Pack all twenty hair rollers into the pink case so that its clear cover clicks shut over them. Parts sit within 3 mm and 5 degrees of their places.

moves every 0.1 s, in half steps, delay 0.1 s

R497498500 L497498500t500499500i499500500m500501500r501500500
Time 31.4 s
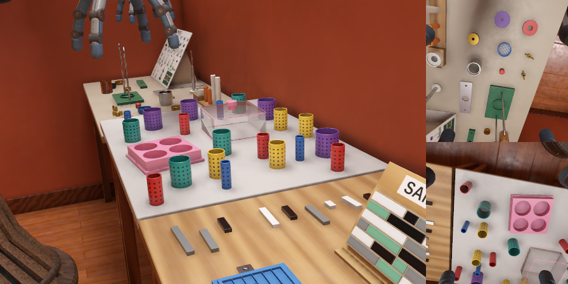C519 R453527494500600500528500596195t500390679i609500679m500609679r391500679e366469437 L434527712500600500472500404196t500610679i610500679m500390679r390500679e436465609

R498506496500494500500t500506500i494500500m500494500r506500500 L505502486500502500500t500494500i494500500m500506500r506500500
R501520487500484500500t500512500i489500500m500489500r511500500 L518510462500506500500t500488500i488500500m500512500r512500500
R503534476500480500500t500511500i489500500m500489500r511500500 L534516436500510500500t500489500i488500500m500512500r512500500
R506544467501480499500t500508500i489500500m500489500r511500500 L545520419500512500500t500492500i489500500m500511500r511500500e475520420
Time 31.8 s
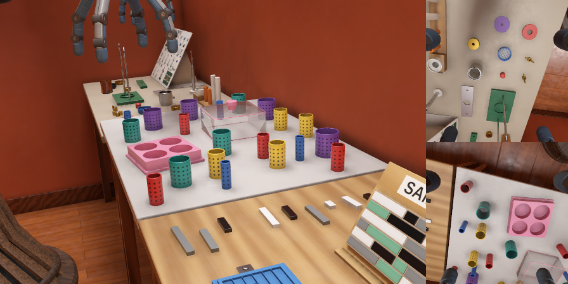C519 R454531492500600500519500598178t500401679i599500679m500599679r401500679e366472436 L438530704500600500468500405177t500598679i598500679m500402679r402500679e434468601

R504548466501478499500t500505500i489500500m500489500r511500500 L547522410500510500500t500495500i489500500m500511500r511500500e470522415
R503548465500478500500t500505500i489500500m500489500r511500500 L549522409500510500500t500495500i489500500m500511500r511500500e467524418
R504546466499478499500t500506500i489500500m500489500r511500500 L549524412499510499500t500494500i489500500m500511500r511500500e466526422
R504546469499478499500t500507500i489500500m500489500r511500500 L550524413499510499500t500492500i489500500m500511500r511500500e465524429
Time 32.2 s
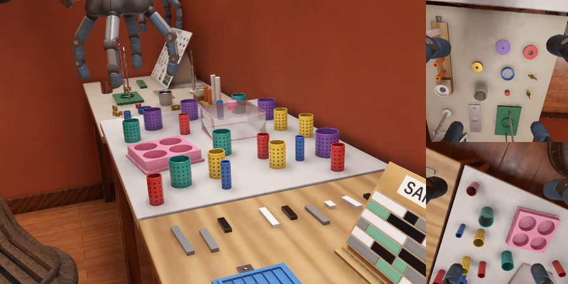C519 R455543484500600500501500600157t500409679i586500679m500586679r415500679e364479433 L450535684500600500460500408157t500591679i585500679m500415679r415500679e427473583

R506548470499480499500t500508500i489500500m500489500r511500500 L549524412499510499500t500492500i489500500m500511500r511500500e463520436
R506548467500480500500t500508500i489500500m500489500r511500500 L549524412499512499500t500491500i489500500m500512500r512500500e462522438
R506546467500478500500t500509500i489500500m500489500r511500500 L550524413500512500500t500491500i488500500m500512500r512500500e464524445
R504546469499478499500t500509500i489500500m500489500r511500500 L550524413499510499500t500491500i488500500m500512500r512500500e467522453
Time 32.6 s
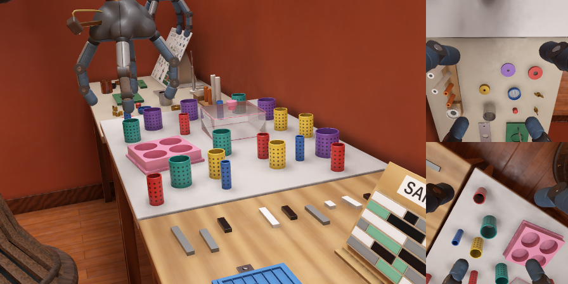C519 R457552477499600501487499599136t500418679i574500679m500574679r426500679e363484432 L459540666500600501454500411135t500581679i573500679m500427679r427500679e420476572

R504548469499480499500t500509500i488500500m500488500r512500500 L550524413499510499500t500491500i488500500m500512500r512500500e467522456
R506548470499480499500t500509500i488500500m500488500r512500500 L547524413499510499500t500491500i488500500m500512500r512500500e470520464
R507546469500478497500t500510500i488500500m500488500r512500500e499530501 L550524413499510499500t500489500i488500500m500512500r512500500e472516469
R506546470500478500500t500512500i487500500m500487500r513500500e500524500 L550524413499510499500t500488500i488500500m500512500r512500500e475516471
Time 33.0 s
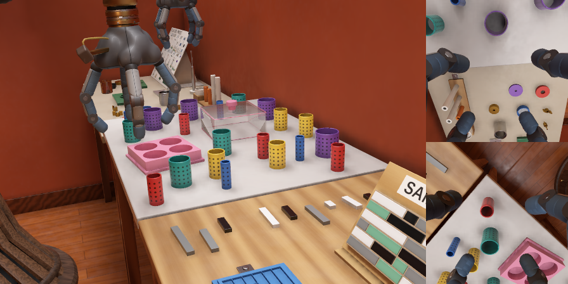C519 R459565469500600500468500595107t500431679i558500679m500558679r442500679e361491430 L473546644500600501447500415104t500568679i557500679m500444679r444500679e411481560

R506546470500478500500t500512500i487500500m500487500r513500500e501524501 L550524413499510499500t500488500i487500500m500513500r513500500e478520474
R506548470499478499500t500513500i487500500m500487500r513500500 L550526413499512499500t500487500i487500500m500513500r513500500e482518481
R504542472499480499500t500513499i487500499m500487499r513500499 L550526413499512499500t500487500i487500500m500513500r513500500e485514486
R505532480499480499500t500513499i487500499m500487499r513500499e503524506 L550524413499510499500t500487500i487500500m500513500r513500500
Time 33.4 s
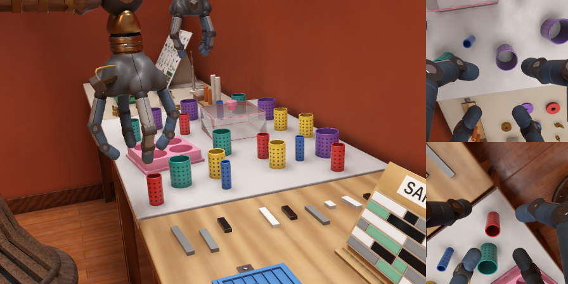C519 R460576462500600500452499588074t500448679i542500679m500542679r458500679e361497430 L484552623499600501439500420072t500551679i541500679m500459679r459500679e406484555

R501518487499484499500t500513500i487500500m500487500r513500500e504510504 L549522414499510499500t500487500i487500500m500513500r513500500e494520492
R500504497t500512500i489500500m500489500r511500500 L549522414497510497500t500487499i494500499m500506499r506500499e500524497
Rt500512500i495500500m500495500r505500500 L549528414499510499500t500487499i494500499m500506499r506500499e500524500
Rt500512500i496500500m500496500r504500500 L552524414499510499500t500499499e506516505
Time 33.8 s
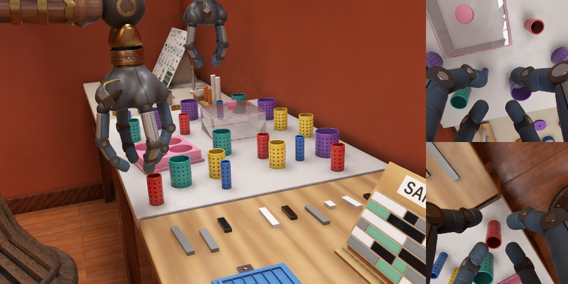C519 R461578460500600500446500584048t500462679i530500679m500530679r470500679e361497430 L494557606499600501435500424047t500536679i531500679m500470679r470500679e404487553

Rt500502499i495500498m500495498r505500498 L549526414499510499500t500499498i491500497m500509497r509500497e510518509
Rt500503498i490500496m500490496r510500496 L550522413497510497500t500498500i499500500m500501500r501500500e515512514
Rt500501500i499500500m500499500r501500500 L550522413497512497500t500497501e521514519
Rt500504500i499500500m500499500r502500500 L550522416499512499500e525518526
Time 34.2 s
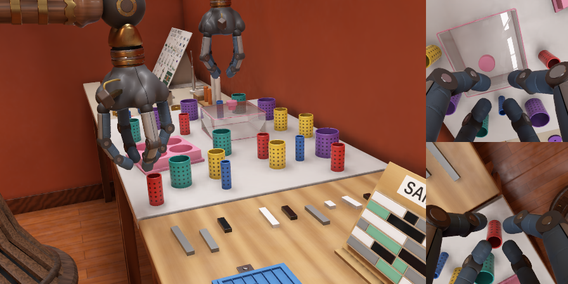C519 R461579460500600500446500584034t500469678i522500677m500522677r478500677e361498430 L506563586499600501429500430038t500532678i525500678m500475678r475500678e406490554

Rt500506498i496500498m500496498r504500498 L552524417499510499500t500496501i501500501e531518534
Rt500501500i504500501m500504501r496500501 L552524417497510497500t500499500i498500500m500501500r501500500e540518542
Rt500500501i505500502m500505502r495500502 L545522425497510497500t500496498i493500497m500507497r506500497e546514548
Rt500499502 L536518440497510497500t500498499i498500499m500501499r501500499
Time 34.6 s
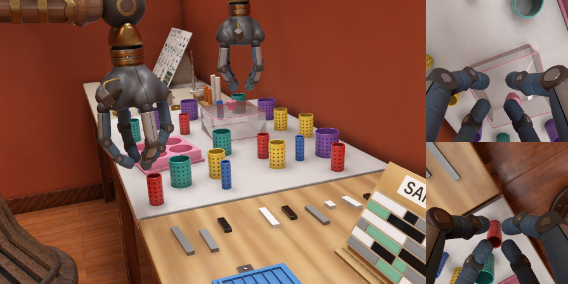C519 R461578460500600500446500584033t500473678i525500678m500525678r475500678e361497430 L518569564499600501423500437035t500529678i525500678m500475678r475500678e414494563

L523510464497508497500t500498501i502500501m500498501r498500501
L508502488
hold
hold
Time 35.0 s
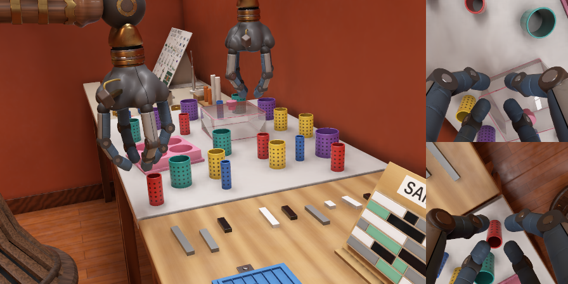C519 R461578460500600500446500584035t500473679i527500679m500527679r473500679e361498430 L522570559500600501420500439034t500527679i526500679m500473679r473500679e417495566

Li501500500
hold
hold
R499496504 L498498509
hold
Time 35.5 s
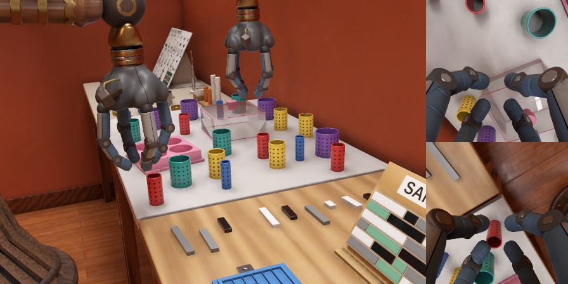C519 R461578460500600500446500584035t500473679i527500679m500527679r473500679e361498430 L522570559500600500420500439034t500527679i527500679m500473679r473500679e417495566

hold
R497498503
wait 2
L499496504
L500494506
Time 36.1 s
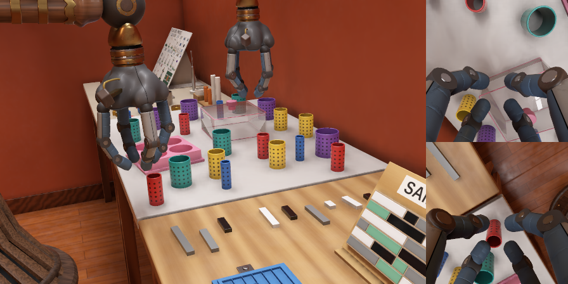C519 R461578460500600500446500584035t500473679i527500679m500527679r473500679e361498430 L522570559500600500420500439034t500527679i527500679m500473679r473500679e417495566

L502492507499498499500
L506490508499496499500
L507486510497496497500e515512519
L510482512497494497500e515514522
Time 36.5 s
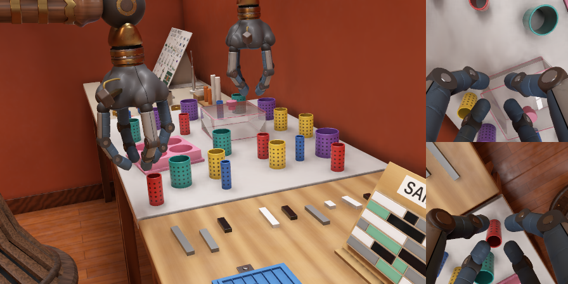C519 R461578460500600500446500584035t500473679i527500679m500527679r473500679e361497430 L523568560501600499422500438034t500527679i527500679m500473679r473500679e418495567

L512480511498494496500e516508521
L513476512496494496500e515510522
L515474514496492496500e519510526
L518472513496492496500e523512532
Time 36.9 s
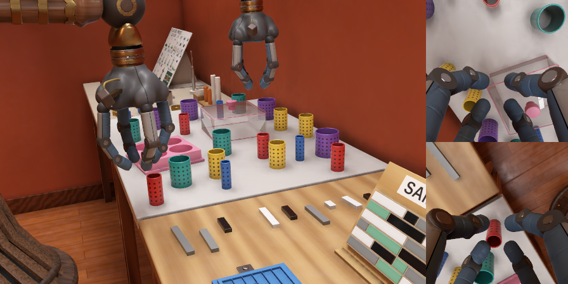C519 R461578460500600500446500584035t500473679i527500679m500527679r473500679e361498430 L527564562504600497425501434034t500527679i527500679m500473679r473500679e419496569

L517470511494494495500e522510529
L517470511494494495500e520508529
L515468511494494495500e522510529
L513468507496494496500e520510532
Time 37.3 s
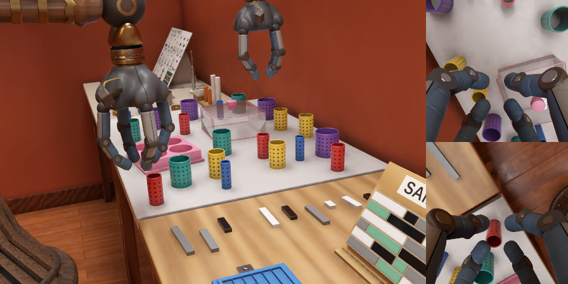C519 R461578460500600500446500584035t500473679i527500679m500527679r473500679e361498430 L531558564507600495428501431034t500527679i527500679m500473679r473500679e421498572

L512468505496494496500e521512533
L511468502494496495500e521510530
L506472500494496497500e520508532
L503474497494498497500e521510533
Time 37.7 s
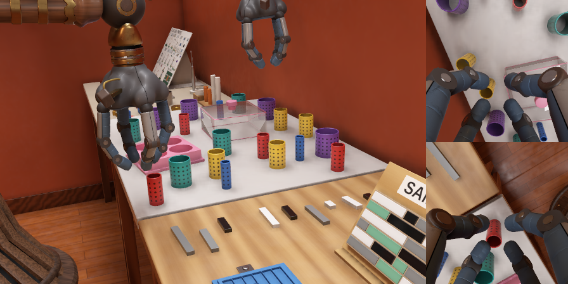C519 R461578460500600500446500584035t500473679i527500679m500527679r473500679e360498430 L535550564511599491431501427034t500527679i527500679m500473679r473500679e424501577

L500478494496500499500e518510533
L497484494496500502500e518508536
L496488496e517508535
L494492497e515508531
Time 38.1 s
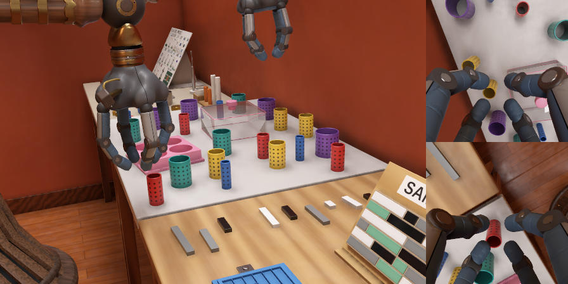C519 R461578460500600500446500584035t500473679i527500679m500527679r473500679e360498430 L535546562511599490432500427034t500527679i527500679m500473679r473500679e426504581

L493496499e514510529
L494500503500502500500e514514535
L493506505e516518536
L493510507500502500500e516516533
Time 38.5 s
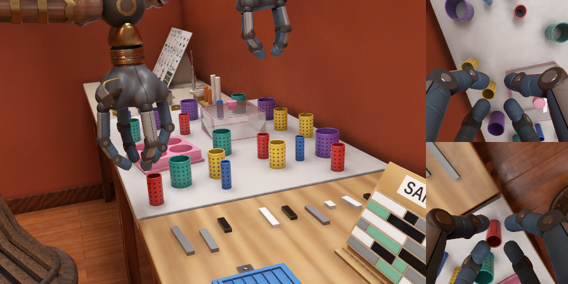C519 R461578460500600500446500584035t500473679i527500679m500527679r473500679e360498430 L534546561511599490431500427034t500527679i527500679m500473679r473500679e429511587

L493514507503504500500e513514533
L493516507503504500500e513512533
L489522506501504501500e511514529
L486524503501506501500e508516524
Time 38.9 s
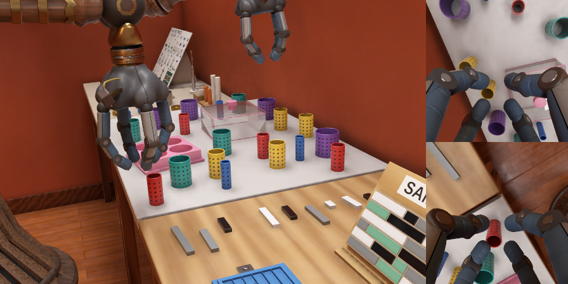C519 R461578460500600500446500584035t500473679i527500679m500527679r473500679e360498430 L533549562511599492430502429034t500527679i527500679m500473679r473500679e430515592

L485526502503506503500e507514528
L483528501503506503500e508512527
L482532502503506503500e507514522
L479532499503506506500e504508517
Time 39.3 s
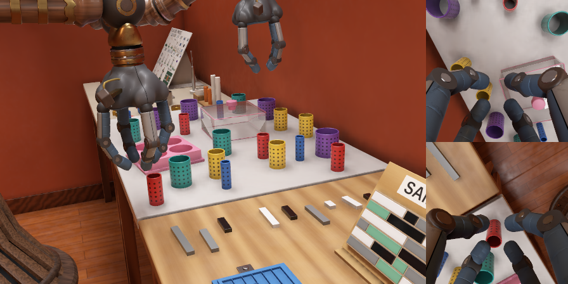C519 R461578460500600500446500584035t500473679i527500679m500527679r473500679e360498430 L530556561509599495426503433034t500527679i527500679m500473679r473500679e431523599

L479532499503506506500e505506518
L479530499503504506500e505504518
L479530502503504506500e502506515
L479528499502506504500e502506510
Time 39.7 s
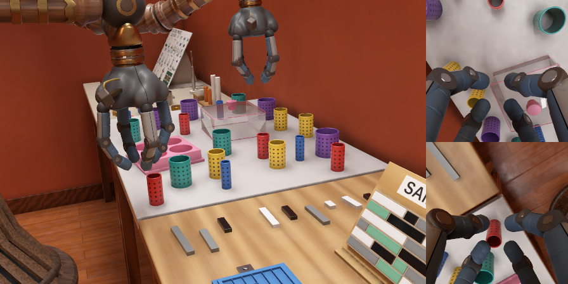C519 R461578460500600500446500584035t500473679i527500679m500527679r473500679e360498430 L526563561505600498424503435034t500527679i527500679m500473679r473500679e431526602

L480524501500504506500e502502510
L482522502500502506500e503500508
L485518502502502504500e503498506
L487512502e504496504
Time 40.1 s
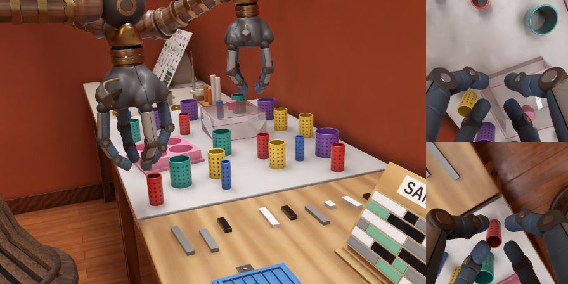C519 R461578460500600500446500584035t500473679i527500679m500527679r473500679e360498430 L521569560501600499422501438034t500527679i527500679m500473679r473500679e430530605

L490508502500502503500
L494504503
L496500502
hold
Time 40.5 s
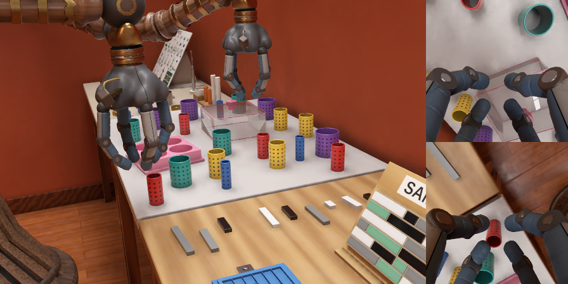C519 R461578460500600500446500584035t500473679i527500679m500527679r473500679e360498430 L520571560500600500421500439034t500527679i527500679m500473679r473500679e430530606

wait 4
L496498502
hold
hold
hold
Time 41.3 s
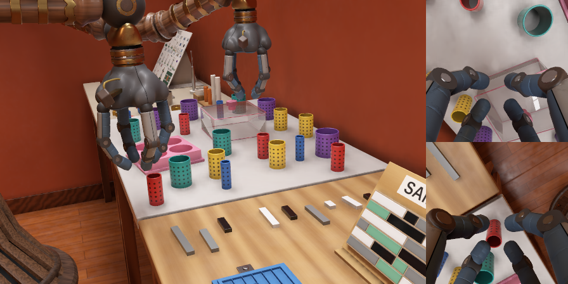C519 R461578460500600500446500584035t500473679i527500679m500527679r473500679e360498430 L520571560500600500421500439034t500527679i527500679m500473679r473500679e430531606

L483500506
L468502511
L465504514500502497500e500530544
L467502513e513512569
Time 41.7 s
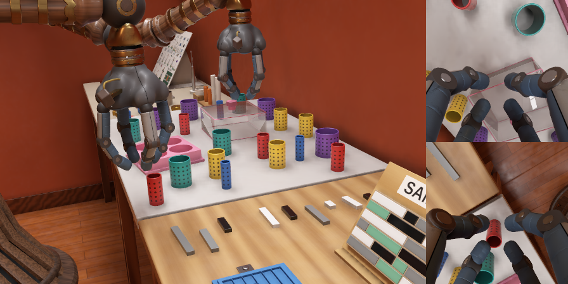C519 R461578460500600500446500584035t500473679i527500679m500527679r473500679e360498430 L516572561501600500421500439034t500527679i527500679m500473679r473500679e429535607

L465506517e516502569
L462508514499500504500e509502558
L451510518e508506568
L436510522e505510583
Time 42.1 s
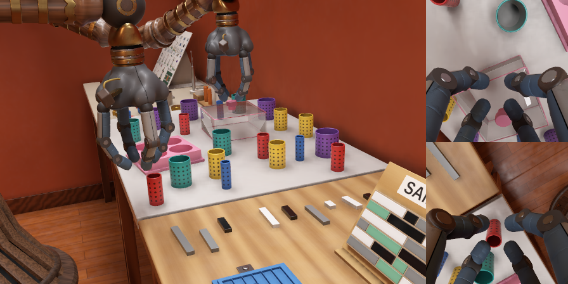C519 R461578460500600500446500584035t500473679i527500679m500527679r473500679e360498430 L506573564501600501420501440034t500527679i527500679m500473679r473500679e430540627

L427512526e498512585
L425512526e493512575
L427512526e491510565
L430512523e491510557
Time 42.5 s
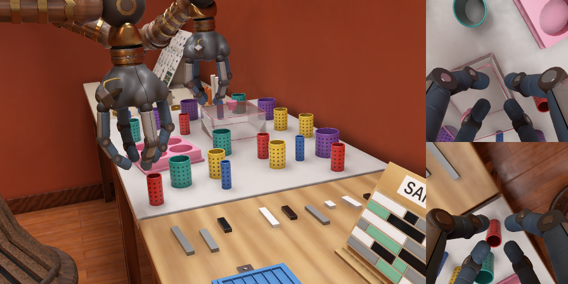C519 R461578460500600500446500584035t500473679i527500679m500527679r473500679e360498430 L490576569502600500420502440034t500527679i527500679m500473679r473500679e428545645

R499498501 L441510519e493504548
L458508516e499494537
L476502511e502490521
hold
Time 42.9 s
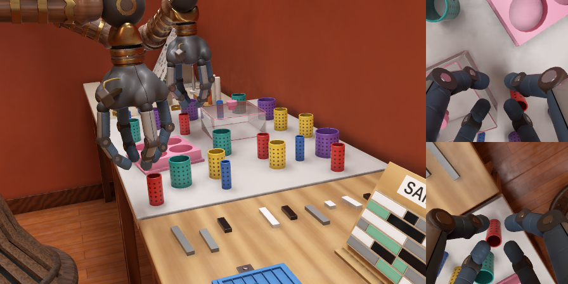C519 R461578460500600500446500584035t500473679i527500679m500527679r473500679e361498430 L481578572501600500420501440034t500527679i527500679m500473679r473500679e427545653

hold
hold
hold
hold
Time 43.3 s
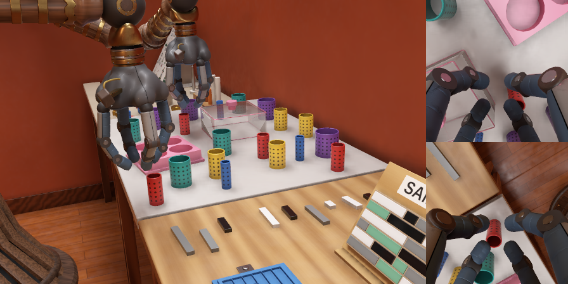C519 R461578460500600500446500584035t500473679i527500679m500527679r473500679e361498430 L480578572500600500420500439034t500527679i527500679m500473679r473500679e427545654

B503496505
B509489516
B516480530
B523471542
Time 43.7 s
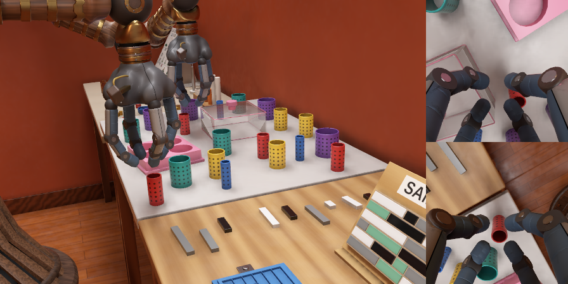C519 R469578463500600500442500582035t500473679i527500679m500527679r473500679e370498428 L483578576500600500423500436034t500527679i527500679m500473679r473500679e426545655

B530464552
B535459561
B538455567
B540453571
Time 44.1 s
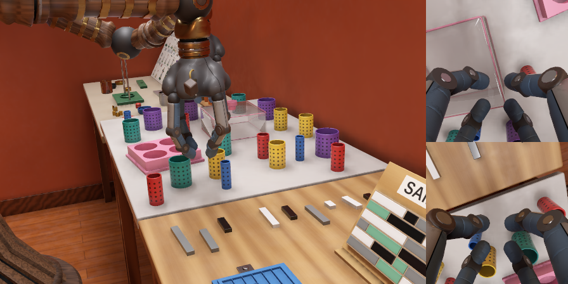C519 R499578476500600500428500570035t500473679i527500679m500527679r473500679e408498424 L492578589500600500436500423034t500527679i527500679m500473679r473500679e421545657

L496498502 B542452573
B541453572
B538456568
B534460562
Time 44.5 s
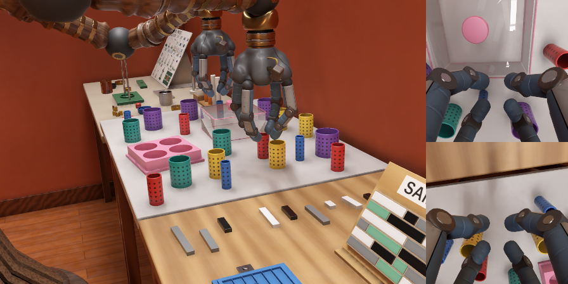C519 R527578496500600500416500555035t500473679i527500679m500527679r473500679e443498426 L498578605500600500453500412034t500527679i527500679m500473679r473500679e416545658

B530465553
B524471543
B516479531
B509488518
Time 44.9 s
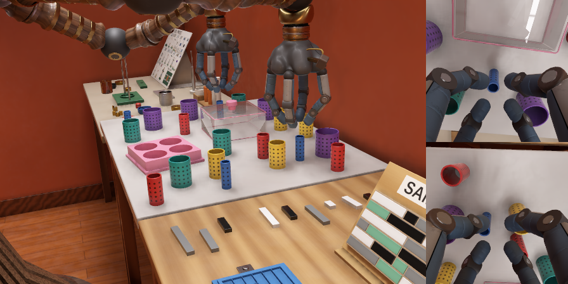C519 R547579516500600500408500540035t500473679i527500679m500527679r473500679e480498436 L501578620500600500468500405034t500527679i527500679m500473679r473500679e411545659

hold
hold
hold
hold
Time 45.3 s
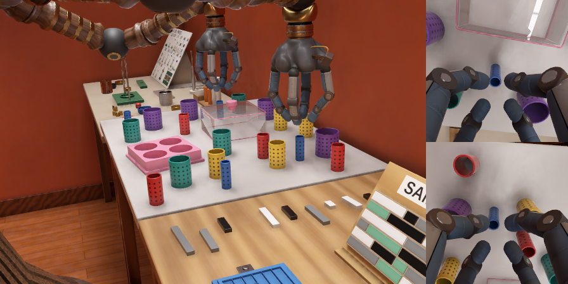C519 R547578518500600500408500539035t500473679i527500679m500527679r473500679e482497436 L500578621500600500468500405034t500527679i527500679m500473679r473500679e410545659

hold
hold
hold
hold
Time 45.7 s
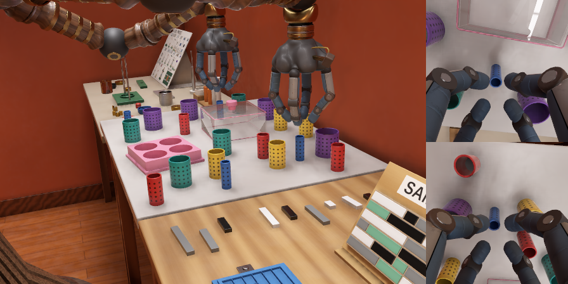C519 R548578518500600500408500539035t500473679i527500679m500527679r473500679e482498437 L501578621500600500468500405034t500527679i527500679m500473679r473500679e411545659

hold
hold
R499508513 L495508512e495492512
R500520524r501500500 L494522519t500499500e487482526
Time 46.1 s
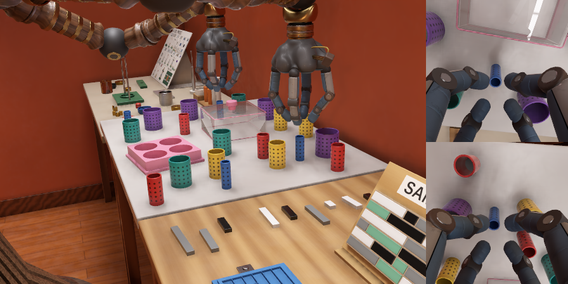C519 R548579519500600500408500539035t500473679i527500679m500527679r473500679e482498437 L501579622500600500468500405034t500527679i527500679m500473679r473500679e410544660

R498540520t500503499i495500498m500495498r505500498 L494540516i498500500m500501500r501500500e486478530
R499556507t500501500i499500500m500499500r501500500 L495556506e487480526
R499558499t500503499i496500499m500496499r504500499 L499556501i499500500e491486519
R497548497t500501501i500500501m500500501r500500501 L499546499t500496500i497500500m500503500r502500500e495498506
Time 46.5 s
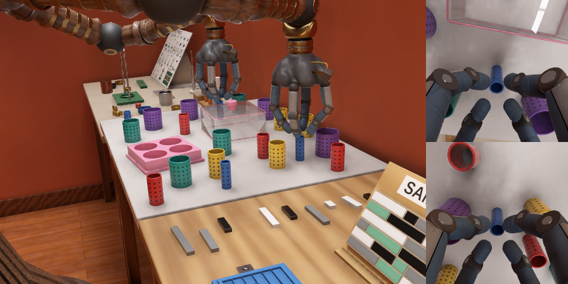C519 R548589521500600500408500539031t500474678i525500678m500525678r476500678e483502440 L500589624500600500469500405033t500526679i526500679m500474679r474500679e407541665

R497524500t500504501i496500501m500496501r504500501 L497526500t500494500i495500500m500505500r505500500
R497504500500498500500t500504501 L497506500499498499500t500494500i495500500m500505500
Rt500506500i495500500m500495500r505500500 Lt500495500i495500500m500505500r505500500
R497498500501498499500t500502499i497500499m500497499r503500499 L497498500500498500500i495500500m500505500r505500500
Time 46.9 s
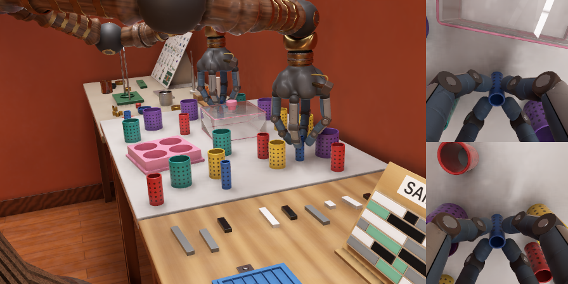C519 R548594521500600500408500539022t500480679i521500679m500521679r479500679e483506441 L500594624500600500469500405021t500519679i521500679m500479679r478500679e406541666

Rt500505497i493500496m500493496r508500496 L497498500500498500500t500497498i496500498m500503498r503500498
R499498499500498500500t500508496i489500494m500489494r511500494 L499498499500498500500t500494497i493500496m500507496r506500496
R499498501500496500500t500508496i488500494m500488494r512500494 L499500499500496500500t500493496i491500494m500509494r508500495
R499490501i489500495m500489495 L497494500m500509495
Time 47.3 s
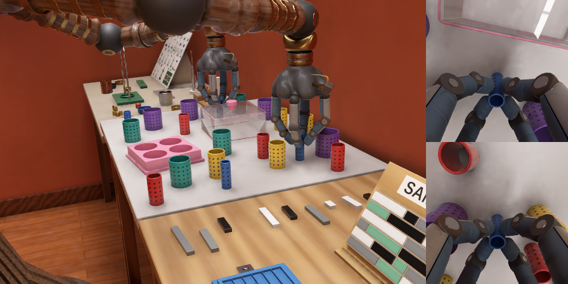C519 R548594521500600500407500537017t500482678i519500678m500519678r482500678e482506440 L500594624500600500471500404018t500518679i519500678m500481678r481500678e406541666

R497456500 L497470500i492500496e511464515
R492422500m499490495 L496440499t500495497i494500497m500507497r505500497e514436526
R469412504499498499500 L480418492r506500497e511418535
R441424508 L460416479e503408541
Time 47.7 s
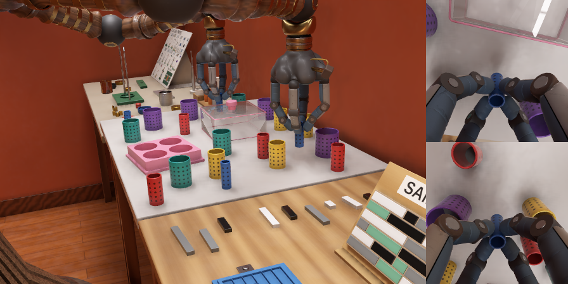C519 R545580522501600500407501536017t500482678i519500678m500518678r482500678e482499438 L499583623500600500472500404017t500517678i518500678m500481678r481500677e407530671

R414450513499498501500 L435438467500502500500e488420543
R396476516500498503500 L413464455t500494497i492500496m500509495r507501497e475452536
R389494517500498503500 L402484450t500493497i491500496m500510495r508501497e469484528
R389500517500498503500 L400496449t500493496i490500495m500511494r508501496e473476527
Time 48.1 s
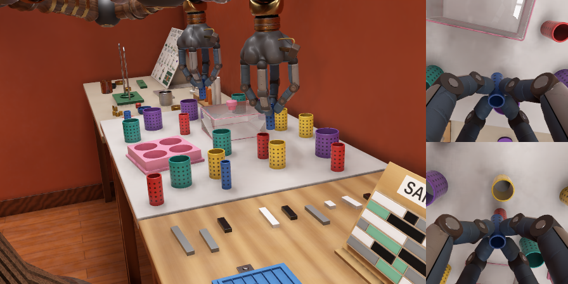C519 R525573525501600500406501535017t500482678i519500678m500518678r482500678e479495430 L481573614501600501471501404017t500517678i518500678m500481678r482500678e402518680

R388502519500498503500 L403500449497502503500e478478521
R387500516500498503500 L407500450e481500512
R386500517500498503500 L422500458i491499495m500510495e486512506
R388502519500498503500i489501495r510498495 L441500470499502501500
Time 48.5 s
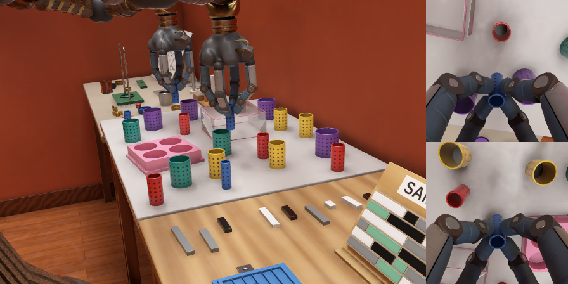C519 R500573528501600500406501533017t500482678i519500678m500518678r482500678e478496426 L462574603501600500470500405017t500517678i518500678m500481678r482500677e397516684

R389502517500496503500e503506508 L468500484
R395502517e505504510 Lt500494497i493500496m500508496r506500497
R413502515e506508514 Lt500495498i494500497m500507497r505500498
R434504510500498503500 L499498499
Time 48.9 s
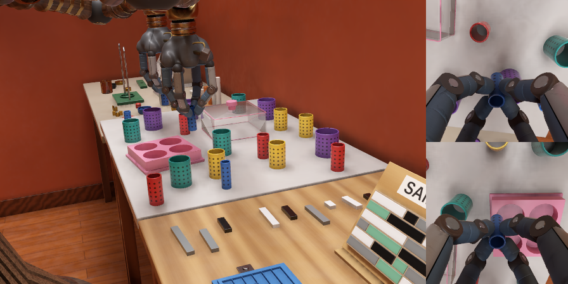C519 R478574532501600500405501532017t500482678i518500678m500518678r482500678e478497428 L458574601501600500469500405017t500517678i518500678m500481678r481500678e396517684

R463504504
hold
hold
hold
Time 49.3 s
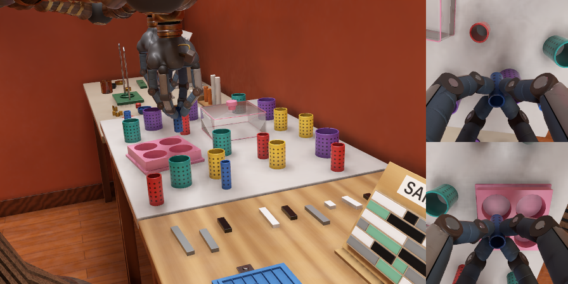C519 R474574532500600500405500531017t500482678i518500678m500518678r482500678e479498429 L458574601500600500469500405017t500517679i518500678m500481678r481500678e396517684

hold
hold
R499500499 L499500499
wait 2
R499498499
hold
R499500499
R500512500
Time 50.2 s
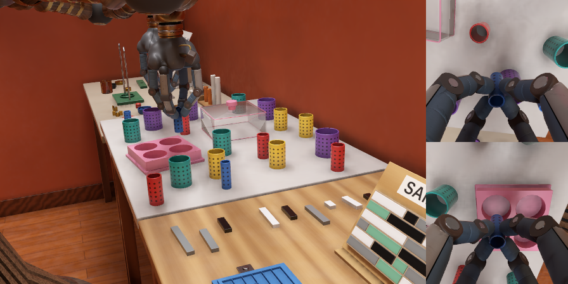C519 R474575532500600500405500531017t500482678i518500678m500518678r482500678e478498428 L458574601500600500469500405017t500517679i518500678m500481678r481500678e396517684

R499526501
R499550501
R499570499
R499564499e499530507
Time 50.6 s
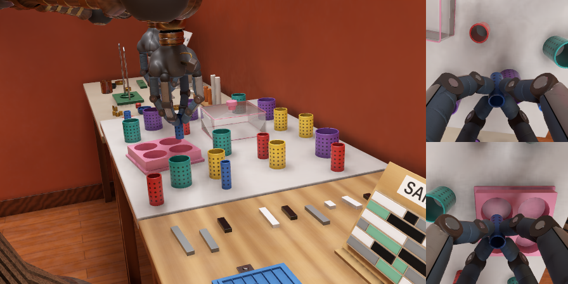C519 R474581532500600500405500531017t500482678i518500678m500518678r482500678e478502429 L458574601500600500469500405017t500517679i518500678m500481678r481500678e396517684

R497546500t500505498i492500496m500493497r508500496e500518506 Li495499497m499508496r505501497
R497522500500498497500t500502499i497500499m500497499r503500499e500512503
Rt500499500i501500500m500501500r499500500
Rt500499500i501500500m500501500r499500500
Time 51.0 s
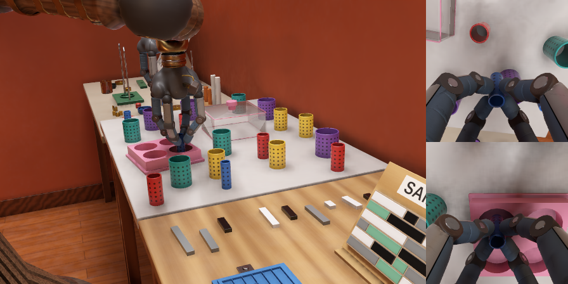C519 R474592532500600500405500530018t500481679i519500679m500519678r481500679e478507429 L458574601500600500469500405017t500517679i518500678m500481678r481500678e396517684

R499500499t500498500i502500500m500502500r498500500
Rt500498500i502500500m500502500r498500500
Rt500495500i506500500m500505500r494500500
Rt500495500
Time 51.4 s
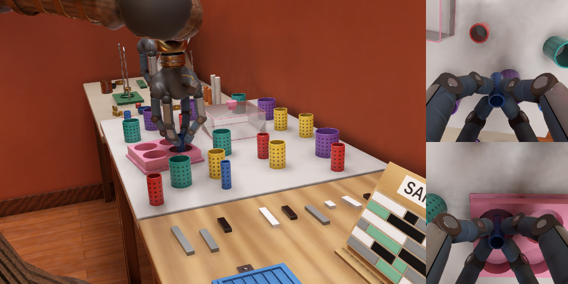C519 R474592532500600500405501530022t500479679i521500679m500521679r479500679e478507429 L458574601500600500469500405017t500517679i518500678m500481678r481500678e396517684

R497480500m500504500 L495498485
R497448500 L493498458
R521442498t500499500 L489498427
R564462496 L486500406e567506448
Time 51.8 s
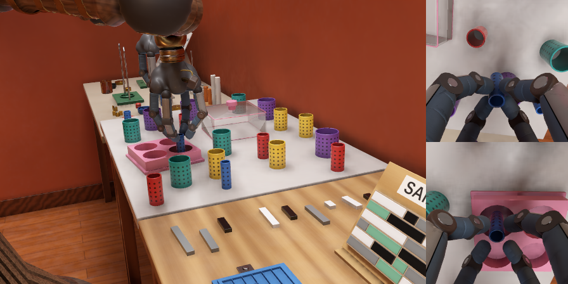C519 R474585532501600500405501530032t500474679i526500679m500526678r474500679e478502429 L457574595500600500469500405017t500517679i518500678m499481678r481500678e403518680

R593484493t500494500i506500500m500506500r494500500 L486500394e574502440
R604494493 L486498392e575508430
R604496493 L483498392t500493496i493500497m500510495r506500497e573508423
R604496493 L481498393i492500496m500511494r508500496e569506422
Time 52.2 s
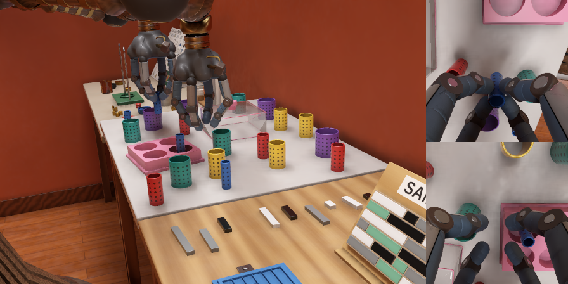C519 R492582531500600500405500530040t500470679i530500679m500530678r470500679e478500429 L455574574500600500469500405017t500517679i518500678m499481678r481500678e415519669

R603498494 L483498395t500492496e565506418
R603500494 L484500396e559508415
R590504496 L486502409i492500496e548506424
R568508497501502499500 L487502428
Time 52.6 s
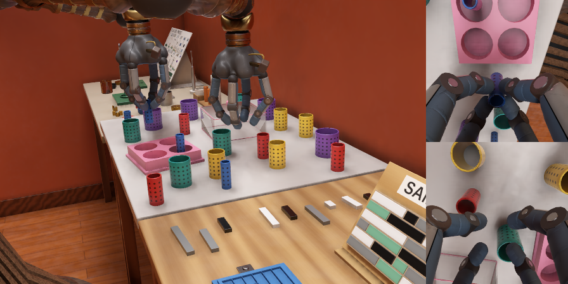C519 R516582530499600500405499530044t500468679i532500679m500532678r468500679e480499433 L452574551500600501469501405017t500517678i518500678m500481678r481500678e430519650

R541506500 L491502456
R516500501 L494500483t500495497i495500498m500507496r504500498
hold
hold
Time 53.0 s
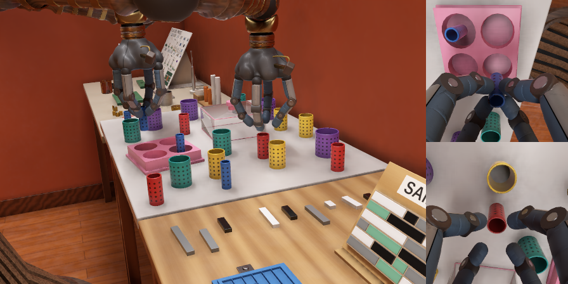C519 R527583529499600500405499531044t500468679i532500679m500532678r468500679e481501435 L450574540500600500469500405017t500517678i519500678m500481678r481500678e436520641

hold
hold
R499522501t500502500i497500500m500498500r503500500 L499512501
R497544503499500499500t500501499i498500499r502500499e502524513 L497528500
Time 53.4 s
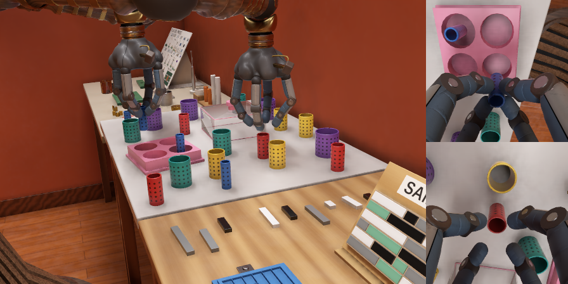C519 R527584529500600500405500531044t500468679i532500679m500532678r468500679e481502436 L450575540500600500469500405017t500517678i519500678m500481678r481500678e435521641

R497548503t500504498i493500497m500494497r507500497e502522513 L497554500
R497538500t500504500i496500500m500496500r504500500 L497570503
R497520500t500507501 L497564503500500500500e487530502
R497504500500502500500t500502502i498500502m500499502r502500502 L499546501i495500498m500507497
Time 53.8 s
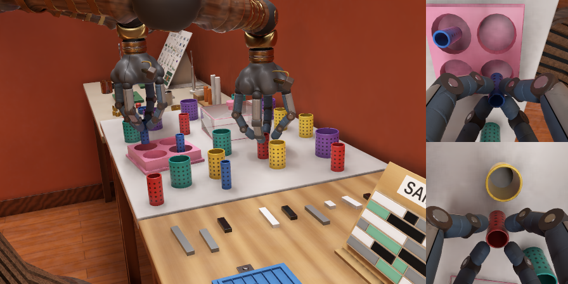C519 R527594529500600500405500531035t500473678i527500678m500527678r474500678e481506437 L450588540500600500469500405017t500517678i519500678m500481678r481500678e433528641

Rt500504501i496500501m500497501r504500501 L497524500t500498499i498500499m500502499r501500499
R497498500500502500500t500503500i496500500m500495500r504500500 L497506500500498500500t500501500i501500500m500499500r499500500
Rt500503499i496500499m500497499r503500499 Lt500502500i502500500m500499500r499500500
R499498501t500505497i493500496m500493496r507500496 Lt500502500i502500500m500498500r498500500
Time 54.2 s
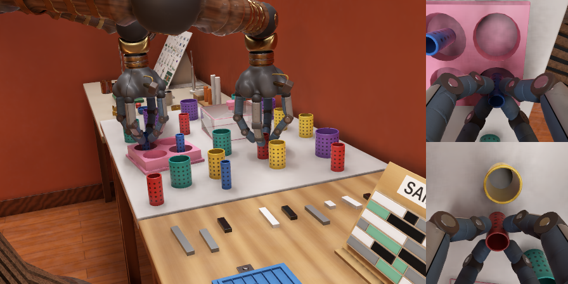C519 R526594529500600500405500532028t500477679i524500680m500525679r476500679e481506437 L450592540500600500470500405020t500518679i519500678m500479678r480500678e432529641

Rt500508496i489500494m500489494r511500494 Lt500502500i503500500m500498500r497500500
Ri488500494r511500494 Lt500506500i505500500m500495500r495500500
hold
Lt500504500r497500501
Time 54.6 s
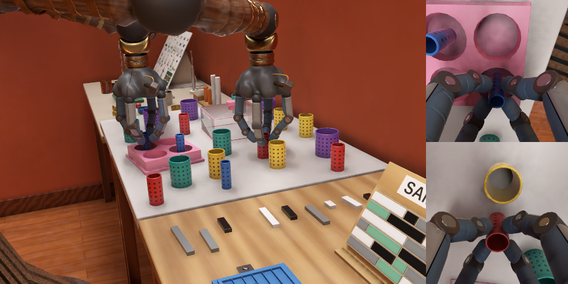C519 R527594529500600500405500532026t500478678i523499678m500524678r477500678e481506437 L450592540499600500470500405025t500522678i522500678m500477678r477500678e432529641

L497498503i502500501m500499501r498500501
R496496502 Lm500499501
hold
Lt500501500
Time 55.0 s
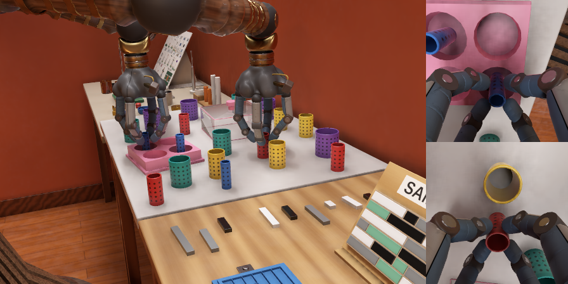C519 R526594529500600500405500532026t500478678i523499678m500524678r478500678e481506437 L450592540500600500470500405032t500525678i526500679m500474679r474500678e432529642

hold
hold
R499470501 L497466500
R496440502 L493436507e509470508
R482420502e501458493 L483446539499506499500e489470539
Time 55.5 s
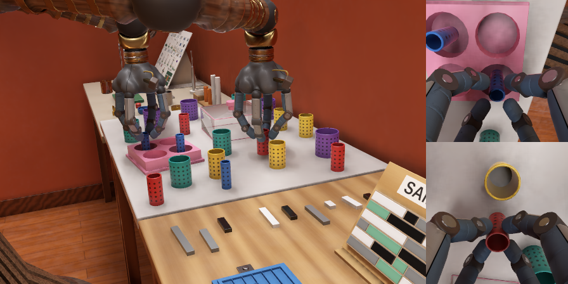C519 R527589529500600500405500532026t500478678i523499678m500524678r478500678e481505436 L450587540500600500470500405033t500526678i526500679m500474679r474500678e432528641

R463418504e500456489 L472472575500514500500t500501501i501500500m500499500r498500501e462484571
R437434507e495468485 L466490593500516500500e445492586
R414460508500498500500t500507496i489501494m499490495r510499495e492484482 L466498596500516500500r499500500e437492589
R404480507e492494482 L466498596501516501500e431490586
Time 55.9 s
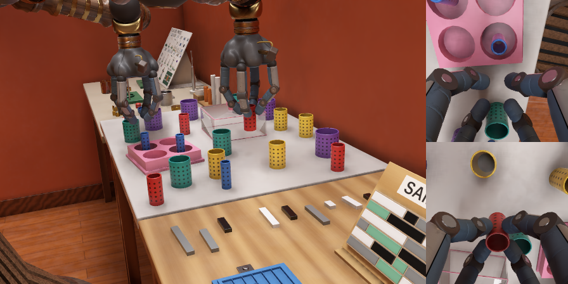C519 R514574530501600500405501532026t500478678i523500678m500524678r478500678e480495431 L444582559501600499459500409035t500527679i527500679m500473679r473500679e422523660

R400492506e495502487 L466498596501516501500e424488582
R397500506e495506493 L466500596501516501500e417488581
R398502507e497508497 L466500596501516501500e413486577
R400502508e500508503 L466500596501516501500e408484570
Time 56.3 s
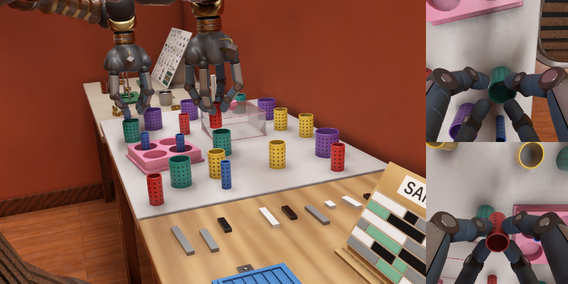C519 R495573531501600500405501531025t500478678i522500678m500524678r477500678e479494428 L437582577500600499450500414035t500527679i527500679m500473679r473500679e408521674

R403504508e503508506 L466500596501516501500e401480569
R420506508500498503500 L466500593500516500500e395480561
R442508504 L468502588500516500500e397478552
R469506501 L475504572503516500500
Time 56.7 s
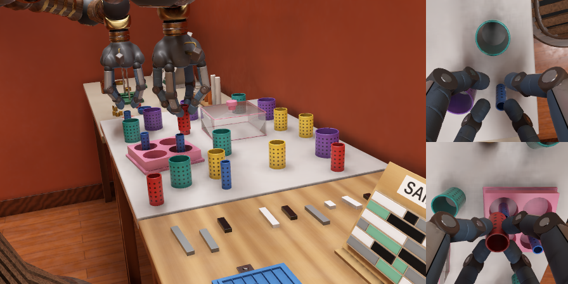C519 R475574533501600500405501531025t500478678i522500678m500524678r477500678e479496429 L429582601501600499438500422035t500527679i527500679m500473679r473500679e379516693

L481508550501514501500
L490506526501510501500
hold
L499498499
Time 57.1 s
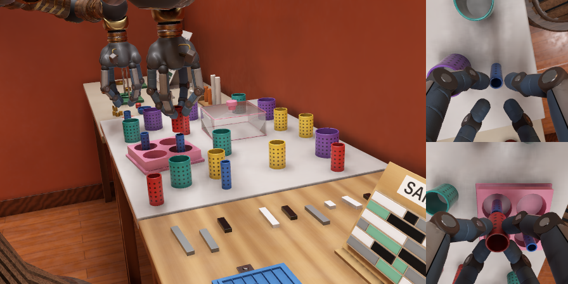C519 R474574533500600500405500531025t500478678i522500678m500524678r477500678e479496429 L426583608500600499432500427035t500527679i527500679m500473679r473500679e371515696

hold
hold
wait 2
R499500499 L500500497
hold
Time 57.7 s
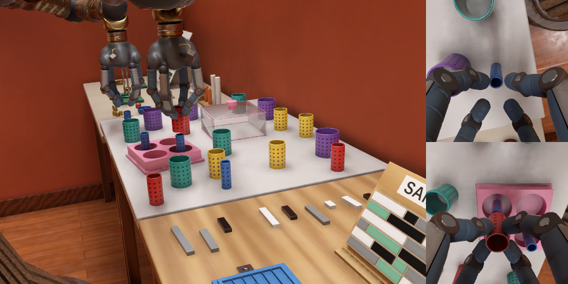C519 R474574533500600500405500531025t500478678i522500678m500524678r477500678e479496429 L427583608500600500432500427035t500527679i527500679m500473679r473500679e371515696

hold
hold
R500506497 L499522499t500498500i499500500m500501500r501500500
R500514497 L499544499t500495498i495500498m500505498r505500498
R499530499 L499546499t500497499i497500500m500502500r502500500
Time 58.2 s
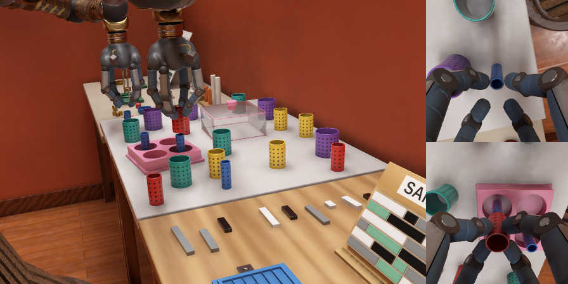C519 R474576532500600500405500531025t500478678i522500678m500524678r477500678e479497429 L427587608500600500432500427034t500526679i526500679m500473679r473500679e371518695

R499544499 L499538499t500498499i498500499m500502499r502500499
R499556499 L499520499500498500500t500496499i495500498m500505498r505500498
R499558499 L499504499t500497501i496500501m500504501r503500501
R499546499 L499498499501498499500t500497501i497500501
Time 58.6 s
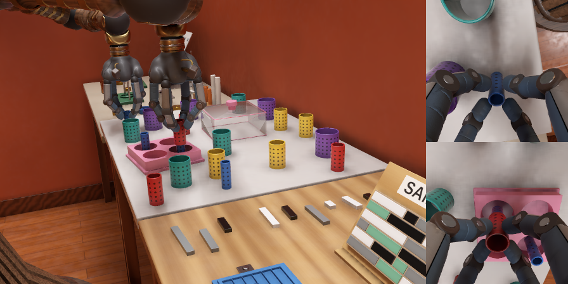C519 R474586532500600500405500531025t500478678i522500678m500524678r477500678e478505429 L427594608500600500433500426024t500522678i521500677m500478677r478500677e370521694

R499530499t500505497i492501496m500492496r508500496 Lt500497501i497500501m500502501r502500502
R499514499t500502499i497500499m500497499r503500499 L499500499500498500500t500497500i497500500m500504500r504500500
R497504500499498499500t500499500i501500500m500501500r499500500 Lt500497499i495500498m500505498r505500498
Rt500499500i501500500m500501500r499500500 Lt500495497i491500495m500509495r508500495
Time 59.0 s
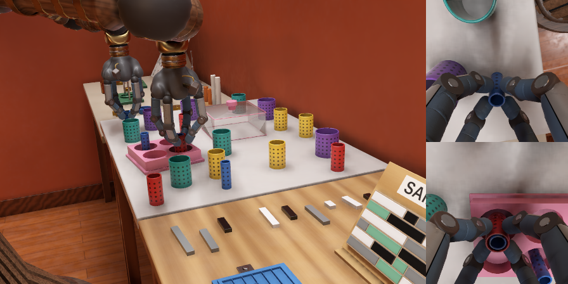C519 R474592532500600500405500531026t500478678i523500678m500524678r477500678e478507429 L427594608500600500433500425020t500519679i519500679m500480679r480500679e370521694

Rt500498500i502500500m500502500r498500500 Lt500492495i488500493m500512493r511500493
Rt500498500i502500500m500503500r498500500 L499498499i489500494r510500494
Rt500494500i505500500m500505500r495500500 Lt500493496m501510495
Ri505500500r495500500
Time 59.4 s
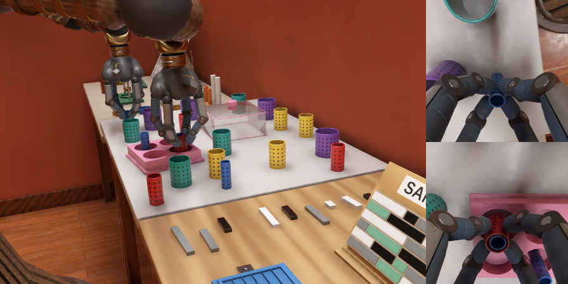C519 R474592532500600499405500530032t500475678i526500678m500527678r475500678e478507430 L427594608500600500434500425017t500518678i517500678m499482678r481500678e370521694

R499480499t500496500 L497482500e506484503
R499448499e504466493 L499456499
R510440480r499500500 L504430490500498500500
R533460452501500501500i501500500 L513416474500492500500
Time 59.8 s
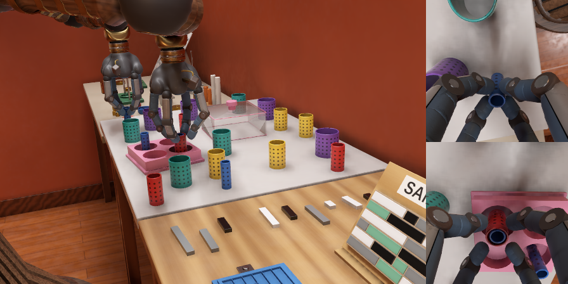C519 R474585532501600500405501530040t500470678i530500678m500530678r470500678e478501428 L427587607500600500434500425017t500518678i517500678m500482678r481500678e372516695

R551482430501500501500t500494500i506500500m500506500r494500500 L530428449500486500500
R560494420 L548454424500484500500e609484459
R559500418t500495501 L557476411500484500500
R556502421e462490444 L558490407500484500500i490501495r509499496
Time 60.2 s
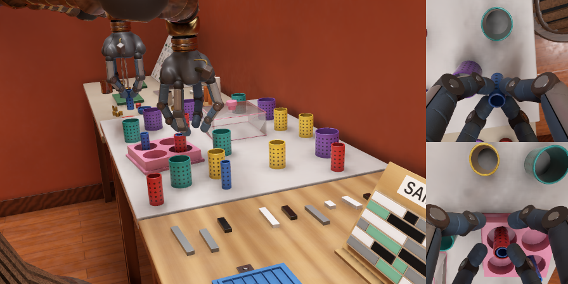C519 R486582517500600500405500530050t500465678i535500678m500535678r465500678e469499413 L435574595500600500442500419017t500518678i517500678m500482678r481500678e394512687

R550502431e468488455 L557498408500484500500
R537504448499502499500 L556500410500486500500
R521506468 L557500408499486499500e589506421
R508502488 L557498408499484499500e580502422
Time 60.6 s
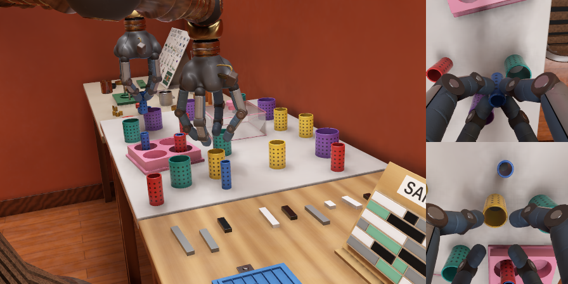C519 R496583504500600500405500530053t500464679i536500679m500536678r464500678e464497406 L447574577499600501451500413017t500518678i517500678m500482678r481500678e412514674

L557500411500484497500e574502416
L556500413498484496500e565502418
L549502423497484497500e551500430
L539504440499486499500e537504442
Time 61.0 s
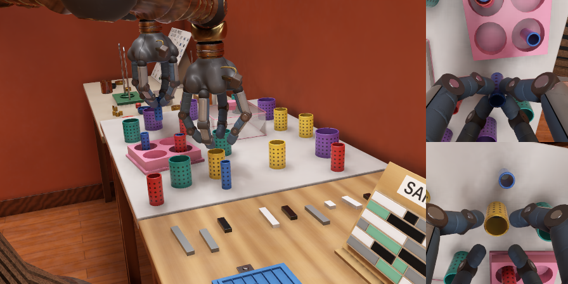C519 R497583502500600500405500531053t500464679i536500679m500536678r464500679e464497405 L460574557499600501462500408017t500518678i517500678m500482678r481500678e429513655

L523502464500490497500
L509500487498494496500
hold
hold
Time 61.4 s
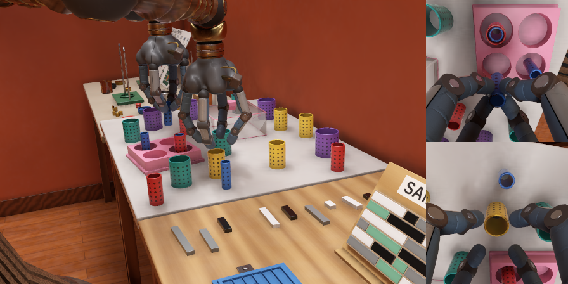C519 R497583502500600500405500531053t500464679i536500679m500536678r464500679e464497405 L466574548500600500470500405017t500518678i517500678m500482678r481500678e435514646

hold
hold
hold
L496500502
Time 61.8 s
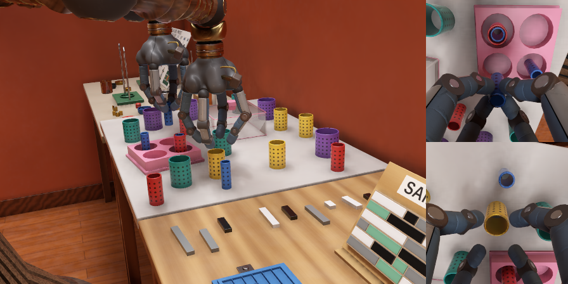C519 R497583502500600500405500531053t500464679i536500679m500536678r464500679e464497405 L466574548500600500470500405017t500518678i517500678m500482678r481500678e434514646

hold
L497498503
Li490502494m502511494r509499495
hold
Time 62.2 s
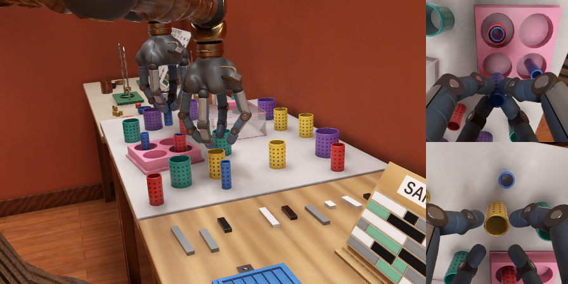C519 R497583502500600500405500531053t500464679i536500679m500536678r464500679e464497405 L466574548500600500470500405017t500518678i517500678m500482678r481500678e434514647

R497502500t500504499i498500500m500498500r502500500 L497502500
R499522501t500503499m500499500 L497512500
R499542501t500505498i494500498m500494498r506500498 L496526502
R499546501t500501500i498500500m500497500r502500500 L497552503
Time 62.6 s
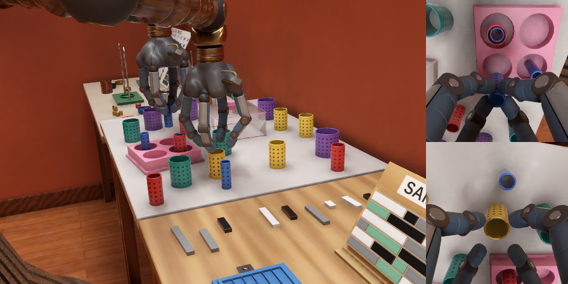C519 R497588502500600500405500531047t500467678i533500678m500534678r467500678e464500405 L466578548500600500470500405017t500518678i518501678m500482678r481500678e434516647

R497536503t500502499i497500499m500497499r503500499 L499570501e491534498
R496520502t500500501i501500501m500501501r499500501 L497564500e494528495
R497504500501502499500t500503501i497500501m500497501r503500501 L499544501500500500500t500495497i492500496m500508496r506499497
Rm500498501 L497522500t500498499i497500499m500503499r502500499
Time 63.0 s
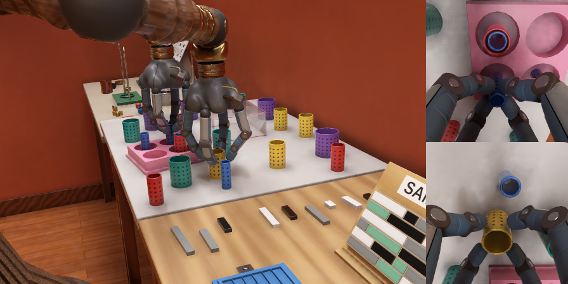C519 R497594502500600500405500531043t500469679i532500678m500532678r468500678e463504405 L466591548500600500470500405017t500518678i518501678m500482678r481500678e432522646

R499498501500502500500t500504500i496500500m500496500r504500500 L496506502t500501500i501500500m500499500r499500500
Rt500501500i499500500m500499500r501500500 Lt500501500i501500500m500499500r499500500
Rt500504499i495500498m500494498r506500498 Lt500502500i502500500m500498500r498500500
Rt500506497i490500496m500490496r510500496 L499500501500498500500t500502500i502500500m500498500r498500500
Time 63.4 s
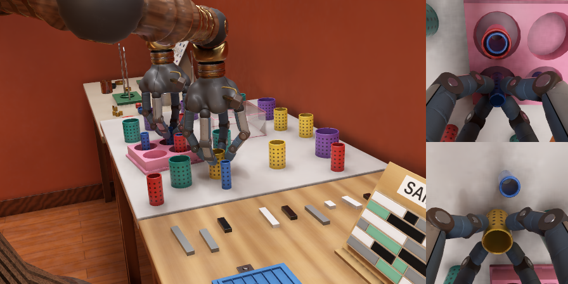C519 R497594502500600500405500532038t500472679i529500679m500529679r471500679e463504406 L466592548500600500470500405021t500520678i520501678m500480679r479500678e432523646

R497498500t500508497i488500495m500489495r511500495 Lt500505500i505500500m500495500r495500500
Rt500507496 L497498500t500505500i505500500r496500500
Ri490500495 Lm500496500
Rt500506497 Li503500501
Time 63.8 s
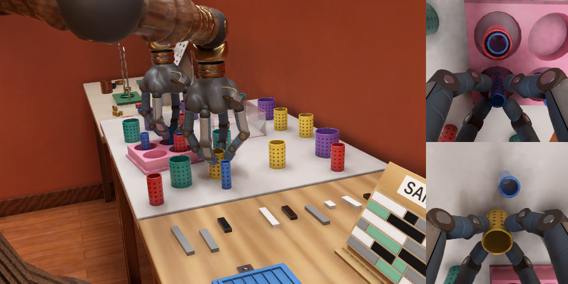C519 R497594502500600500405500532035t500473678i527500678m500528678r473500678e463504405 L466592548500600500471500404030t500525678i524501678m500476678r475500678e432523646

R497496503 Lr499500501
hold
hold
hold
R497470500 L499466501
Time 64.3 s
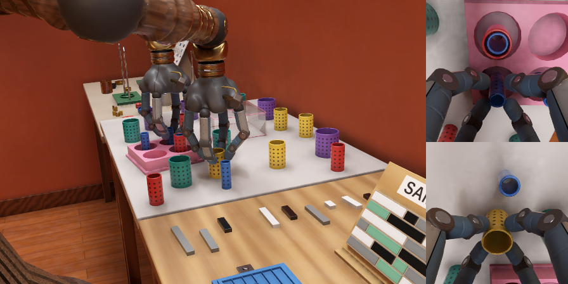C519 R497594503500600500405500532035t500473678i527500678m500528678r473500678e463504406 L466592548500600500471500404032t500526678i526501679m500474678r474500679e432523646

R496440502e506464500 L500436508499502499500e506468505
R489422512e509454505 L503446544499508499500e487466537
R480422525e515460514 L509474585500514500500t500503501i503499500m500497501r497500500e466478561
R465438544e524472527 L514490606500518500500t500506501i506499500m500494501r494500500e452486573
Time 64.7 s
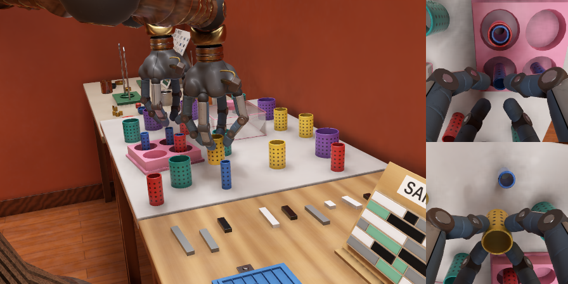C519 R496583503500600501405500532035t500473678i527500678m500528678r473500678e464497405 L467583552501600500468500405032t500526678i526501679m500474678r474500679e431518650

R452458561e533484541 L517496608500518500500t500505500e448486572
R446478570e539496552 L517500608501516501500e447490563
R445490572500498500500e541504559 L515502601501516501500e450492554
R442498572e539510563 L512506582500518500500e458494543
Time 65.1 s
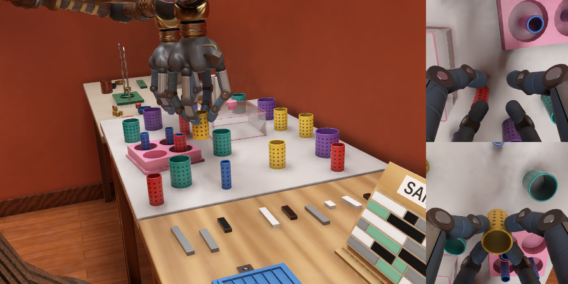C519 R487573515500600500405500532035t500473678i527500678m500528678r473500678e470492413 L470582575500600500455500410043t500531679i531500679m500469679r468500679e419515666

R445502569e537510564 L508506559500516500500m500500499e470494530
R454506556 L503504532500510500500
R468506538
R482504519501498501500
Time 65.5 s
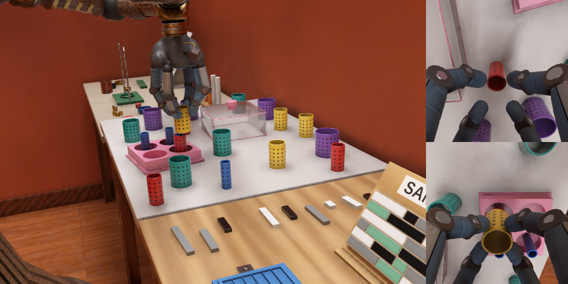C519 R475574531501600500405501531035t500473678i527500678m500528678r473500678e479494428 L473583589500600499445499416043t500531679i532500679m500469679r468500679e411514674

hold
hold
Ri491499496m501490495r510502495
R497500500 L499502501t500498500i497500500m500502500r504500500
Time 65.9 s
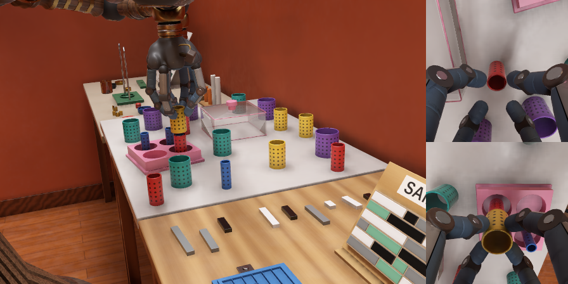C519 R474574532500600500405500530035t500473678i527500678m500528678r473500678e479495429 L473583589500600499445499416043t500531679i532500679m500469678r468500679e412514674

R499512501 L500522500501500499500t500499500i497500499r504500499
R499528501 L499542499t500496498i493500497m500507497r508500496
R499552501 L499546499t500500501i500501500m500499500r501500500
R499570499 L497538500t500498499i497500499m500503499r503500499
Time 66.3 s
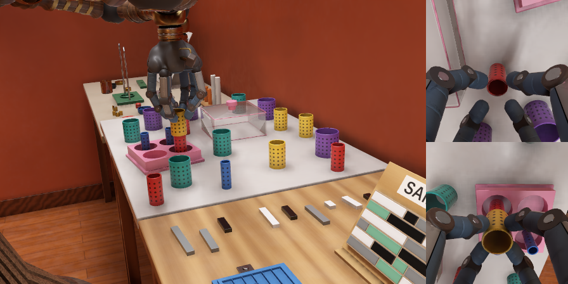C519 R474578533500600500405500530035t500473678i527499678m501528678r473500678e479497429 L473588589500600500445500416039t500529678i528500678m500471678r473500678e411517673

R497564500e499536507 L497522500500498500500t500500501i501500502m500498502r498500502
R497546500t500505498i493500497m500493497r507500497e502520507 Lt500496500i497500501m500502501r503500501e503500497
R497522500t500502499i497500499m500497499r502500499e500512506 L497498500500498500500t500497501i497500501m500503501r503500501
Rt500499500i501500500m500501500r499500500 L497498500500498500500t500496500i495500500m500504500r505500500
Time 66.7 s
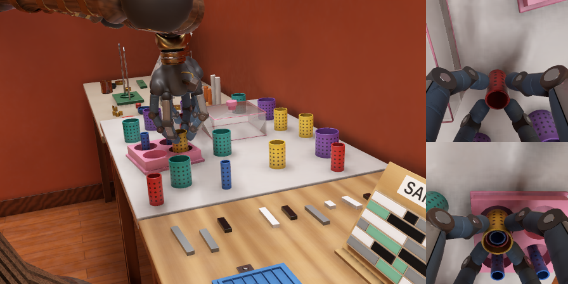C519 R474591533500600500405500530035t500473678i528499678m501528678r473500678e479504430 L473594589500600500446500416037t500528679i527500679m500472679r473500679e411519673

R499498499499498499500i501500500m500501500r499500500 Lt500496500i496500500m500505500
Rt500498500i502500500m500502500r499500500 Lt500498499i497500498m500502499r503500498
R499498501500500500500t500498500i502500500m500502500r498500500 Lt500496498i493500496m500506497r507500496
Rt500495500i505500500m500505500r495500500 Lt500494496i489500494m500510494r512500494
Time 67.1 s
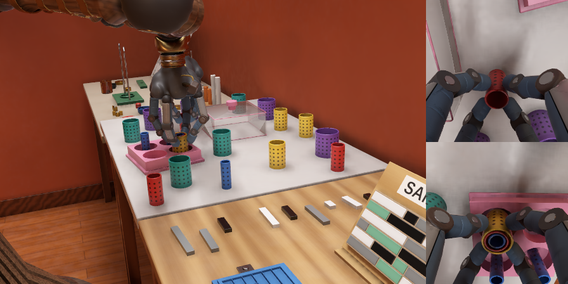C519 R474592533500600500404500530039t500471678i529499678m501530678r471500678e479505430 L473594589500600500447500415029t500524679i524500679m500476679r476500679e411519673

Rt500495500r495500500
R499478499i504501500 L499480499t500494497m500508496
R499448499 L499450499r510501495
R499444475r499500500 L495428490500496500500e513462501
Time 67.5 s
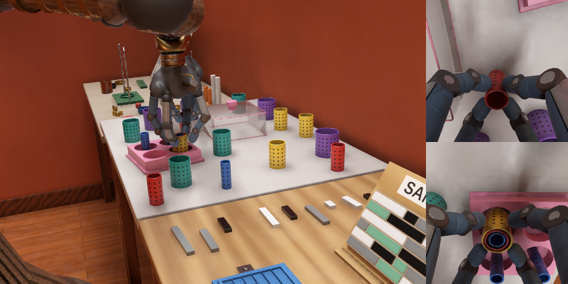C519 R474588533500600500405500530049t500465678i534500678m501534678r466500678e479502429 L473591589500600500447500415026t500523678i523500678m500478677r478500678e411517673

R500464435t500498501i501500501m500502501r498500501 L492418476500490500500
R503482405t500494501i506500501m499506501r494500501 L491428451500488500500
R506494396t500494500e441484402 L487450426500488500500
R504500398500502500500i504500500m500504500e435484405 L484474409500488500500
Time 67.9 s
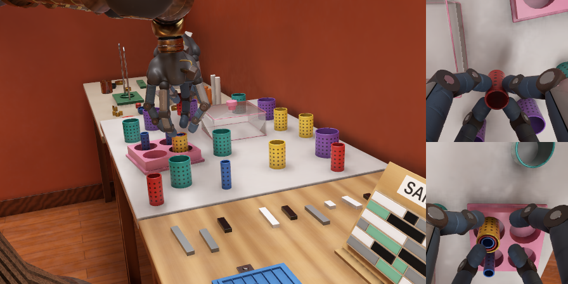C519 R475582520500600500405500530054t500463679i537500679m500536679r464500679e472498417 L472576583500600500452500412026t500523678i523500678m500478677r478500678e416511671

R504502401r498500500e433488416 L482490404501488501500
R502504415e439490430 L482498404500488500500
R502506436 L482502407500488500500
R500506465 L483506421500488500500e541506437
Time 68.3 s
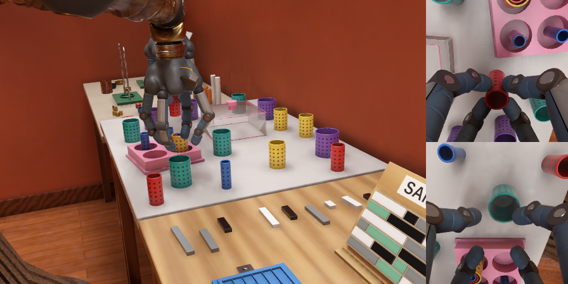C519 R476582499500600501405500531061t500459679i540500679m500540679r460500679e457495397 L469573562500600500461500408026t500523678i523500678m500478677r478500678e428511657

R498502487 L488508440499488499500e528508452
L491506465499490499500e514508473
R497498503 L495502487
L496498499
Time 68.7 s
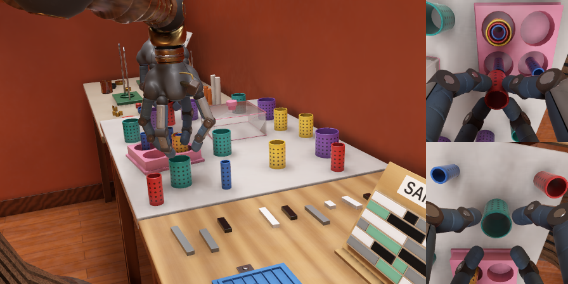C519 R476583494500600500405500531062t500459679i540500679m500540679r460500679e453494394 L466575548500600501470501405026t500523678i523500678m500478677r478500678e435512646

hold
Ri499500500m500499500r501500500
R499512501t500501500 L499502501
R499534501t500503499i494500498m500495498r506500498 L496508502
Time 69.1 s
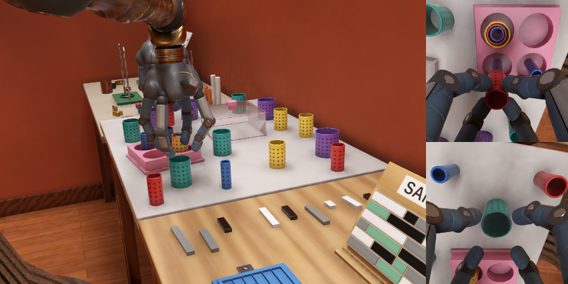C519 R476584494500600500405500531061t500459679i540500679m500540679r460500679e453495394 L466574548500600500469501405026t500523678i523500678m500478677r478500678e435513646

R499546501t500502500i497500500m500497500r503500500 L496522502
R499544501i498500499m500498499r502500499 L497538500
R499528501t500503499i495500498m500495498r505500498 L497552500i489499495m499507497r510502495e494528497
R496508502500502500500t500504500i496500500m500496500r504500500 L496558502e493528499
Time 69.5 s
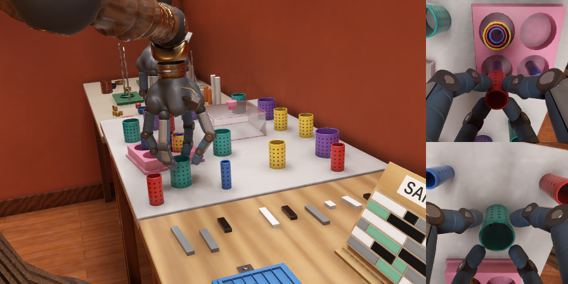C519 R476593494500600500405500531056t500461678i536500678m500537678r464500678e454501395 L466581548500600500469500405026t500523678i523500678m500478677r478500678e434517646

Rm500498501 L497550503e493526499
R497498500500502500500t500503501i498500502m500499502r502500502 L497538500i490500495r509501496e493522502
Rt500504501i497500501m500497501r503500501 L497522500t500497499i495500498m500503499r505500498
Rt500501500i499500500m499500500r501500500 L499506501499498499500t500501500i501500500m501500500r501500500
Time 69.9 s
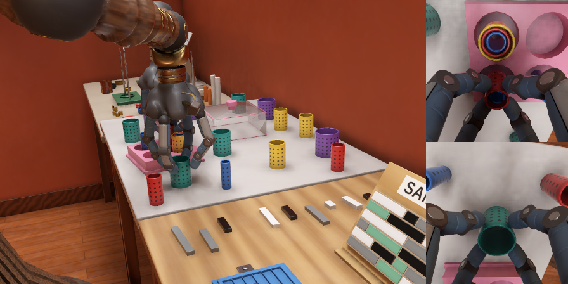C519 R476594494500600500405500532048t500466679i533500679m500534679r467500679e453501394 L466592548500600500469500405026t500523678i523500678m500477678r478500678e432522646

R499498501t500501499i495500498m500496498r505500498 Lm500499500r499500500
Rt500504497i491500495m500492496r509500495 Lt500502500i501500500m500498500r498500500
Rt500507496i488500494m500489495r512500494 L497498500500500500500t500502500i502500500m500498500r498500500
Rt500506497i489500495r511500495 Lt500503500i503500500m500497500r497500500
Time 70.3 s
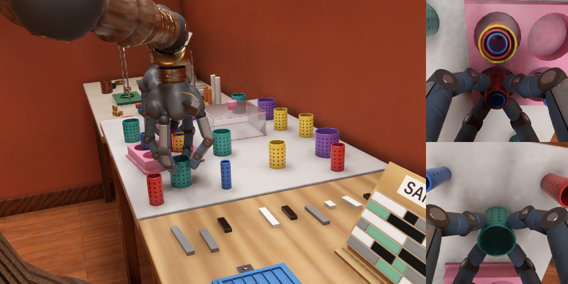C519 R476594494500600500405500532045t500467678i532500679m500532678r468500679e453501394 L466592548500600500470500404030t500525678i525500679m500476678r476500679e432522647

Rt500505498m500491496 Lt500503500i504500500r496500500
L497490500t500503500i504500500m500497500r495500500
L497460500t500503500m500497500
R499490501 L506434505i502500500e510464501
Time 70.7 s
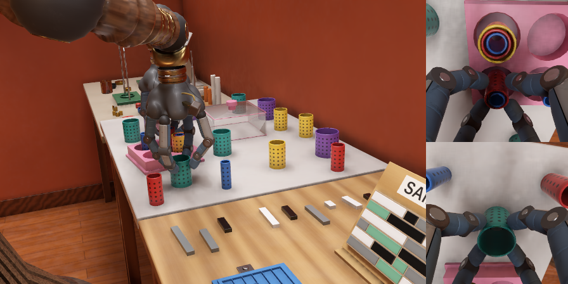C519 R476594494500600500405500532044t500468678i531500678m500531678r468500678e453501394 L466590548500600500470500404037t500529678i529500678m500472678r471500679e433520646

R497462500 L528430517500504500500t500501501m500498501e510456504
R496438504 L552442529t500505501i505500500m500494501r495500500e507462504
R497424519 L571464538500504500500t500506500i506500500m500493500r494500500e504472504
R496424537 L584484545500506500500t500505500m500495500e503480503
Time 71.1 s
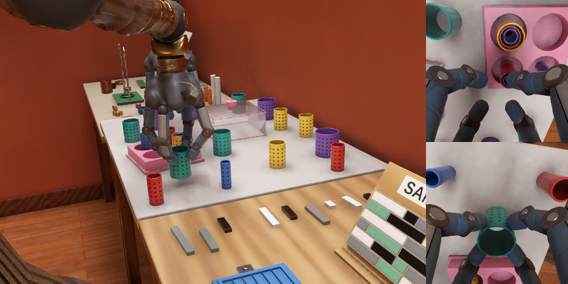C519 R476584494500600500405500532044t500468678i531500678m500531678r468500678e454495395 L474577552500600500468500405046t500533679i532500678m500468679r468500679e434512648

R494442560 L590494547500506500500m500497500e504486498
R493462581 L588498546500506500500e508488491
R492480591 L590500544e509490487
R493492594500498500500 L590500544500504497500e511488485
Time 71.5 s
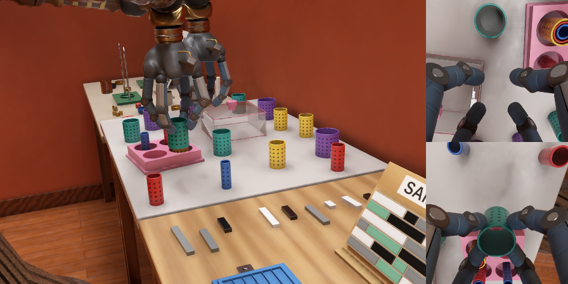C519 R476574506500600500405500532044t500468678i531500678m500531678r468500678e463491404 L492576561499600500464499407053t500536679i536500679m500464679r464500679e435509648

R491500592 L587498545500506497500e515490478
R491502587 L587498545500506497500e516492474
R493504570 L588498543501506496500e520488467
R495506547 L587500545e521490462
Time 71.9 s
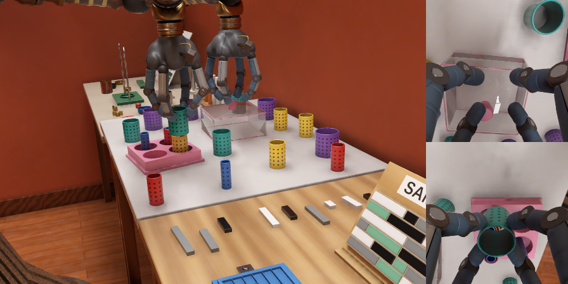C519 R474573528500600500405500531044t500468678i531500678m500531678r468500678e478492427 L515576572499600499460499408053t500536679i536500679m500464679r464500679e439506642

R495504520 L588500543500504497500e524492454
R496500504 L587502545500506497500e525492447
L585510543503506497500e527494432
L575520539503506497500e527500427
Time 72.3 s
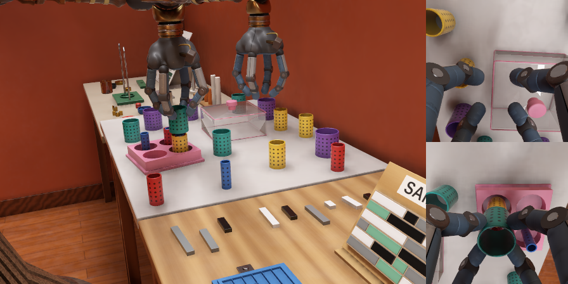C519 R474574532500600500405500531044t500468678i531500678m500531678r468500678e479493429 L535576581499600499456499410053t500536679i536500679m500464679r464500679e444504630

L552532526501506496500e517510443
L526534516501504496500e511514461
L509520508
hold
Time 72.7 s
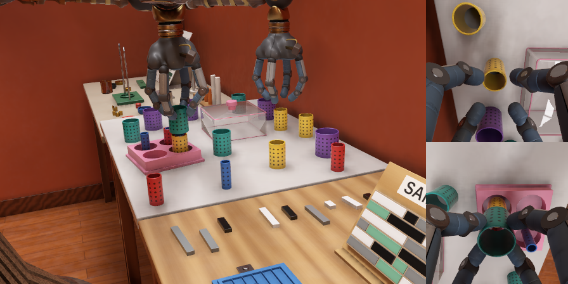C519 R474574532500600500405500531044t500468678i531500678m500531678r468500678e479493429 L545583587499600499453499412053t500536679i536500679m500464679r464500679e447505622

hold
hold
hold
R499512501 L496522499t500499500r501500500
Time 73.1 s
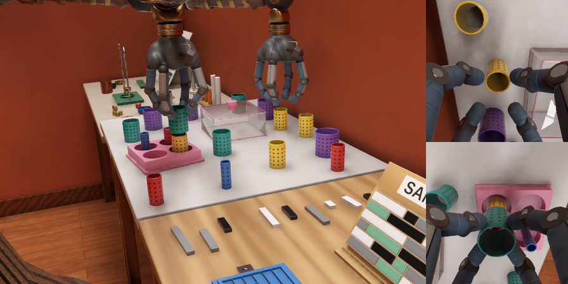C519 R474574532500600500405500531044t500468678i531500678m500531678r468500678e479493429 L545583587500600500453500412053t500536679i536500679m500464679r464500679e446505622

R497528503 L496546499i499500500m500501500
R497552503 L496550499t500496498i495500498m500505498r505500498
R499570501e500538506 L497538500t500498500i499500500m500502500r502500500
R497564500 L497520503t500496501i497500501m500506501r504500501
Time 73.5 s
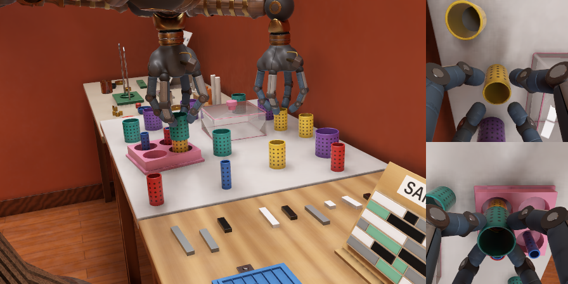C519 R474583533499600500405499531044t500468678i531500678m500531677r468500678e479500430 L545592586500600500453500412048t500534678i534500678m500466678r467500678e446511620

R497546500t500504499i492500497m500494498r508501497 Lt500497501i498500501m500502501
R497524500500498497500t500501499i497500499m500498499r503500499 L496496502500498500500t500495500i496500500m500504500r504500500
Rt500499500i501500500m500501500r499500500 L494496500500496500500t500495500i495500500m500505500r505500500
Rt500499500i501500500m500501500r499500500 Li495500500
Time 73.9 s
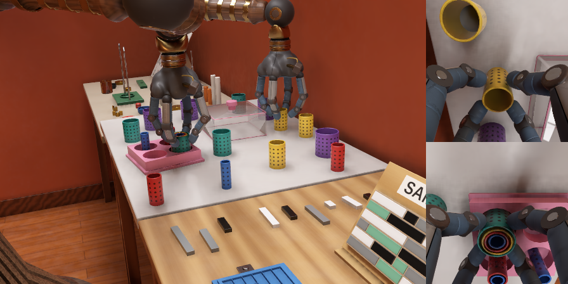C519 R474592532500600500405500531044t500467678i532500678m500531678r468500678e479503430 L545594586500600500454500411042t500530679i532500679m500469679r470500679e446511620

Rt500498500i502500500m500502500r498500500 Lt500499499i499500499m500501499r502500499
Rt500498500i502500500m500502500r498500500 Lt500496498i496500498m500505497r506500497
Rt500496500i504500500m500504500r496500500 Lt500493497i492500496m500510495r510500495
Rt500497500i505500500m500504500r495500500 L497498500t500493497
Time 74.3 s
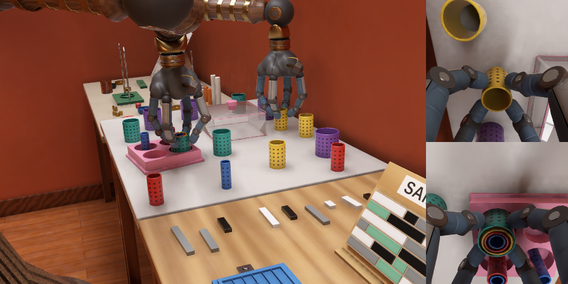C519 R474592532500600500405500530049t500465678i534500678m500534678r466500679e479503430 L545594586500600500455500411037t500527679i529500678m500471679r472500679e446511620

R496478502t500497500m500504500 L497480500i492500496
R496446502t500498501i503500500m500503501 L496452502m499509496
R510442477 L496432502e503466503
R534462439 L496428502e504460501
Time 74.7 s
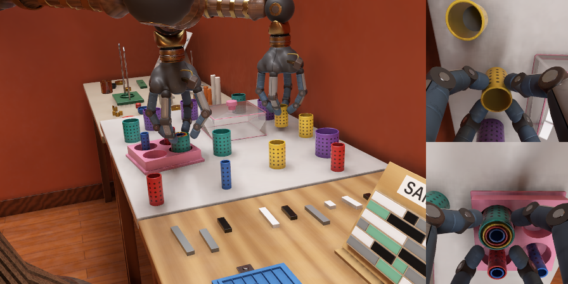C519 R474585532501600500405501530058t500461678i539500678m500538678r461500679e478498427 L545587586500600500455500411035t500526678i528500678m500472678r473500678e446507622

R550482413t500505500i494500500m500495500r506500500 L477434490
R554494406t500511500i489500500m500489500r511500500e451484417 L445444474500498500500
R554498406t500511500i489500500m500489500r511500500e452482428 L421460465500494500500t500494497m500510496r510500496
R553498407t500503498i496500498m500495498r505500498e451488433 L405480461499494501500i492500496m500510495r510500495
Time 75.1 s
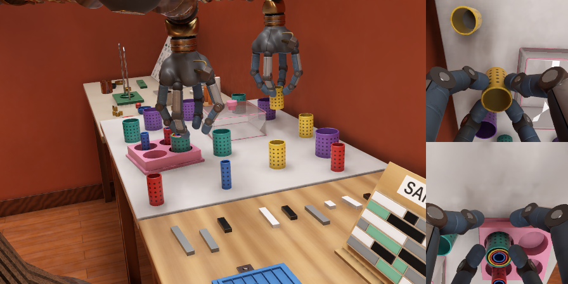C519 R486582513500600501405500530044t500468679i532500679m500532679r468500679e467494409 L538574582501600501456501410035t500526678i528500678m500472678r473500678e443502633

R553498407t500502500i499500500m500498500r502500500e452494443 L399494456499496501500
R551500409t500501500i499500500m500498500r502500500e454492447 L399500453499496501500
R546504420t500505499i494500498m500494498r506500498e463498460 L399502453500494503500
R537508439t500501500i499500500m500499500r501500500e475502474 L399500453499494504500
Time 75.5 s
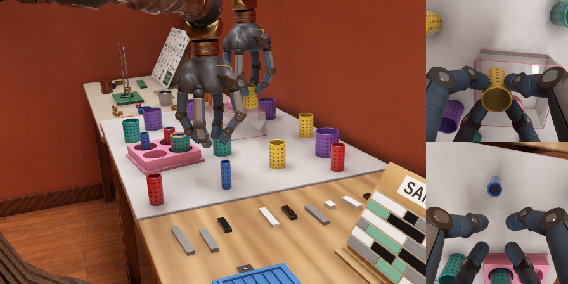C519 R498582492500600501405500530036t500472678i529500678m500528679r472500678e456493396 L516573572502600501460501409035t500527678i528500677m501473678r473500678e438504644

R520506464t500501500i499500500m500499500r501500500 L399500453497494503500
R505502488t500503499i496500499m500496499r504500499 L398502455
Rt500499500i501500500m500500501r500501500 L398498455500496503500e492516509
Rt500499501i501500501m500502501r498500501 L398500452500494503500e497514500
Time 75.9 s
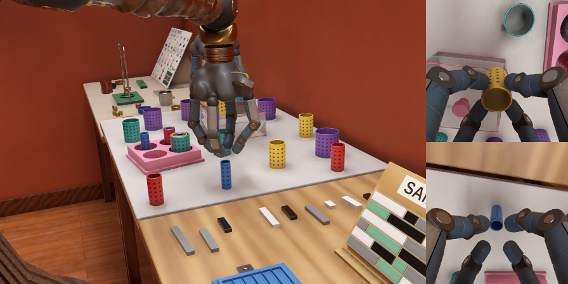C519 R502583485500600500405500530031t500474678i526500677m500525678r475500678e454493394 L497573563501600500463501407035t500527678i528500677m501473678r473500678e435507648

L399502450499494501500e498518496
L402502453499494501500e500518494
L415504460e502514491
L434510469499496504500
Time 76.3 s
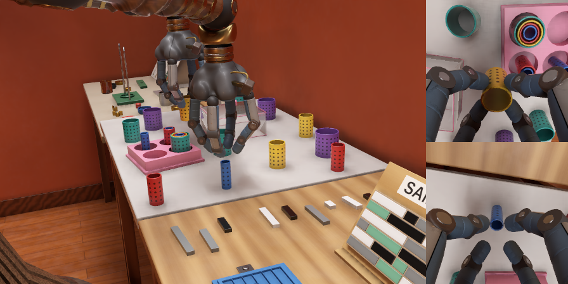C519 R502583485500600500405500530034t500473679i527500678m500527679r474500678e454492394 L475573553502600500467501406035t500527678i528500677m501473678r473500678e434510648

L458510480499496504500
hold
hold
R497502500 Lt500493496i492500497m499509496
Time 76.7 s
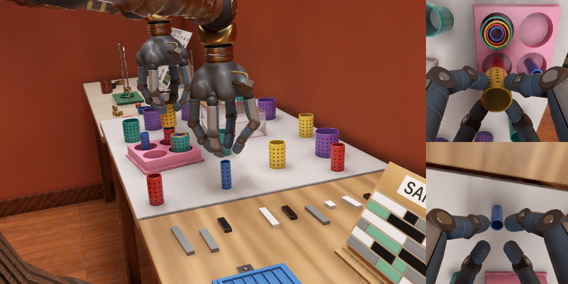C519 R502583486500600500405500530034t500473679i527500678m500527679r473500678e454492395 L466575548500600500469500405035t500527678i528500677m501473678r473500678e434512647

R497520500t500501500i499500500m500499500r501500500 L494504500
R499540501t500503498i496500498m500495498r504500498 L494512500
R499546501t500502500i499500500m500498500r501500500 L497530500
R497538500500502500500t500504501i494500501m500496501r503500501 L497544500
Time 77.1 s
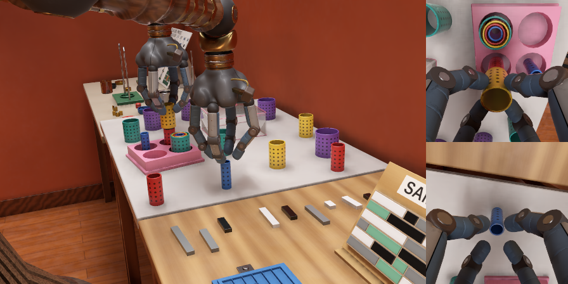C519 R502590486500600500405500530030t500475678i525500678m500525678r475500678e455497395 L466577548500600500469500405035t500526678i528500678m501472678r474500678e434515647

R496520502t500503501i492500501m500497501 L497554500e494526497
R497504500500502500500t500505500i496500500m500495500r504500500 L497556503e493526499
Rt500505500i495500500m500494500r506500500 L497546503e493524499
R499498501500502500500t500502500i499500500m500498500r503500500 L497530500t500495498i494500497m499507497r507500497e496518499
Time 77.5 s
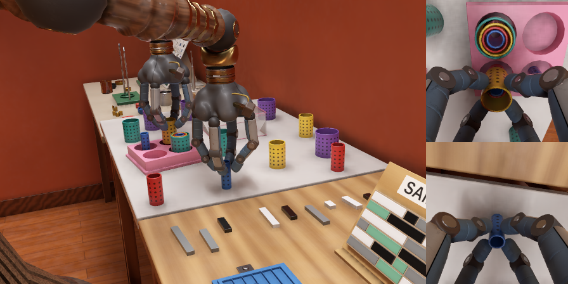C519 R502594485500600500405500532021t500480679i520500679m500521679r478500679e455499395 L465589548499600500469500405035t500526678i528500678m501472678r474500678e432520647

R499498501t500503498i494500497m500495497r505500497 L497514500500498497500t500498499i498500499m500502499r502500499
Rt500505496i490500494m500491494r508500494 Lt500501500i501500500m500499500r499500500
Rt500507496i488500494m500488494r511500494 Li501500500m500499500r499500500
Ri490500495m500490495 Lt500502500i502500500m500499500r498500500
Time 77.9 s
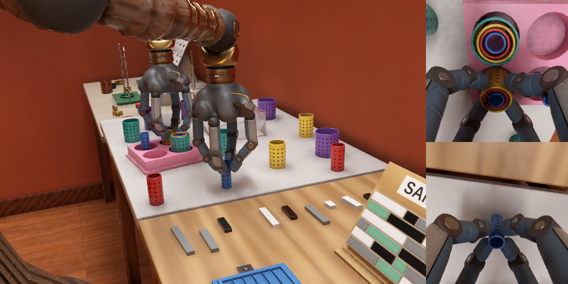C519 R502594485500600500405500532017t500481678i517500678m500518678r480499678e455499395 L465592548500600500470500405037t500528678i529500678m501471678r472500678e432521647

Rr510501495 Lt500503500i502500500m500498500r498500500
Lt500505500i505500500m500495500r495500500
L499498501t500505500r495500500
R497476500 L499474501i503500501r495500501
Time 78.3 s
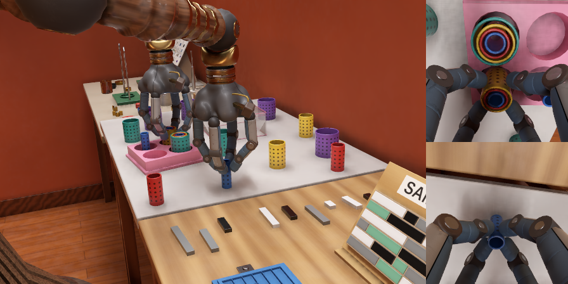C519 R502594485500600500405500532017t500481678i517500678m499518678r481499678e455499395 L465592548500600500470500405045t500532678i532500678m501468678r469500678e432521647

R496448502e501470499 L497444503t500502501i502500501m499498501
R485426511e504456501 L480444519
R471416525e509454505 L455466546t500502500i502500500m500498500r498500500
R452430543 L439486561t500506500i506500500m500494500r494500500
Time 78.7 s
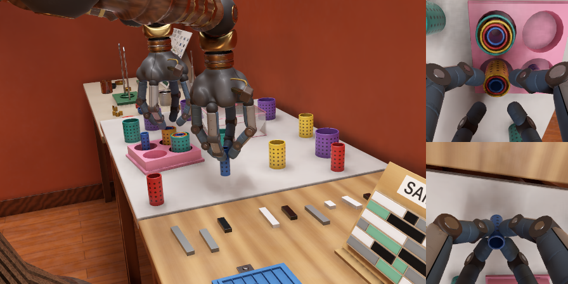C519 R500582487500600500405500532017t500481678i517500678m499518678r481499678e455490395 L463583550501600500470500405051t500535679i535500679m500465679r465500679e430517652

R433456561 L435496568e453500563
R424480571500498500500 L435498568500500503500
R419494573e540504545 L435500565
R418500571e545504555 L436502563
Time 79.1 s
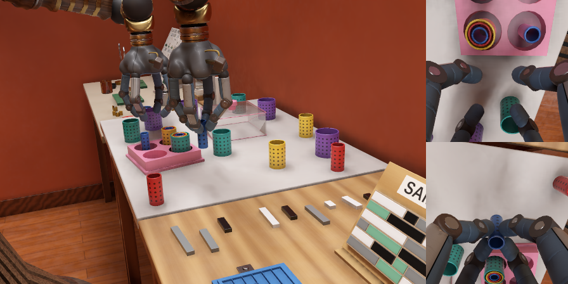C519 R488573498501600500405501532017t500482678i517500678m499518678r481499678e459488399 L451581563501600499470500405061t500540679i540500679m500460679r460500679e421517663

R417500573e548508560 L436502563
R418498571 L444504555
R419498570500498503500 L459508541
R432502559 L475506524
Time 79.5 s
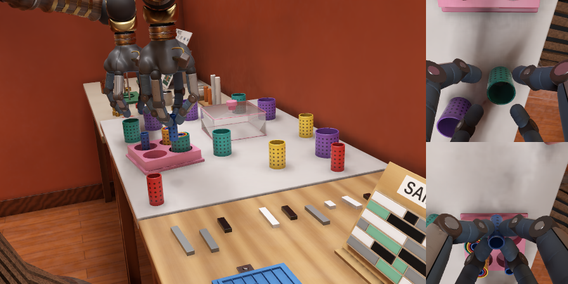C519 R470573514501600500405501532017t500482678i517500678m499518678r481499678e469489411 L437582576501600499470500405062t500541679i541500679m500459679r459500679e407518676

R450504546
R470502527
R486500509
hold
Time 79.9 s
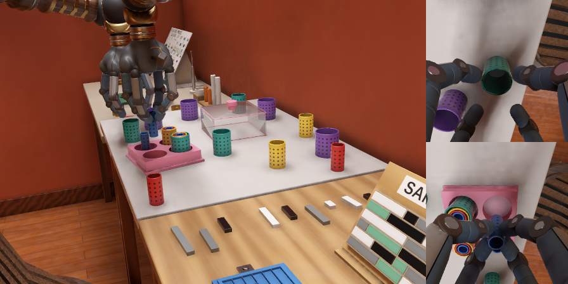C519 R458574525500600500405500531017t500482678i517500678m499518678r481499678e476492423 L434583580500600500470500405062t500541679i541500679m500459679r459500679e404519678

Ri490499495m501491495
hold
L499500501
R500500500
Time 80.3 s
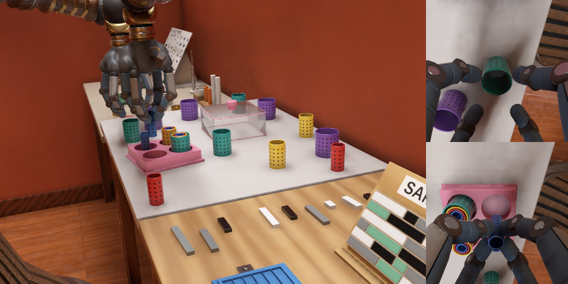C519 R458574524500600500405500531017t500481678i517500678m500518678r481499678e476492423 L434583579500600500470500405062t500541679i541500679m500459679r459500679e404519678

R500500500 L499500501
hold
hold
R499504499 L499522499t500499500i499500500m500501500r501500500e497506500
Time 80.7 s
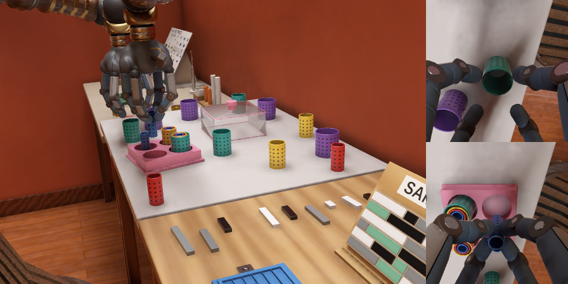C519 R458574525500600500405500531017t500481678i517499678m500518678r481500678e476492423 L435583580500600500470500405062t500541679i541500679m500459679r459500679e404519679

R499514499 L499546499i498500499m500502499r502500499
R499530499 L497548500t500496499i494500498m500507498r507500498
R499544499e500524503 L497538500t500495500i496500500m500505500r505500500
R497554500500500497500e502528507 L497520500501502499500i497500501
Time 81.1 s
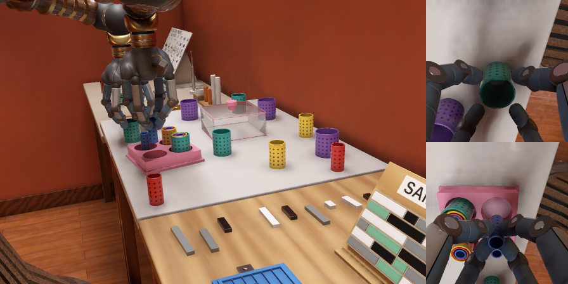C519 R459579524499600500405499531017t500481678i517499678m500518678r481500678e476495423 L435592580500600500470500405056t500538678i537500678m500463678r463500678e402523678

R497556500e502530507 L497506500t500496500i498500501m500503501r503500501
R497546500 L499498499499502499500t500495500i496500500m500504500r504500500
R499530499t500505497i492499496m501493496r507500496 Li495500500m500504500r504500500
R497514500500498500500t500502499i497500499m500498499r502500499 L499498501500502500500t500498499i496500498m500504498r504500498
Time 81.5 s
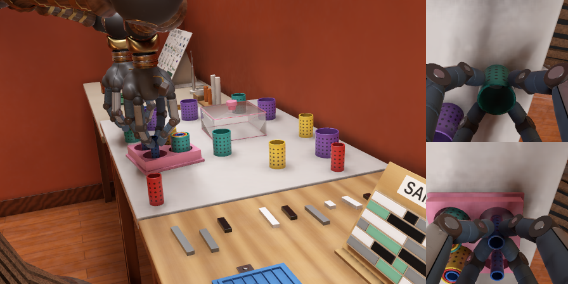C519 R458591524500600500405500531017t500481678i517499678m500518678r481500678e476501424 L435594579500600500468500405047t500532679i534500679m500466679r467500679e402524678

Rt500499500i501500500m500501500r499500500 L497500500t500496498i493500497m500508497r508500497
Rt500499500i501500500m500501500r499500500 Lt500493496i490500495m500512495r511500495
Rt500498500i502500500m500502500r498500500 Lm500511496
Rt500498500i502500500m500502500r498500500 Lm500510496
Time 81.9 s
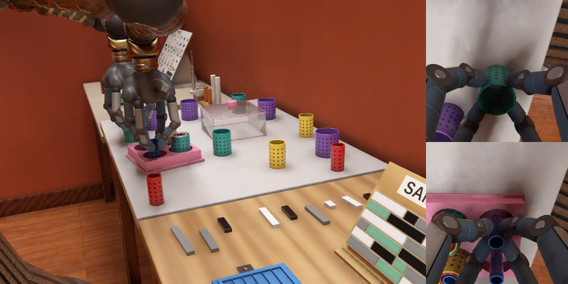C519 R458592524500600500405500530020t500480678i519500679m500520678r479499678e476502424 L435594580500600500468500405044t500531678i532500678m500468678r469500678e402524678

Rt500495500i506500500m500505500r496500500
Ri506500500
Rm500504500
Rm500502501
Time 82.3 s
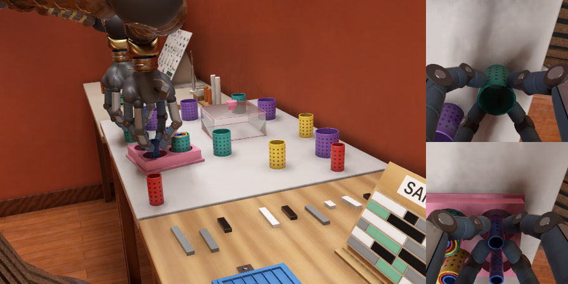C519 R458592524500600500405500530030t500475678i524500678m500524678r475499678e476502424 L435594579500600500468500405044t500531678i532500678m500468678r469500678e402524678

Rr499501501 L499498499
Rt500499500i501500500
hold
L497498500
hold
R499480501 L497482500
R499450499 L497456500
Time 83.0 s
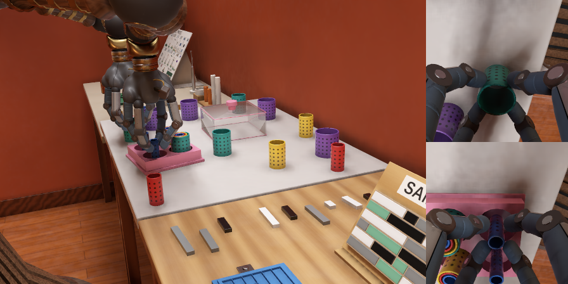C519 R458590524500600500405500530032t500474678i526500678m500526679r474500679e476501424 L434592579500600500468500405044t500531678i532500678m500468678r469500678e402523678

R500442476 L504432493e522462496
R506462435m500501500 L518416481e539452487
R510484403t500494501i506500501m500506500r494500500 L535424462e557460468
R513494392 L554450441e571474446
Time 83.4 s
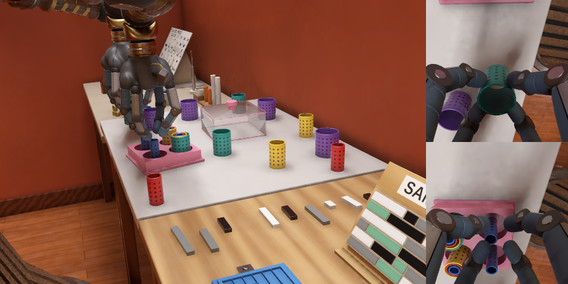C519 R460582512500600500405500530035t500472679i527500679m500527679r473500679e468493410 L439576575500600500468500405044t500531678i532500678m500468678r469500678e410514675

R512498389t500496500i505500500 L568474429501498501500e578482433
R513500392 L572490428500498500500
R510500395 L571498426
R510500398 L568500429
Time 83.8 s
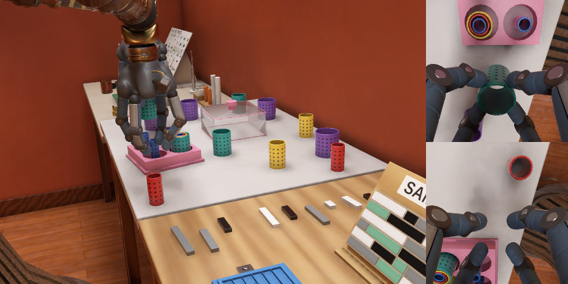C519 R463582488500600500405500530043t500468679i532500679m500532679r468500679e446489387 L455573559499600500469500405044t500531678i532500678m500468678r469500678e427512659

R509502408 L560504438t500494498i491499497m499510496r510501496e547496434
R506506429500502500500 L548508451500498497500e535498448
R504506457 L530508470e520500469
R501502484 L511504491
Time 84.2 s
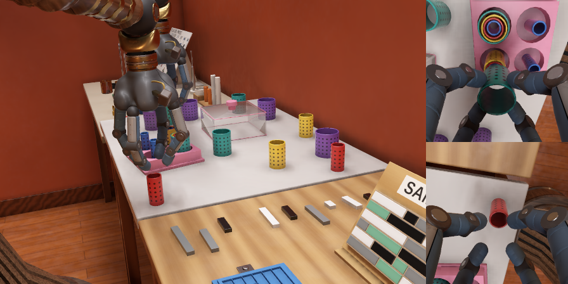C519 R465583471500600501405500531044t500468679i532500679m500532679r468500679e429486377 L465574548499600501469501405044t500531678i532500678m500468678r469500678e435511647

hold
hold
L497498500499500499500
hold
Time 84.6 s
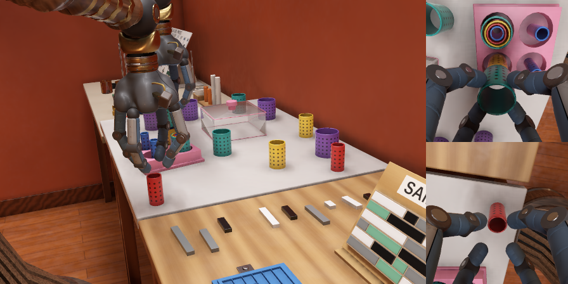C519 R465583471500600500405500531044t500468679i532500679m500532679r468500679e429486377 L466574548500600500469500405044t500531678i532500678m500468678r469500678e435511647

hold
hold
hold
R497520503t500502500i498500500m500496500r503500500 L499512501
R497544500t500501500i498500499m500497499r503500499 L497528500
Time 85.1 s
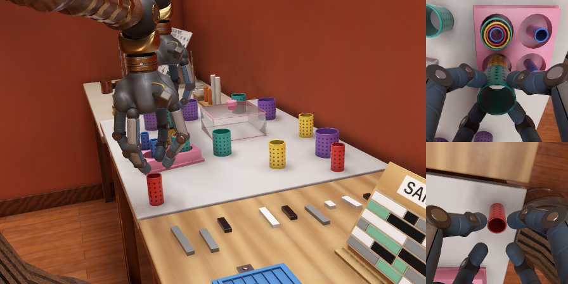C519 R465583471500600500405500531044t500468679i532500679m500532679r468500679e429486377 L466574548500600500469500405044t500531678i532500678m500468678r469500678e435511647

R497548500t500504498i493500497m500492496r508500496 L497552500
R499538501499500499500t500504500i496500500m500496500r505500500e513520507 L497570503i491501496r510500496e491536498
R497520503499498499500i493500501m500497501e512508505 L497564503e491532498
Rt500502501i499500502r501500502 L497546503t500495498i493500497m500508497r507500497e494524497
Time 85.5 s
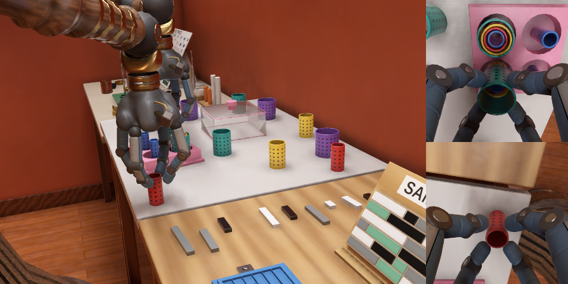C519 R465594471500600500405500531033t500473678i527500678m500526678r474500678e431492378 L466587548500600500469500405044t500532678i532500678m500468678r469500678e433519646

R497498500500498500500t500504500i496500500m500496500r504500500 L496524502t500498499i498500499m500502499r503500499
Rt500504500i497500500 L497506500500498500500t500501500i501500500m500499500r499500500
Rt500501500i497500499m500498499r503500499 Lt500501500i501500500m500499500r499500500
Rt500503498i493500497m500494497r506500497 Lt500502500i502500500m500498500r498500500
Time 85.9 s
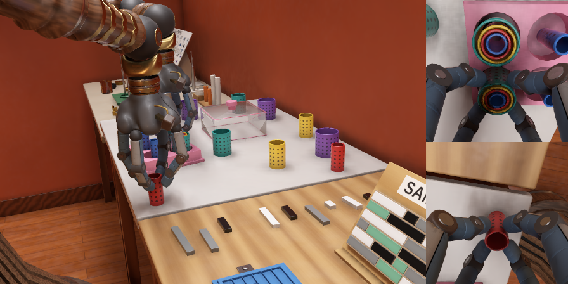C519 R465594471500600500404500529028t500476679i524500679m500523679r476500679e431492378 L466592548500600500470500405046t500532678i533500678m500467678r468500678e433521646

Rt500506496i489500494m500490494r511500494 Lt500502500i502500500m500498500r498500500
Rt500507496i489501494m500489494r511500494 Lt500505500i505500500m500495500r495500500
Rt500506497m500490495 Lt500505500m500495500r495500500
Lr496500500
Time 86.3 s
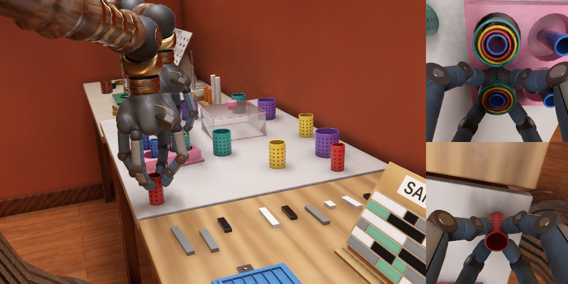C519 R465594471500600500404500529025t500477678i522500678m500522678r478500678e431492378 L466592548500600500470500405054t500537678i536500678m500464678r464500678e433521646

Li502500500
R496496502i490500495m500491496 L497498503
Lm500499500r499500500
Lt500501500
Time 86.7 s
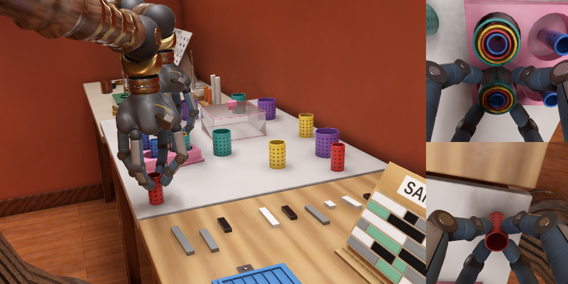C519 R465594471500600500404500529025t500477678i522500678m500522678r478500678e431492378 L466592548500600500470500405059t500539678i539500678m500461679r461500679e432521646

hold
hold
R499470501 L497466500
R497438503 L498438509
R491420519 L502446542e487470534
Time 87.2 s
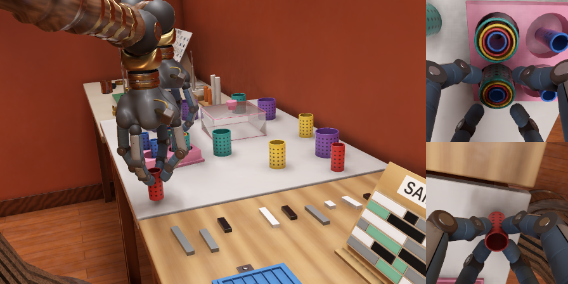C519 R465587471500600500404500529025t500477678i522499678m500522678r478500678e430487377 L466585548500600500470500405060t500540678i539500678m500460679r460500679e433518647

R487416540 L505472578t500503500i504500500m500496500r496500500e467478559
R486434571 L510490599t500505500i506500500m500494500r494500500e452488573
R481462594 L508498603e448496569
R476484606 L510500602500500500500e445496566
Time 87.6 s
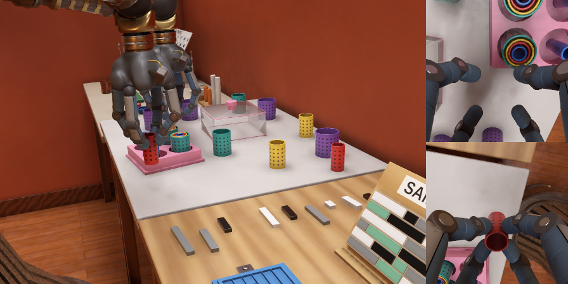C519 R462573485500600500404500529025t500477678i522499678m500522678r478500678e443481386 L468582568500600500470500405069t500544679i544500678m500456679r456500679e423515662

R475494607 L508498600e444494560
R475498607 L508498600e444490557
R473500606 L508498600e445492550
R475500607500502500500 L508498600e445490548
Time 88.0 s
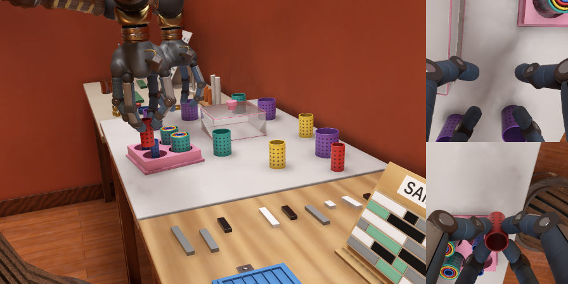C519 R458573506500600500404500530025t500477678i522499678m500522678r478500678e460483401 L470582587500600500470500405071t500545679i545500678m500454679r455500679e413513673

R475498607 L508498600500502500500e445490545
R476500606 L508500600e446492540
R477502599 L508500600e449492535
R481504580 L507500599e453490530
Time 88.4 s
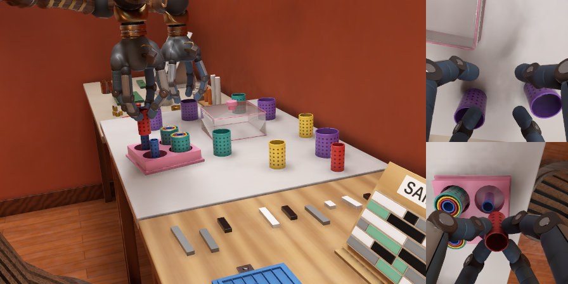C519 R453573530500600499405500530025t500477678i522499678m500522678r478500678e478487428 L472582610500600499469499405071t500545679i545500678m500454679r455500679e400511683

R484506559 L507500593
R490506529 L507504575
L505506551
L501504525
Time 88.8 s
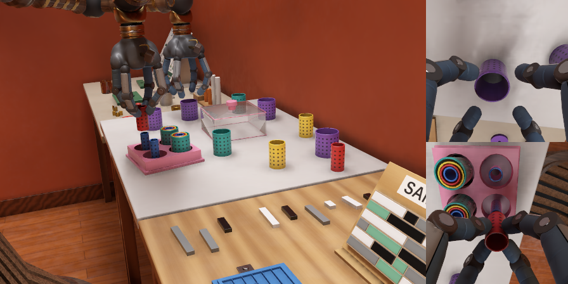C519 R450574540500600499405500530025t500477678i522499678m500522678r478500678e485490444 L474583630500600499469499405071t500545679i545500678m500454679r455500679e388511690

hold
hold
hold
L499498499
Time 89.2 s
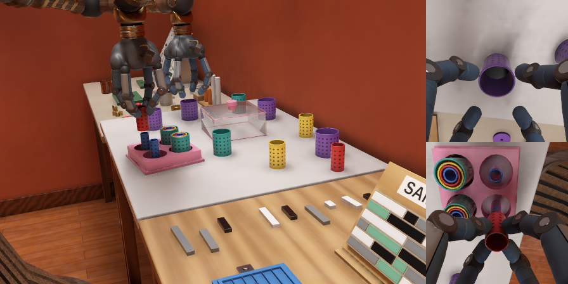C519 R450574540500600500405500530025t500477678i522499678m500522678r478500678e485490444 L474583631500600500469500405071t500545679i545500678m500454679r455500679e388511690

hold
L500498497
R500500497
L500498497
hold
R499498499
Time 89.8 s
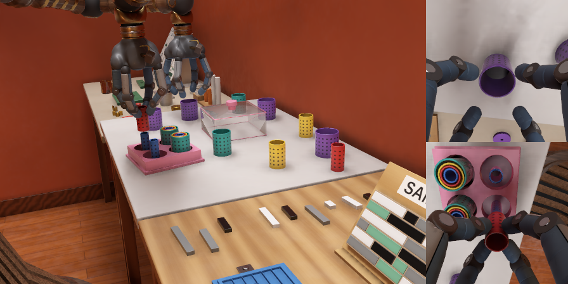C519 R450575540500600500405500530025t500477678i522499678m500522678r478500678e485490443 L475583631500600500469500405071t500545679i545500678m500454679r455500679e388511690

hold
R499506499 L497510497t500496500i496500500m500504500r504500500
R499518499 L497534497t500498499i497500499m500504499r504500499
R499540499 L499546499t500499500i500500501m500501500r501500500e504522493
R499564499501500499500 L499544499i500499500m500501500r501500500e503518494
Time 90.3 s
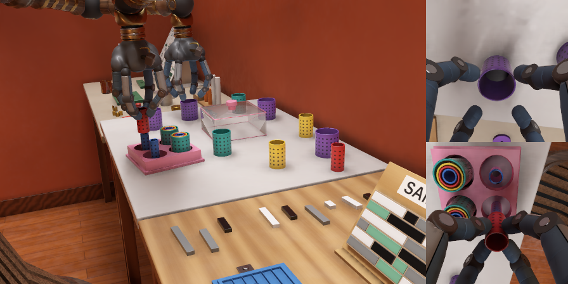C519 R450577540500600499405500530025t500477678i522499678m500522678r478500678e485491443 L474587630500600499469500405066t500542678i543500678m500457678r457500678e388513689

R499568499 L499528499t500497500i495500499m500505499r505500499
R499556499 L499512499501498499500t500497500i496500500m500504500r504500500
R497534500t500503499i495500498m500495498r505500498 L499500499t500496501i497500501m500503501r503500501
R497514497t500499500i499500500m500499500r501500500 L497498497500498500500t500497501i497500501m500503501r503500501
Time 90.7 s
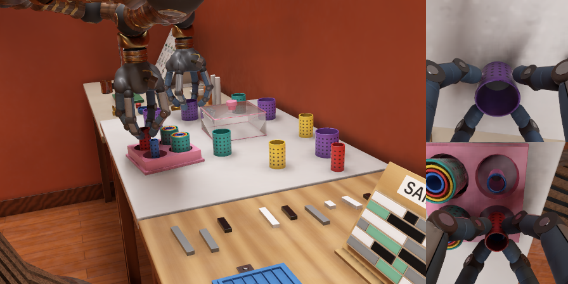C519 R450590540500600500405500530025t500477678i522499678m500522678r478500678e484500444 L475594631500600500470500405061t500541678i540500678m500460678r461500678e388516689

Ri501500500m500501500r499500500 Lt500496500i496500500m500504500r504500500
R499500499500498500500t500498500i502500500m500502500r498500500 Lt500497499i496500499m500504499r504500499
R499500499t500498500i502500500m500502500 Lt500495498i492500497m500508497r508500497
R499498499500500500500t500497500i503500500m500503500r497500500 Lt500492496i488500495m500512495r512500495
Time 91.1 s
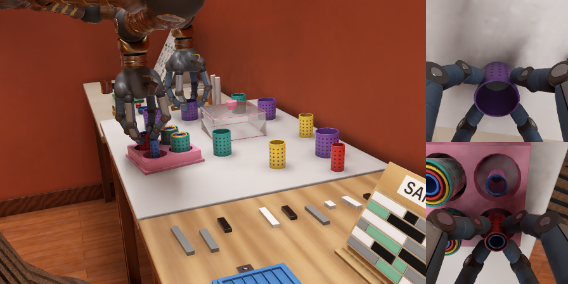C519 R450592540500600500404500529029t500475678i524499678m500524678r476500678e484501444 L474594631500600500471500404055t500537679i538500679m500463679r463500679e388516689

Ri504500500m500504500r496500500
R497492497t500497500i504500500m500505500r495500500 L499492499t500493497
R497466497i504500500e501474501 L499468499
R506442497t500498501m500503501 L498440496
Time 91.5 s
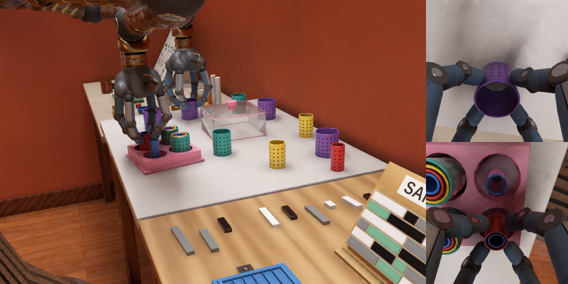C519 R450591540500600500405500530037t500471678i528499678m500528678r471500678e484501444 L474593630500600500471500404053t500536678i536500678m500464678r464500678e388516689

R540448486 L496420480
R574472473t500496501i504501501m500504501r496500501 L494416459e527458495
R595488465t500494500i506501500m500506500r494500500 L493436428e542466484
R599496463 L492462403e557484471
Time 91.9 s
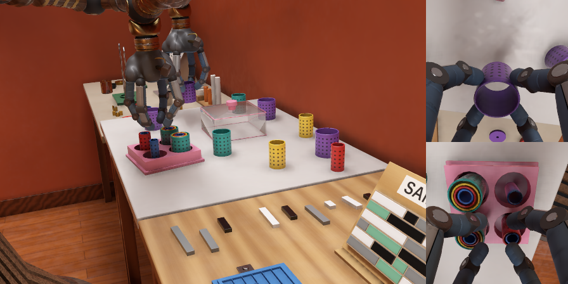C519 R461582537500600500404500530044t500468679i532500679m500532679r468500679e483493438 L474576625501600500471500404053t500536678i536500678m500464678r464500678e390508689

R599500463500502500500i503500500 L488482391e566498460
R600500465 L488494391e565508456
R599498466 L486498392e565508453
R598496468 L486498392e566504449
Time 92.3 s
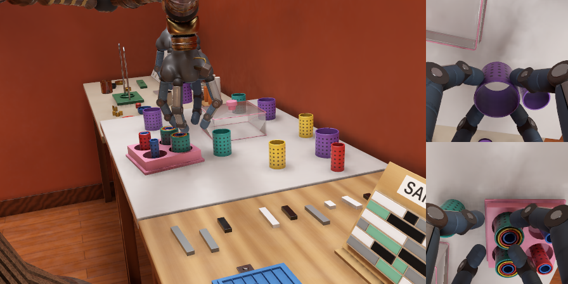C519 R487582528499600500405499530052t500464679i536500679m500536679r464500678e478490426 L471573598500600500471500404053t500536678i536500678m500464678r464500678e407506679

R596498466 L486500392500502500500
R598498465e495498490 L487498390
R596500466e500500500 L487500390
R598498468e504504504 L487500393
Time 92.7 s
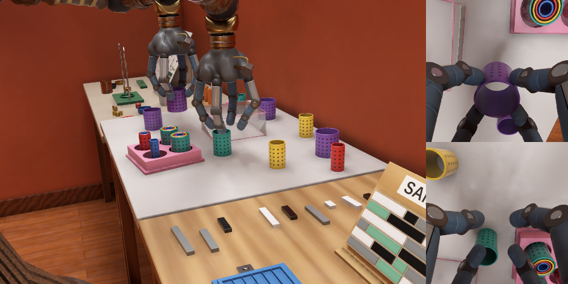C519 R507581521499600500405499530052t500464679i536500679m500536679r464500678e476490423 L469573576500600501470501405053t500536678i536500678m500464678r464500678e418507669

R595500468e506508511 L486502394
R591500469e508506512 L486500400
R574504476e506508514 L488504418
R552506485 L491506442497502500500
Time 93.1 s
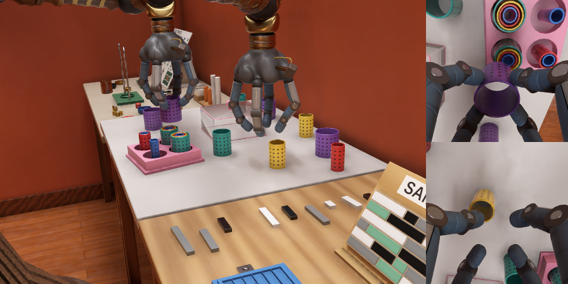C519 R530582513499600500405499530052t500464679i536500679m500536679r464500678e477491425 L467574551500600501470501405053t500536678i536500678m500464678r464500678e434508649

R525504493 L493504472
hold
L497498503
hold
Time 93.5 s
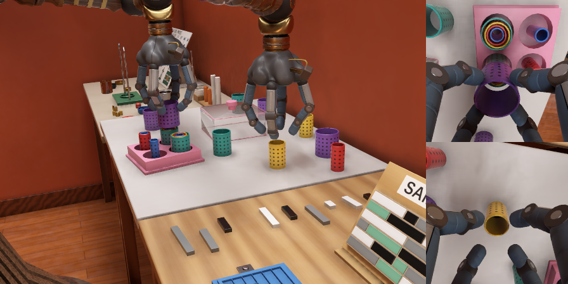C519 R533583512500600500405500530052t500464679i536500679m500536679r464500678e478492426 L466574548500600500469500405053t500536678i536500678m500464678r464500678e435509647

hold
hold
R497498503 L497500503
hold
L497498503
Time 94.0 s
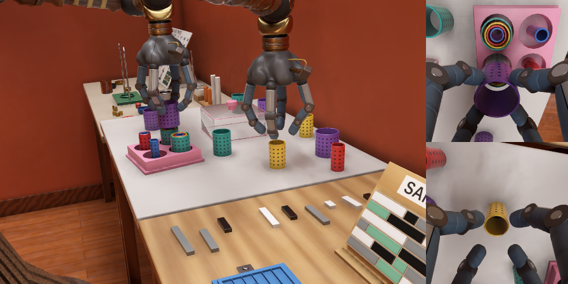C519 R533583512500600500405500530052t500464679i536500679m500536679r464500678e478492426 L466575548500600500469500405053t500536678i536500678m500464678r464500678e435509647

hold
R496498502
hold
R497510500t500501500 L497506500
R499532501t500503499i495500499m500495499r504500499 L496518502
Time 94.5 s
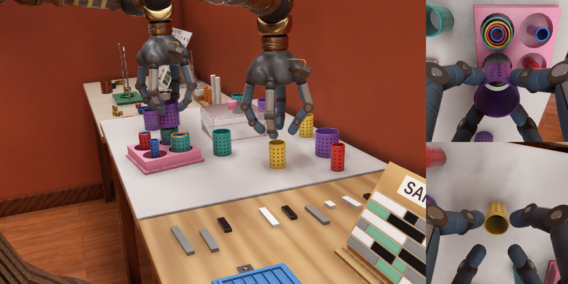C519 R533583512500600500405500530052t500464679i536500679m500536679r464500678e478492426 L466574548500600500469500405053t500536678i536500678m500464678r464500678e435509647

R497546503t500502500i498500500m500498500r501500500 L497540503
R497544503t500501500i499500500m500498500r501500500e505526510 L499564501e493534499
R499528501501502499500t500504499i495500498m500495498r505500498e503514508 L497568500e493534499
R497510500t500504500i496500500m500496500r503500500e503508506 L497554500e494528497
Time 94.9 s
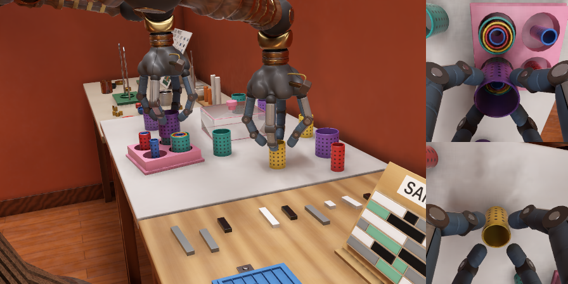C519 R533593512500600500405500531047t500466678i533500678m500533679r466500678e478497427 L466586548499600500469500405053t500536678i536500678m500464678r464500678e434516647

R497498500500502500500i497500501m500496501r503500501e502504504 L496534502t500497499i495500498m500505498r506499498
Rt500503501i498500501e502506504 L496514502501498499500t500501500i499500500m500501500r501500500
R497498503500502500500t500504501i496500501m500497501r503500501 Li501500500m500499500r499500500
Rt500499500i499500500m500498499r501500500 Lt500501500i502500500m500498500r498500500
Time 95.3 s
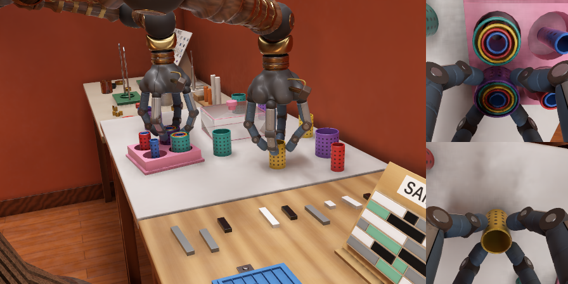C519 R533594512500600500405500532039t500471679i530500679m500529679r469500679e478497427 L466592548500600500470500405054t500537678i537500678m500463678r463500678e433518646

Rt500502498i495500498m500494497r505500498 Lt500502500i502500500m500498500r498500500
Rt500506497i492500496m500489495r509500496 Lt500503500i503500500m500497500r497500500
Rt500508497i489500495m500488495r511500495 Lr497500500
R497480500t500507497i490500495 L499480501499500499500t500502500i502500500m500497500r497500500
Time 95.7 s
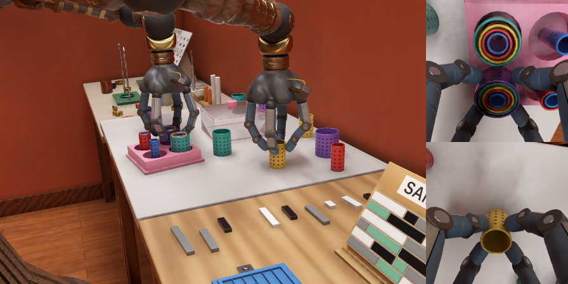C519 R533594513500600500405500532035t500472678i527500678m500527678r472500678e478498427 L466592548500600501470501405060t500540678i540500678m500460678r460500679e433519646

R497452500499500499500 L499448501i502500500
R489430503e501462499 L505428515t500501500e501462514
R475418510i491500496e498454496 L519430542e493458526
R453424516e495460493 L533448568t500499500i499500500m500502500r502500500e479466543
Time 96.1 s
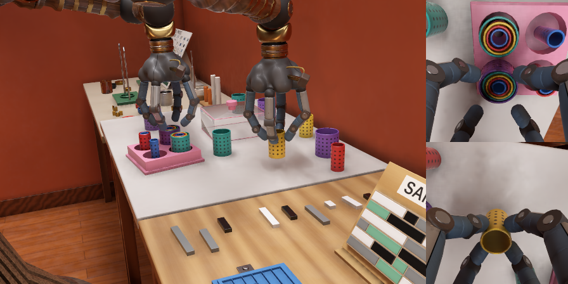C519 R532585513500600500405500532034t500472678i526500678m500526678r472500678e478492426 L467583549501600500470500405064t500542678i542500678m500458678r458500679e433514648

R429448524e495470493 L543474586t500496499i494500498m500506498r506500498
R411472532 L549490594t500501500i499500500m500501500r501500500
R404488534 L549496597t500498500i496500499m500504499r504500499
R402496532e502500504 L548498596t500501501i502500501m500498501r498500501e466490542
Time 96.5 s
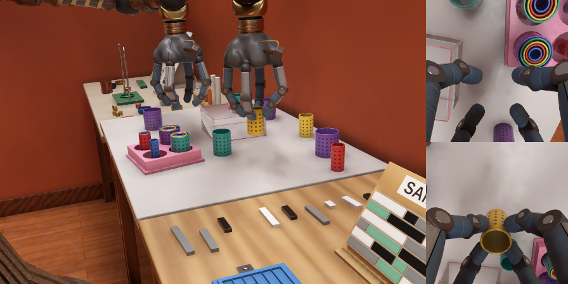C519 R515573518501600500405501532034t500472678i526500678m500526678r472500678e476484423 L478576569500600500470500405060t500541678i539500678m500461678r461500678e425509662

R402500532e505500507 L548500596t500498500i498500500m500502500r502500500
R402500532500498503500e508500515 L548500596t500501500i502500501m500497501r497500501
R402500532e509500517 L549500594
R401500534 L549498594
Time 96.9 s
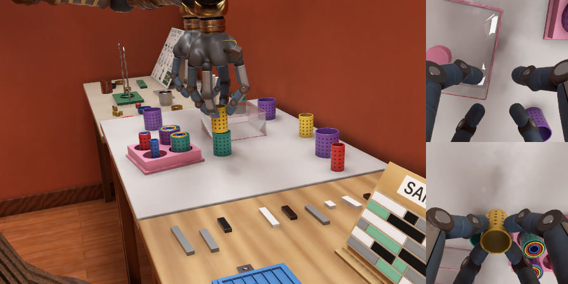C519 R494573525501600500405501532034t500472678i526500678m500526678r472500678e477483425 L489576591500600500470500405060t500540678i539500678m500461678r461500678e418507669

R401498534 L548496596
R402500532 L548498596
R402500532e519504539 L549498594e492490509
R404500534 L551500593e500486503
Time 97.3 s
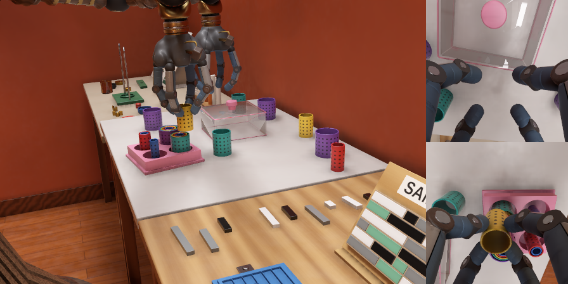C519 R475573532501600500405501532034t500472678i526500678m500526678r472500678e479484429 L499576609500600499470499405062t500541678i540500678m500459679r459500679e415506672

R405500532500498500500 L549498594
R416504526 L548504593
R436508520 L546512589501502499500
R458508513 L537526572
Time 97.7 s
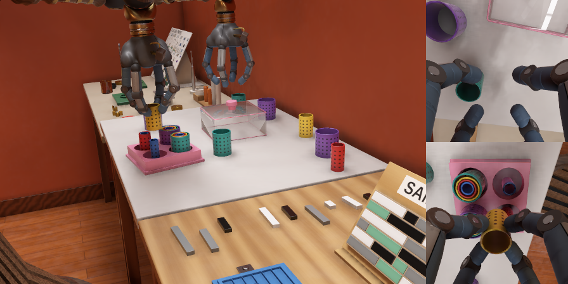C519 R455573538502600500405502531034t500472678i526500678m500526678r472500678e483485441 L510576631500600499470499405062t500541678i540500678m500459679r459500679e415504673

R482502505 L526536546501500499500e514512485
L512530522
L502512504
R499498499501500501500
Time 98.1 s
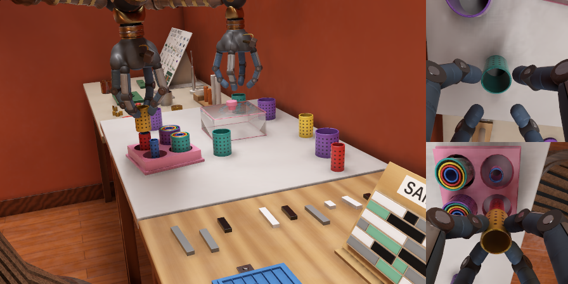C519 R450574540501600500405501531034t500472678i526500678m500526678r472500678e485487444 L516583642499600499469499405062t500541678i540500678m500459679r459500679e416506672

hold
hold
R499500499
hold
R499500499 L498498496
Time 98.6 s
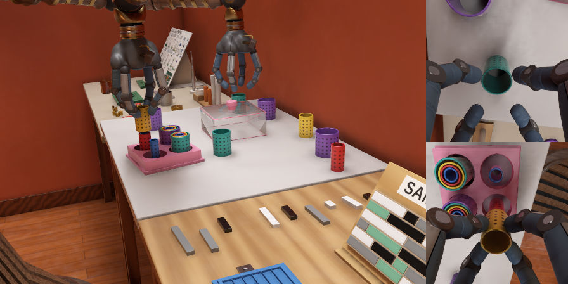C519 R450575540500600500405500531034t500472678i526500678m500526678r472500678e485487444 L516583642500600500469500405062t500541678i540500678m500459679r459500679e416507672

R499500499
hold
hold
R499512499 L499522499t500498500i498500500m500502500r502500500
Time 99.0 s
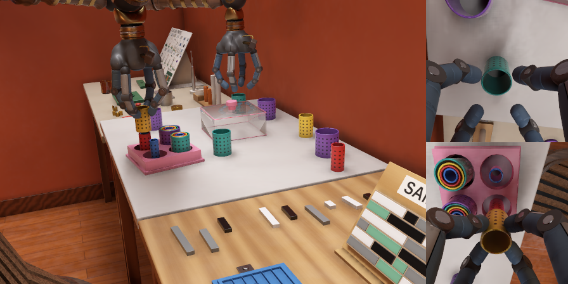C519 R450575540500600500405500531034t500472678i526500678m500526678r472500678e485487444 L516583642500600500469500405062t500541678i540500678m500459679r459500679e416507672

R499528499 L499544499t500496500i497500500m500504500r504500500
R497552500e503528508 L499548499t500500501i499500500m500501500r502500500
R497568500 L499538499t500497499i494500498m500506498r506500498e508520488
R499562499i492501497m500489495 L499520499t500496500i496500500m500504500r504500500e505508491
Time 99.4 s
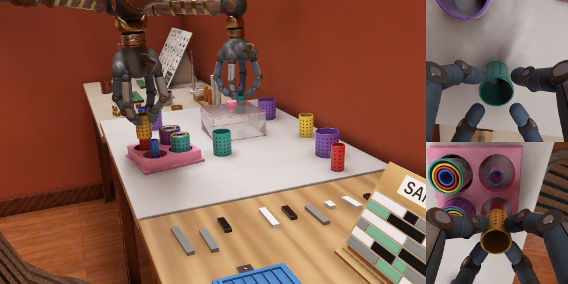C519 R450584540500600500405500531034t500472678i526500678m500526678r472500678e485493445 L517592642500600500469500405058t500539679i538500678m500462679r462500679e416512670

R497546497t500505497i494500497m500492496r508500496 L499504499501502499500
R497524497t500502499i498500499m500497499r503500499 Lt500497501i498500501m500503501r503500501
R499504499500498500500t500499500i500500499m500501500r499500500 L497496500500502500500t500496500i496500500m500504500r504500500
Rt500499500i501500500m500501500r498500500 L497496500t500498499i497500499m500503499r503500499
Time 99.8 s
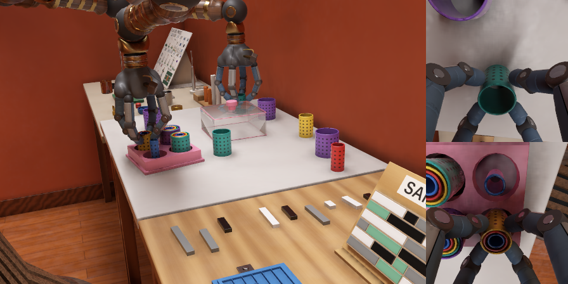C519 R450592540500600500405500531035t500472678i527500678m500527678r472500678e485497445 L517594642500600500468500405048t500534679i534500679m500466679r467500679e416512670

R499500499t500498500i502500500m500502500r498500500 Lt500495498i493500497m500507497r507500497
R499500499t500498500i502500500m500502500r498500500 Lt500493497i489500495m500511495r511500495
Rt500495500i505500500m500506500r495500500 L499498499
Ri505500500m500506500
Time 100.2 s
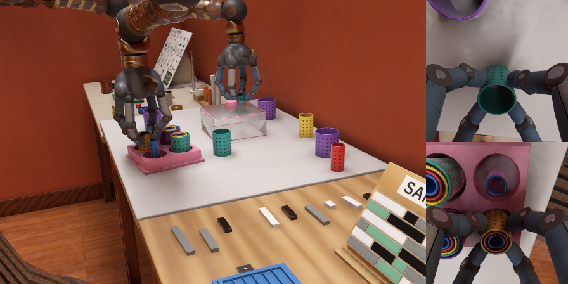C519 R450592540500600500405500530040t500469678i529500678m500529679r469500678e485497445 L517594642500600500468500405044t500532678i532500678m500468678r469500678e416512670

Ri505500500
Rt500499501i503500501r498500501
R497496500
hold
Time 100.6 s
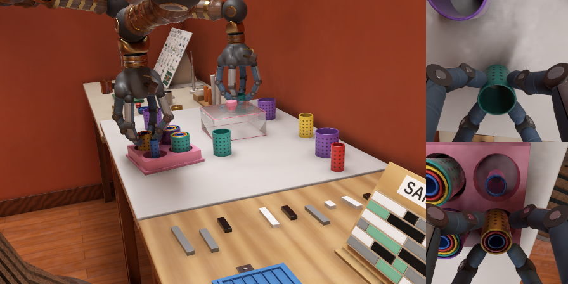C519 R450592540500600500405500530050t500465679i535500679m500535679r465500679e485497445 L517594642500600500468500405044t500532678i532500678m500469678r469500678e416512670

hold
hold
R499466499 L499470499
R506438497 L496438496
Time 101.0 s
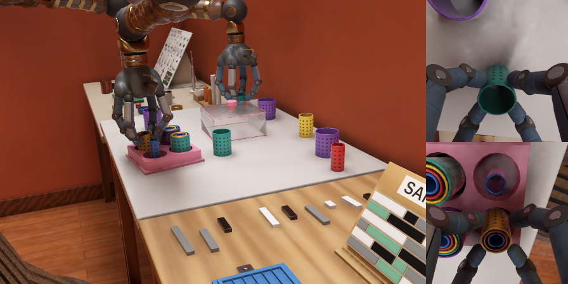C519 R450589540500600500405500530050t500465679i535500679m500535679r464500679e485495445 L517592642500600500468500405044t500532678i532500678m500469678r469500678e416511670

R539448484 L485416484e500458508
R574474473t500503500i497500500m500498500r503500500 L475412466e495458512
R595490468t500503499i496500499m500497499r504500499 L461432439e495474509
R599496466t500506497i491500496m500492497r509500496 L448462417e495490506
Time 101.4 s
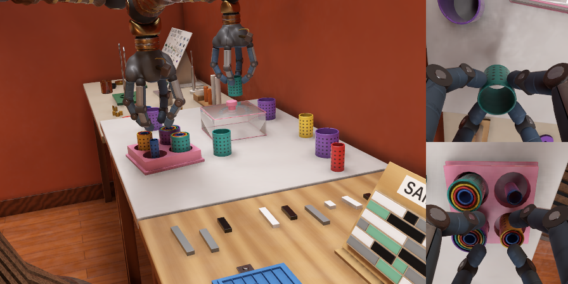C519 R464582536500600500405500530046t500468679i533500679m500533678r466500679e482489435 L511575634501600500468501405044t500532678i532500678m500469678r469500678e414503674

R599498466t500501500i499500500m501500500r501500500 L441484408499500501500e499500501
R598498468t500502499i497500499m500498499r503500499 L438494405e503506497
R598498468t500504499i495500498m500495498r506500498 L435498405
R599498466t500499501i502500501m500501501r499500501 L435500405
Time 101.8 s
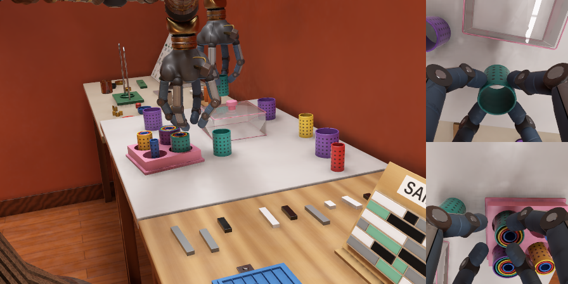C519 R484581529499600500405499530040t500470678i529500677m500530677r470500677e479487428 L500572617501600501468501405044t500532678i532500678m500469678r469500678e413502675

R598498468e494498489 L437500404e514512485
R598498468r495500502e500496494 L437500404e519506482
R598498468e500502500 L438500405
R595498468t500499500e503510506 L438500405
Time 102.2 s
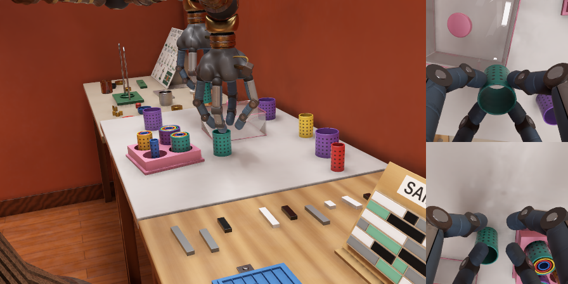C519 R509581521499600500405499530043t500469679i531500678m500531678r469500679e477487424 L485573593501600500468501405044t500532678i532500678m500469678r469500678e416504672

R596498469e506510511 L437500406
R598498468e508508515 L437500406499498501500
R596498469e511510521 L438500408
R598498471e512512525 L437498409
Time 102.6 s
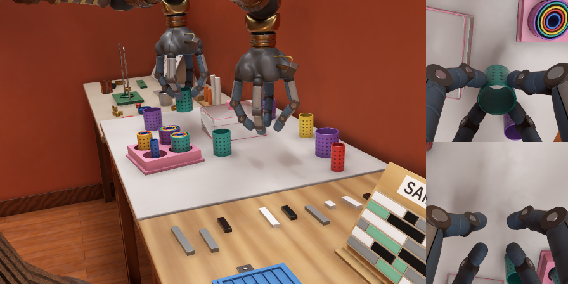C519 R531582513499600500405499530044t500468679i531500678m500531678r468500679e478489427 L471573572501600500469501405044t500532678i532500678m500469678r469500678e423506664

R598496471498502496500e515512531 L437498409
R595498471e516514536 L435500408
R595498471e517512543 L438500408
R591500472500500497500e519514547 L441502413
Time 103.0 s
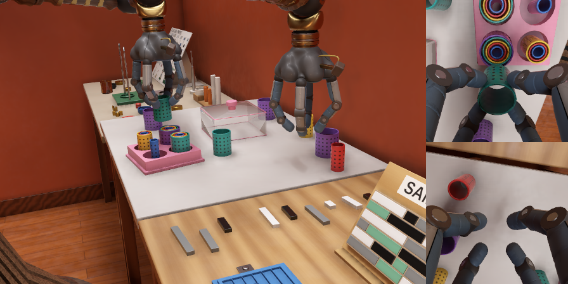C519 R551581507499600500405499531044t500468679i531500678m500531678r468500679e480490431 L460573554501600500469500405044t500532678i532500678m500469678r469500678e430508656

R574504476 L450506430
R552506485 L464508451
R525500496 L481502477
R504500501 L491500495
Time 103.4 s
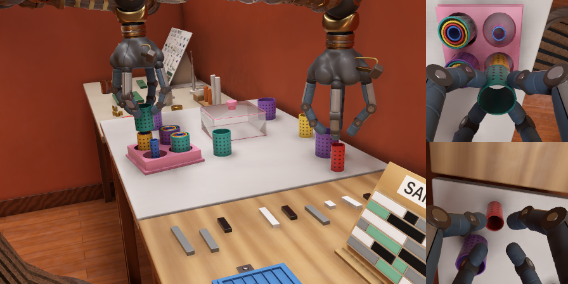C519 R566583502499600500405499531044t500468679i531500678m500531678r468500679e484494440 L450574540500600500469500405044t500532678i532500678m500469678r469501678e438511642

hold
hold
L499500501
hold
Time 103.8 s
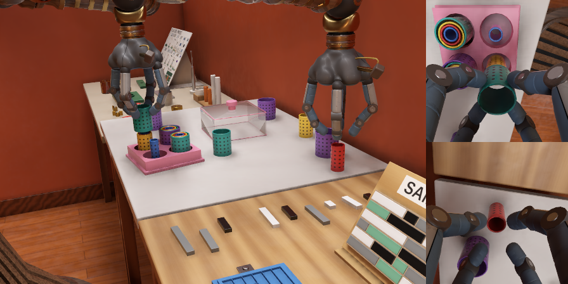C519 R566583502500600500405500531044t500468679i531500678m500531678r468500679e483494440 L450574540500600500469500405044t500532678i532500678m500469678r469501678e438511642

L497500503
R497496503 L497500506
hold
hold
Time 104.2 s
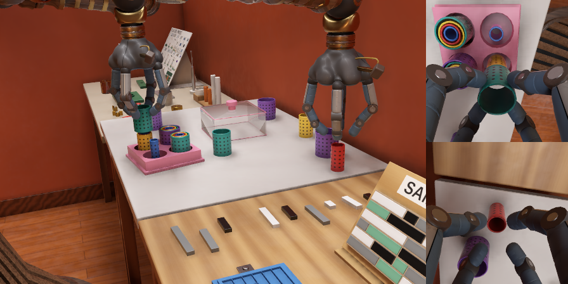C519 R566583502500600500405500531044t500468679i531500678m500531678r468500679e484494440 L450575540500600500469500405044t500532678i532500678m500469678r469501678e437511643

L497498500
hold
R497510500t500504500i496500500m500496500r504500500 L497506500
R497532500t500503499i496500499m500497499r504500499e504520517 L497518500e496506502
R497546503t500502500i499500500m500499500r501500500e505526518 L499538501e493516499
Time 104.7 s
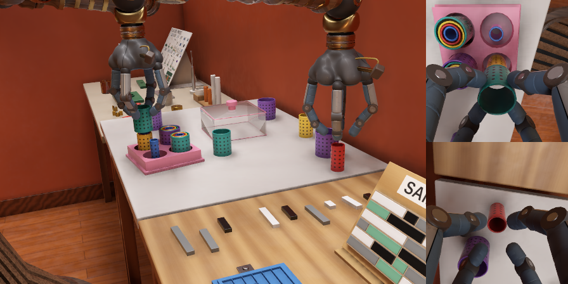C519 R566584502500600500405500531042t500469679i531500679m500531678r469500679e484494440 L450575540500600500469500405044t500532678i532500678m500469678r469501678e437512643

R497544503t500501500i499500500m500499500r501500500e504528517 L499562501e490532502
R497532500t500504498i495500498m500496498r505500498 L496570502e489540503
R497508500499502499500t500504501i496500501m500497501r504500501 L497556503
Rt500503501i497500501r503500501 L496534502t500497498i495500498m500505498r505500498
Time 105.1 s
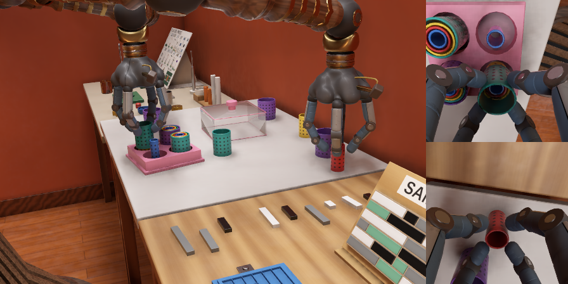C519 R567594502500600500405500531034t500473678i526500677m500527677r473500678e484499442 L450589540500600500469500405044t500532678i532500678m500469678r469501678e435519643

R497496500500502500500t500503501i498500501m500498501r503500501 L497512500499498499500t500501500i499500500m500501500r501500500
Rt500503500i497500500m500495500r504500500 Li501500500m500499500r499500500
Rt500503498i496500498m500496498r504500498 Lt500501500i502500500m500498500r498500500
Rt500505497i492500496m500493496r508500496 Lt500502500i502500500m500498500r498500500
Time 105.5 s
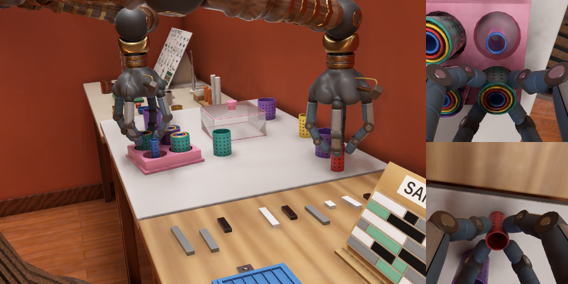C519 R567593502500600500405500532029t500477679i524500679m500525679r476500679e484499442 L450592540500600499470500405046t500533678i533500678m500468678r468501678e434520643

R496498502t500508496i488500494m500490494r511500494 Lt500503500i503500500m500497500r497500500
Rt500507497i489500495 Lt500505500i504500500m500495500r495500500
Rm500491496 Li504500500
Ri490500495 Li503500501m500496501r496499501
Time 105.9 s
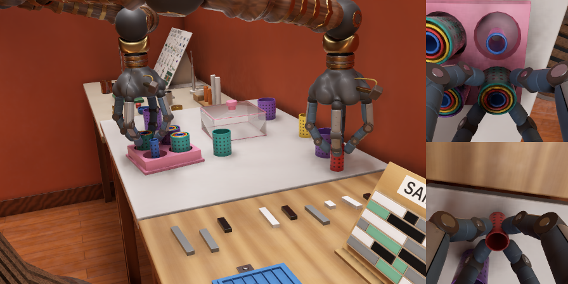C519 R566594502500600500405500532025t500478678i522500678m500523677r477500678e484499442 L450592540500600499470499405055t500538678i537500678m500463678r463501678e434520643

R497496500 L496498502i502500501
hold
Lt500501501
hold
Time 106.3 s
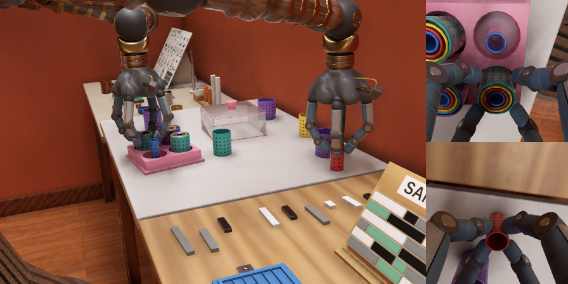C519 R566593502500600500405500532025t500478678i522500678m500523678r477500678e484499442 L450592540500600499470500405060t500540679i539500679m500461679r461500679e434520643

hold
R496456502 L497466500
R493416502 L497436506i501500500e509462502
R472404507e496448480 L495446538
R444420514e489450471 L493474575501500501500t500502500i503500500m500498500r498500500
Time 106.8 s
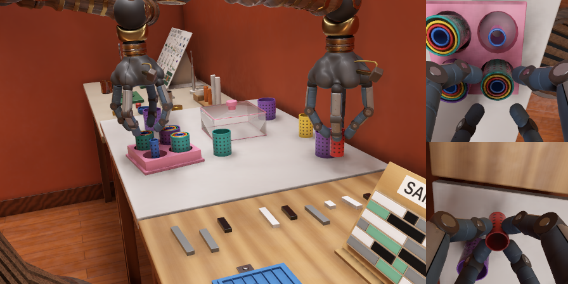C519 R565582502500600500405500532025t500478678i522500678m500523678r477500678e483494440 L450583541501600500470500405060t500540679i539500679m500461679r461500679e435516644

R417448519e484464461 L494490595t500505500i506500500m500494500r494500500
R400474522e480482454 L493496597
R392492523e478490456 L493498597
R389498523e482492464 L494498595
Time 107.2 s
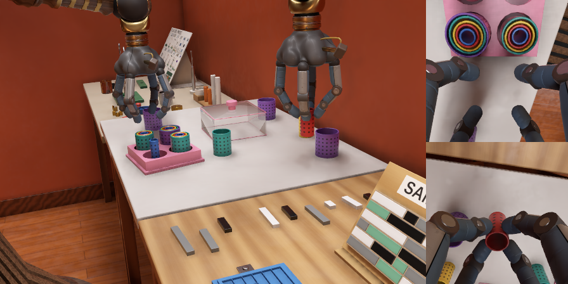C519 R547572507501600500405501532025t500478678i522500678m500523678r477500678e479485430 L449581562500600500470500405069t500545679i545500679m500456679r456500679e425513660

R388502524e485494472 L491500595
R391498524e488494478 L493498597
R389500523e488498478 L493500597
R389498523e492496488 L494500595501500499500
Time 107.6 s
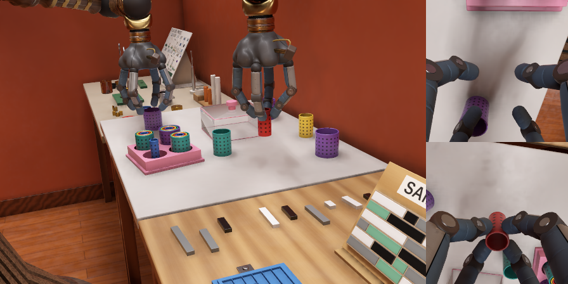C519 R520572512501600500405501532025t500478678i522500678m500523678r477500678e474481420 L447581586500600499470499405071t500545679i546500679m500455679r455500679e404510681

R388500524e495498493 L494500595
R389500526e497496494 L492502591
R391500524 L493506572
R389500523500498503500 L495508553
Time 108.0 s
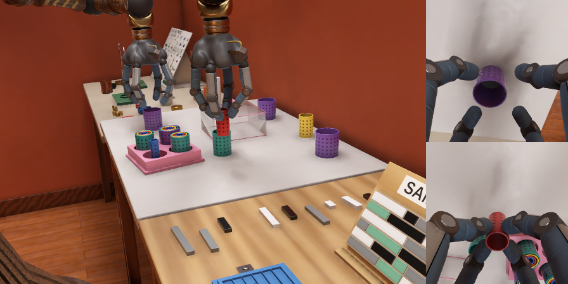C519 R496572517501600500405501532025t500478678i522500678m500523678r478500678e472479418 L446582605500600499469500405071t500545679i546500679m500455679r455500679e387509691

R389500523e508504512 L498504528
R391500524e511498515
R392502523e514502521
R396504521e517508526
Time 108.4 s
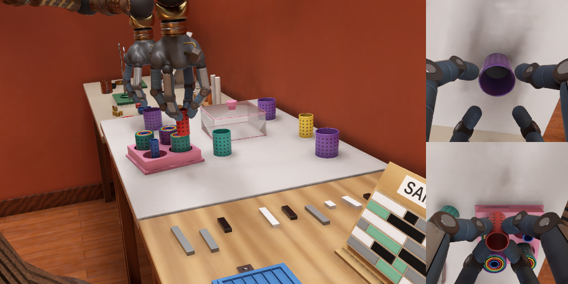C519 R475573521501600500405501531025t500478678i522500678m500523678r478500678e473478419 L446583609500600500470500405071t500545679i546500679m500455679r455500679e384508692

R416506518e517510526
R437508513
R466506507
hold
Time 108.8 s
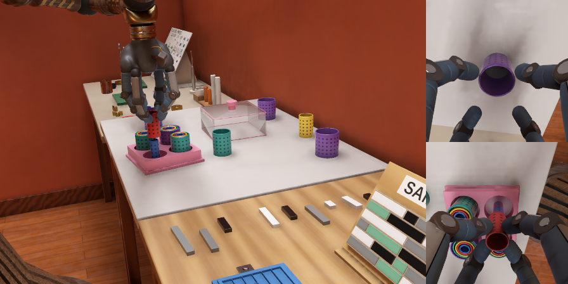C519 R458574525501600500405501531025t500478678i522500678m500523678r478500678e476480425 L446583609500600500470500405071t500545679i546500679m500455679r455500679e384508692

R499498499
hold
hold
hold
R499500499 L499500499
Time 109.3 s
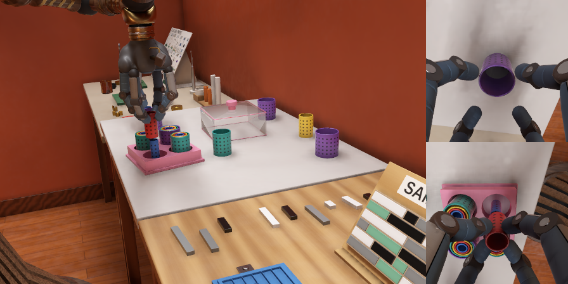C519 R458574525500600500405500531025t500478678i522500678m500523678r478500678e477480425 L446583608500600500470500405071t500545679i546500679m500455679r455500679e384508692

R499502499
hold
L499498499
R500498500
Rm499492496r510499495
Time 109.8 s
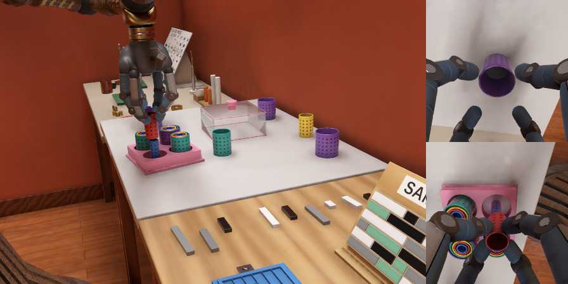C519 R458575525500600500405500531025t500478678i522500678m500523678r478500678e477481425 L446583608500600500470500405071t500545679i546500679m500455679r455500679e384509692

R499502499 L499512499t500498499i499500499m500501499r502500499
R499508499 L499534499t500495498i494500498m500506498r507500498
R500520500 L499546499t500497500i498500500m500502500r503500500
R500536500 L499544499t500499500i499500500m500501500r501500500
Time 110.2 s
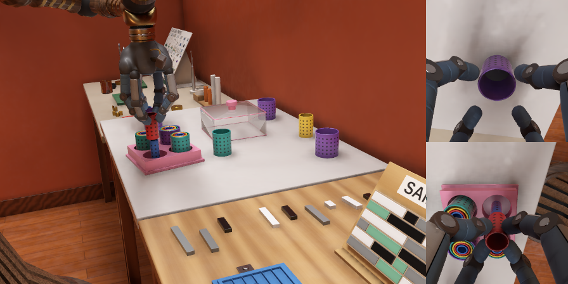C519 R458576525500600500405500531025t500478678i522500678m500523678r477500678e477482425 L446588608500600500470500405065t500542678i543500678m500458678r458500678e384513691

R499550499 L499530499500502500500t500497499i495500499m500505499r505500499
R499558499 L499512499t500496500i497500500m500503500r504500500
R499552499e505532507 Li497500501m500503501e500502500
R497538497 L497498500500502500500t500498501i498500501m500502501r503500501
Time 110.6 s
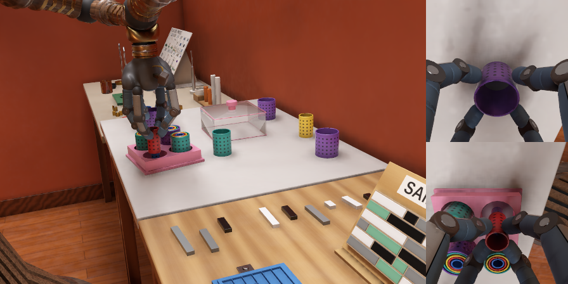C519 R459586525500600500405500531025t500478678i522500678m500523678r477500678e478489426 L446594608500600500469500405059t500539678i540500678m500461678r462500678e384515691

R496520499501498499500t500503498i495500497m500496498r505500497 Lt500497501i496500501m500503501
R497508500t500499500i499500500m500499500r501500500 Lt500499499i498500499m500502499r502500499
Ri501500500m500501500r499500500 Lt500496498i494500497m500506497r506500497
Rt500498500i502500500m500502500r498500500 Lt500493497i490500496m500511496r510500496
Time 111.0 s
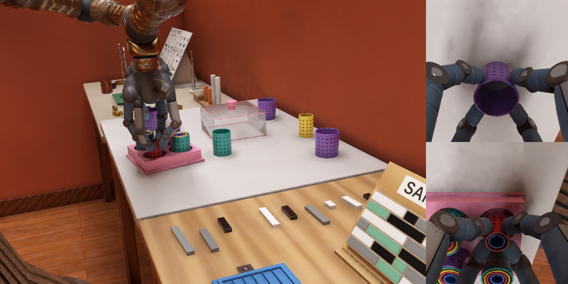C519 R458592525500600500405500530027t500477678i523500678m500524678r477500678e478492427 L446593608500600500468500405055t500537679i538500679m500462679r464500679e384515691

Rt500498500i502500500m500502500r498500500 Li489500496m500510496r510500496
Rt500497500i503500500m500503500r497500500
Rt500495500i505500500m500505500r495500500
R499492499t500495500i505500500 L499494499
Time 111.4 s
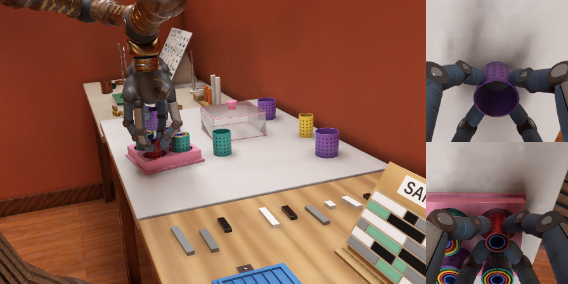C519 R459592525500600500405500530033t500474678i526500678m500527678r474500678e478492427 L446594608500600500468500405053t500536678i537500678m500464678r465500678e384515691

R499464499t500496501i504500501m500503501r496500501 L499470499i491500496e506480503
R503440494 L500442497e511464502
R523450469 L503420481e527456497
R547474440t500497500i503500500m500503500r497500500 L510416463
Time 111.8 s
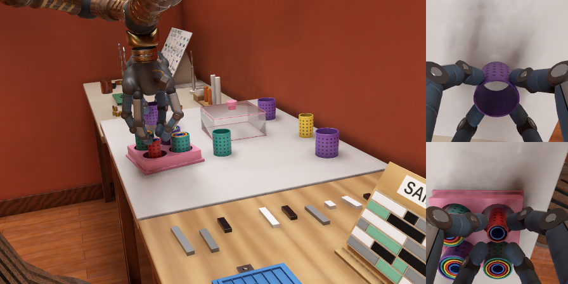C519 R460583523501600500405501530042t500469679i530500679m500531679r470500679e476485422 L447585608500600500468500405053t500536678i537500678m500464678r465500678e386508691

R561490425t500495500i506500500m500506500r494500500 L521436433
R565496424t500495500e452480431 L532462410
R565500424e454480441 L534484401
R562500424e454484444 L534494401
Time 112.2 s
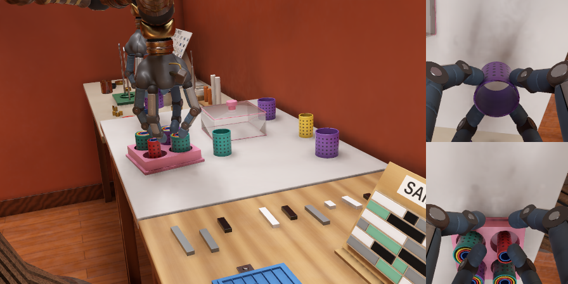C519 R473581507500600500405500530052t500464679i535500679m500536679r464500679e464480406 L452573592500600500468500405053t500536678i537500678m500464678r465500678e405504681

R561498425 L533498400
R561496425 L533498400e584506420
R559496427 L533500402e577502419
R558496431 L533500402500498497500e572498416
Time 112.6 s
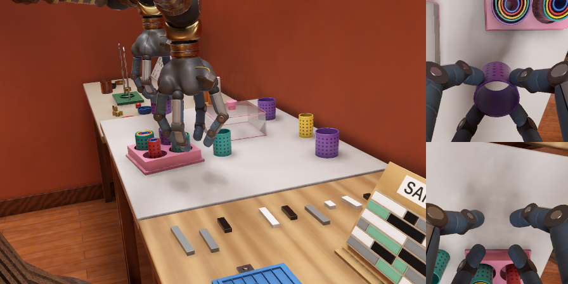C519 R487581491500600500405500530053t500464679i536500679m500536679r464500679e454479395 L460573570499600501468500405053t500536678i537500678m500464678r465500678e424505664

R546498444 L533498402e564502415
R532498459 L533498402e559504413
R516498480 L531500404e552504414
R504496496 L530502408e545504416
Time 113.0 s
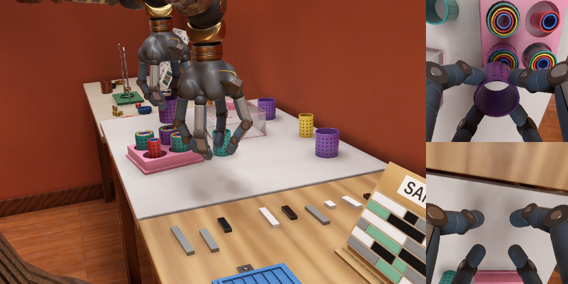C519 R497581479500600500405500530053t500464679i536500679m500536679r464500679e450478391 L468573547500600501469501405053t500536678i537500678m500464678r465500678e438505643

L525504425e534504428
R497498503 L518506448e521508451
L507504474e510506474
Le503500494
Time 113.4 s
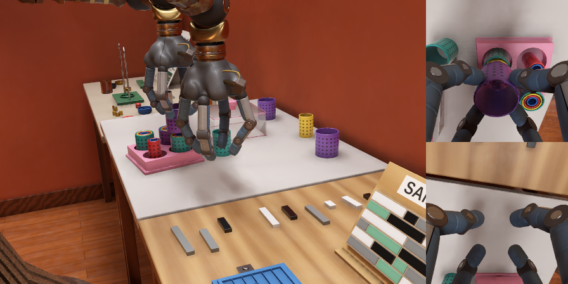C519 R498581479500600500405500530053t500464679i536500679m500536679r464500679e450478392 L473574533500600501469501405053t500536678i537500678m500464678r465500678e443505632

hold
hold
hold
hold
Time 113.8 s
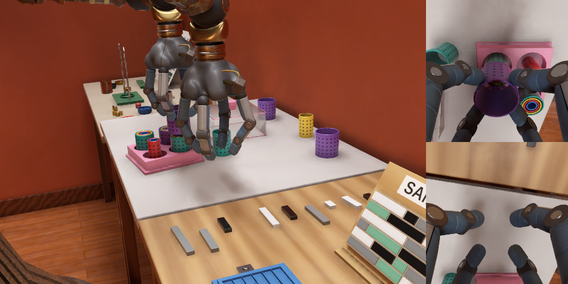C519 R497581479500600500405500530053t500464679i536500679m500536679r464500679e450478392 L474574532500600501469501405053t500536678i537500678m500464678r465500678e443505632

L497512500
L497528500
L497552500
L496568502
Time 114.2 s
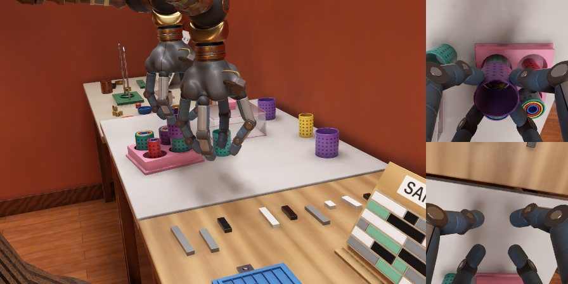C519 R498581479500600500405500530053t500464679i536500679m500536679r464500679e450478392 L474579532500600500469500405053t500536678i537500678m500464678r465500678e443509631

L496564502e494534497
L499546501t500495498i493501498m501507498r507500498e496520499
L499522501500498500500t500498499i498500499m500502499r502500499
Lt500501500i501500500m500499500r499500500
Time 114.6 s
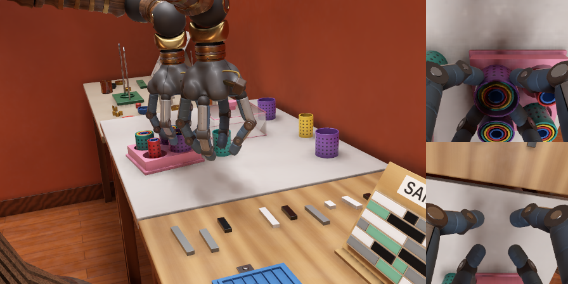C519 R498581479500600500405500530053t500464679i536500679m500536679r464500679e450478392 L474591532500600501469501405053t500536678i537500678m500464678r464500678e442514631

Li501500500m500499500r499500500
Lt500502500i502500500m500498500r498500500
Lt500503500i502500500m500498500r498500500
Lt500503500i502500500m500498500r497500500
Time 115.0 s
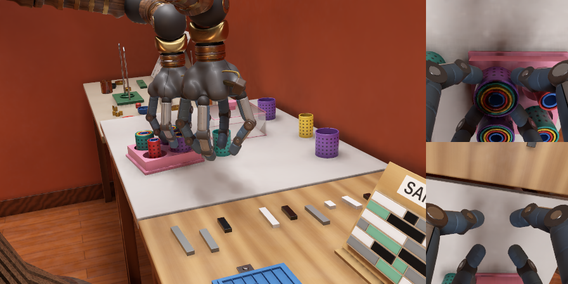C519 R498581479500600500405500530053t500464679i536500679m500536679r464500679e450478392 L474592532500600501470500405059t500539678i540500678m500461678r462500678e442514631

Lt500503500m500498500r497500500
Li502500500m500498500r497500500
L496500502t500502500
hold
L497498503i501500501m500499501r499500501
hold
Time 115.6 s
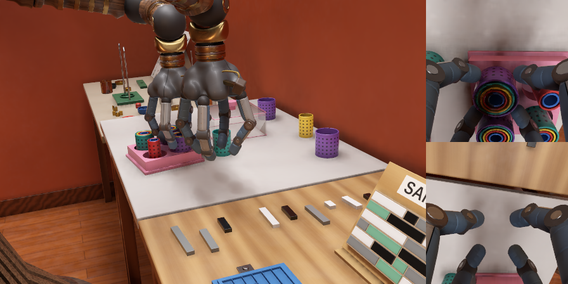C519 R498581479500600500405500530053t500464679i536500679m500536679r464500679e450478392 L473592532500600501470500405065t500542678i542500678m500458678r458500678e442514631

hold
hold
L497466500
R500498506 L500434506
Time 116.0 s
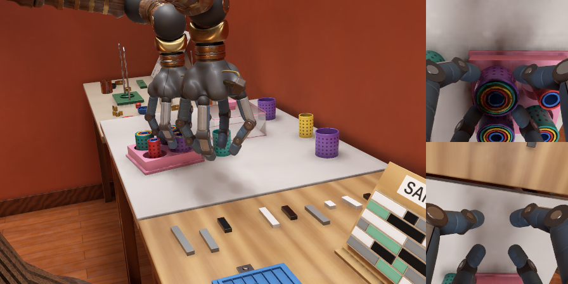C519 R498581479500600500405500530053t500464679i536500679m500536679r464500679e450478392 L474589532500600500470500405066t500543678i543500679m500458679r458500679e442513631

R514498523500502500500 L517426526e499460521
R530498547 L536438552t500503501i503500500m500497500r497500500e493462534
R547498570500502500500 L553462573499500501500e485476543
R556498584 L560484585e481488545
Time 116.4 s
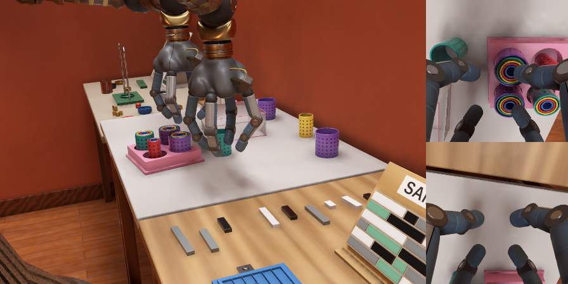C519 R504581488500600500405500532053t500464679i536500679m500536679r464500679e459480400 L481576542500600500470500405070t500545679i544500679m500456679r456500679e440506638

R559496590499502499500 L563494588e479492543
R559496587499502499500 L562498587e482498535
R559496587501502499500 L562498587e484496529
R559498587501504499500 L560498588e484492529
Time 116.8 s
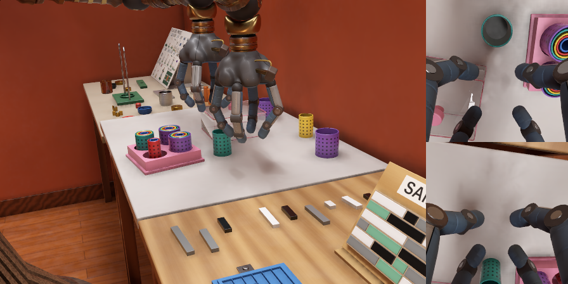C519 R518581508499600500406499533053t500464679i536500679m500536679r464500679e473483418 L496576562499600499470499405071t500545679i545500679m500455679r455500679e436504647

R559498587 L560498588e487494523
R559498587500502497500 L562500587e489496517
R560496588 L563498588e492498512
R560496588500502497500 L562498587e495500506
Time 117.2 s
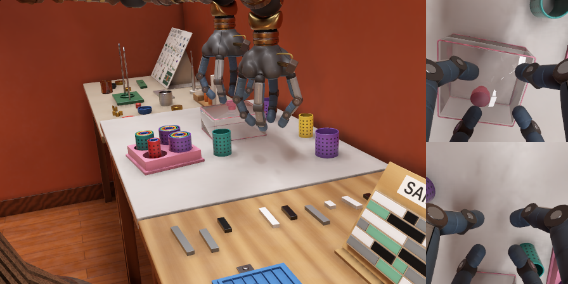C519 R530581525499600500406499535053t500464679i536500679m500536679r464500679e481485433 L508576579499600499470499405071t500545679i545500679m500455679r455500679e433503651

R559498587 L562498587e499496501
R559500587501502499500 L562498587e504494496
R559498587 L562498587e507494490
R559496587501502496500 L562500587
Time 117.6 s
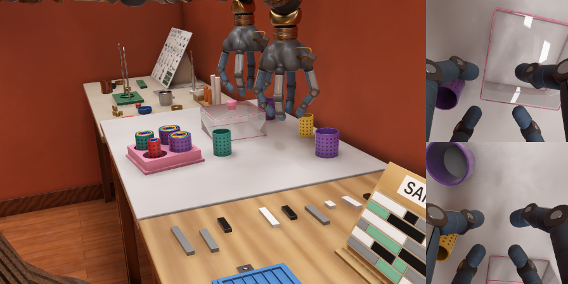C519 R546581547498600500407498536053t500464679i536500679m500536679r464500679e488490462 L524576601499600499470499405071t500545679i545500679m500455679r455500679e433501652

R559498587501504496500 L559508584
R556502581e501520632 L554518577
R547506565500502497500e492518618 L541530556
R533508544 L523536532
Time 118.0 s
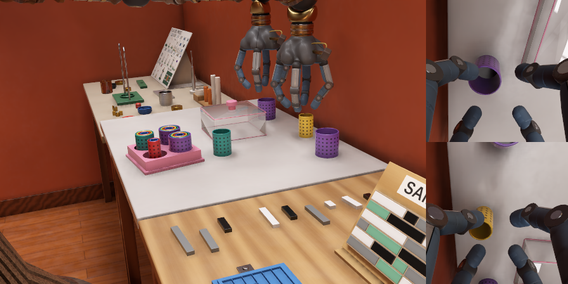C519 R558582564499600500408499538053t500464679i536500679m500536679r464500679e489494487 L536580617499600499470498405071t500545679i545500679m500455679r455500679e436503647

R514506521 L506522511
R503500503
R498496496500502497500
R497498497 L497498497
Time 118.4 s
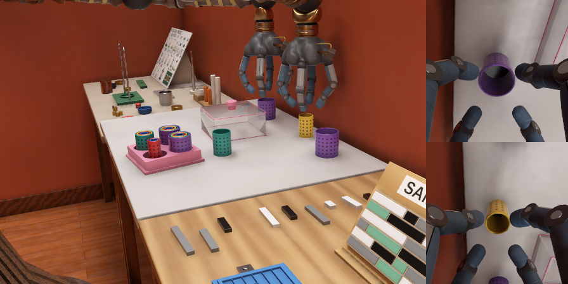C519 R560583567500600500408500539053t500464679i536500679m500536679r464500679e488495493 L538583619499600500470500405071t500545679i545500679m500455679r455500679e436504646

L499500499
R497504500t500503500i497500500m500497500r503500500
R497522497t500502499i497500499m500497499r503500499
R497542497t500505498i492500497m500493497r508500497
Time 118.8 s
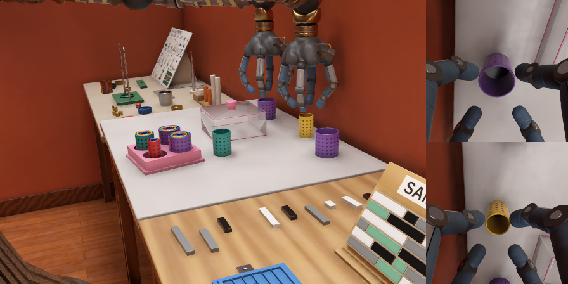C519 R560584567500600500408500539050t500465679i535500679m500535679r465500679e488495493 L538583619500600500470500405071t500545679i545500679m500455679r455500679e436504646

R496546499t500501500i499500500m501500500r501500500
R496536499t500502499i497500499m500497499r503500499
R497520497501498499500t500500501i501500502m500502502r499500502
Rt500503501i497500501m500498501r503500501
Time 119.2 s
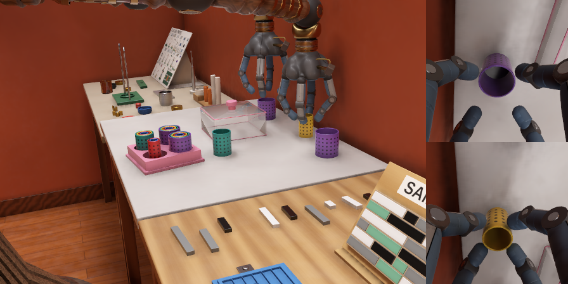C519 R560594567500600500408500539044t500468678i531500678m500532678r469500678e487502494 L538583619500600500470500405071t500545679i545500679m500455679r455500679e436504646

R497496497500498500500m500498501
R497498500500498500500t500505500i495500500m500496500r505500500
R497498500499498499500t500504500m500495500
R496492499499498499500t500501499i498500499m500498499r503500499
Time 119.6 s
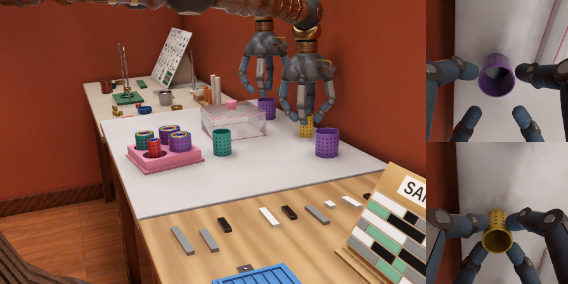C519 R560594567500600500407500537038t500472679i528500679m500529679r472500679e487502494 L538583619500600500470500405071t500545679i545500679m500455679r455500679e436504646

R496458499t500503497i493500496m500495497r507500496
R493420496t500507496i489500494m500491495r511500494e504460496
R473408488i489500495m500490496e507446469
R450420478501498501500m500491496e509452443
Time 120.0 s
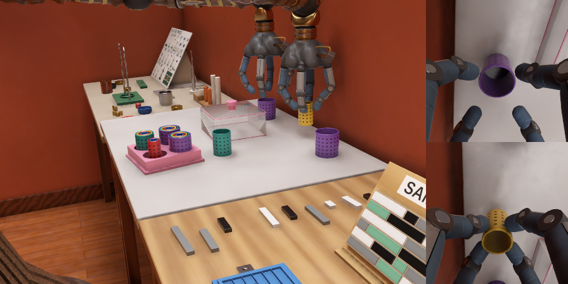C519 R558580566501600500407501537035t500473678i527500678m500528678r473500678e489493488 L538583619500600500470500405071t500545679i545500679m500455679r455500679e436505646

R426448468e504466422
R411474461501498501500e502478418
R399492459e497482418
R396496456500498503500e494484427
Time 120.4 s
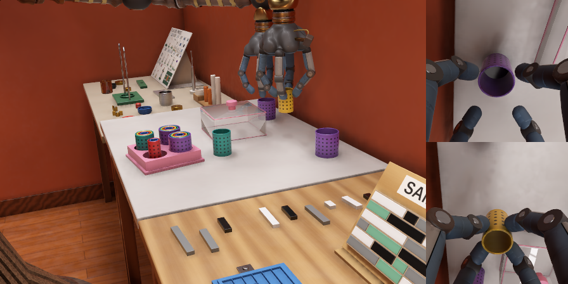C519 R540573558502600501407501536035t500473678i527500678m500528678r473500678e489484467 L538583619500600500470500405071t500545679i545500679m500455679r455500679e436505646

R395500458
R395500458499498504500
R395500458e488494440
R395500458500498503500e486486447
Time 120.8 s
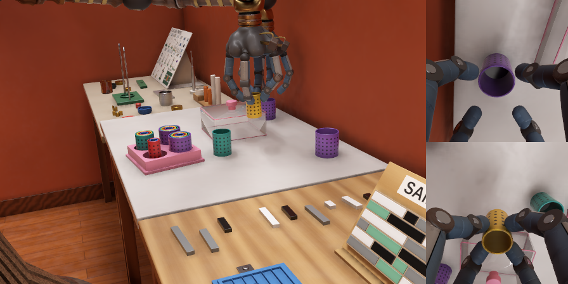C519 R517573549501600500406501534035t500473678i527500678m500528678r473500678e486481451 L538583619500600500470500405071t500545679i545500679m500455679r455500679e436505646

R395500458e485490448
R395500458e485496454
R396500459500498503500e486496460
R396500459e484496458
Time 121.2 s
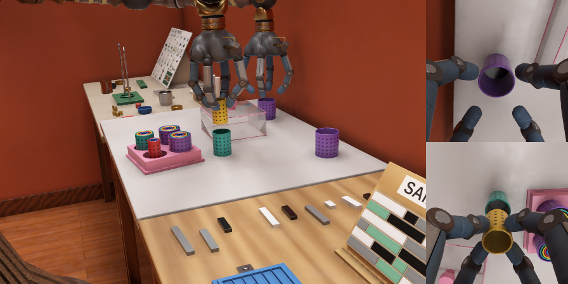C519 R494573539501600501406501533035t500473678i527500678m500528678r473500678e482477438 L538583619500600500470500405071t500545679i545500679m500455679r455500679e437504646

R396500459499498501500e486498465
R396500459e486498468
R396500459500498503500e484498467
R399502462e486500471
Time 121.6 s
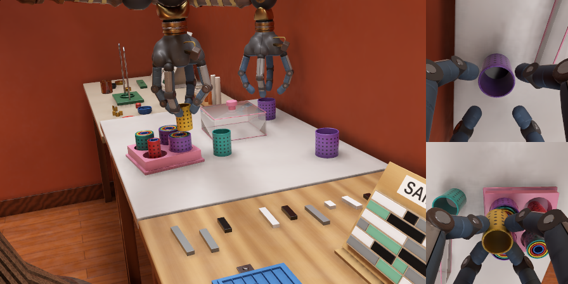C519 R475573531502600500405501532035t500473678i527500678m500528678r473500678e479475431 L538583619500600500470500405071t500545679i545500679m500455679r455500679e437504646

R417504469499498501500
R438508478
R466506487
hold
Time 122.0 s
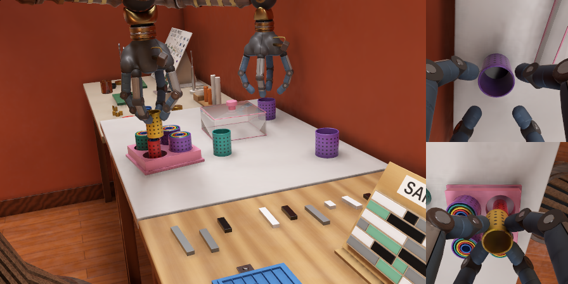C519 R459574524501600500405501531035t500473678i527500678m500528678r473500678e476475426 L538583619500600500470500405071t500545679i545500679m500455679r455500679e437505646

hold
R497498503500498503500
hold
hold
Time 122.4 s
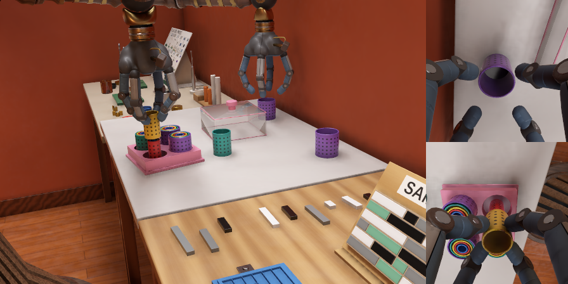C519 R458574524500600500405500530035t500473678i527500678m500528678r473500678e476476426 L538583619500600500470500405071t500545679i545500679m500455679r455500679e437505646

R499512501
R499530501
R499552501
R497568500e510544512
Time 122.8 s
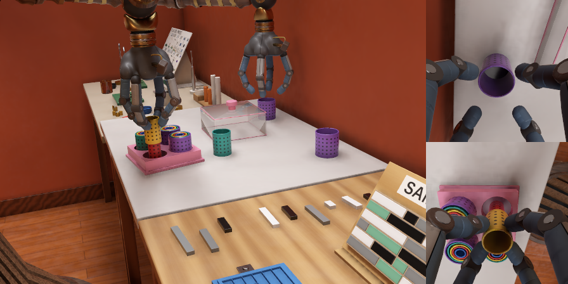C519 R459581524500600500405500530035t500473678i527500678m500528678r473500678e477481427 L538583619500600500470500405071t500545679i545500679m500455679r455500679e437505646

R497564500
R497546500t500504498i492500496m500493497r508499496
R497524500t500501499i497500499m500498499r503500499
Rt500499500i501500500m500501500r499500500
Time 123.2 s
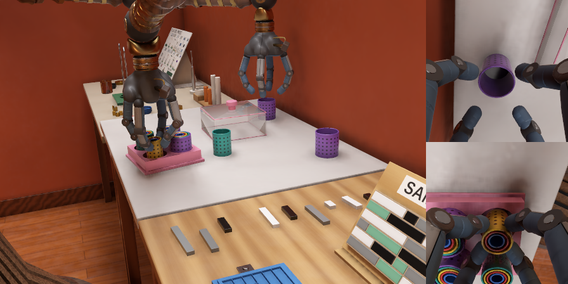C519 R458592524500600500405500530035t500473678i527500678m500528678r473500678e479487428 L538584619500600500470500405071t500545679i545500679m500455679r455500679e437504646

Rt500499500i501500500r499500500
Rt500498500i502500500m500502500r498500500
Rt500498500i502500500m500503500r498500500
Rt500496500i504500500m500504500r496500500
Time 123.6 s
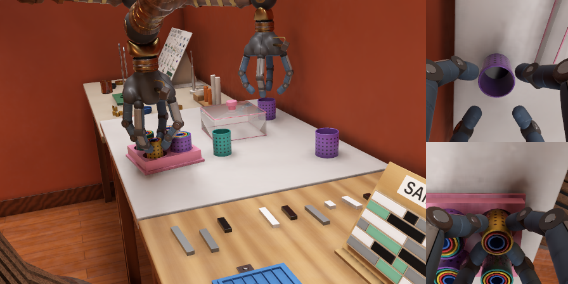C519 R459592524500600500405500530040t500471678i530500678m500530678r471500678e479488428 L538583619500600500470500405071t500545679i545500679m500455679r455500679e437504646

Rt500496500i504500500r495500500
R497476500499498499500i504500500m500503500
R497444500t500498501m500502501
R519442509500500500500t500498501
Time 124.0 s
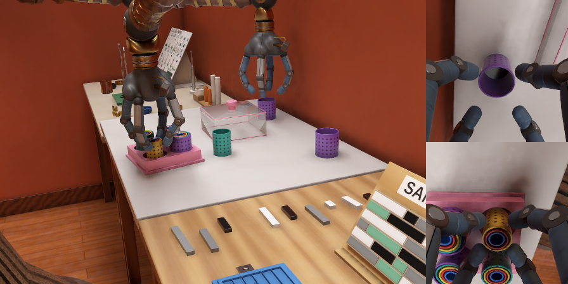C519 R458589524500600500404500530047t500467678i534500678m500534678r466500678e479486428 L538583619500600500470500405071t500545679i545500679m500455679r455500679e437504646

R553466522t500498501i502500501m500502501r498500501
R575486531t500494500i506500500m500506500r494500500e509488522
R583494533t500494500i506500500r494500500
R585496532
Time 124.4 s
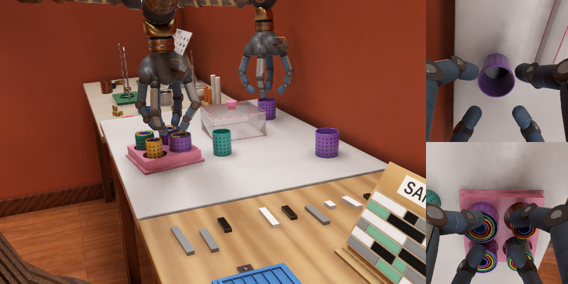C519 R474582530500600500405500530058t500461679i539500678m500539679r462500678e480480431 L538583619500600500470500405071t500545679i545500679m500455679r455500679e437504646

R582498532
R582498532500502497500e514508532
R581500533e516508542
R571502530e514512538
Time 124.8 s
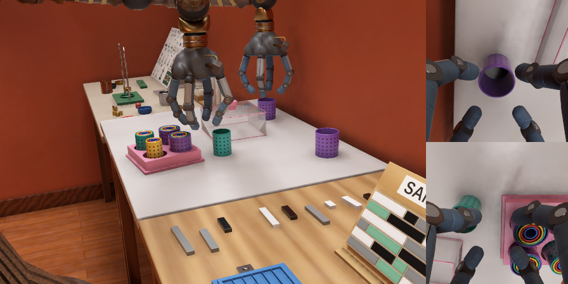C519 R492582537500600499405500530061t500459679i541500678m500540679r460500678e482482438 L538583619500600500470500405071t500545679i545500679m500455679r455500679e437505646

R553506522e511514529
R530506511e506510517
hold
R500498500
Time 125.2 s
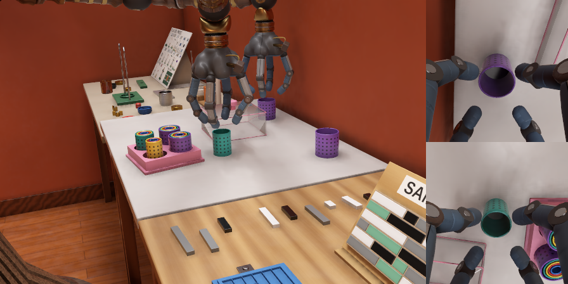C519 R500583540500600499405500531061t500459679i541500678m500540679r460500678e484483442 L538584619500600500470500405071t500545679i545500679m500455679r455500679e437505646

hold
hold
R497514500
R497536500t500503499i495500499m500495499r505500499
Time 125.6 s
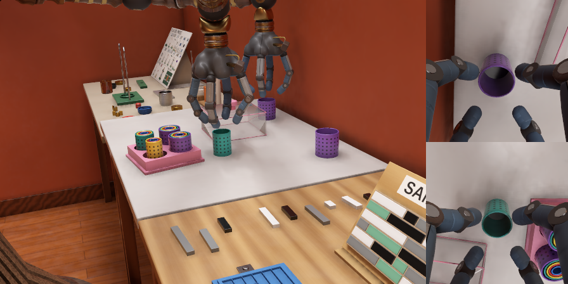C519 R501583540500600500405500531061t500459679i541500678m500540679r460500678e484483442 L538583619500600500470500405071t500545679i545500679m500455679r455500679e437505646

R497546500t500502500i498500500m500498500r502500500
R497542500t500501500
R497528500t500504499i495500498m500495498r505500498
R497510500501502499500t500504501i496500501m500496501r504500501e502506504
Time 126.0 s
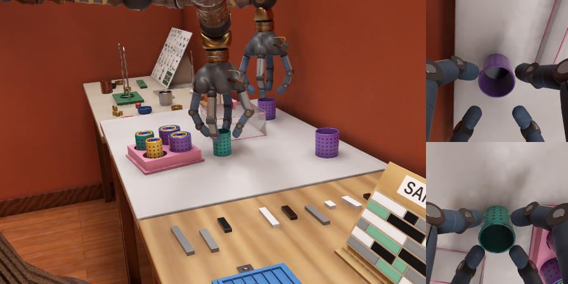C519 R500593540500600500405500531057t500461678i538500678m500538678r462500678e484489442 L538583619500600500470500405071t500545679i545500679m500455679r455500679e437505646

R497500500t500503501i497500501m500497501
R497498500500502500500t500503501i498500501m500498501r502500501
R497498500500502500500t500501500i499500500r501500500
R499498501500502500500t500505498i494500498m500494498r506500498
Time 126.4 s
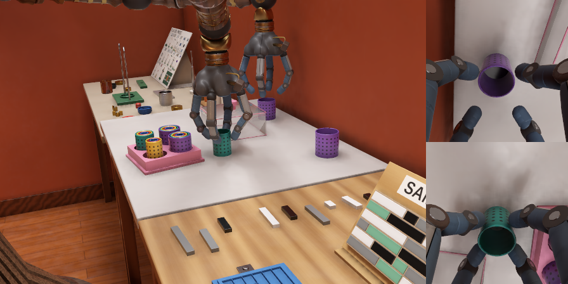C519 R500594540500600500405500532048t500466679i534500679m500534679r466500679e484490443 L538583619500600500470500405071t500545679i545500679m500455679r455500679e437504646

R499480501500502500500t500507497i490500496m500489496r511500496
R497452500t500508496i488500495m500488495r512500495
R487428496e495460487
R471414490t500507497e492450488
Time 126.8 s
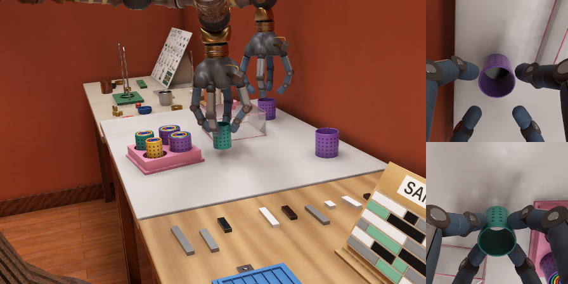C519 R500585540500600500406500533044t500468678i532500678m500532678r468500678e484484441 L538583619500600500470500405071t500545679i545500679m500455679r455500679e437504646

R447426481e488456475
R421452471499498501500e484468467
R405474464e484480467
R398490463e486490468
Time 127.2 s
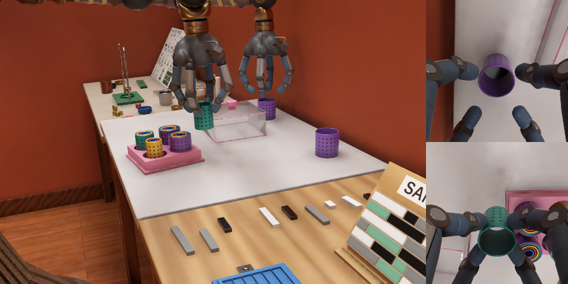C519 R487573535501600500405501532044t500468678i532500678m500532678r468500678e481477435 L538583619500600500470500405071t500545679i545500679m500455679r455500679e437505646

R398500463499498501500e487494469
R399504464e490502475
R414504470500498503500e491504481
R432508476
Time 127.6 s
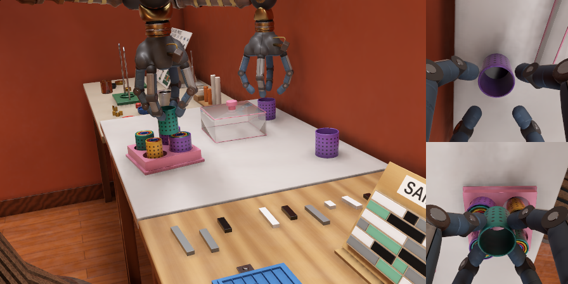C519 R464573526501600500405501531044t500468678i532500678m500532678r468500678e477474427 L538583619500600500470500405071t500545679i545500679m500455679r455500679e437505646

R458508486
R483502495
hold
hold
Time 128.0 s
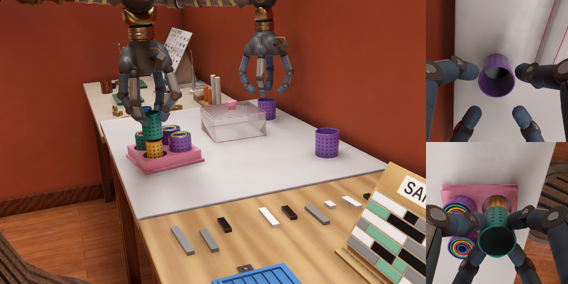C519 R458574524500600500405500531044t500468678i532500678m500532678r468500678e476475426 L538583619500600500470500405071t500545679i545500679m500455679r455500679e437505646

R497512503 L497522500t500496500i496500500m500504500r504500500
R497528503 L499544499t500496498i495500498m500505498r505500498e503524481
R499552501 L499548499t500497500i498500500m500503500r503500500e503522481
R497570500 L497536500t500497499i497500499m500503499r503500499e504518484
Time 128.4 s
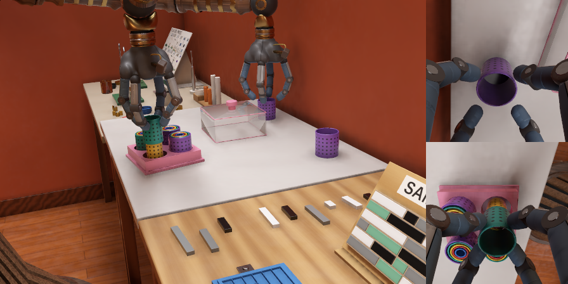C519 R458579525500600500405500531044t500468678i532500678m500532678r468500678e477477427 L538590619500600500470500405064t500542678i542500678m500458678r458500678e437507645

R497564500 L497522500501502499500t500495499i493500498m500507498r507500498
R497544500t500505498i492501497m499492497r508500497 Lt500496500i496500500m500504500r504500500
R497522500500498497500t500502499i497500499m500497499r503500499 L496496502499502499500t500497501i498500501m500503501r503500501
Rt500499500i501500500m500501500r499500500 Lt500502501i502500501m500498501r498500501
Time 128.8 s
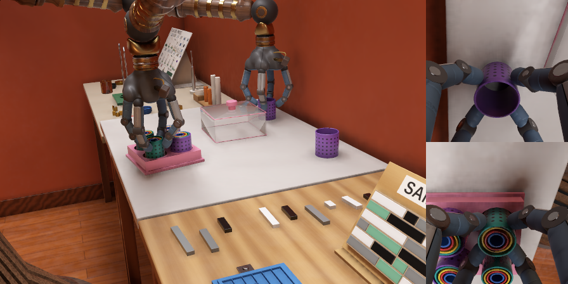C519 R458592524500600500405500531044t500468678i532500678m500532678r468500678e479487428 L538594619500600500469500405056t500538678i538500678m500462678r462500678e437509644

Rt500499500i501500500m500501500r499500500 L497498503500502500500t500499499i497500499m500503499r503500499
Rt500498500i502500500m500502500r498500500 Lt500495498i493500497m500507497r507500497
Rt500498500i502500500m500502500r498500500 Lt500491497i488500496m500512496r512500496
Rt500496500i505500500m500505500r495500500
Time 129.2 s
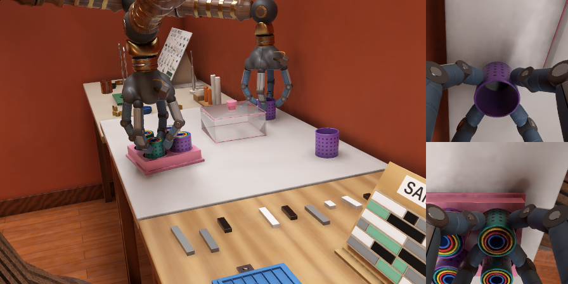C519 R458592524500600500405500530049t500465678i535500678m500534679r466500678e479487429 L538594619500600500468500405053t500536678i536500678m500464678r464500678e437510644

Rt500496500m500505500r495500500
hold
R496498502i502500500
Rt500499500m500501500
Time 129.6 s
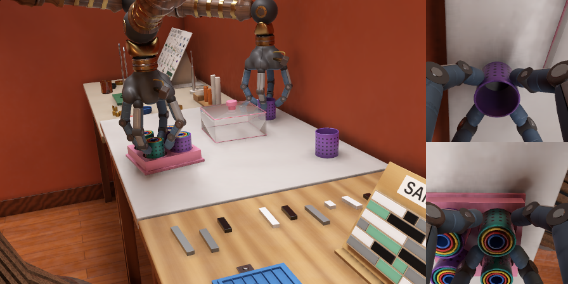C519 R458592525501600500405500530058t500461678i539500678m500539679r461500679e479487429 L538594619500600500468500405052t500536678i536500678m500464678r464500678e437510644

hold
hold
R497466500 L496468499
R504436501 L496436499
R540446501e493458490 L491412495e502458507
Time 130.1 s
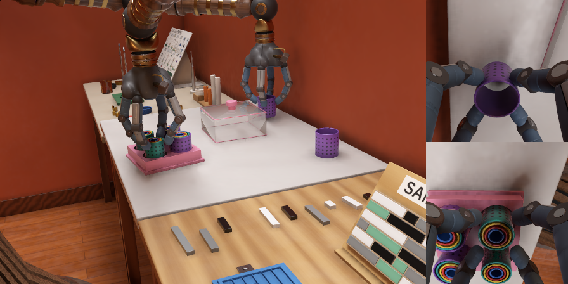C519 R458587525501600500405500530059t500461678i539500678m500539679r461500679e479485428 L538589619500600500468500405052t500536678i536500678m500464678r464500678e437509645

R577474503t500496500i504500500m500504500r496500500e494476492 L482406487e500452511
R596490505t500494500i506500500m500506500r494500500e497492497 L466412472e492460520
R602496504e501502501 L449430455e484474529
R602498504500500500500e505504507 L434456442e480488531
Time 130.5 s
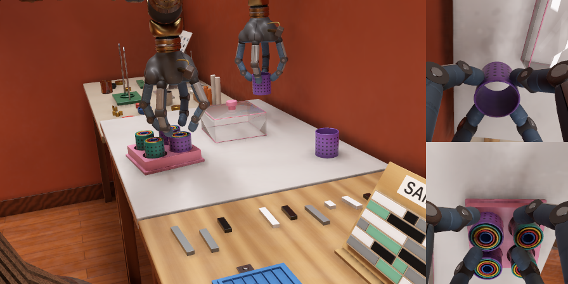C519 R479582525500600500405500530069t500455678i544500678m500544679r456500679e477479426 L531569613501600500468501405052t500536678i536500678m500464678r464500678e433497652

R599498504e508508512 L422478434499498501500e483496528
R599498504e509510519 L418492430e483508522
R599498504e511510521 L418498430e491508513
R601498506e514514529 L418502430e491512510
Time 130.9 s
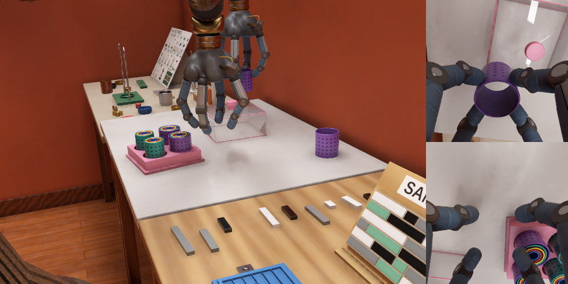C519 R499582526499600500405499530071t500455678i545500678m500545679r455500679e478480428 L517566599501600500468501405052t500536678i536500678m500464678r464500678e430497658

R601498503e515516531 L418500430e496512504
R601498503e517516535 L419500428e500508500
R599498504e517520540 L418500427e504512493
R599498504e517518543 L416502428e507514490
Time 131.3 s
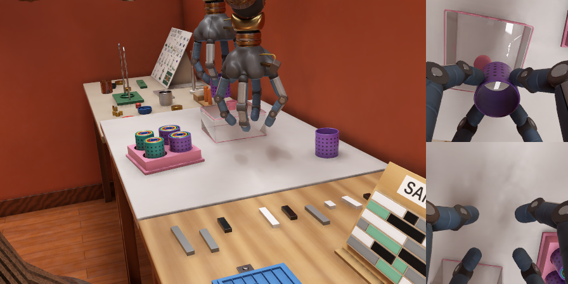C519 R524582527499600500405499530071t500455678i545500678m500545679r455500679e482483436 L497566582501600500469501405052t500536678i536500678m500464678r464500678e427498660

R599498504e519518550 L419502428e509510487
R601498506e519522556 L419500428e512506484
R601498506e521522563 L418500427e513510482
R599500504e518524569 L418500430e516512477
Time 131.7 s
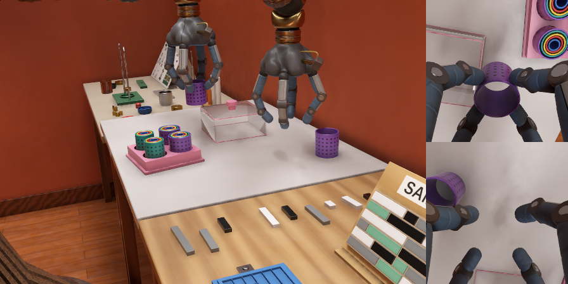C519 R547582528499600500405499530071t500455678i545500678m500545679r455500679e485487447 L479566566501600500469501405052t500536678i536500678m500464678r464500678e429499658

R594500505e517526573 L418498430e520512469
R575504504e514524567 L418500430499498501500e521508468
R554506503 L419504431
R526504502 L422512431
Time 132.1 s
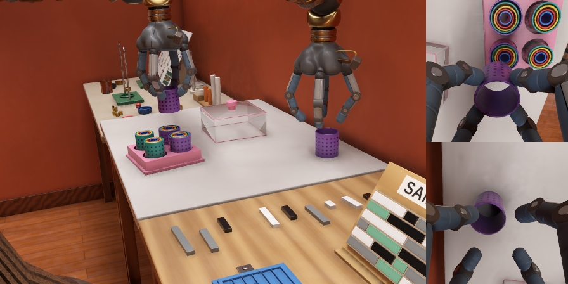C519 R565583528498600500405498530071t500455678i545500678m500545679r455500679e488492460 L462567551501600500470500405052t500536678i536500678m500464678r464500678e434500651

L428520436
R496498502 L446532456e514522470
L469538477
L486524492
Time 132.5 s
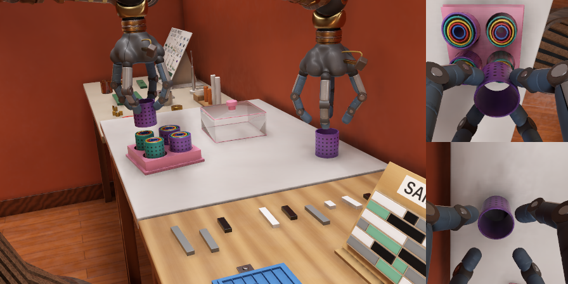C519 R566583528500600500405500530071t500455678i545500678m500545679r455500679e488492460 L451572540501600500469501405052t500536678i536500678m500464678r464500678e438504644

R497498503 L496508499
hold
hold
hold
hold
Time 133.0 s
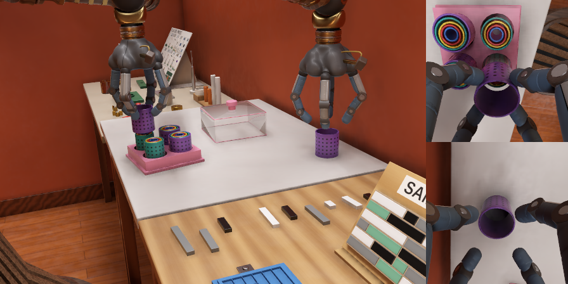C519 R566583528500600500405500530071t500455678i545500678m500545679r455500679e488492460 L450575540500600500469500405052t500536678i536500678m500464678r464500678e438506643

R499520501t500504500i496500500m500496500r504500500 L497510503
R499544501 L497528503
R499548501t500499500i499500500m500499500r501500500 L497552503
R499536501t500503499i495500498m500494498r506500498 L499570501e493536499
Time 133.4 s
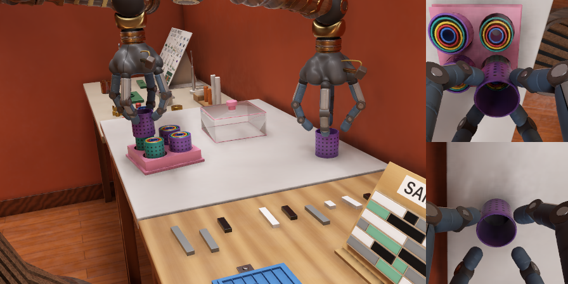C519 R566591528500600500405500530065t500457678i542500678m500542679r458500679e488497462 L450581540500600500469500405052t500536678i536500678m500464678r464500678e437510643

R496520502500502500500t500501500i499500500m500498500r502500500 L497564500500500500500
Rt500503501i497500501m500496501r503500501 L496546502t500495498i492499497m500508497r508500497
R497496500500502497500t500503501r502500501 L496522502t500498499i497500499m500503499r503500499
R497496500500504497500t500504500i496500500m500496500r504500500 L497504500500498500500t500501500i501500500m500499500r499500500
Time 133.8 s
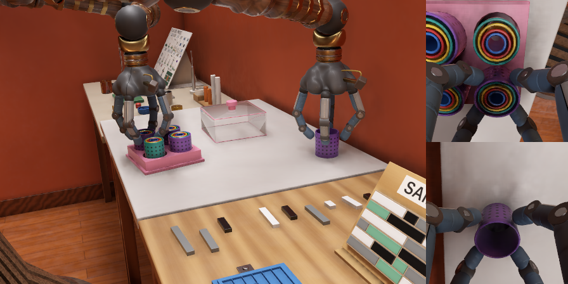C519 R566594528500600500405500531059t500460679i540500679m500539679r461500679e488498462 L450592540500600500469500405053t500537678i536500678m500464678r464500678e436516643

R497496500500502500500t500502500i499500500m500499500r501500500 Lt500501500i501500500m500499500r499500500
Rt500503499i495500498m500494498r505500498 Lt500502500i502500500m500498500r498500500
Rt500506498i491500497m500490497r509500497 Lt500502500i502500500m500498500r498500500
Rt500508497i488500496m500488495r512500496 Lt500503500i503500500m500497500r497500500
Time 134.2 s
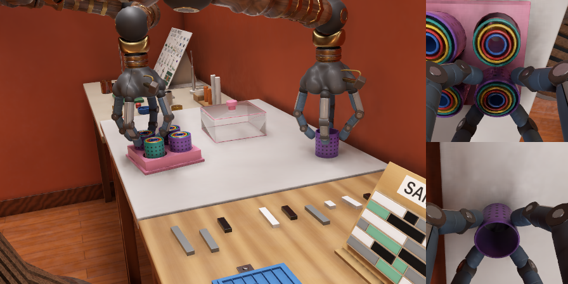C519 R566594528500600500405500532053t500463678i537500678m500536679r464499678e488499462 L450592540499600500470500405058t500539678i539500678m500462678r462500678e436516642

L497494503m500497500r497500500
L497466503t500502500i502500500m500497500r497500500
R497492500r510501496 L502438504e506462505
R497468500e500484506 L522428520501504499500t500501500i501500500
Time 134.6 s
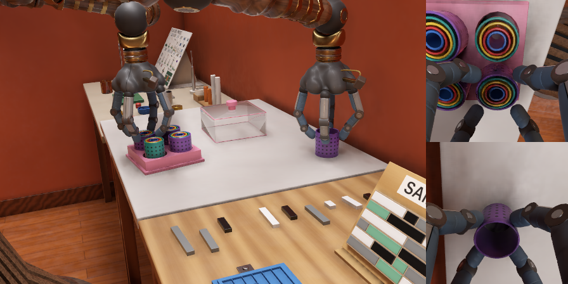C519 R566593528500600500405500532052t500463678i536499678m500535678r465499678e488498462 L451585540500600500470500405064t500542678i541500678m500459678r459500678e437512643

R494440500m500490496e503470503 L547436538500506500500t500498501i499500501m500502501r502500501
R477420501e501456484 L566458555500506500500t500492501i493500501m500508501r508500501
R456414500e496448469 L578480563500506500500t500498500i499500500m500501500r501500500
R428434499e488454448 L583492566500508500500t500495498i493500498m500507498r507500498
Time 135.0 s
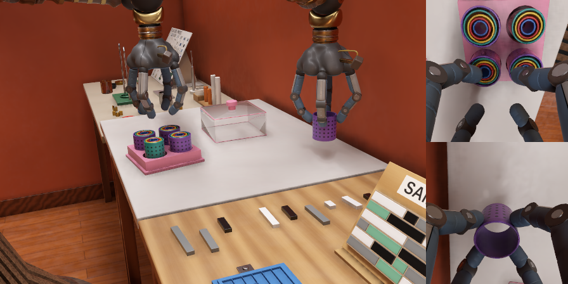C519 R562578528501600500405501532052t500463678i536499678m500535678r465499678e487487456 L465576551500600500466500406055t500537679i538500679m500463679r463500679e434504650

R402460497e485468440 L583496566500508500500t500496500i497500500m500503500r503500500
R391484495e483482441 L582498565500506497500t500496500i496500500m500504500r504500500
R389494496e484484450 L585496567500506497500t500496501i497500501m500504501r504500501
R385500498e484486455 L584496569501508499500t500499499i498500499m500502499r502500499
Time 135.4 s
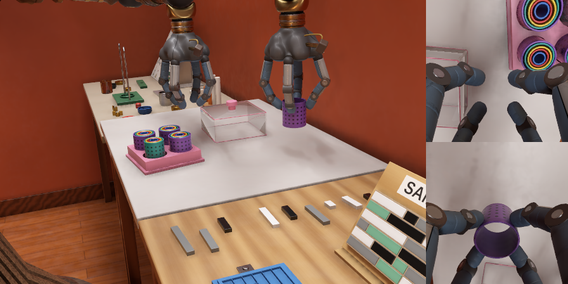C519 R539573527501600500405501532052t500463678i536499678m500535678r465499678e483480441 L484575566500600499460499408047t500533679i534500679m500467679r467500679e431502656

R385500498500498503500e484492458 L582498567501506499500t500495498i494500497m500507497r507500497
R385500498e486494465 L581498566500506497500t500499500i499500500m500501500r502500500
R387500496e488494472 L578496563500508497500t500497499i496500499m500504499r505500499
R388500498e488490475 L563496553501508499500t500495498i493500497m500507497r507500497
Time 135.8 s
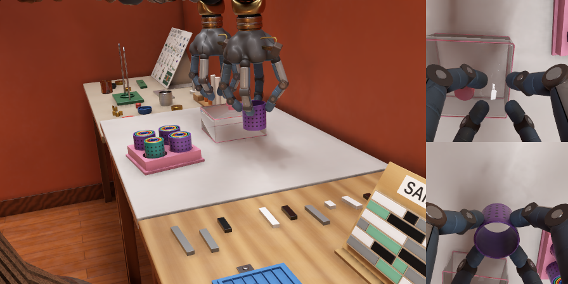C519 R515573526502600500405501531052t500463678i536499678m500535678r465499678e479476431 L502574580499600499455499411040t500530678i531500678m500470678r471500678e430500656

R387500499e489492479 L545498536501506499500t500502501i501500501m500498501r498500501
R385500498e491496481 L523498519m500496502
R387498496e492496485 L506498505t500504502
R385498498e495496493
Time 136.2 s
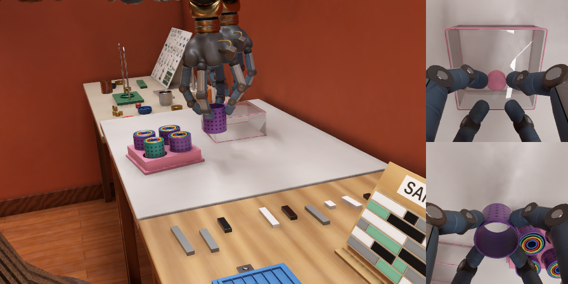C519 R490573526501600500405501531052t500463678i536499678m500535678r465499678e476473426 L509574585499600500453499412042t500531679i531500678m500470678r470500679e431500655

R387500499e499498499
R388502498e502504504
R394504497e505504507
R412506498500498503500e506506511
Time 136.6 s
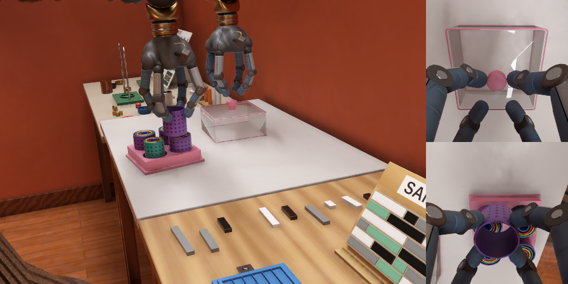C519 R467573525501600500405501532052t500463678i536499678m500535678r465499678e476472426 L509574585500600500453500412043t500531679i531500678m500469679r469500679e431500655

R438508500
R466506501
R487500502
R497498500
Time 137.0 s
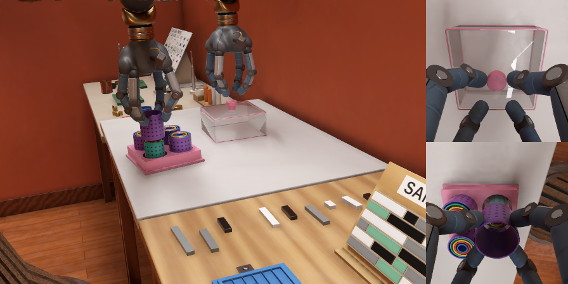C519 R458574525500600500405500531052t500463678i536499678m500535678r465499678e477473427 L509574585500600500453500412043t500531679i531500678m500469679r469500679e431500655

hold
hold
hold
R499512501
R497528503r510500496
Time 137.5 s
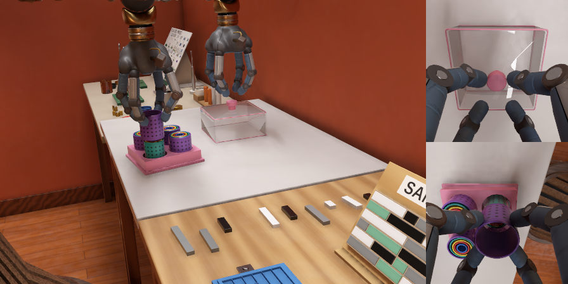C519 R458574524500600500405500531052t500463678i536499678m500535678r465499678e477473427 L509574585500600500453500412043t500531679i531500678m500469679r469500679e431500655

R497550503
R499566501
R497562500e509544511
R497546500t500505498i492500497m500493498r508500497e506530514
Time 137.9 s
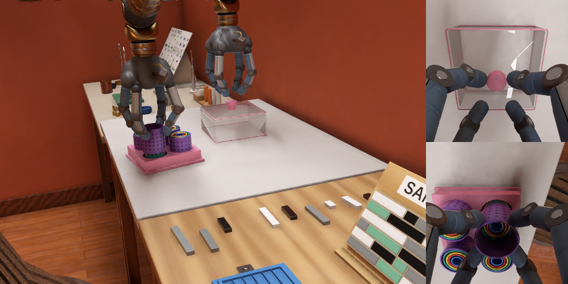C519 R458587525500600500405500531052t500463678i536499678m500535678r465499678e479483429 L509574585500600500453500412043t500531679i531500678m500469679r469500679e431500655

R497522500t500502499i497500499m500498499r503500499
R497504500500498500500t500499500i501500500m500501500r499500500
R497498500i501500500m500501500r499500500
Rt500498500i502500500m500501500r498500500
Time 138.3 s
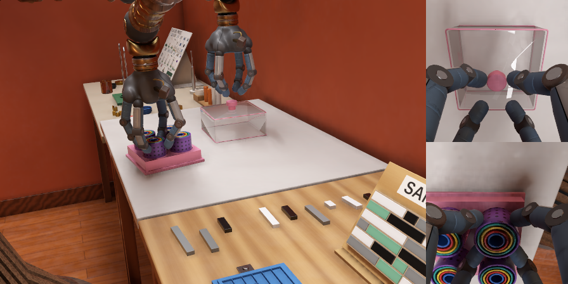C519 R458592525500600500405500530055t500462679i538499678m500537679r463499678e479485429 L509574585500600500453500412043t500531679i531500678m500469679r469500679e431500655

Rt500497500i502500500m500502500r498500500
Rt500497500i503500500m500503500r497500500
Rm500504500r496500500
R499484501t500499500i502500500 L496508502t500499500r501500500
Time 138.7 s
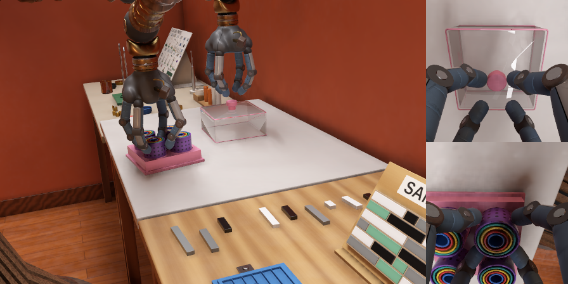C519 R458592525500600500405500530061t500459679i540499678m500539679r461499678e479485429 L509574585500600500453500412043t500531679i531500678m500469679r469500679e431500655

R499452501t500499500m500503500r498501500 L496530502t500494498i492500497m500508497r509500497
R504442484 L499542501t500498500i499500500m500501500r501500500
R516460453 L499540501t500498499i497500499m500503499r503500499
R527482427r499500500e453470424 L497526500t500492496i490500495m500511495r511500495
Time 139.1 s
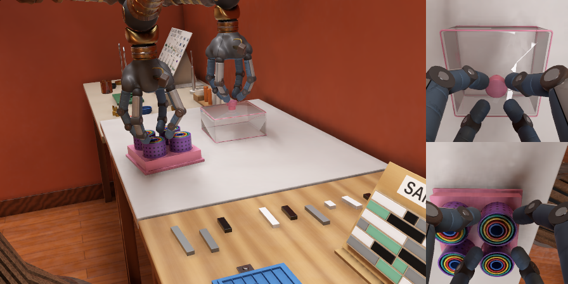C519 R459584523500600500405500530065t500458679i542499679m500542679r458500679e477479427 L509580585500600500453500412035t500528678i527500677m500473677r474500677e431503655

R532494415i501501500e446474420 L496512499t500497500i499500501m500502501r502500501
R533496414e442480422 L497500500501498499500t500494502i496500502m500504502r505500502
R532498415499502499500e440484423 Lt500498499i495500498m500505498r505500498
R532498415e439484433 L499500501500498500500t500489492i481500488m500519488r520500487
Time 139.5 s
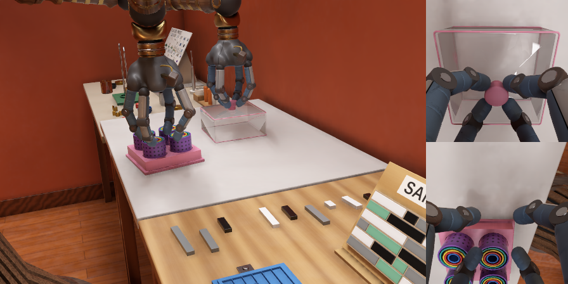C519 R466581506500600501404500530065t500458679i542500679m500543679r457500679e465473408 L509584585500600500453500412029t500524678i525500678m500476678r477500678e431505655

R533498417e439484439 Lt500481486i470500479m500530478r530500478
R532496418e440484444 L499484501499498499500t500482488i472499481m500528481r528500480
R531496417e441486451 L499454501i473499483m500526483r527499482
R525498425e449490461 L496432502t500483490
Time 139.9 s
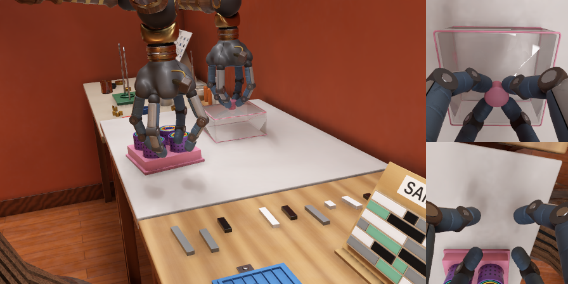C519 R475581484500600500405500530065t500458679i543500679m500543679r457500679e447468391 L509582585500600500455500411024t500522676i523501676m500479676r479500676e431504655

R519498441e464492475 L496424502
R514498461 L487432491500498500500
R506498484 L466444469501496501500e507474493
L448462450500494500500e507478493
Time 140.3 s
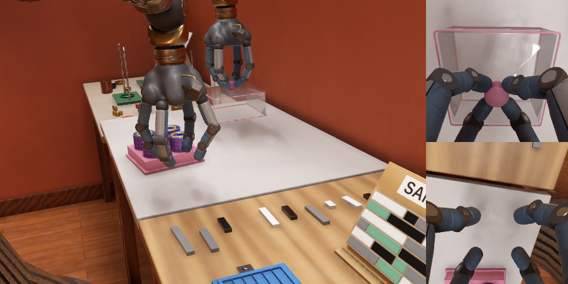C519 R479581473500600500405500530065t500458679i543500679m500543679r457500679e440467386 L508568584501600500455500411025t500522676i523501676m500479676r479500676e431498656

L437478436500494500500e509492487
L429492432499494501500e509500487
L429496429499494501500
L431498431499494501500
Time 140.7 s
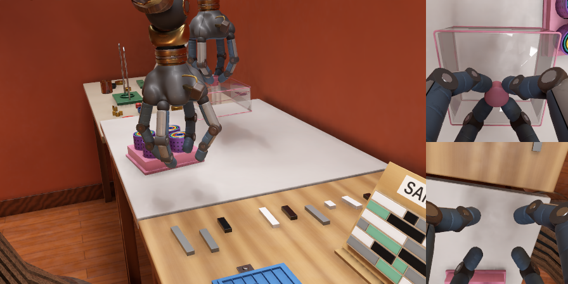C519 R479581473500600500405500530065t500458679i543500679m500543679r457500679e440467386 L495563571501600500459500409025t500522676i523501676m500479676r479500676e432495655

L432496429500494500500
L431500431500494500500e519502471
L431498431499494501500e520502467
L431498433499494501500e521504462
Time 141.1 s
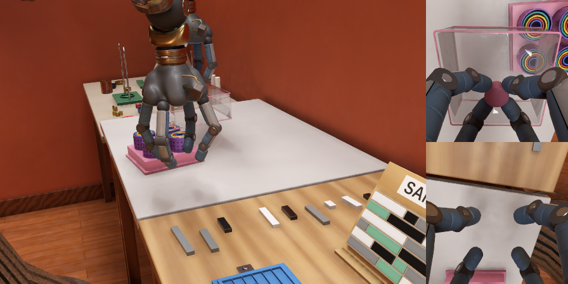C519 R479581473500600500405500530065t500458679i543500679m500543679r457500679e440467386 L478563553501600500464501407025t500522676i523501676m500479676r479500676e436496648

L432498432499494501500e522508458
L438500440499494501500e521506460
L451502452499494501500
L466502469i473498482
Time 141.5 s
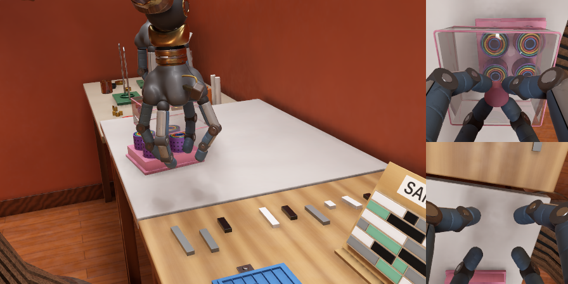C519 R479581473500600500405500530065t500458679i543500679m500543679r457500679e440467386 L465564539501600500469500405025t500522676i523501676m500479676r479500676e441497640

L484498488
hold
hold
hold
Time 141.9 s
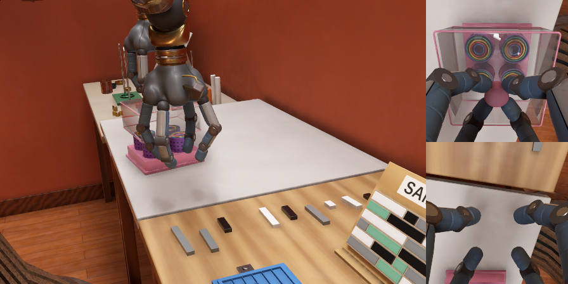C519 R479581473500600500405500530065t500458679i543500679m500543679r457500679e440467387 L462564536500600500470500405025t500522676i523501676m500478676r479500676e441497638

L497508500
L496520502
L496534502
L496544502e499520499
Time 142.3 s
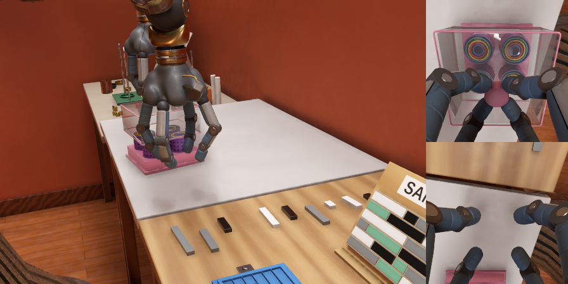C519 R479581473500600500405500530065t500458679i543500679m500543679r457500679e440467386 L462567536500600500470500405025t500522676i523501676m500478676r479500676e441500638

L499548501
L499544501
L496536502
L497524503
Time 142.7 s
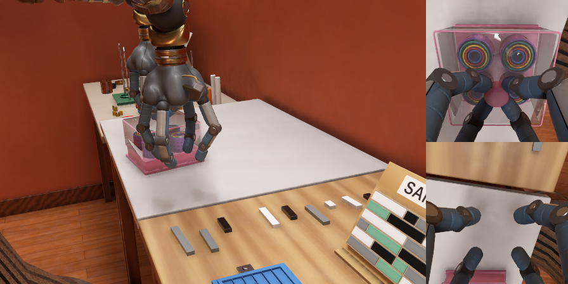C519 R479581473500600500405500530065t500458679i543500679m500543679r457500679e440467386 L462578536500600500470500405025t500522676i523501676m500478676r479500676e440505638

L499516501
L497512500
L497512500
L499512501
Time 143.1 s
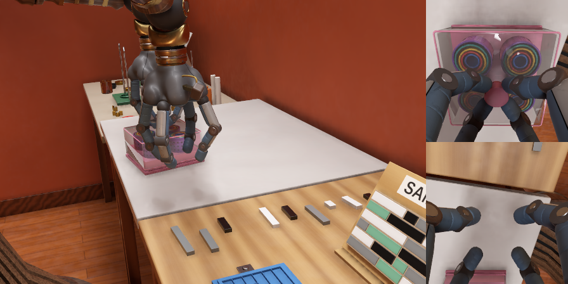C519 R479581473500600500405500530065t500458679i543500679m500543679r457500679e440467386 L462582536500600500470500405024t500522676i523500676m500478676r479500676e440507638

L499518501
L497522503
L497526503t500483490i474500484r527500483e500506497
L496528502e500508497
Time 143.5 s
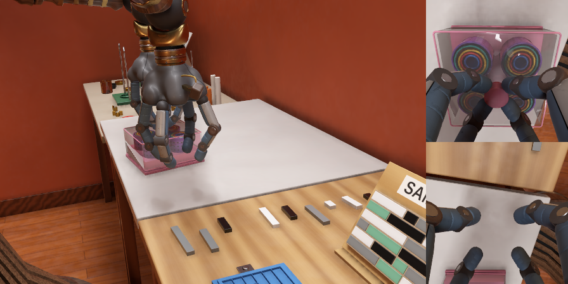C519 R479581473500600500405500530065t500458679i543500679m500543679r457500679e441467387 L462583536501600500470500405024t500522675i523500675m500478675r479500675e440508638

L496530502
hold
L497530503
hold
hold
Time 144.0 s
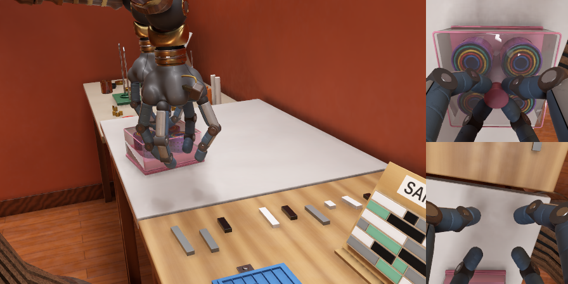C519 R479581473500600500405500530065t500458679i543500679m500543679r457500679e441467387 L462583536501600499470500405024t500522675i523500675m500478675r479500675e440507638

L496520502
L496510502
L496500502
R497496500 L496492502
L496492502
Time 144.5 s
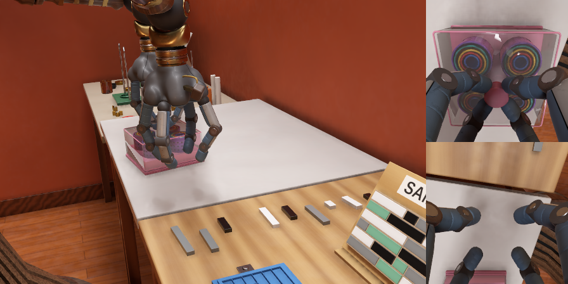C519 R479581473500600500405500531065t500458679i543500679m500543679r457500679e440467386 L462582536500600500470500405025t500522676i523500675m500478675r479500676e440507638

hold
hold
hold
hold
L499496501500498500500t500491495i486500492m500514492r514500492
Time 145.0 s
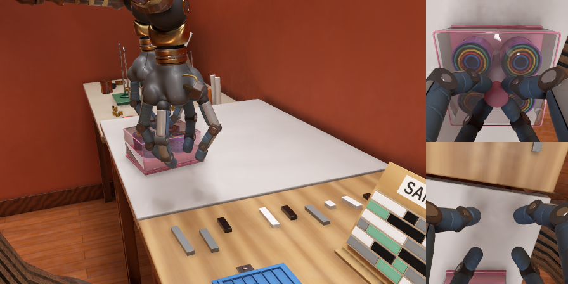C519 R479581473500600500405500530065t500458679i543500679m500543679r457500679e440467386 L462582536500600500470500405025t500522676i523500675m500478675r479500676e440507638

L499498501t500499500i499500500m500501500r501500500
L497498500500498500500t500501500i501500500m500499500r499500500
Lt500501500i501500500m500499500r499500500
L499500501500498500500t500502499i501500499m500499499r499500499
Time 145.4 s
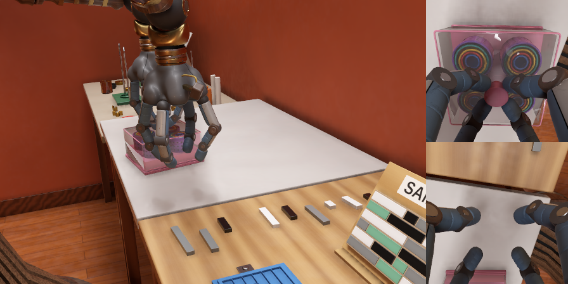C519 R479581473500600500405500530065t500458679i543500679m500543679r457500679e440467386 L462582536500600500471500404029t500524676i525501676m500476676r477500677e440507638

L499500501500496500500i502500499m500499499r498500499
Lt500502500
L497496500501498499500t500502500i502500500m500498500r498500500
L496480502t500510502i510500502m500490502r489500502
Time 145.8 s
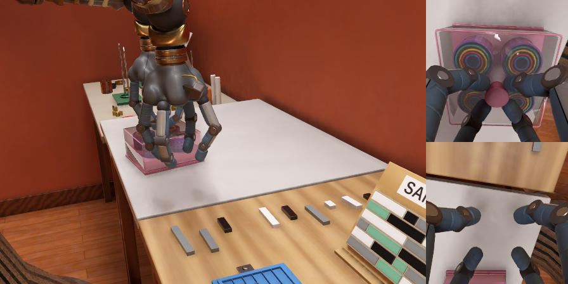C519 R479581473500600500405500530065t500458679i543500679m500543679r457500679e440467386 L462582536500600500473500404032t500527676i527501675m500475675r475500676e440507638

L496462502t500517503i517500503m500483503r482500503e504476498
L497442503t500517502i517500503m500482503r481500502e503466506
L495428506t500511501m500487502e503462503
L489422515i506499501e499458510
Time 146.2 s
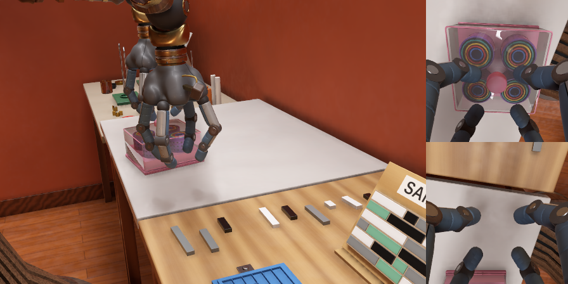C519 R479581473500600500405500530065t500458679i543500679m500543679r457500679e440467386 L462572537501600500473500404067t500544679i543501678m500458678r457500678e441503638

L484424523e494460519
L479432532t500501500m500498500e487470529
L476442538i501500500e484474532
L480456533e487476526
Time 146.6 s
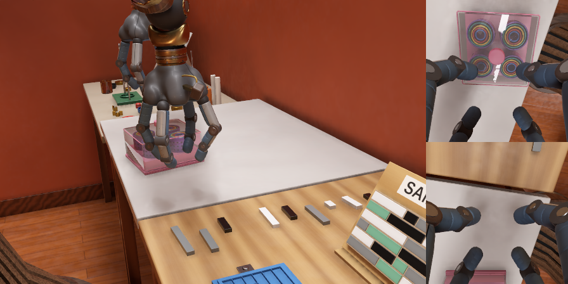C519 R479581473500600500405500530065t500458679i543500679m500543679r457500679e441466386 L458556542501600500473500404074t500547679i547500679m500453679r453500678e439494643

L485470525
L492482512
hold
hold
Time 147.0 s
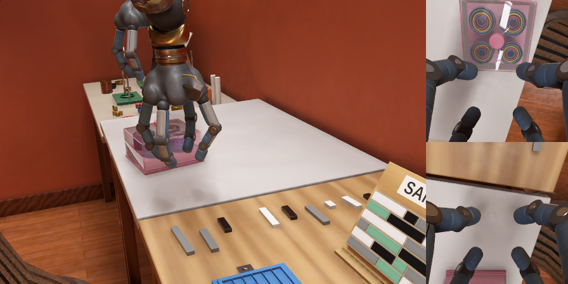C519 R479581473500600500405500530065t500458679i543500679m500543679r457500679e440467386 L456551546501600500473500404075t500547679i547500679m500453679r453500678e436490648

hold
hold
hold
hold
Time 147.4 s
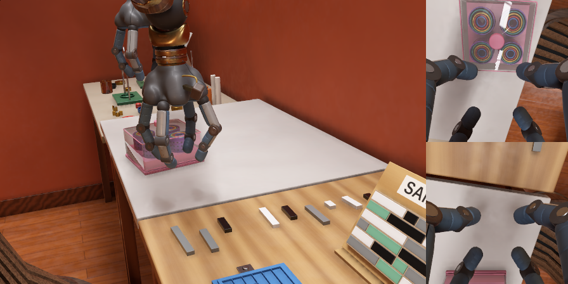C519 R479581473500600500405500530065t500458679i543500679m500543679r457500679e440467386 L456551546500600500473501404075t500547679i547500679m500453679r453500678e436490648

hold
hold
hold
hold
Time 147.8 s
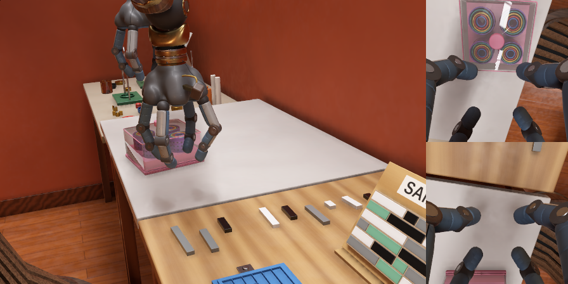C519 R479581473500600500405500530065t500458679i543500679m500543679r457500679e440467386 L456551546500600500473501404075t500547679i547500679m500453679r453500678e436490648

done
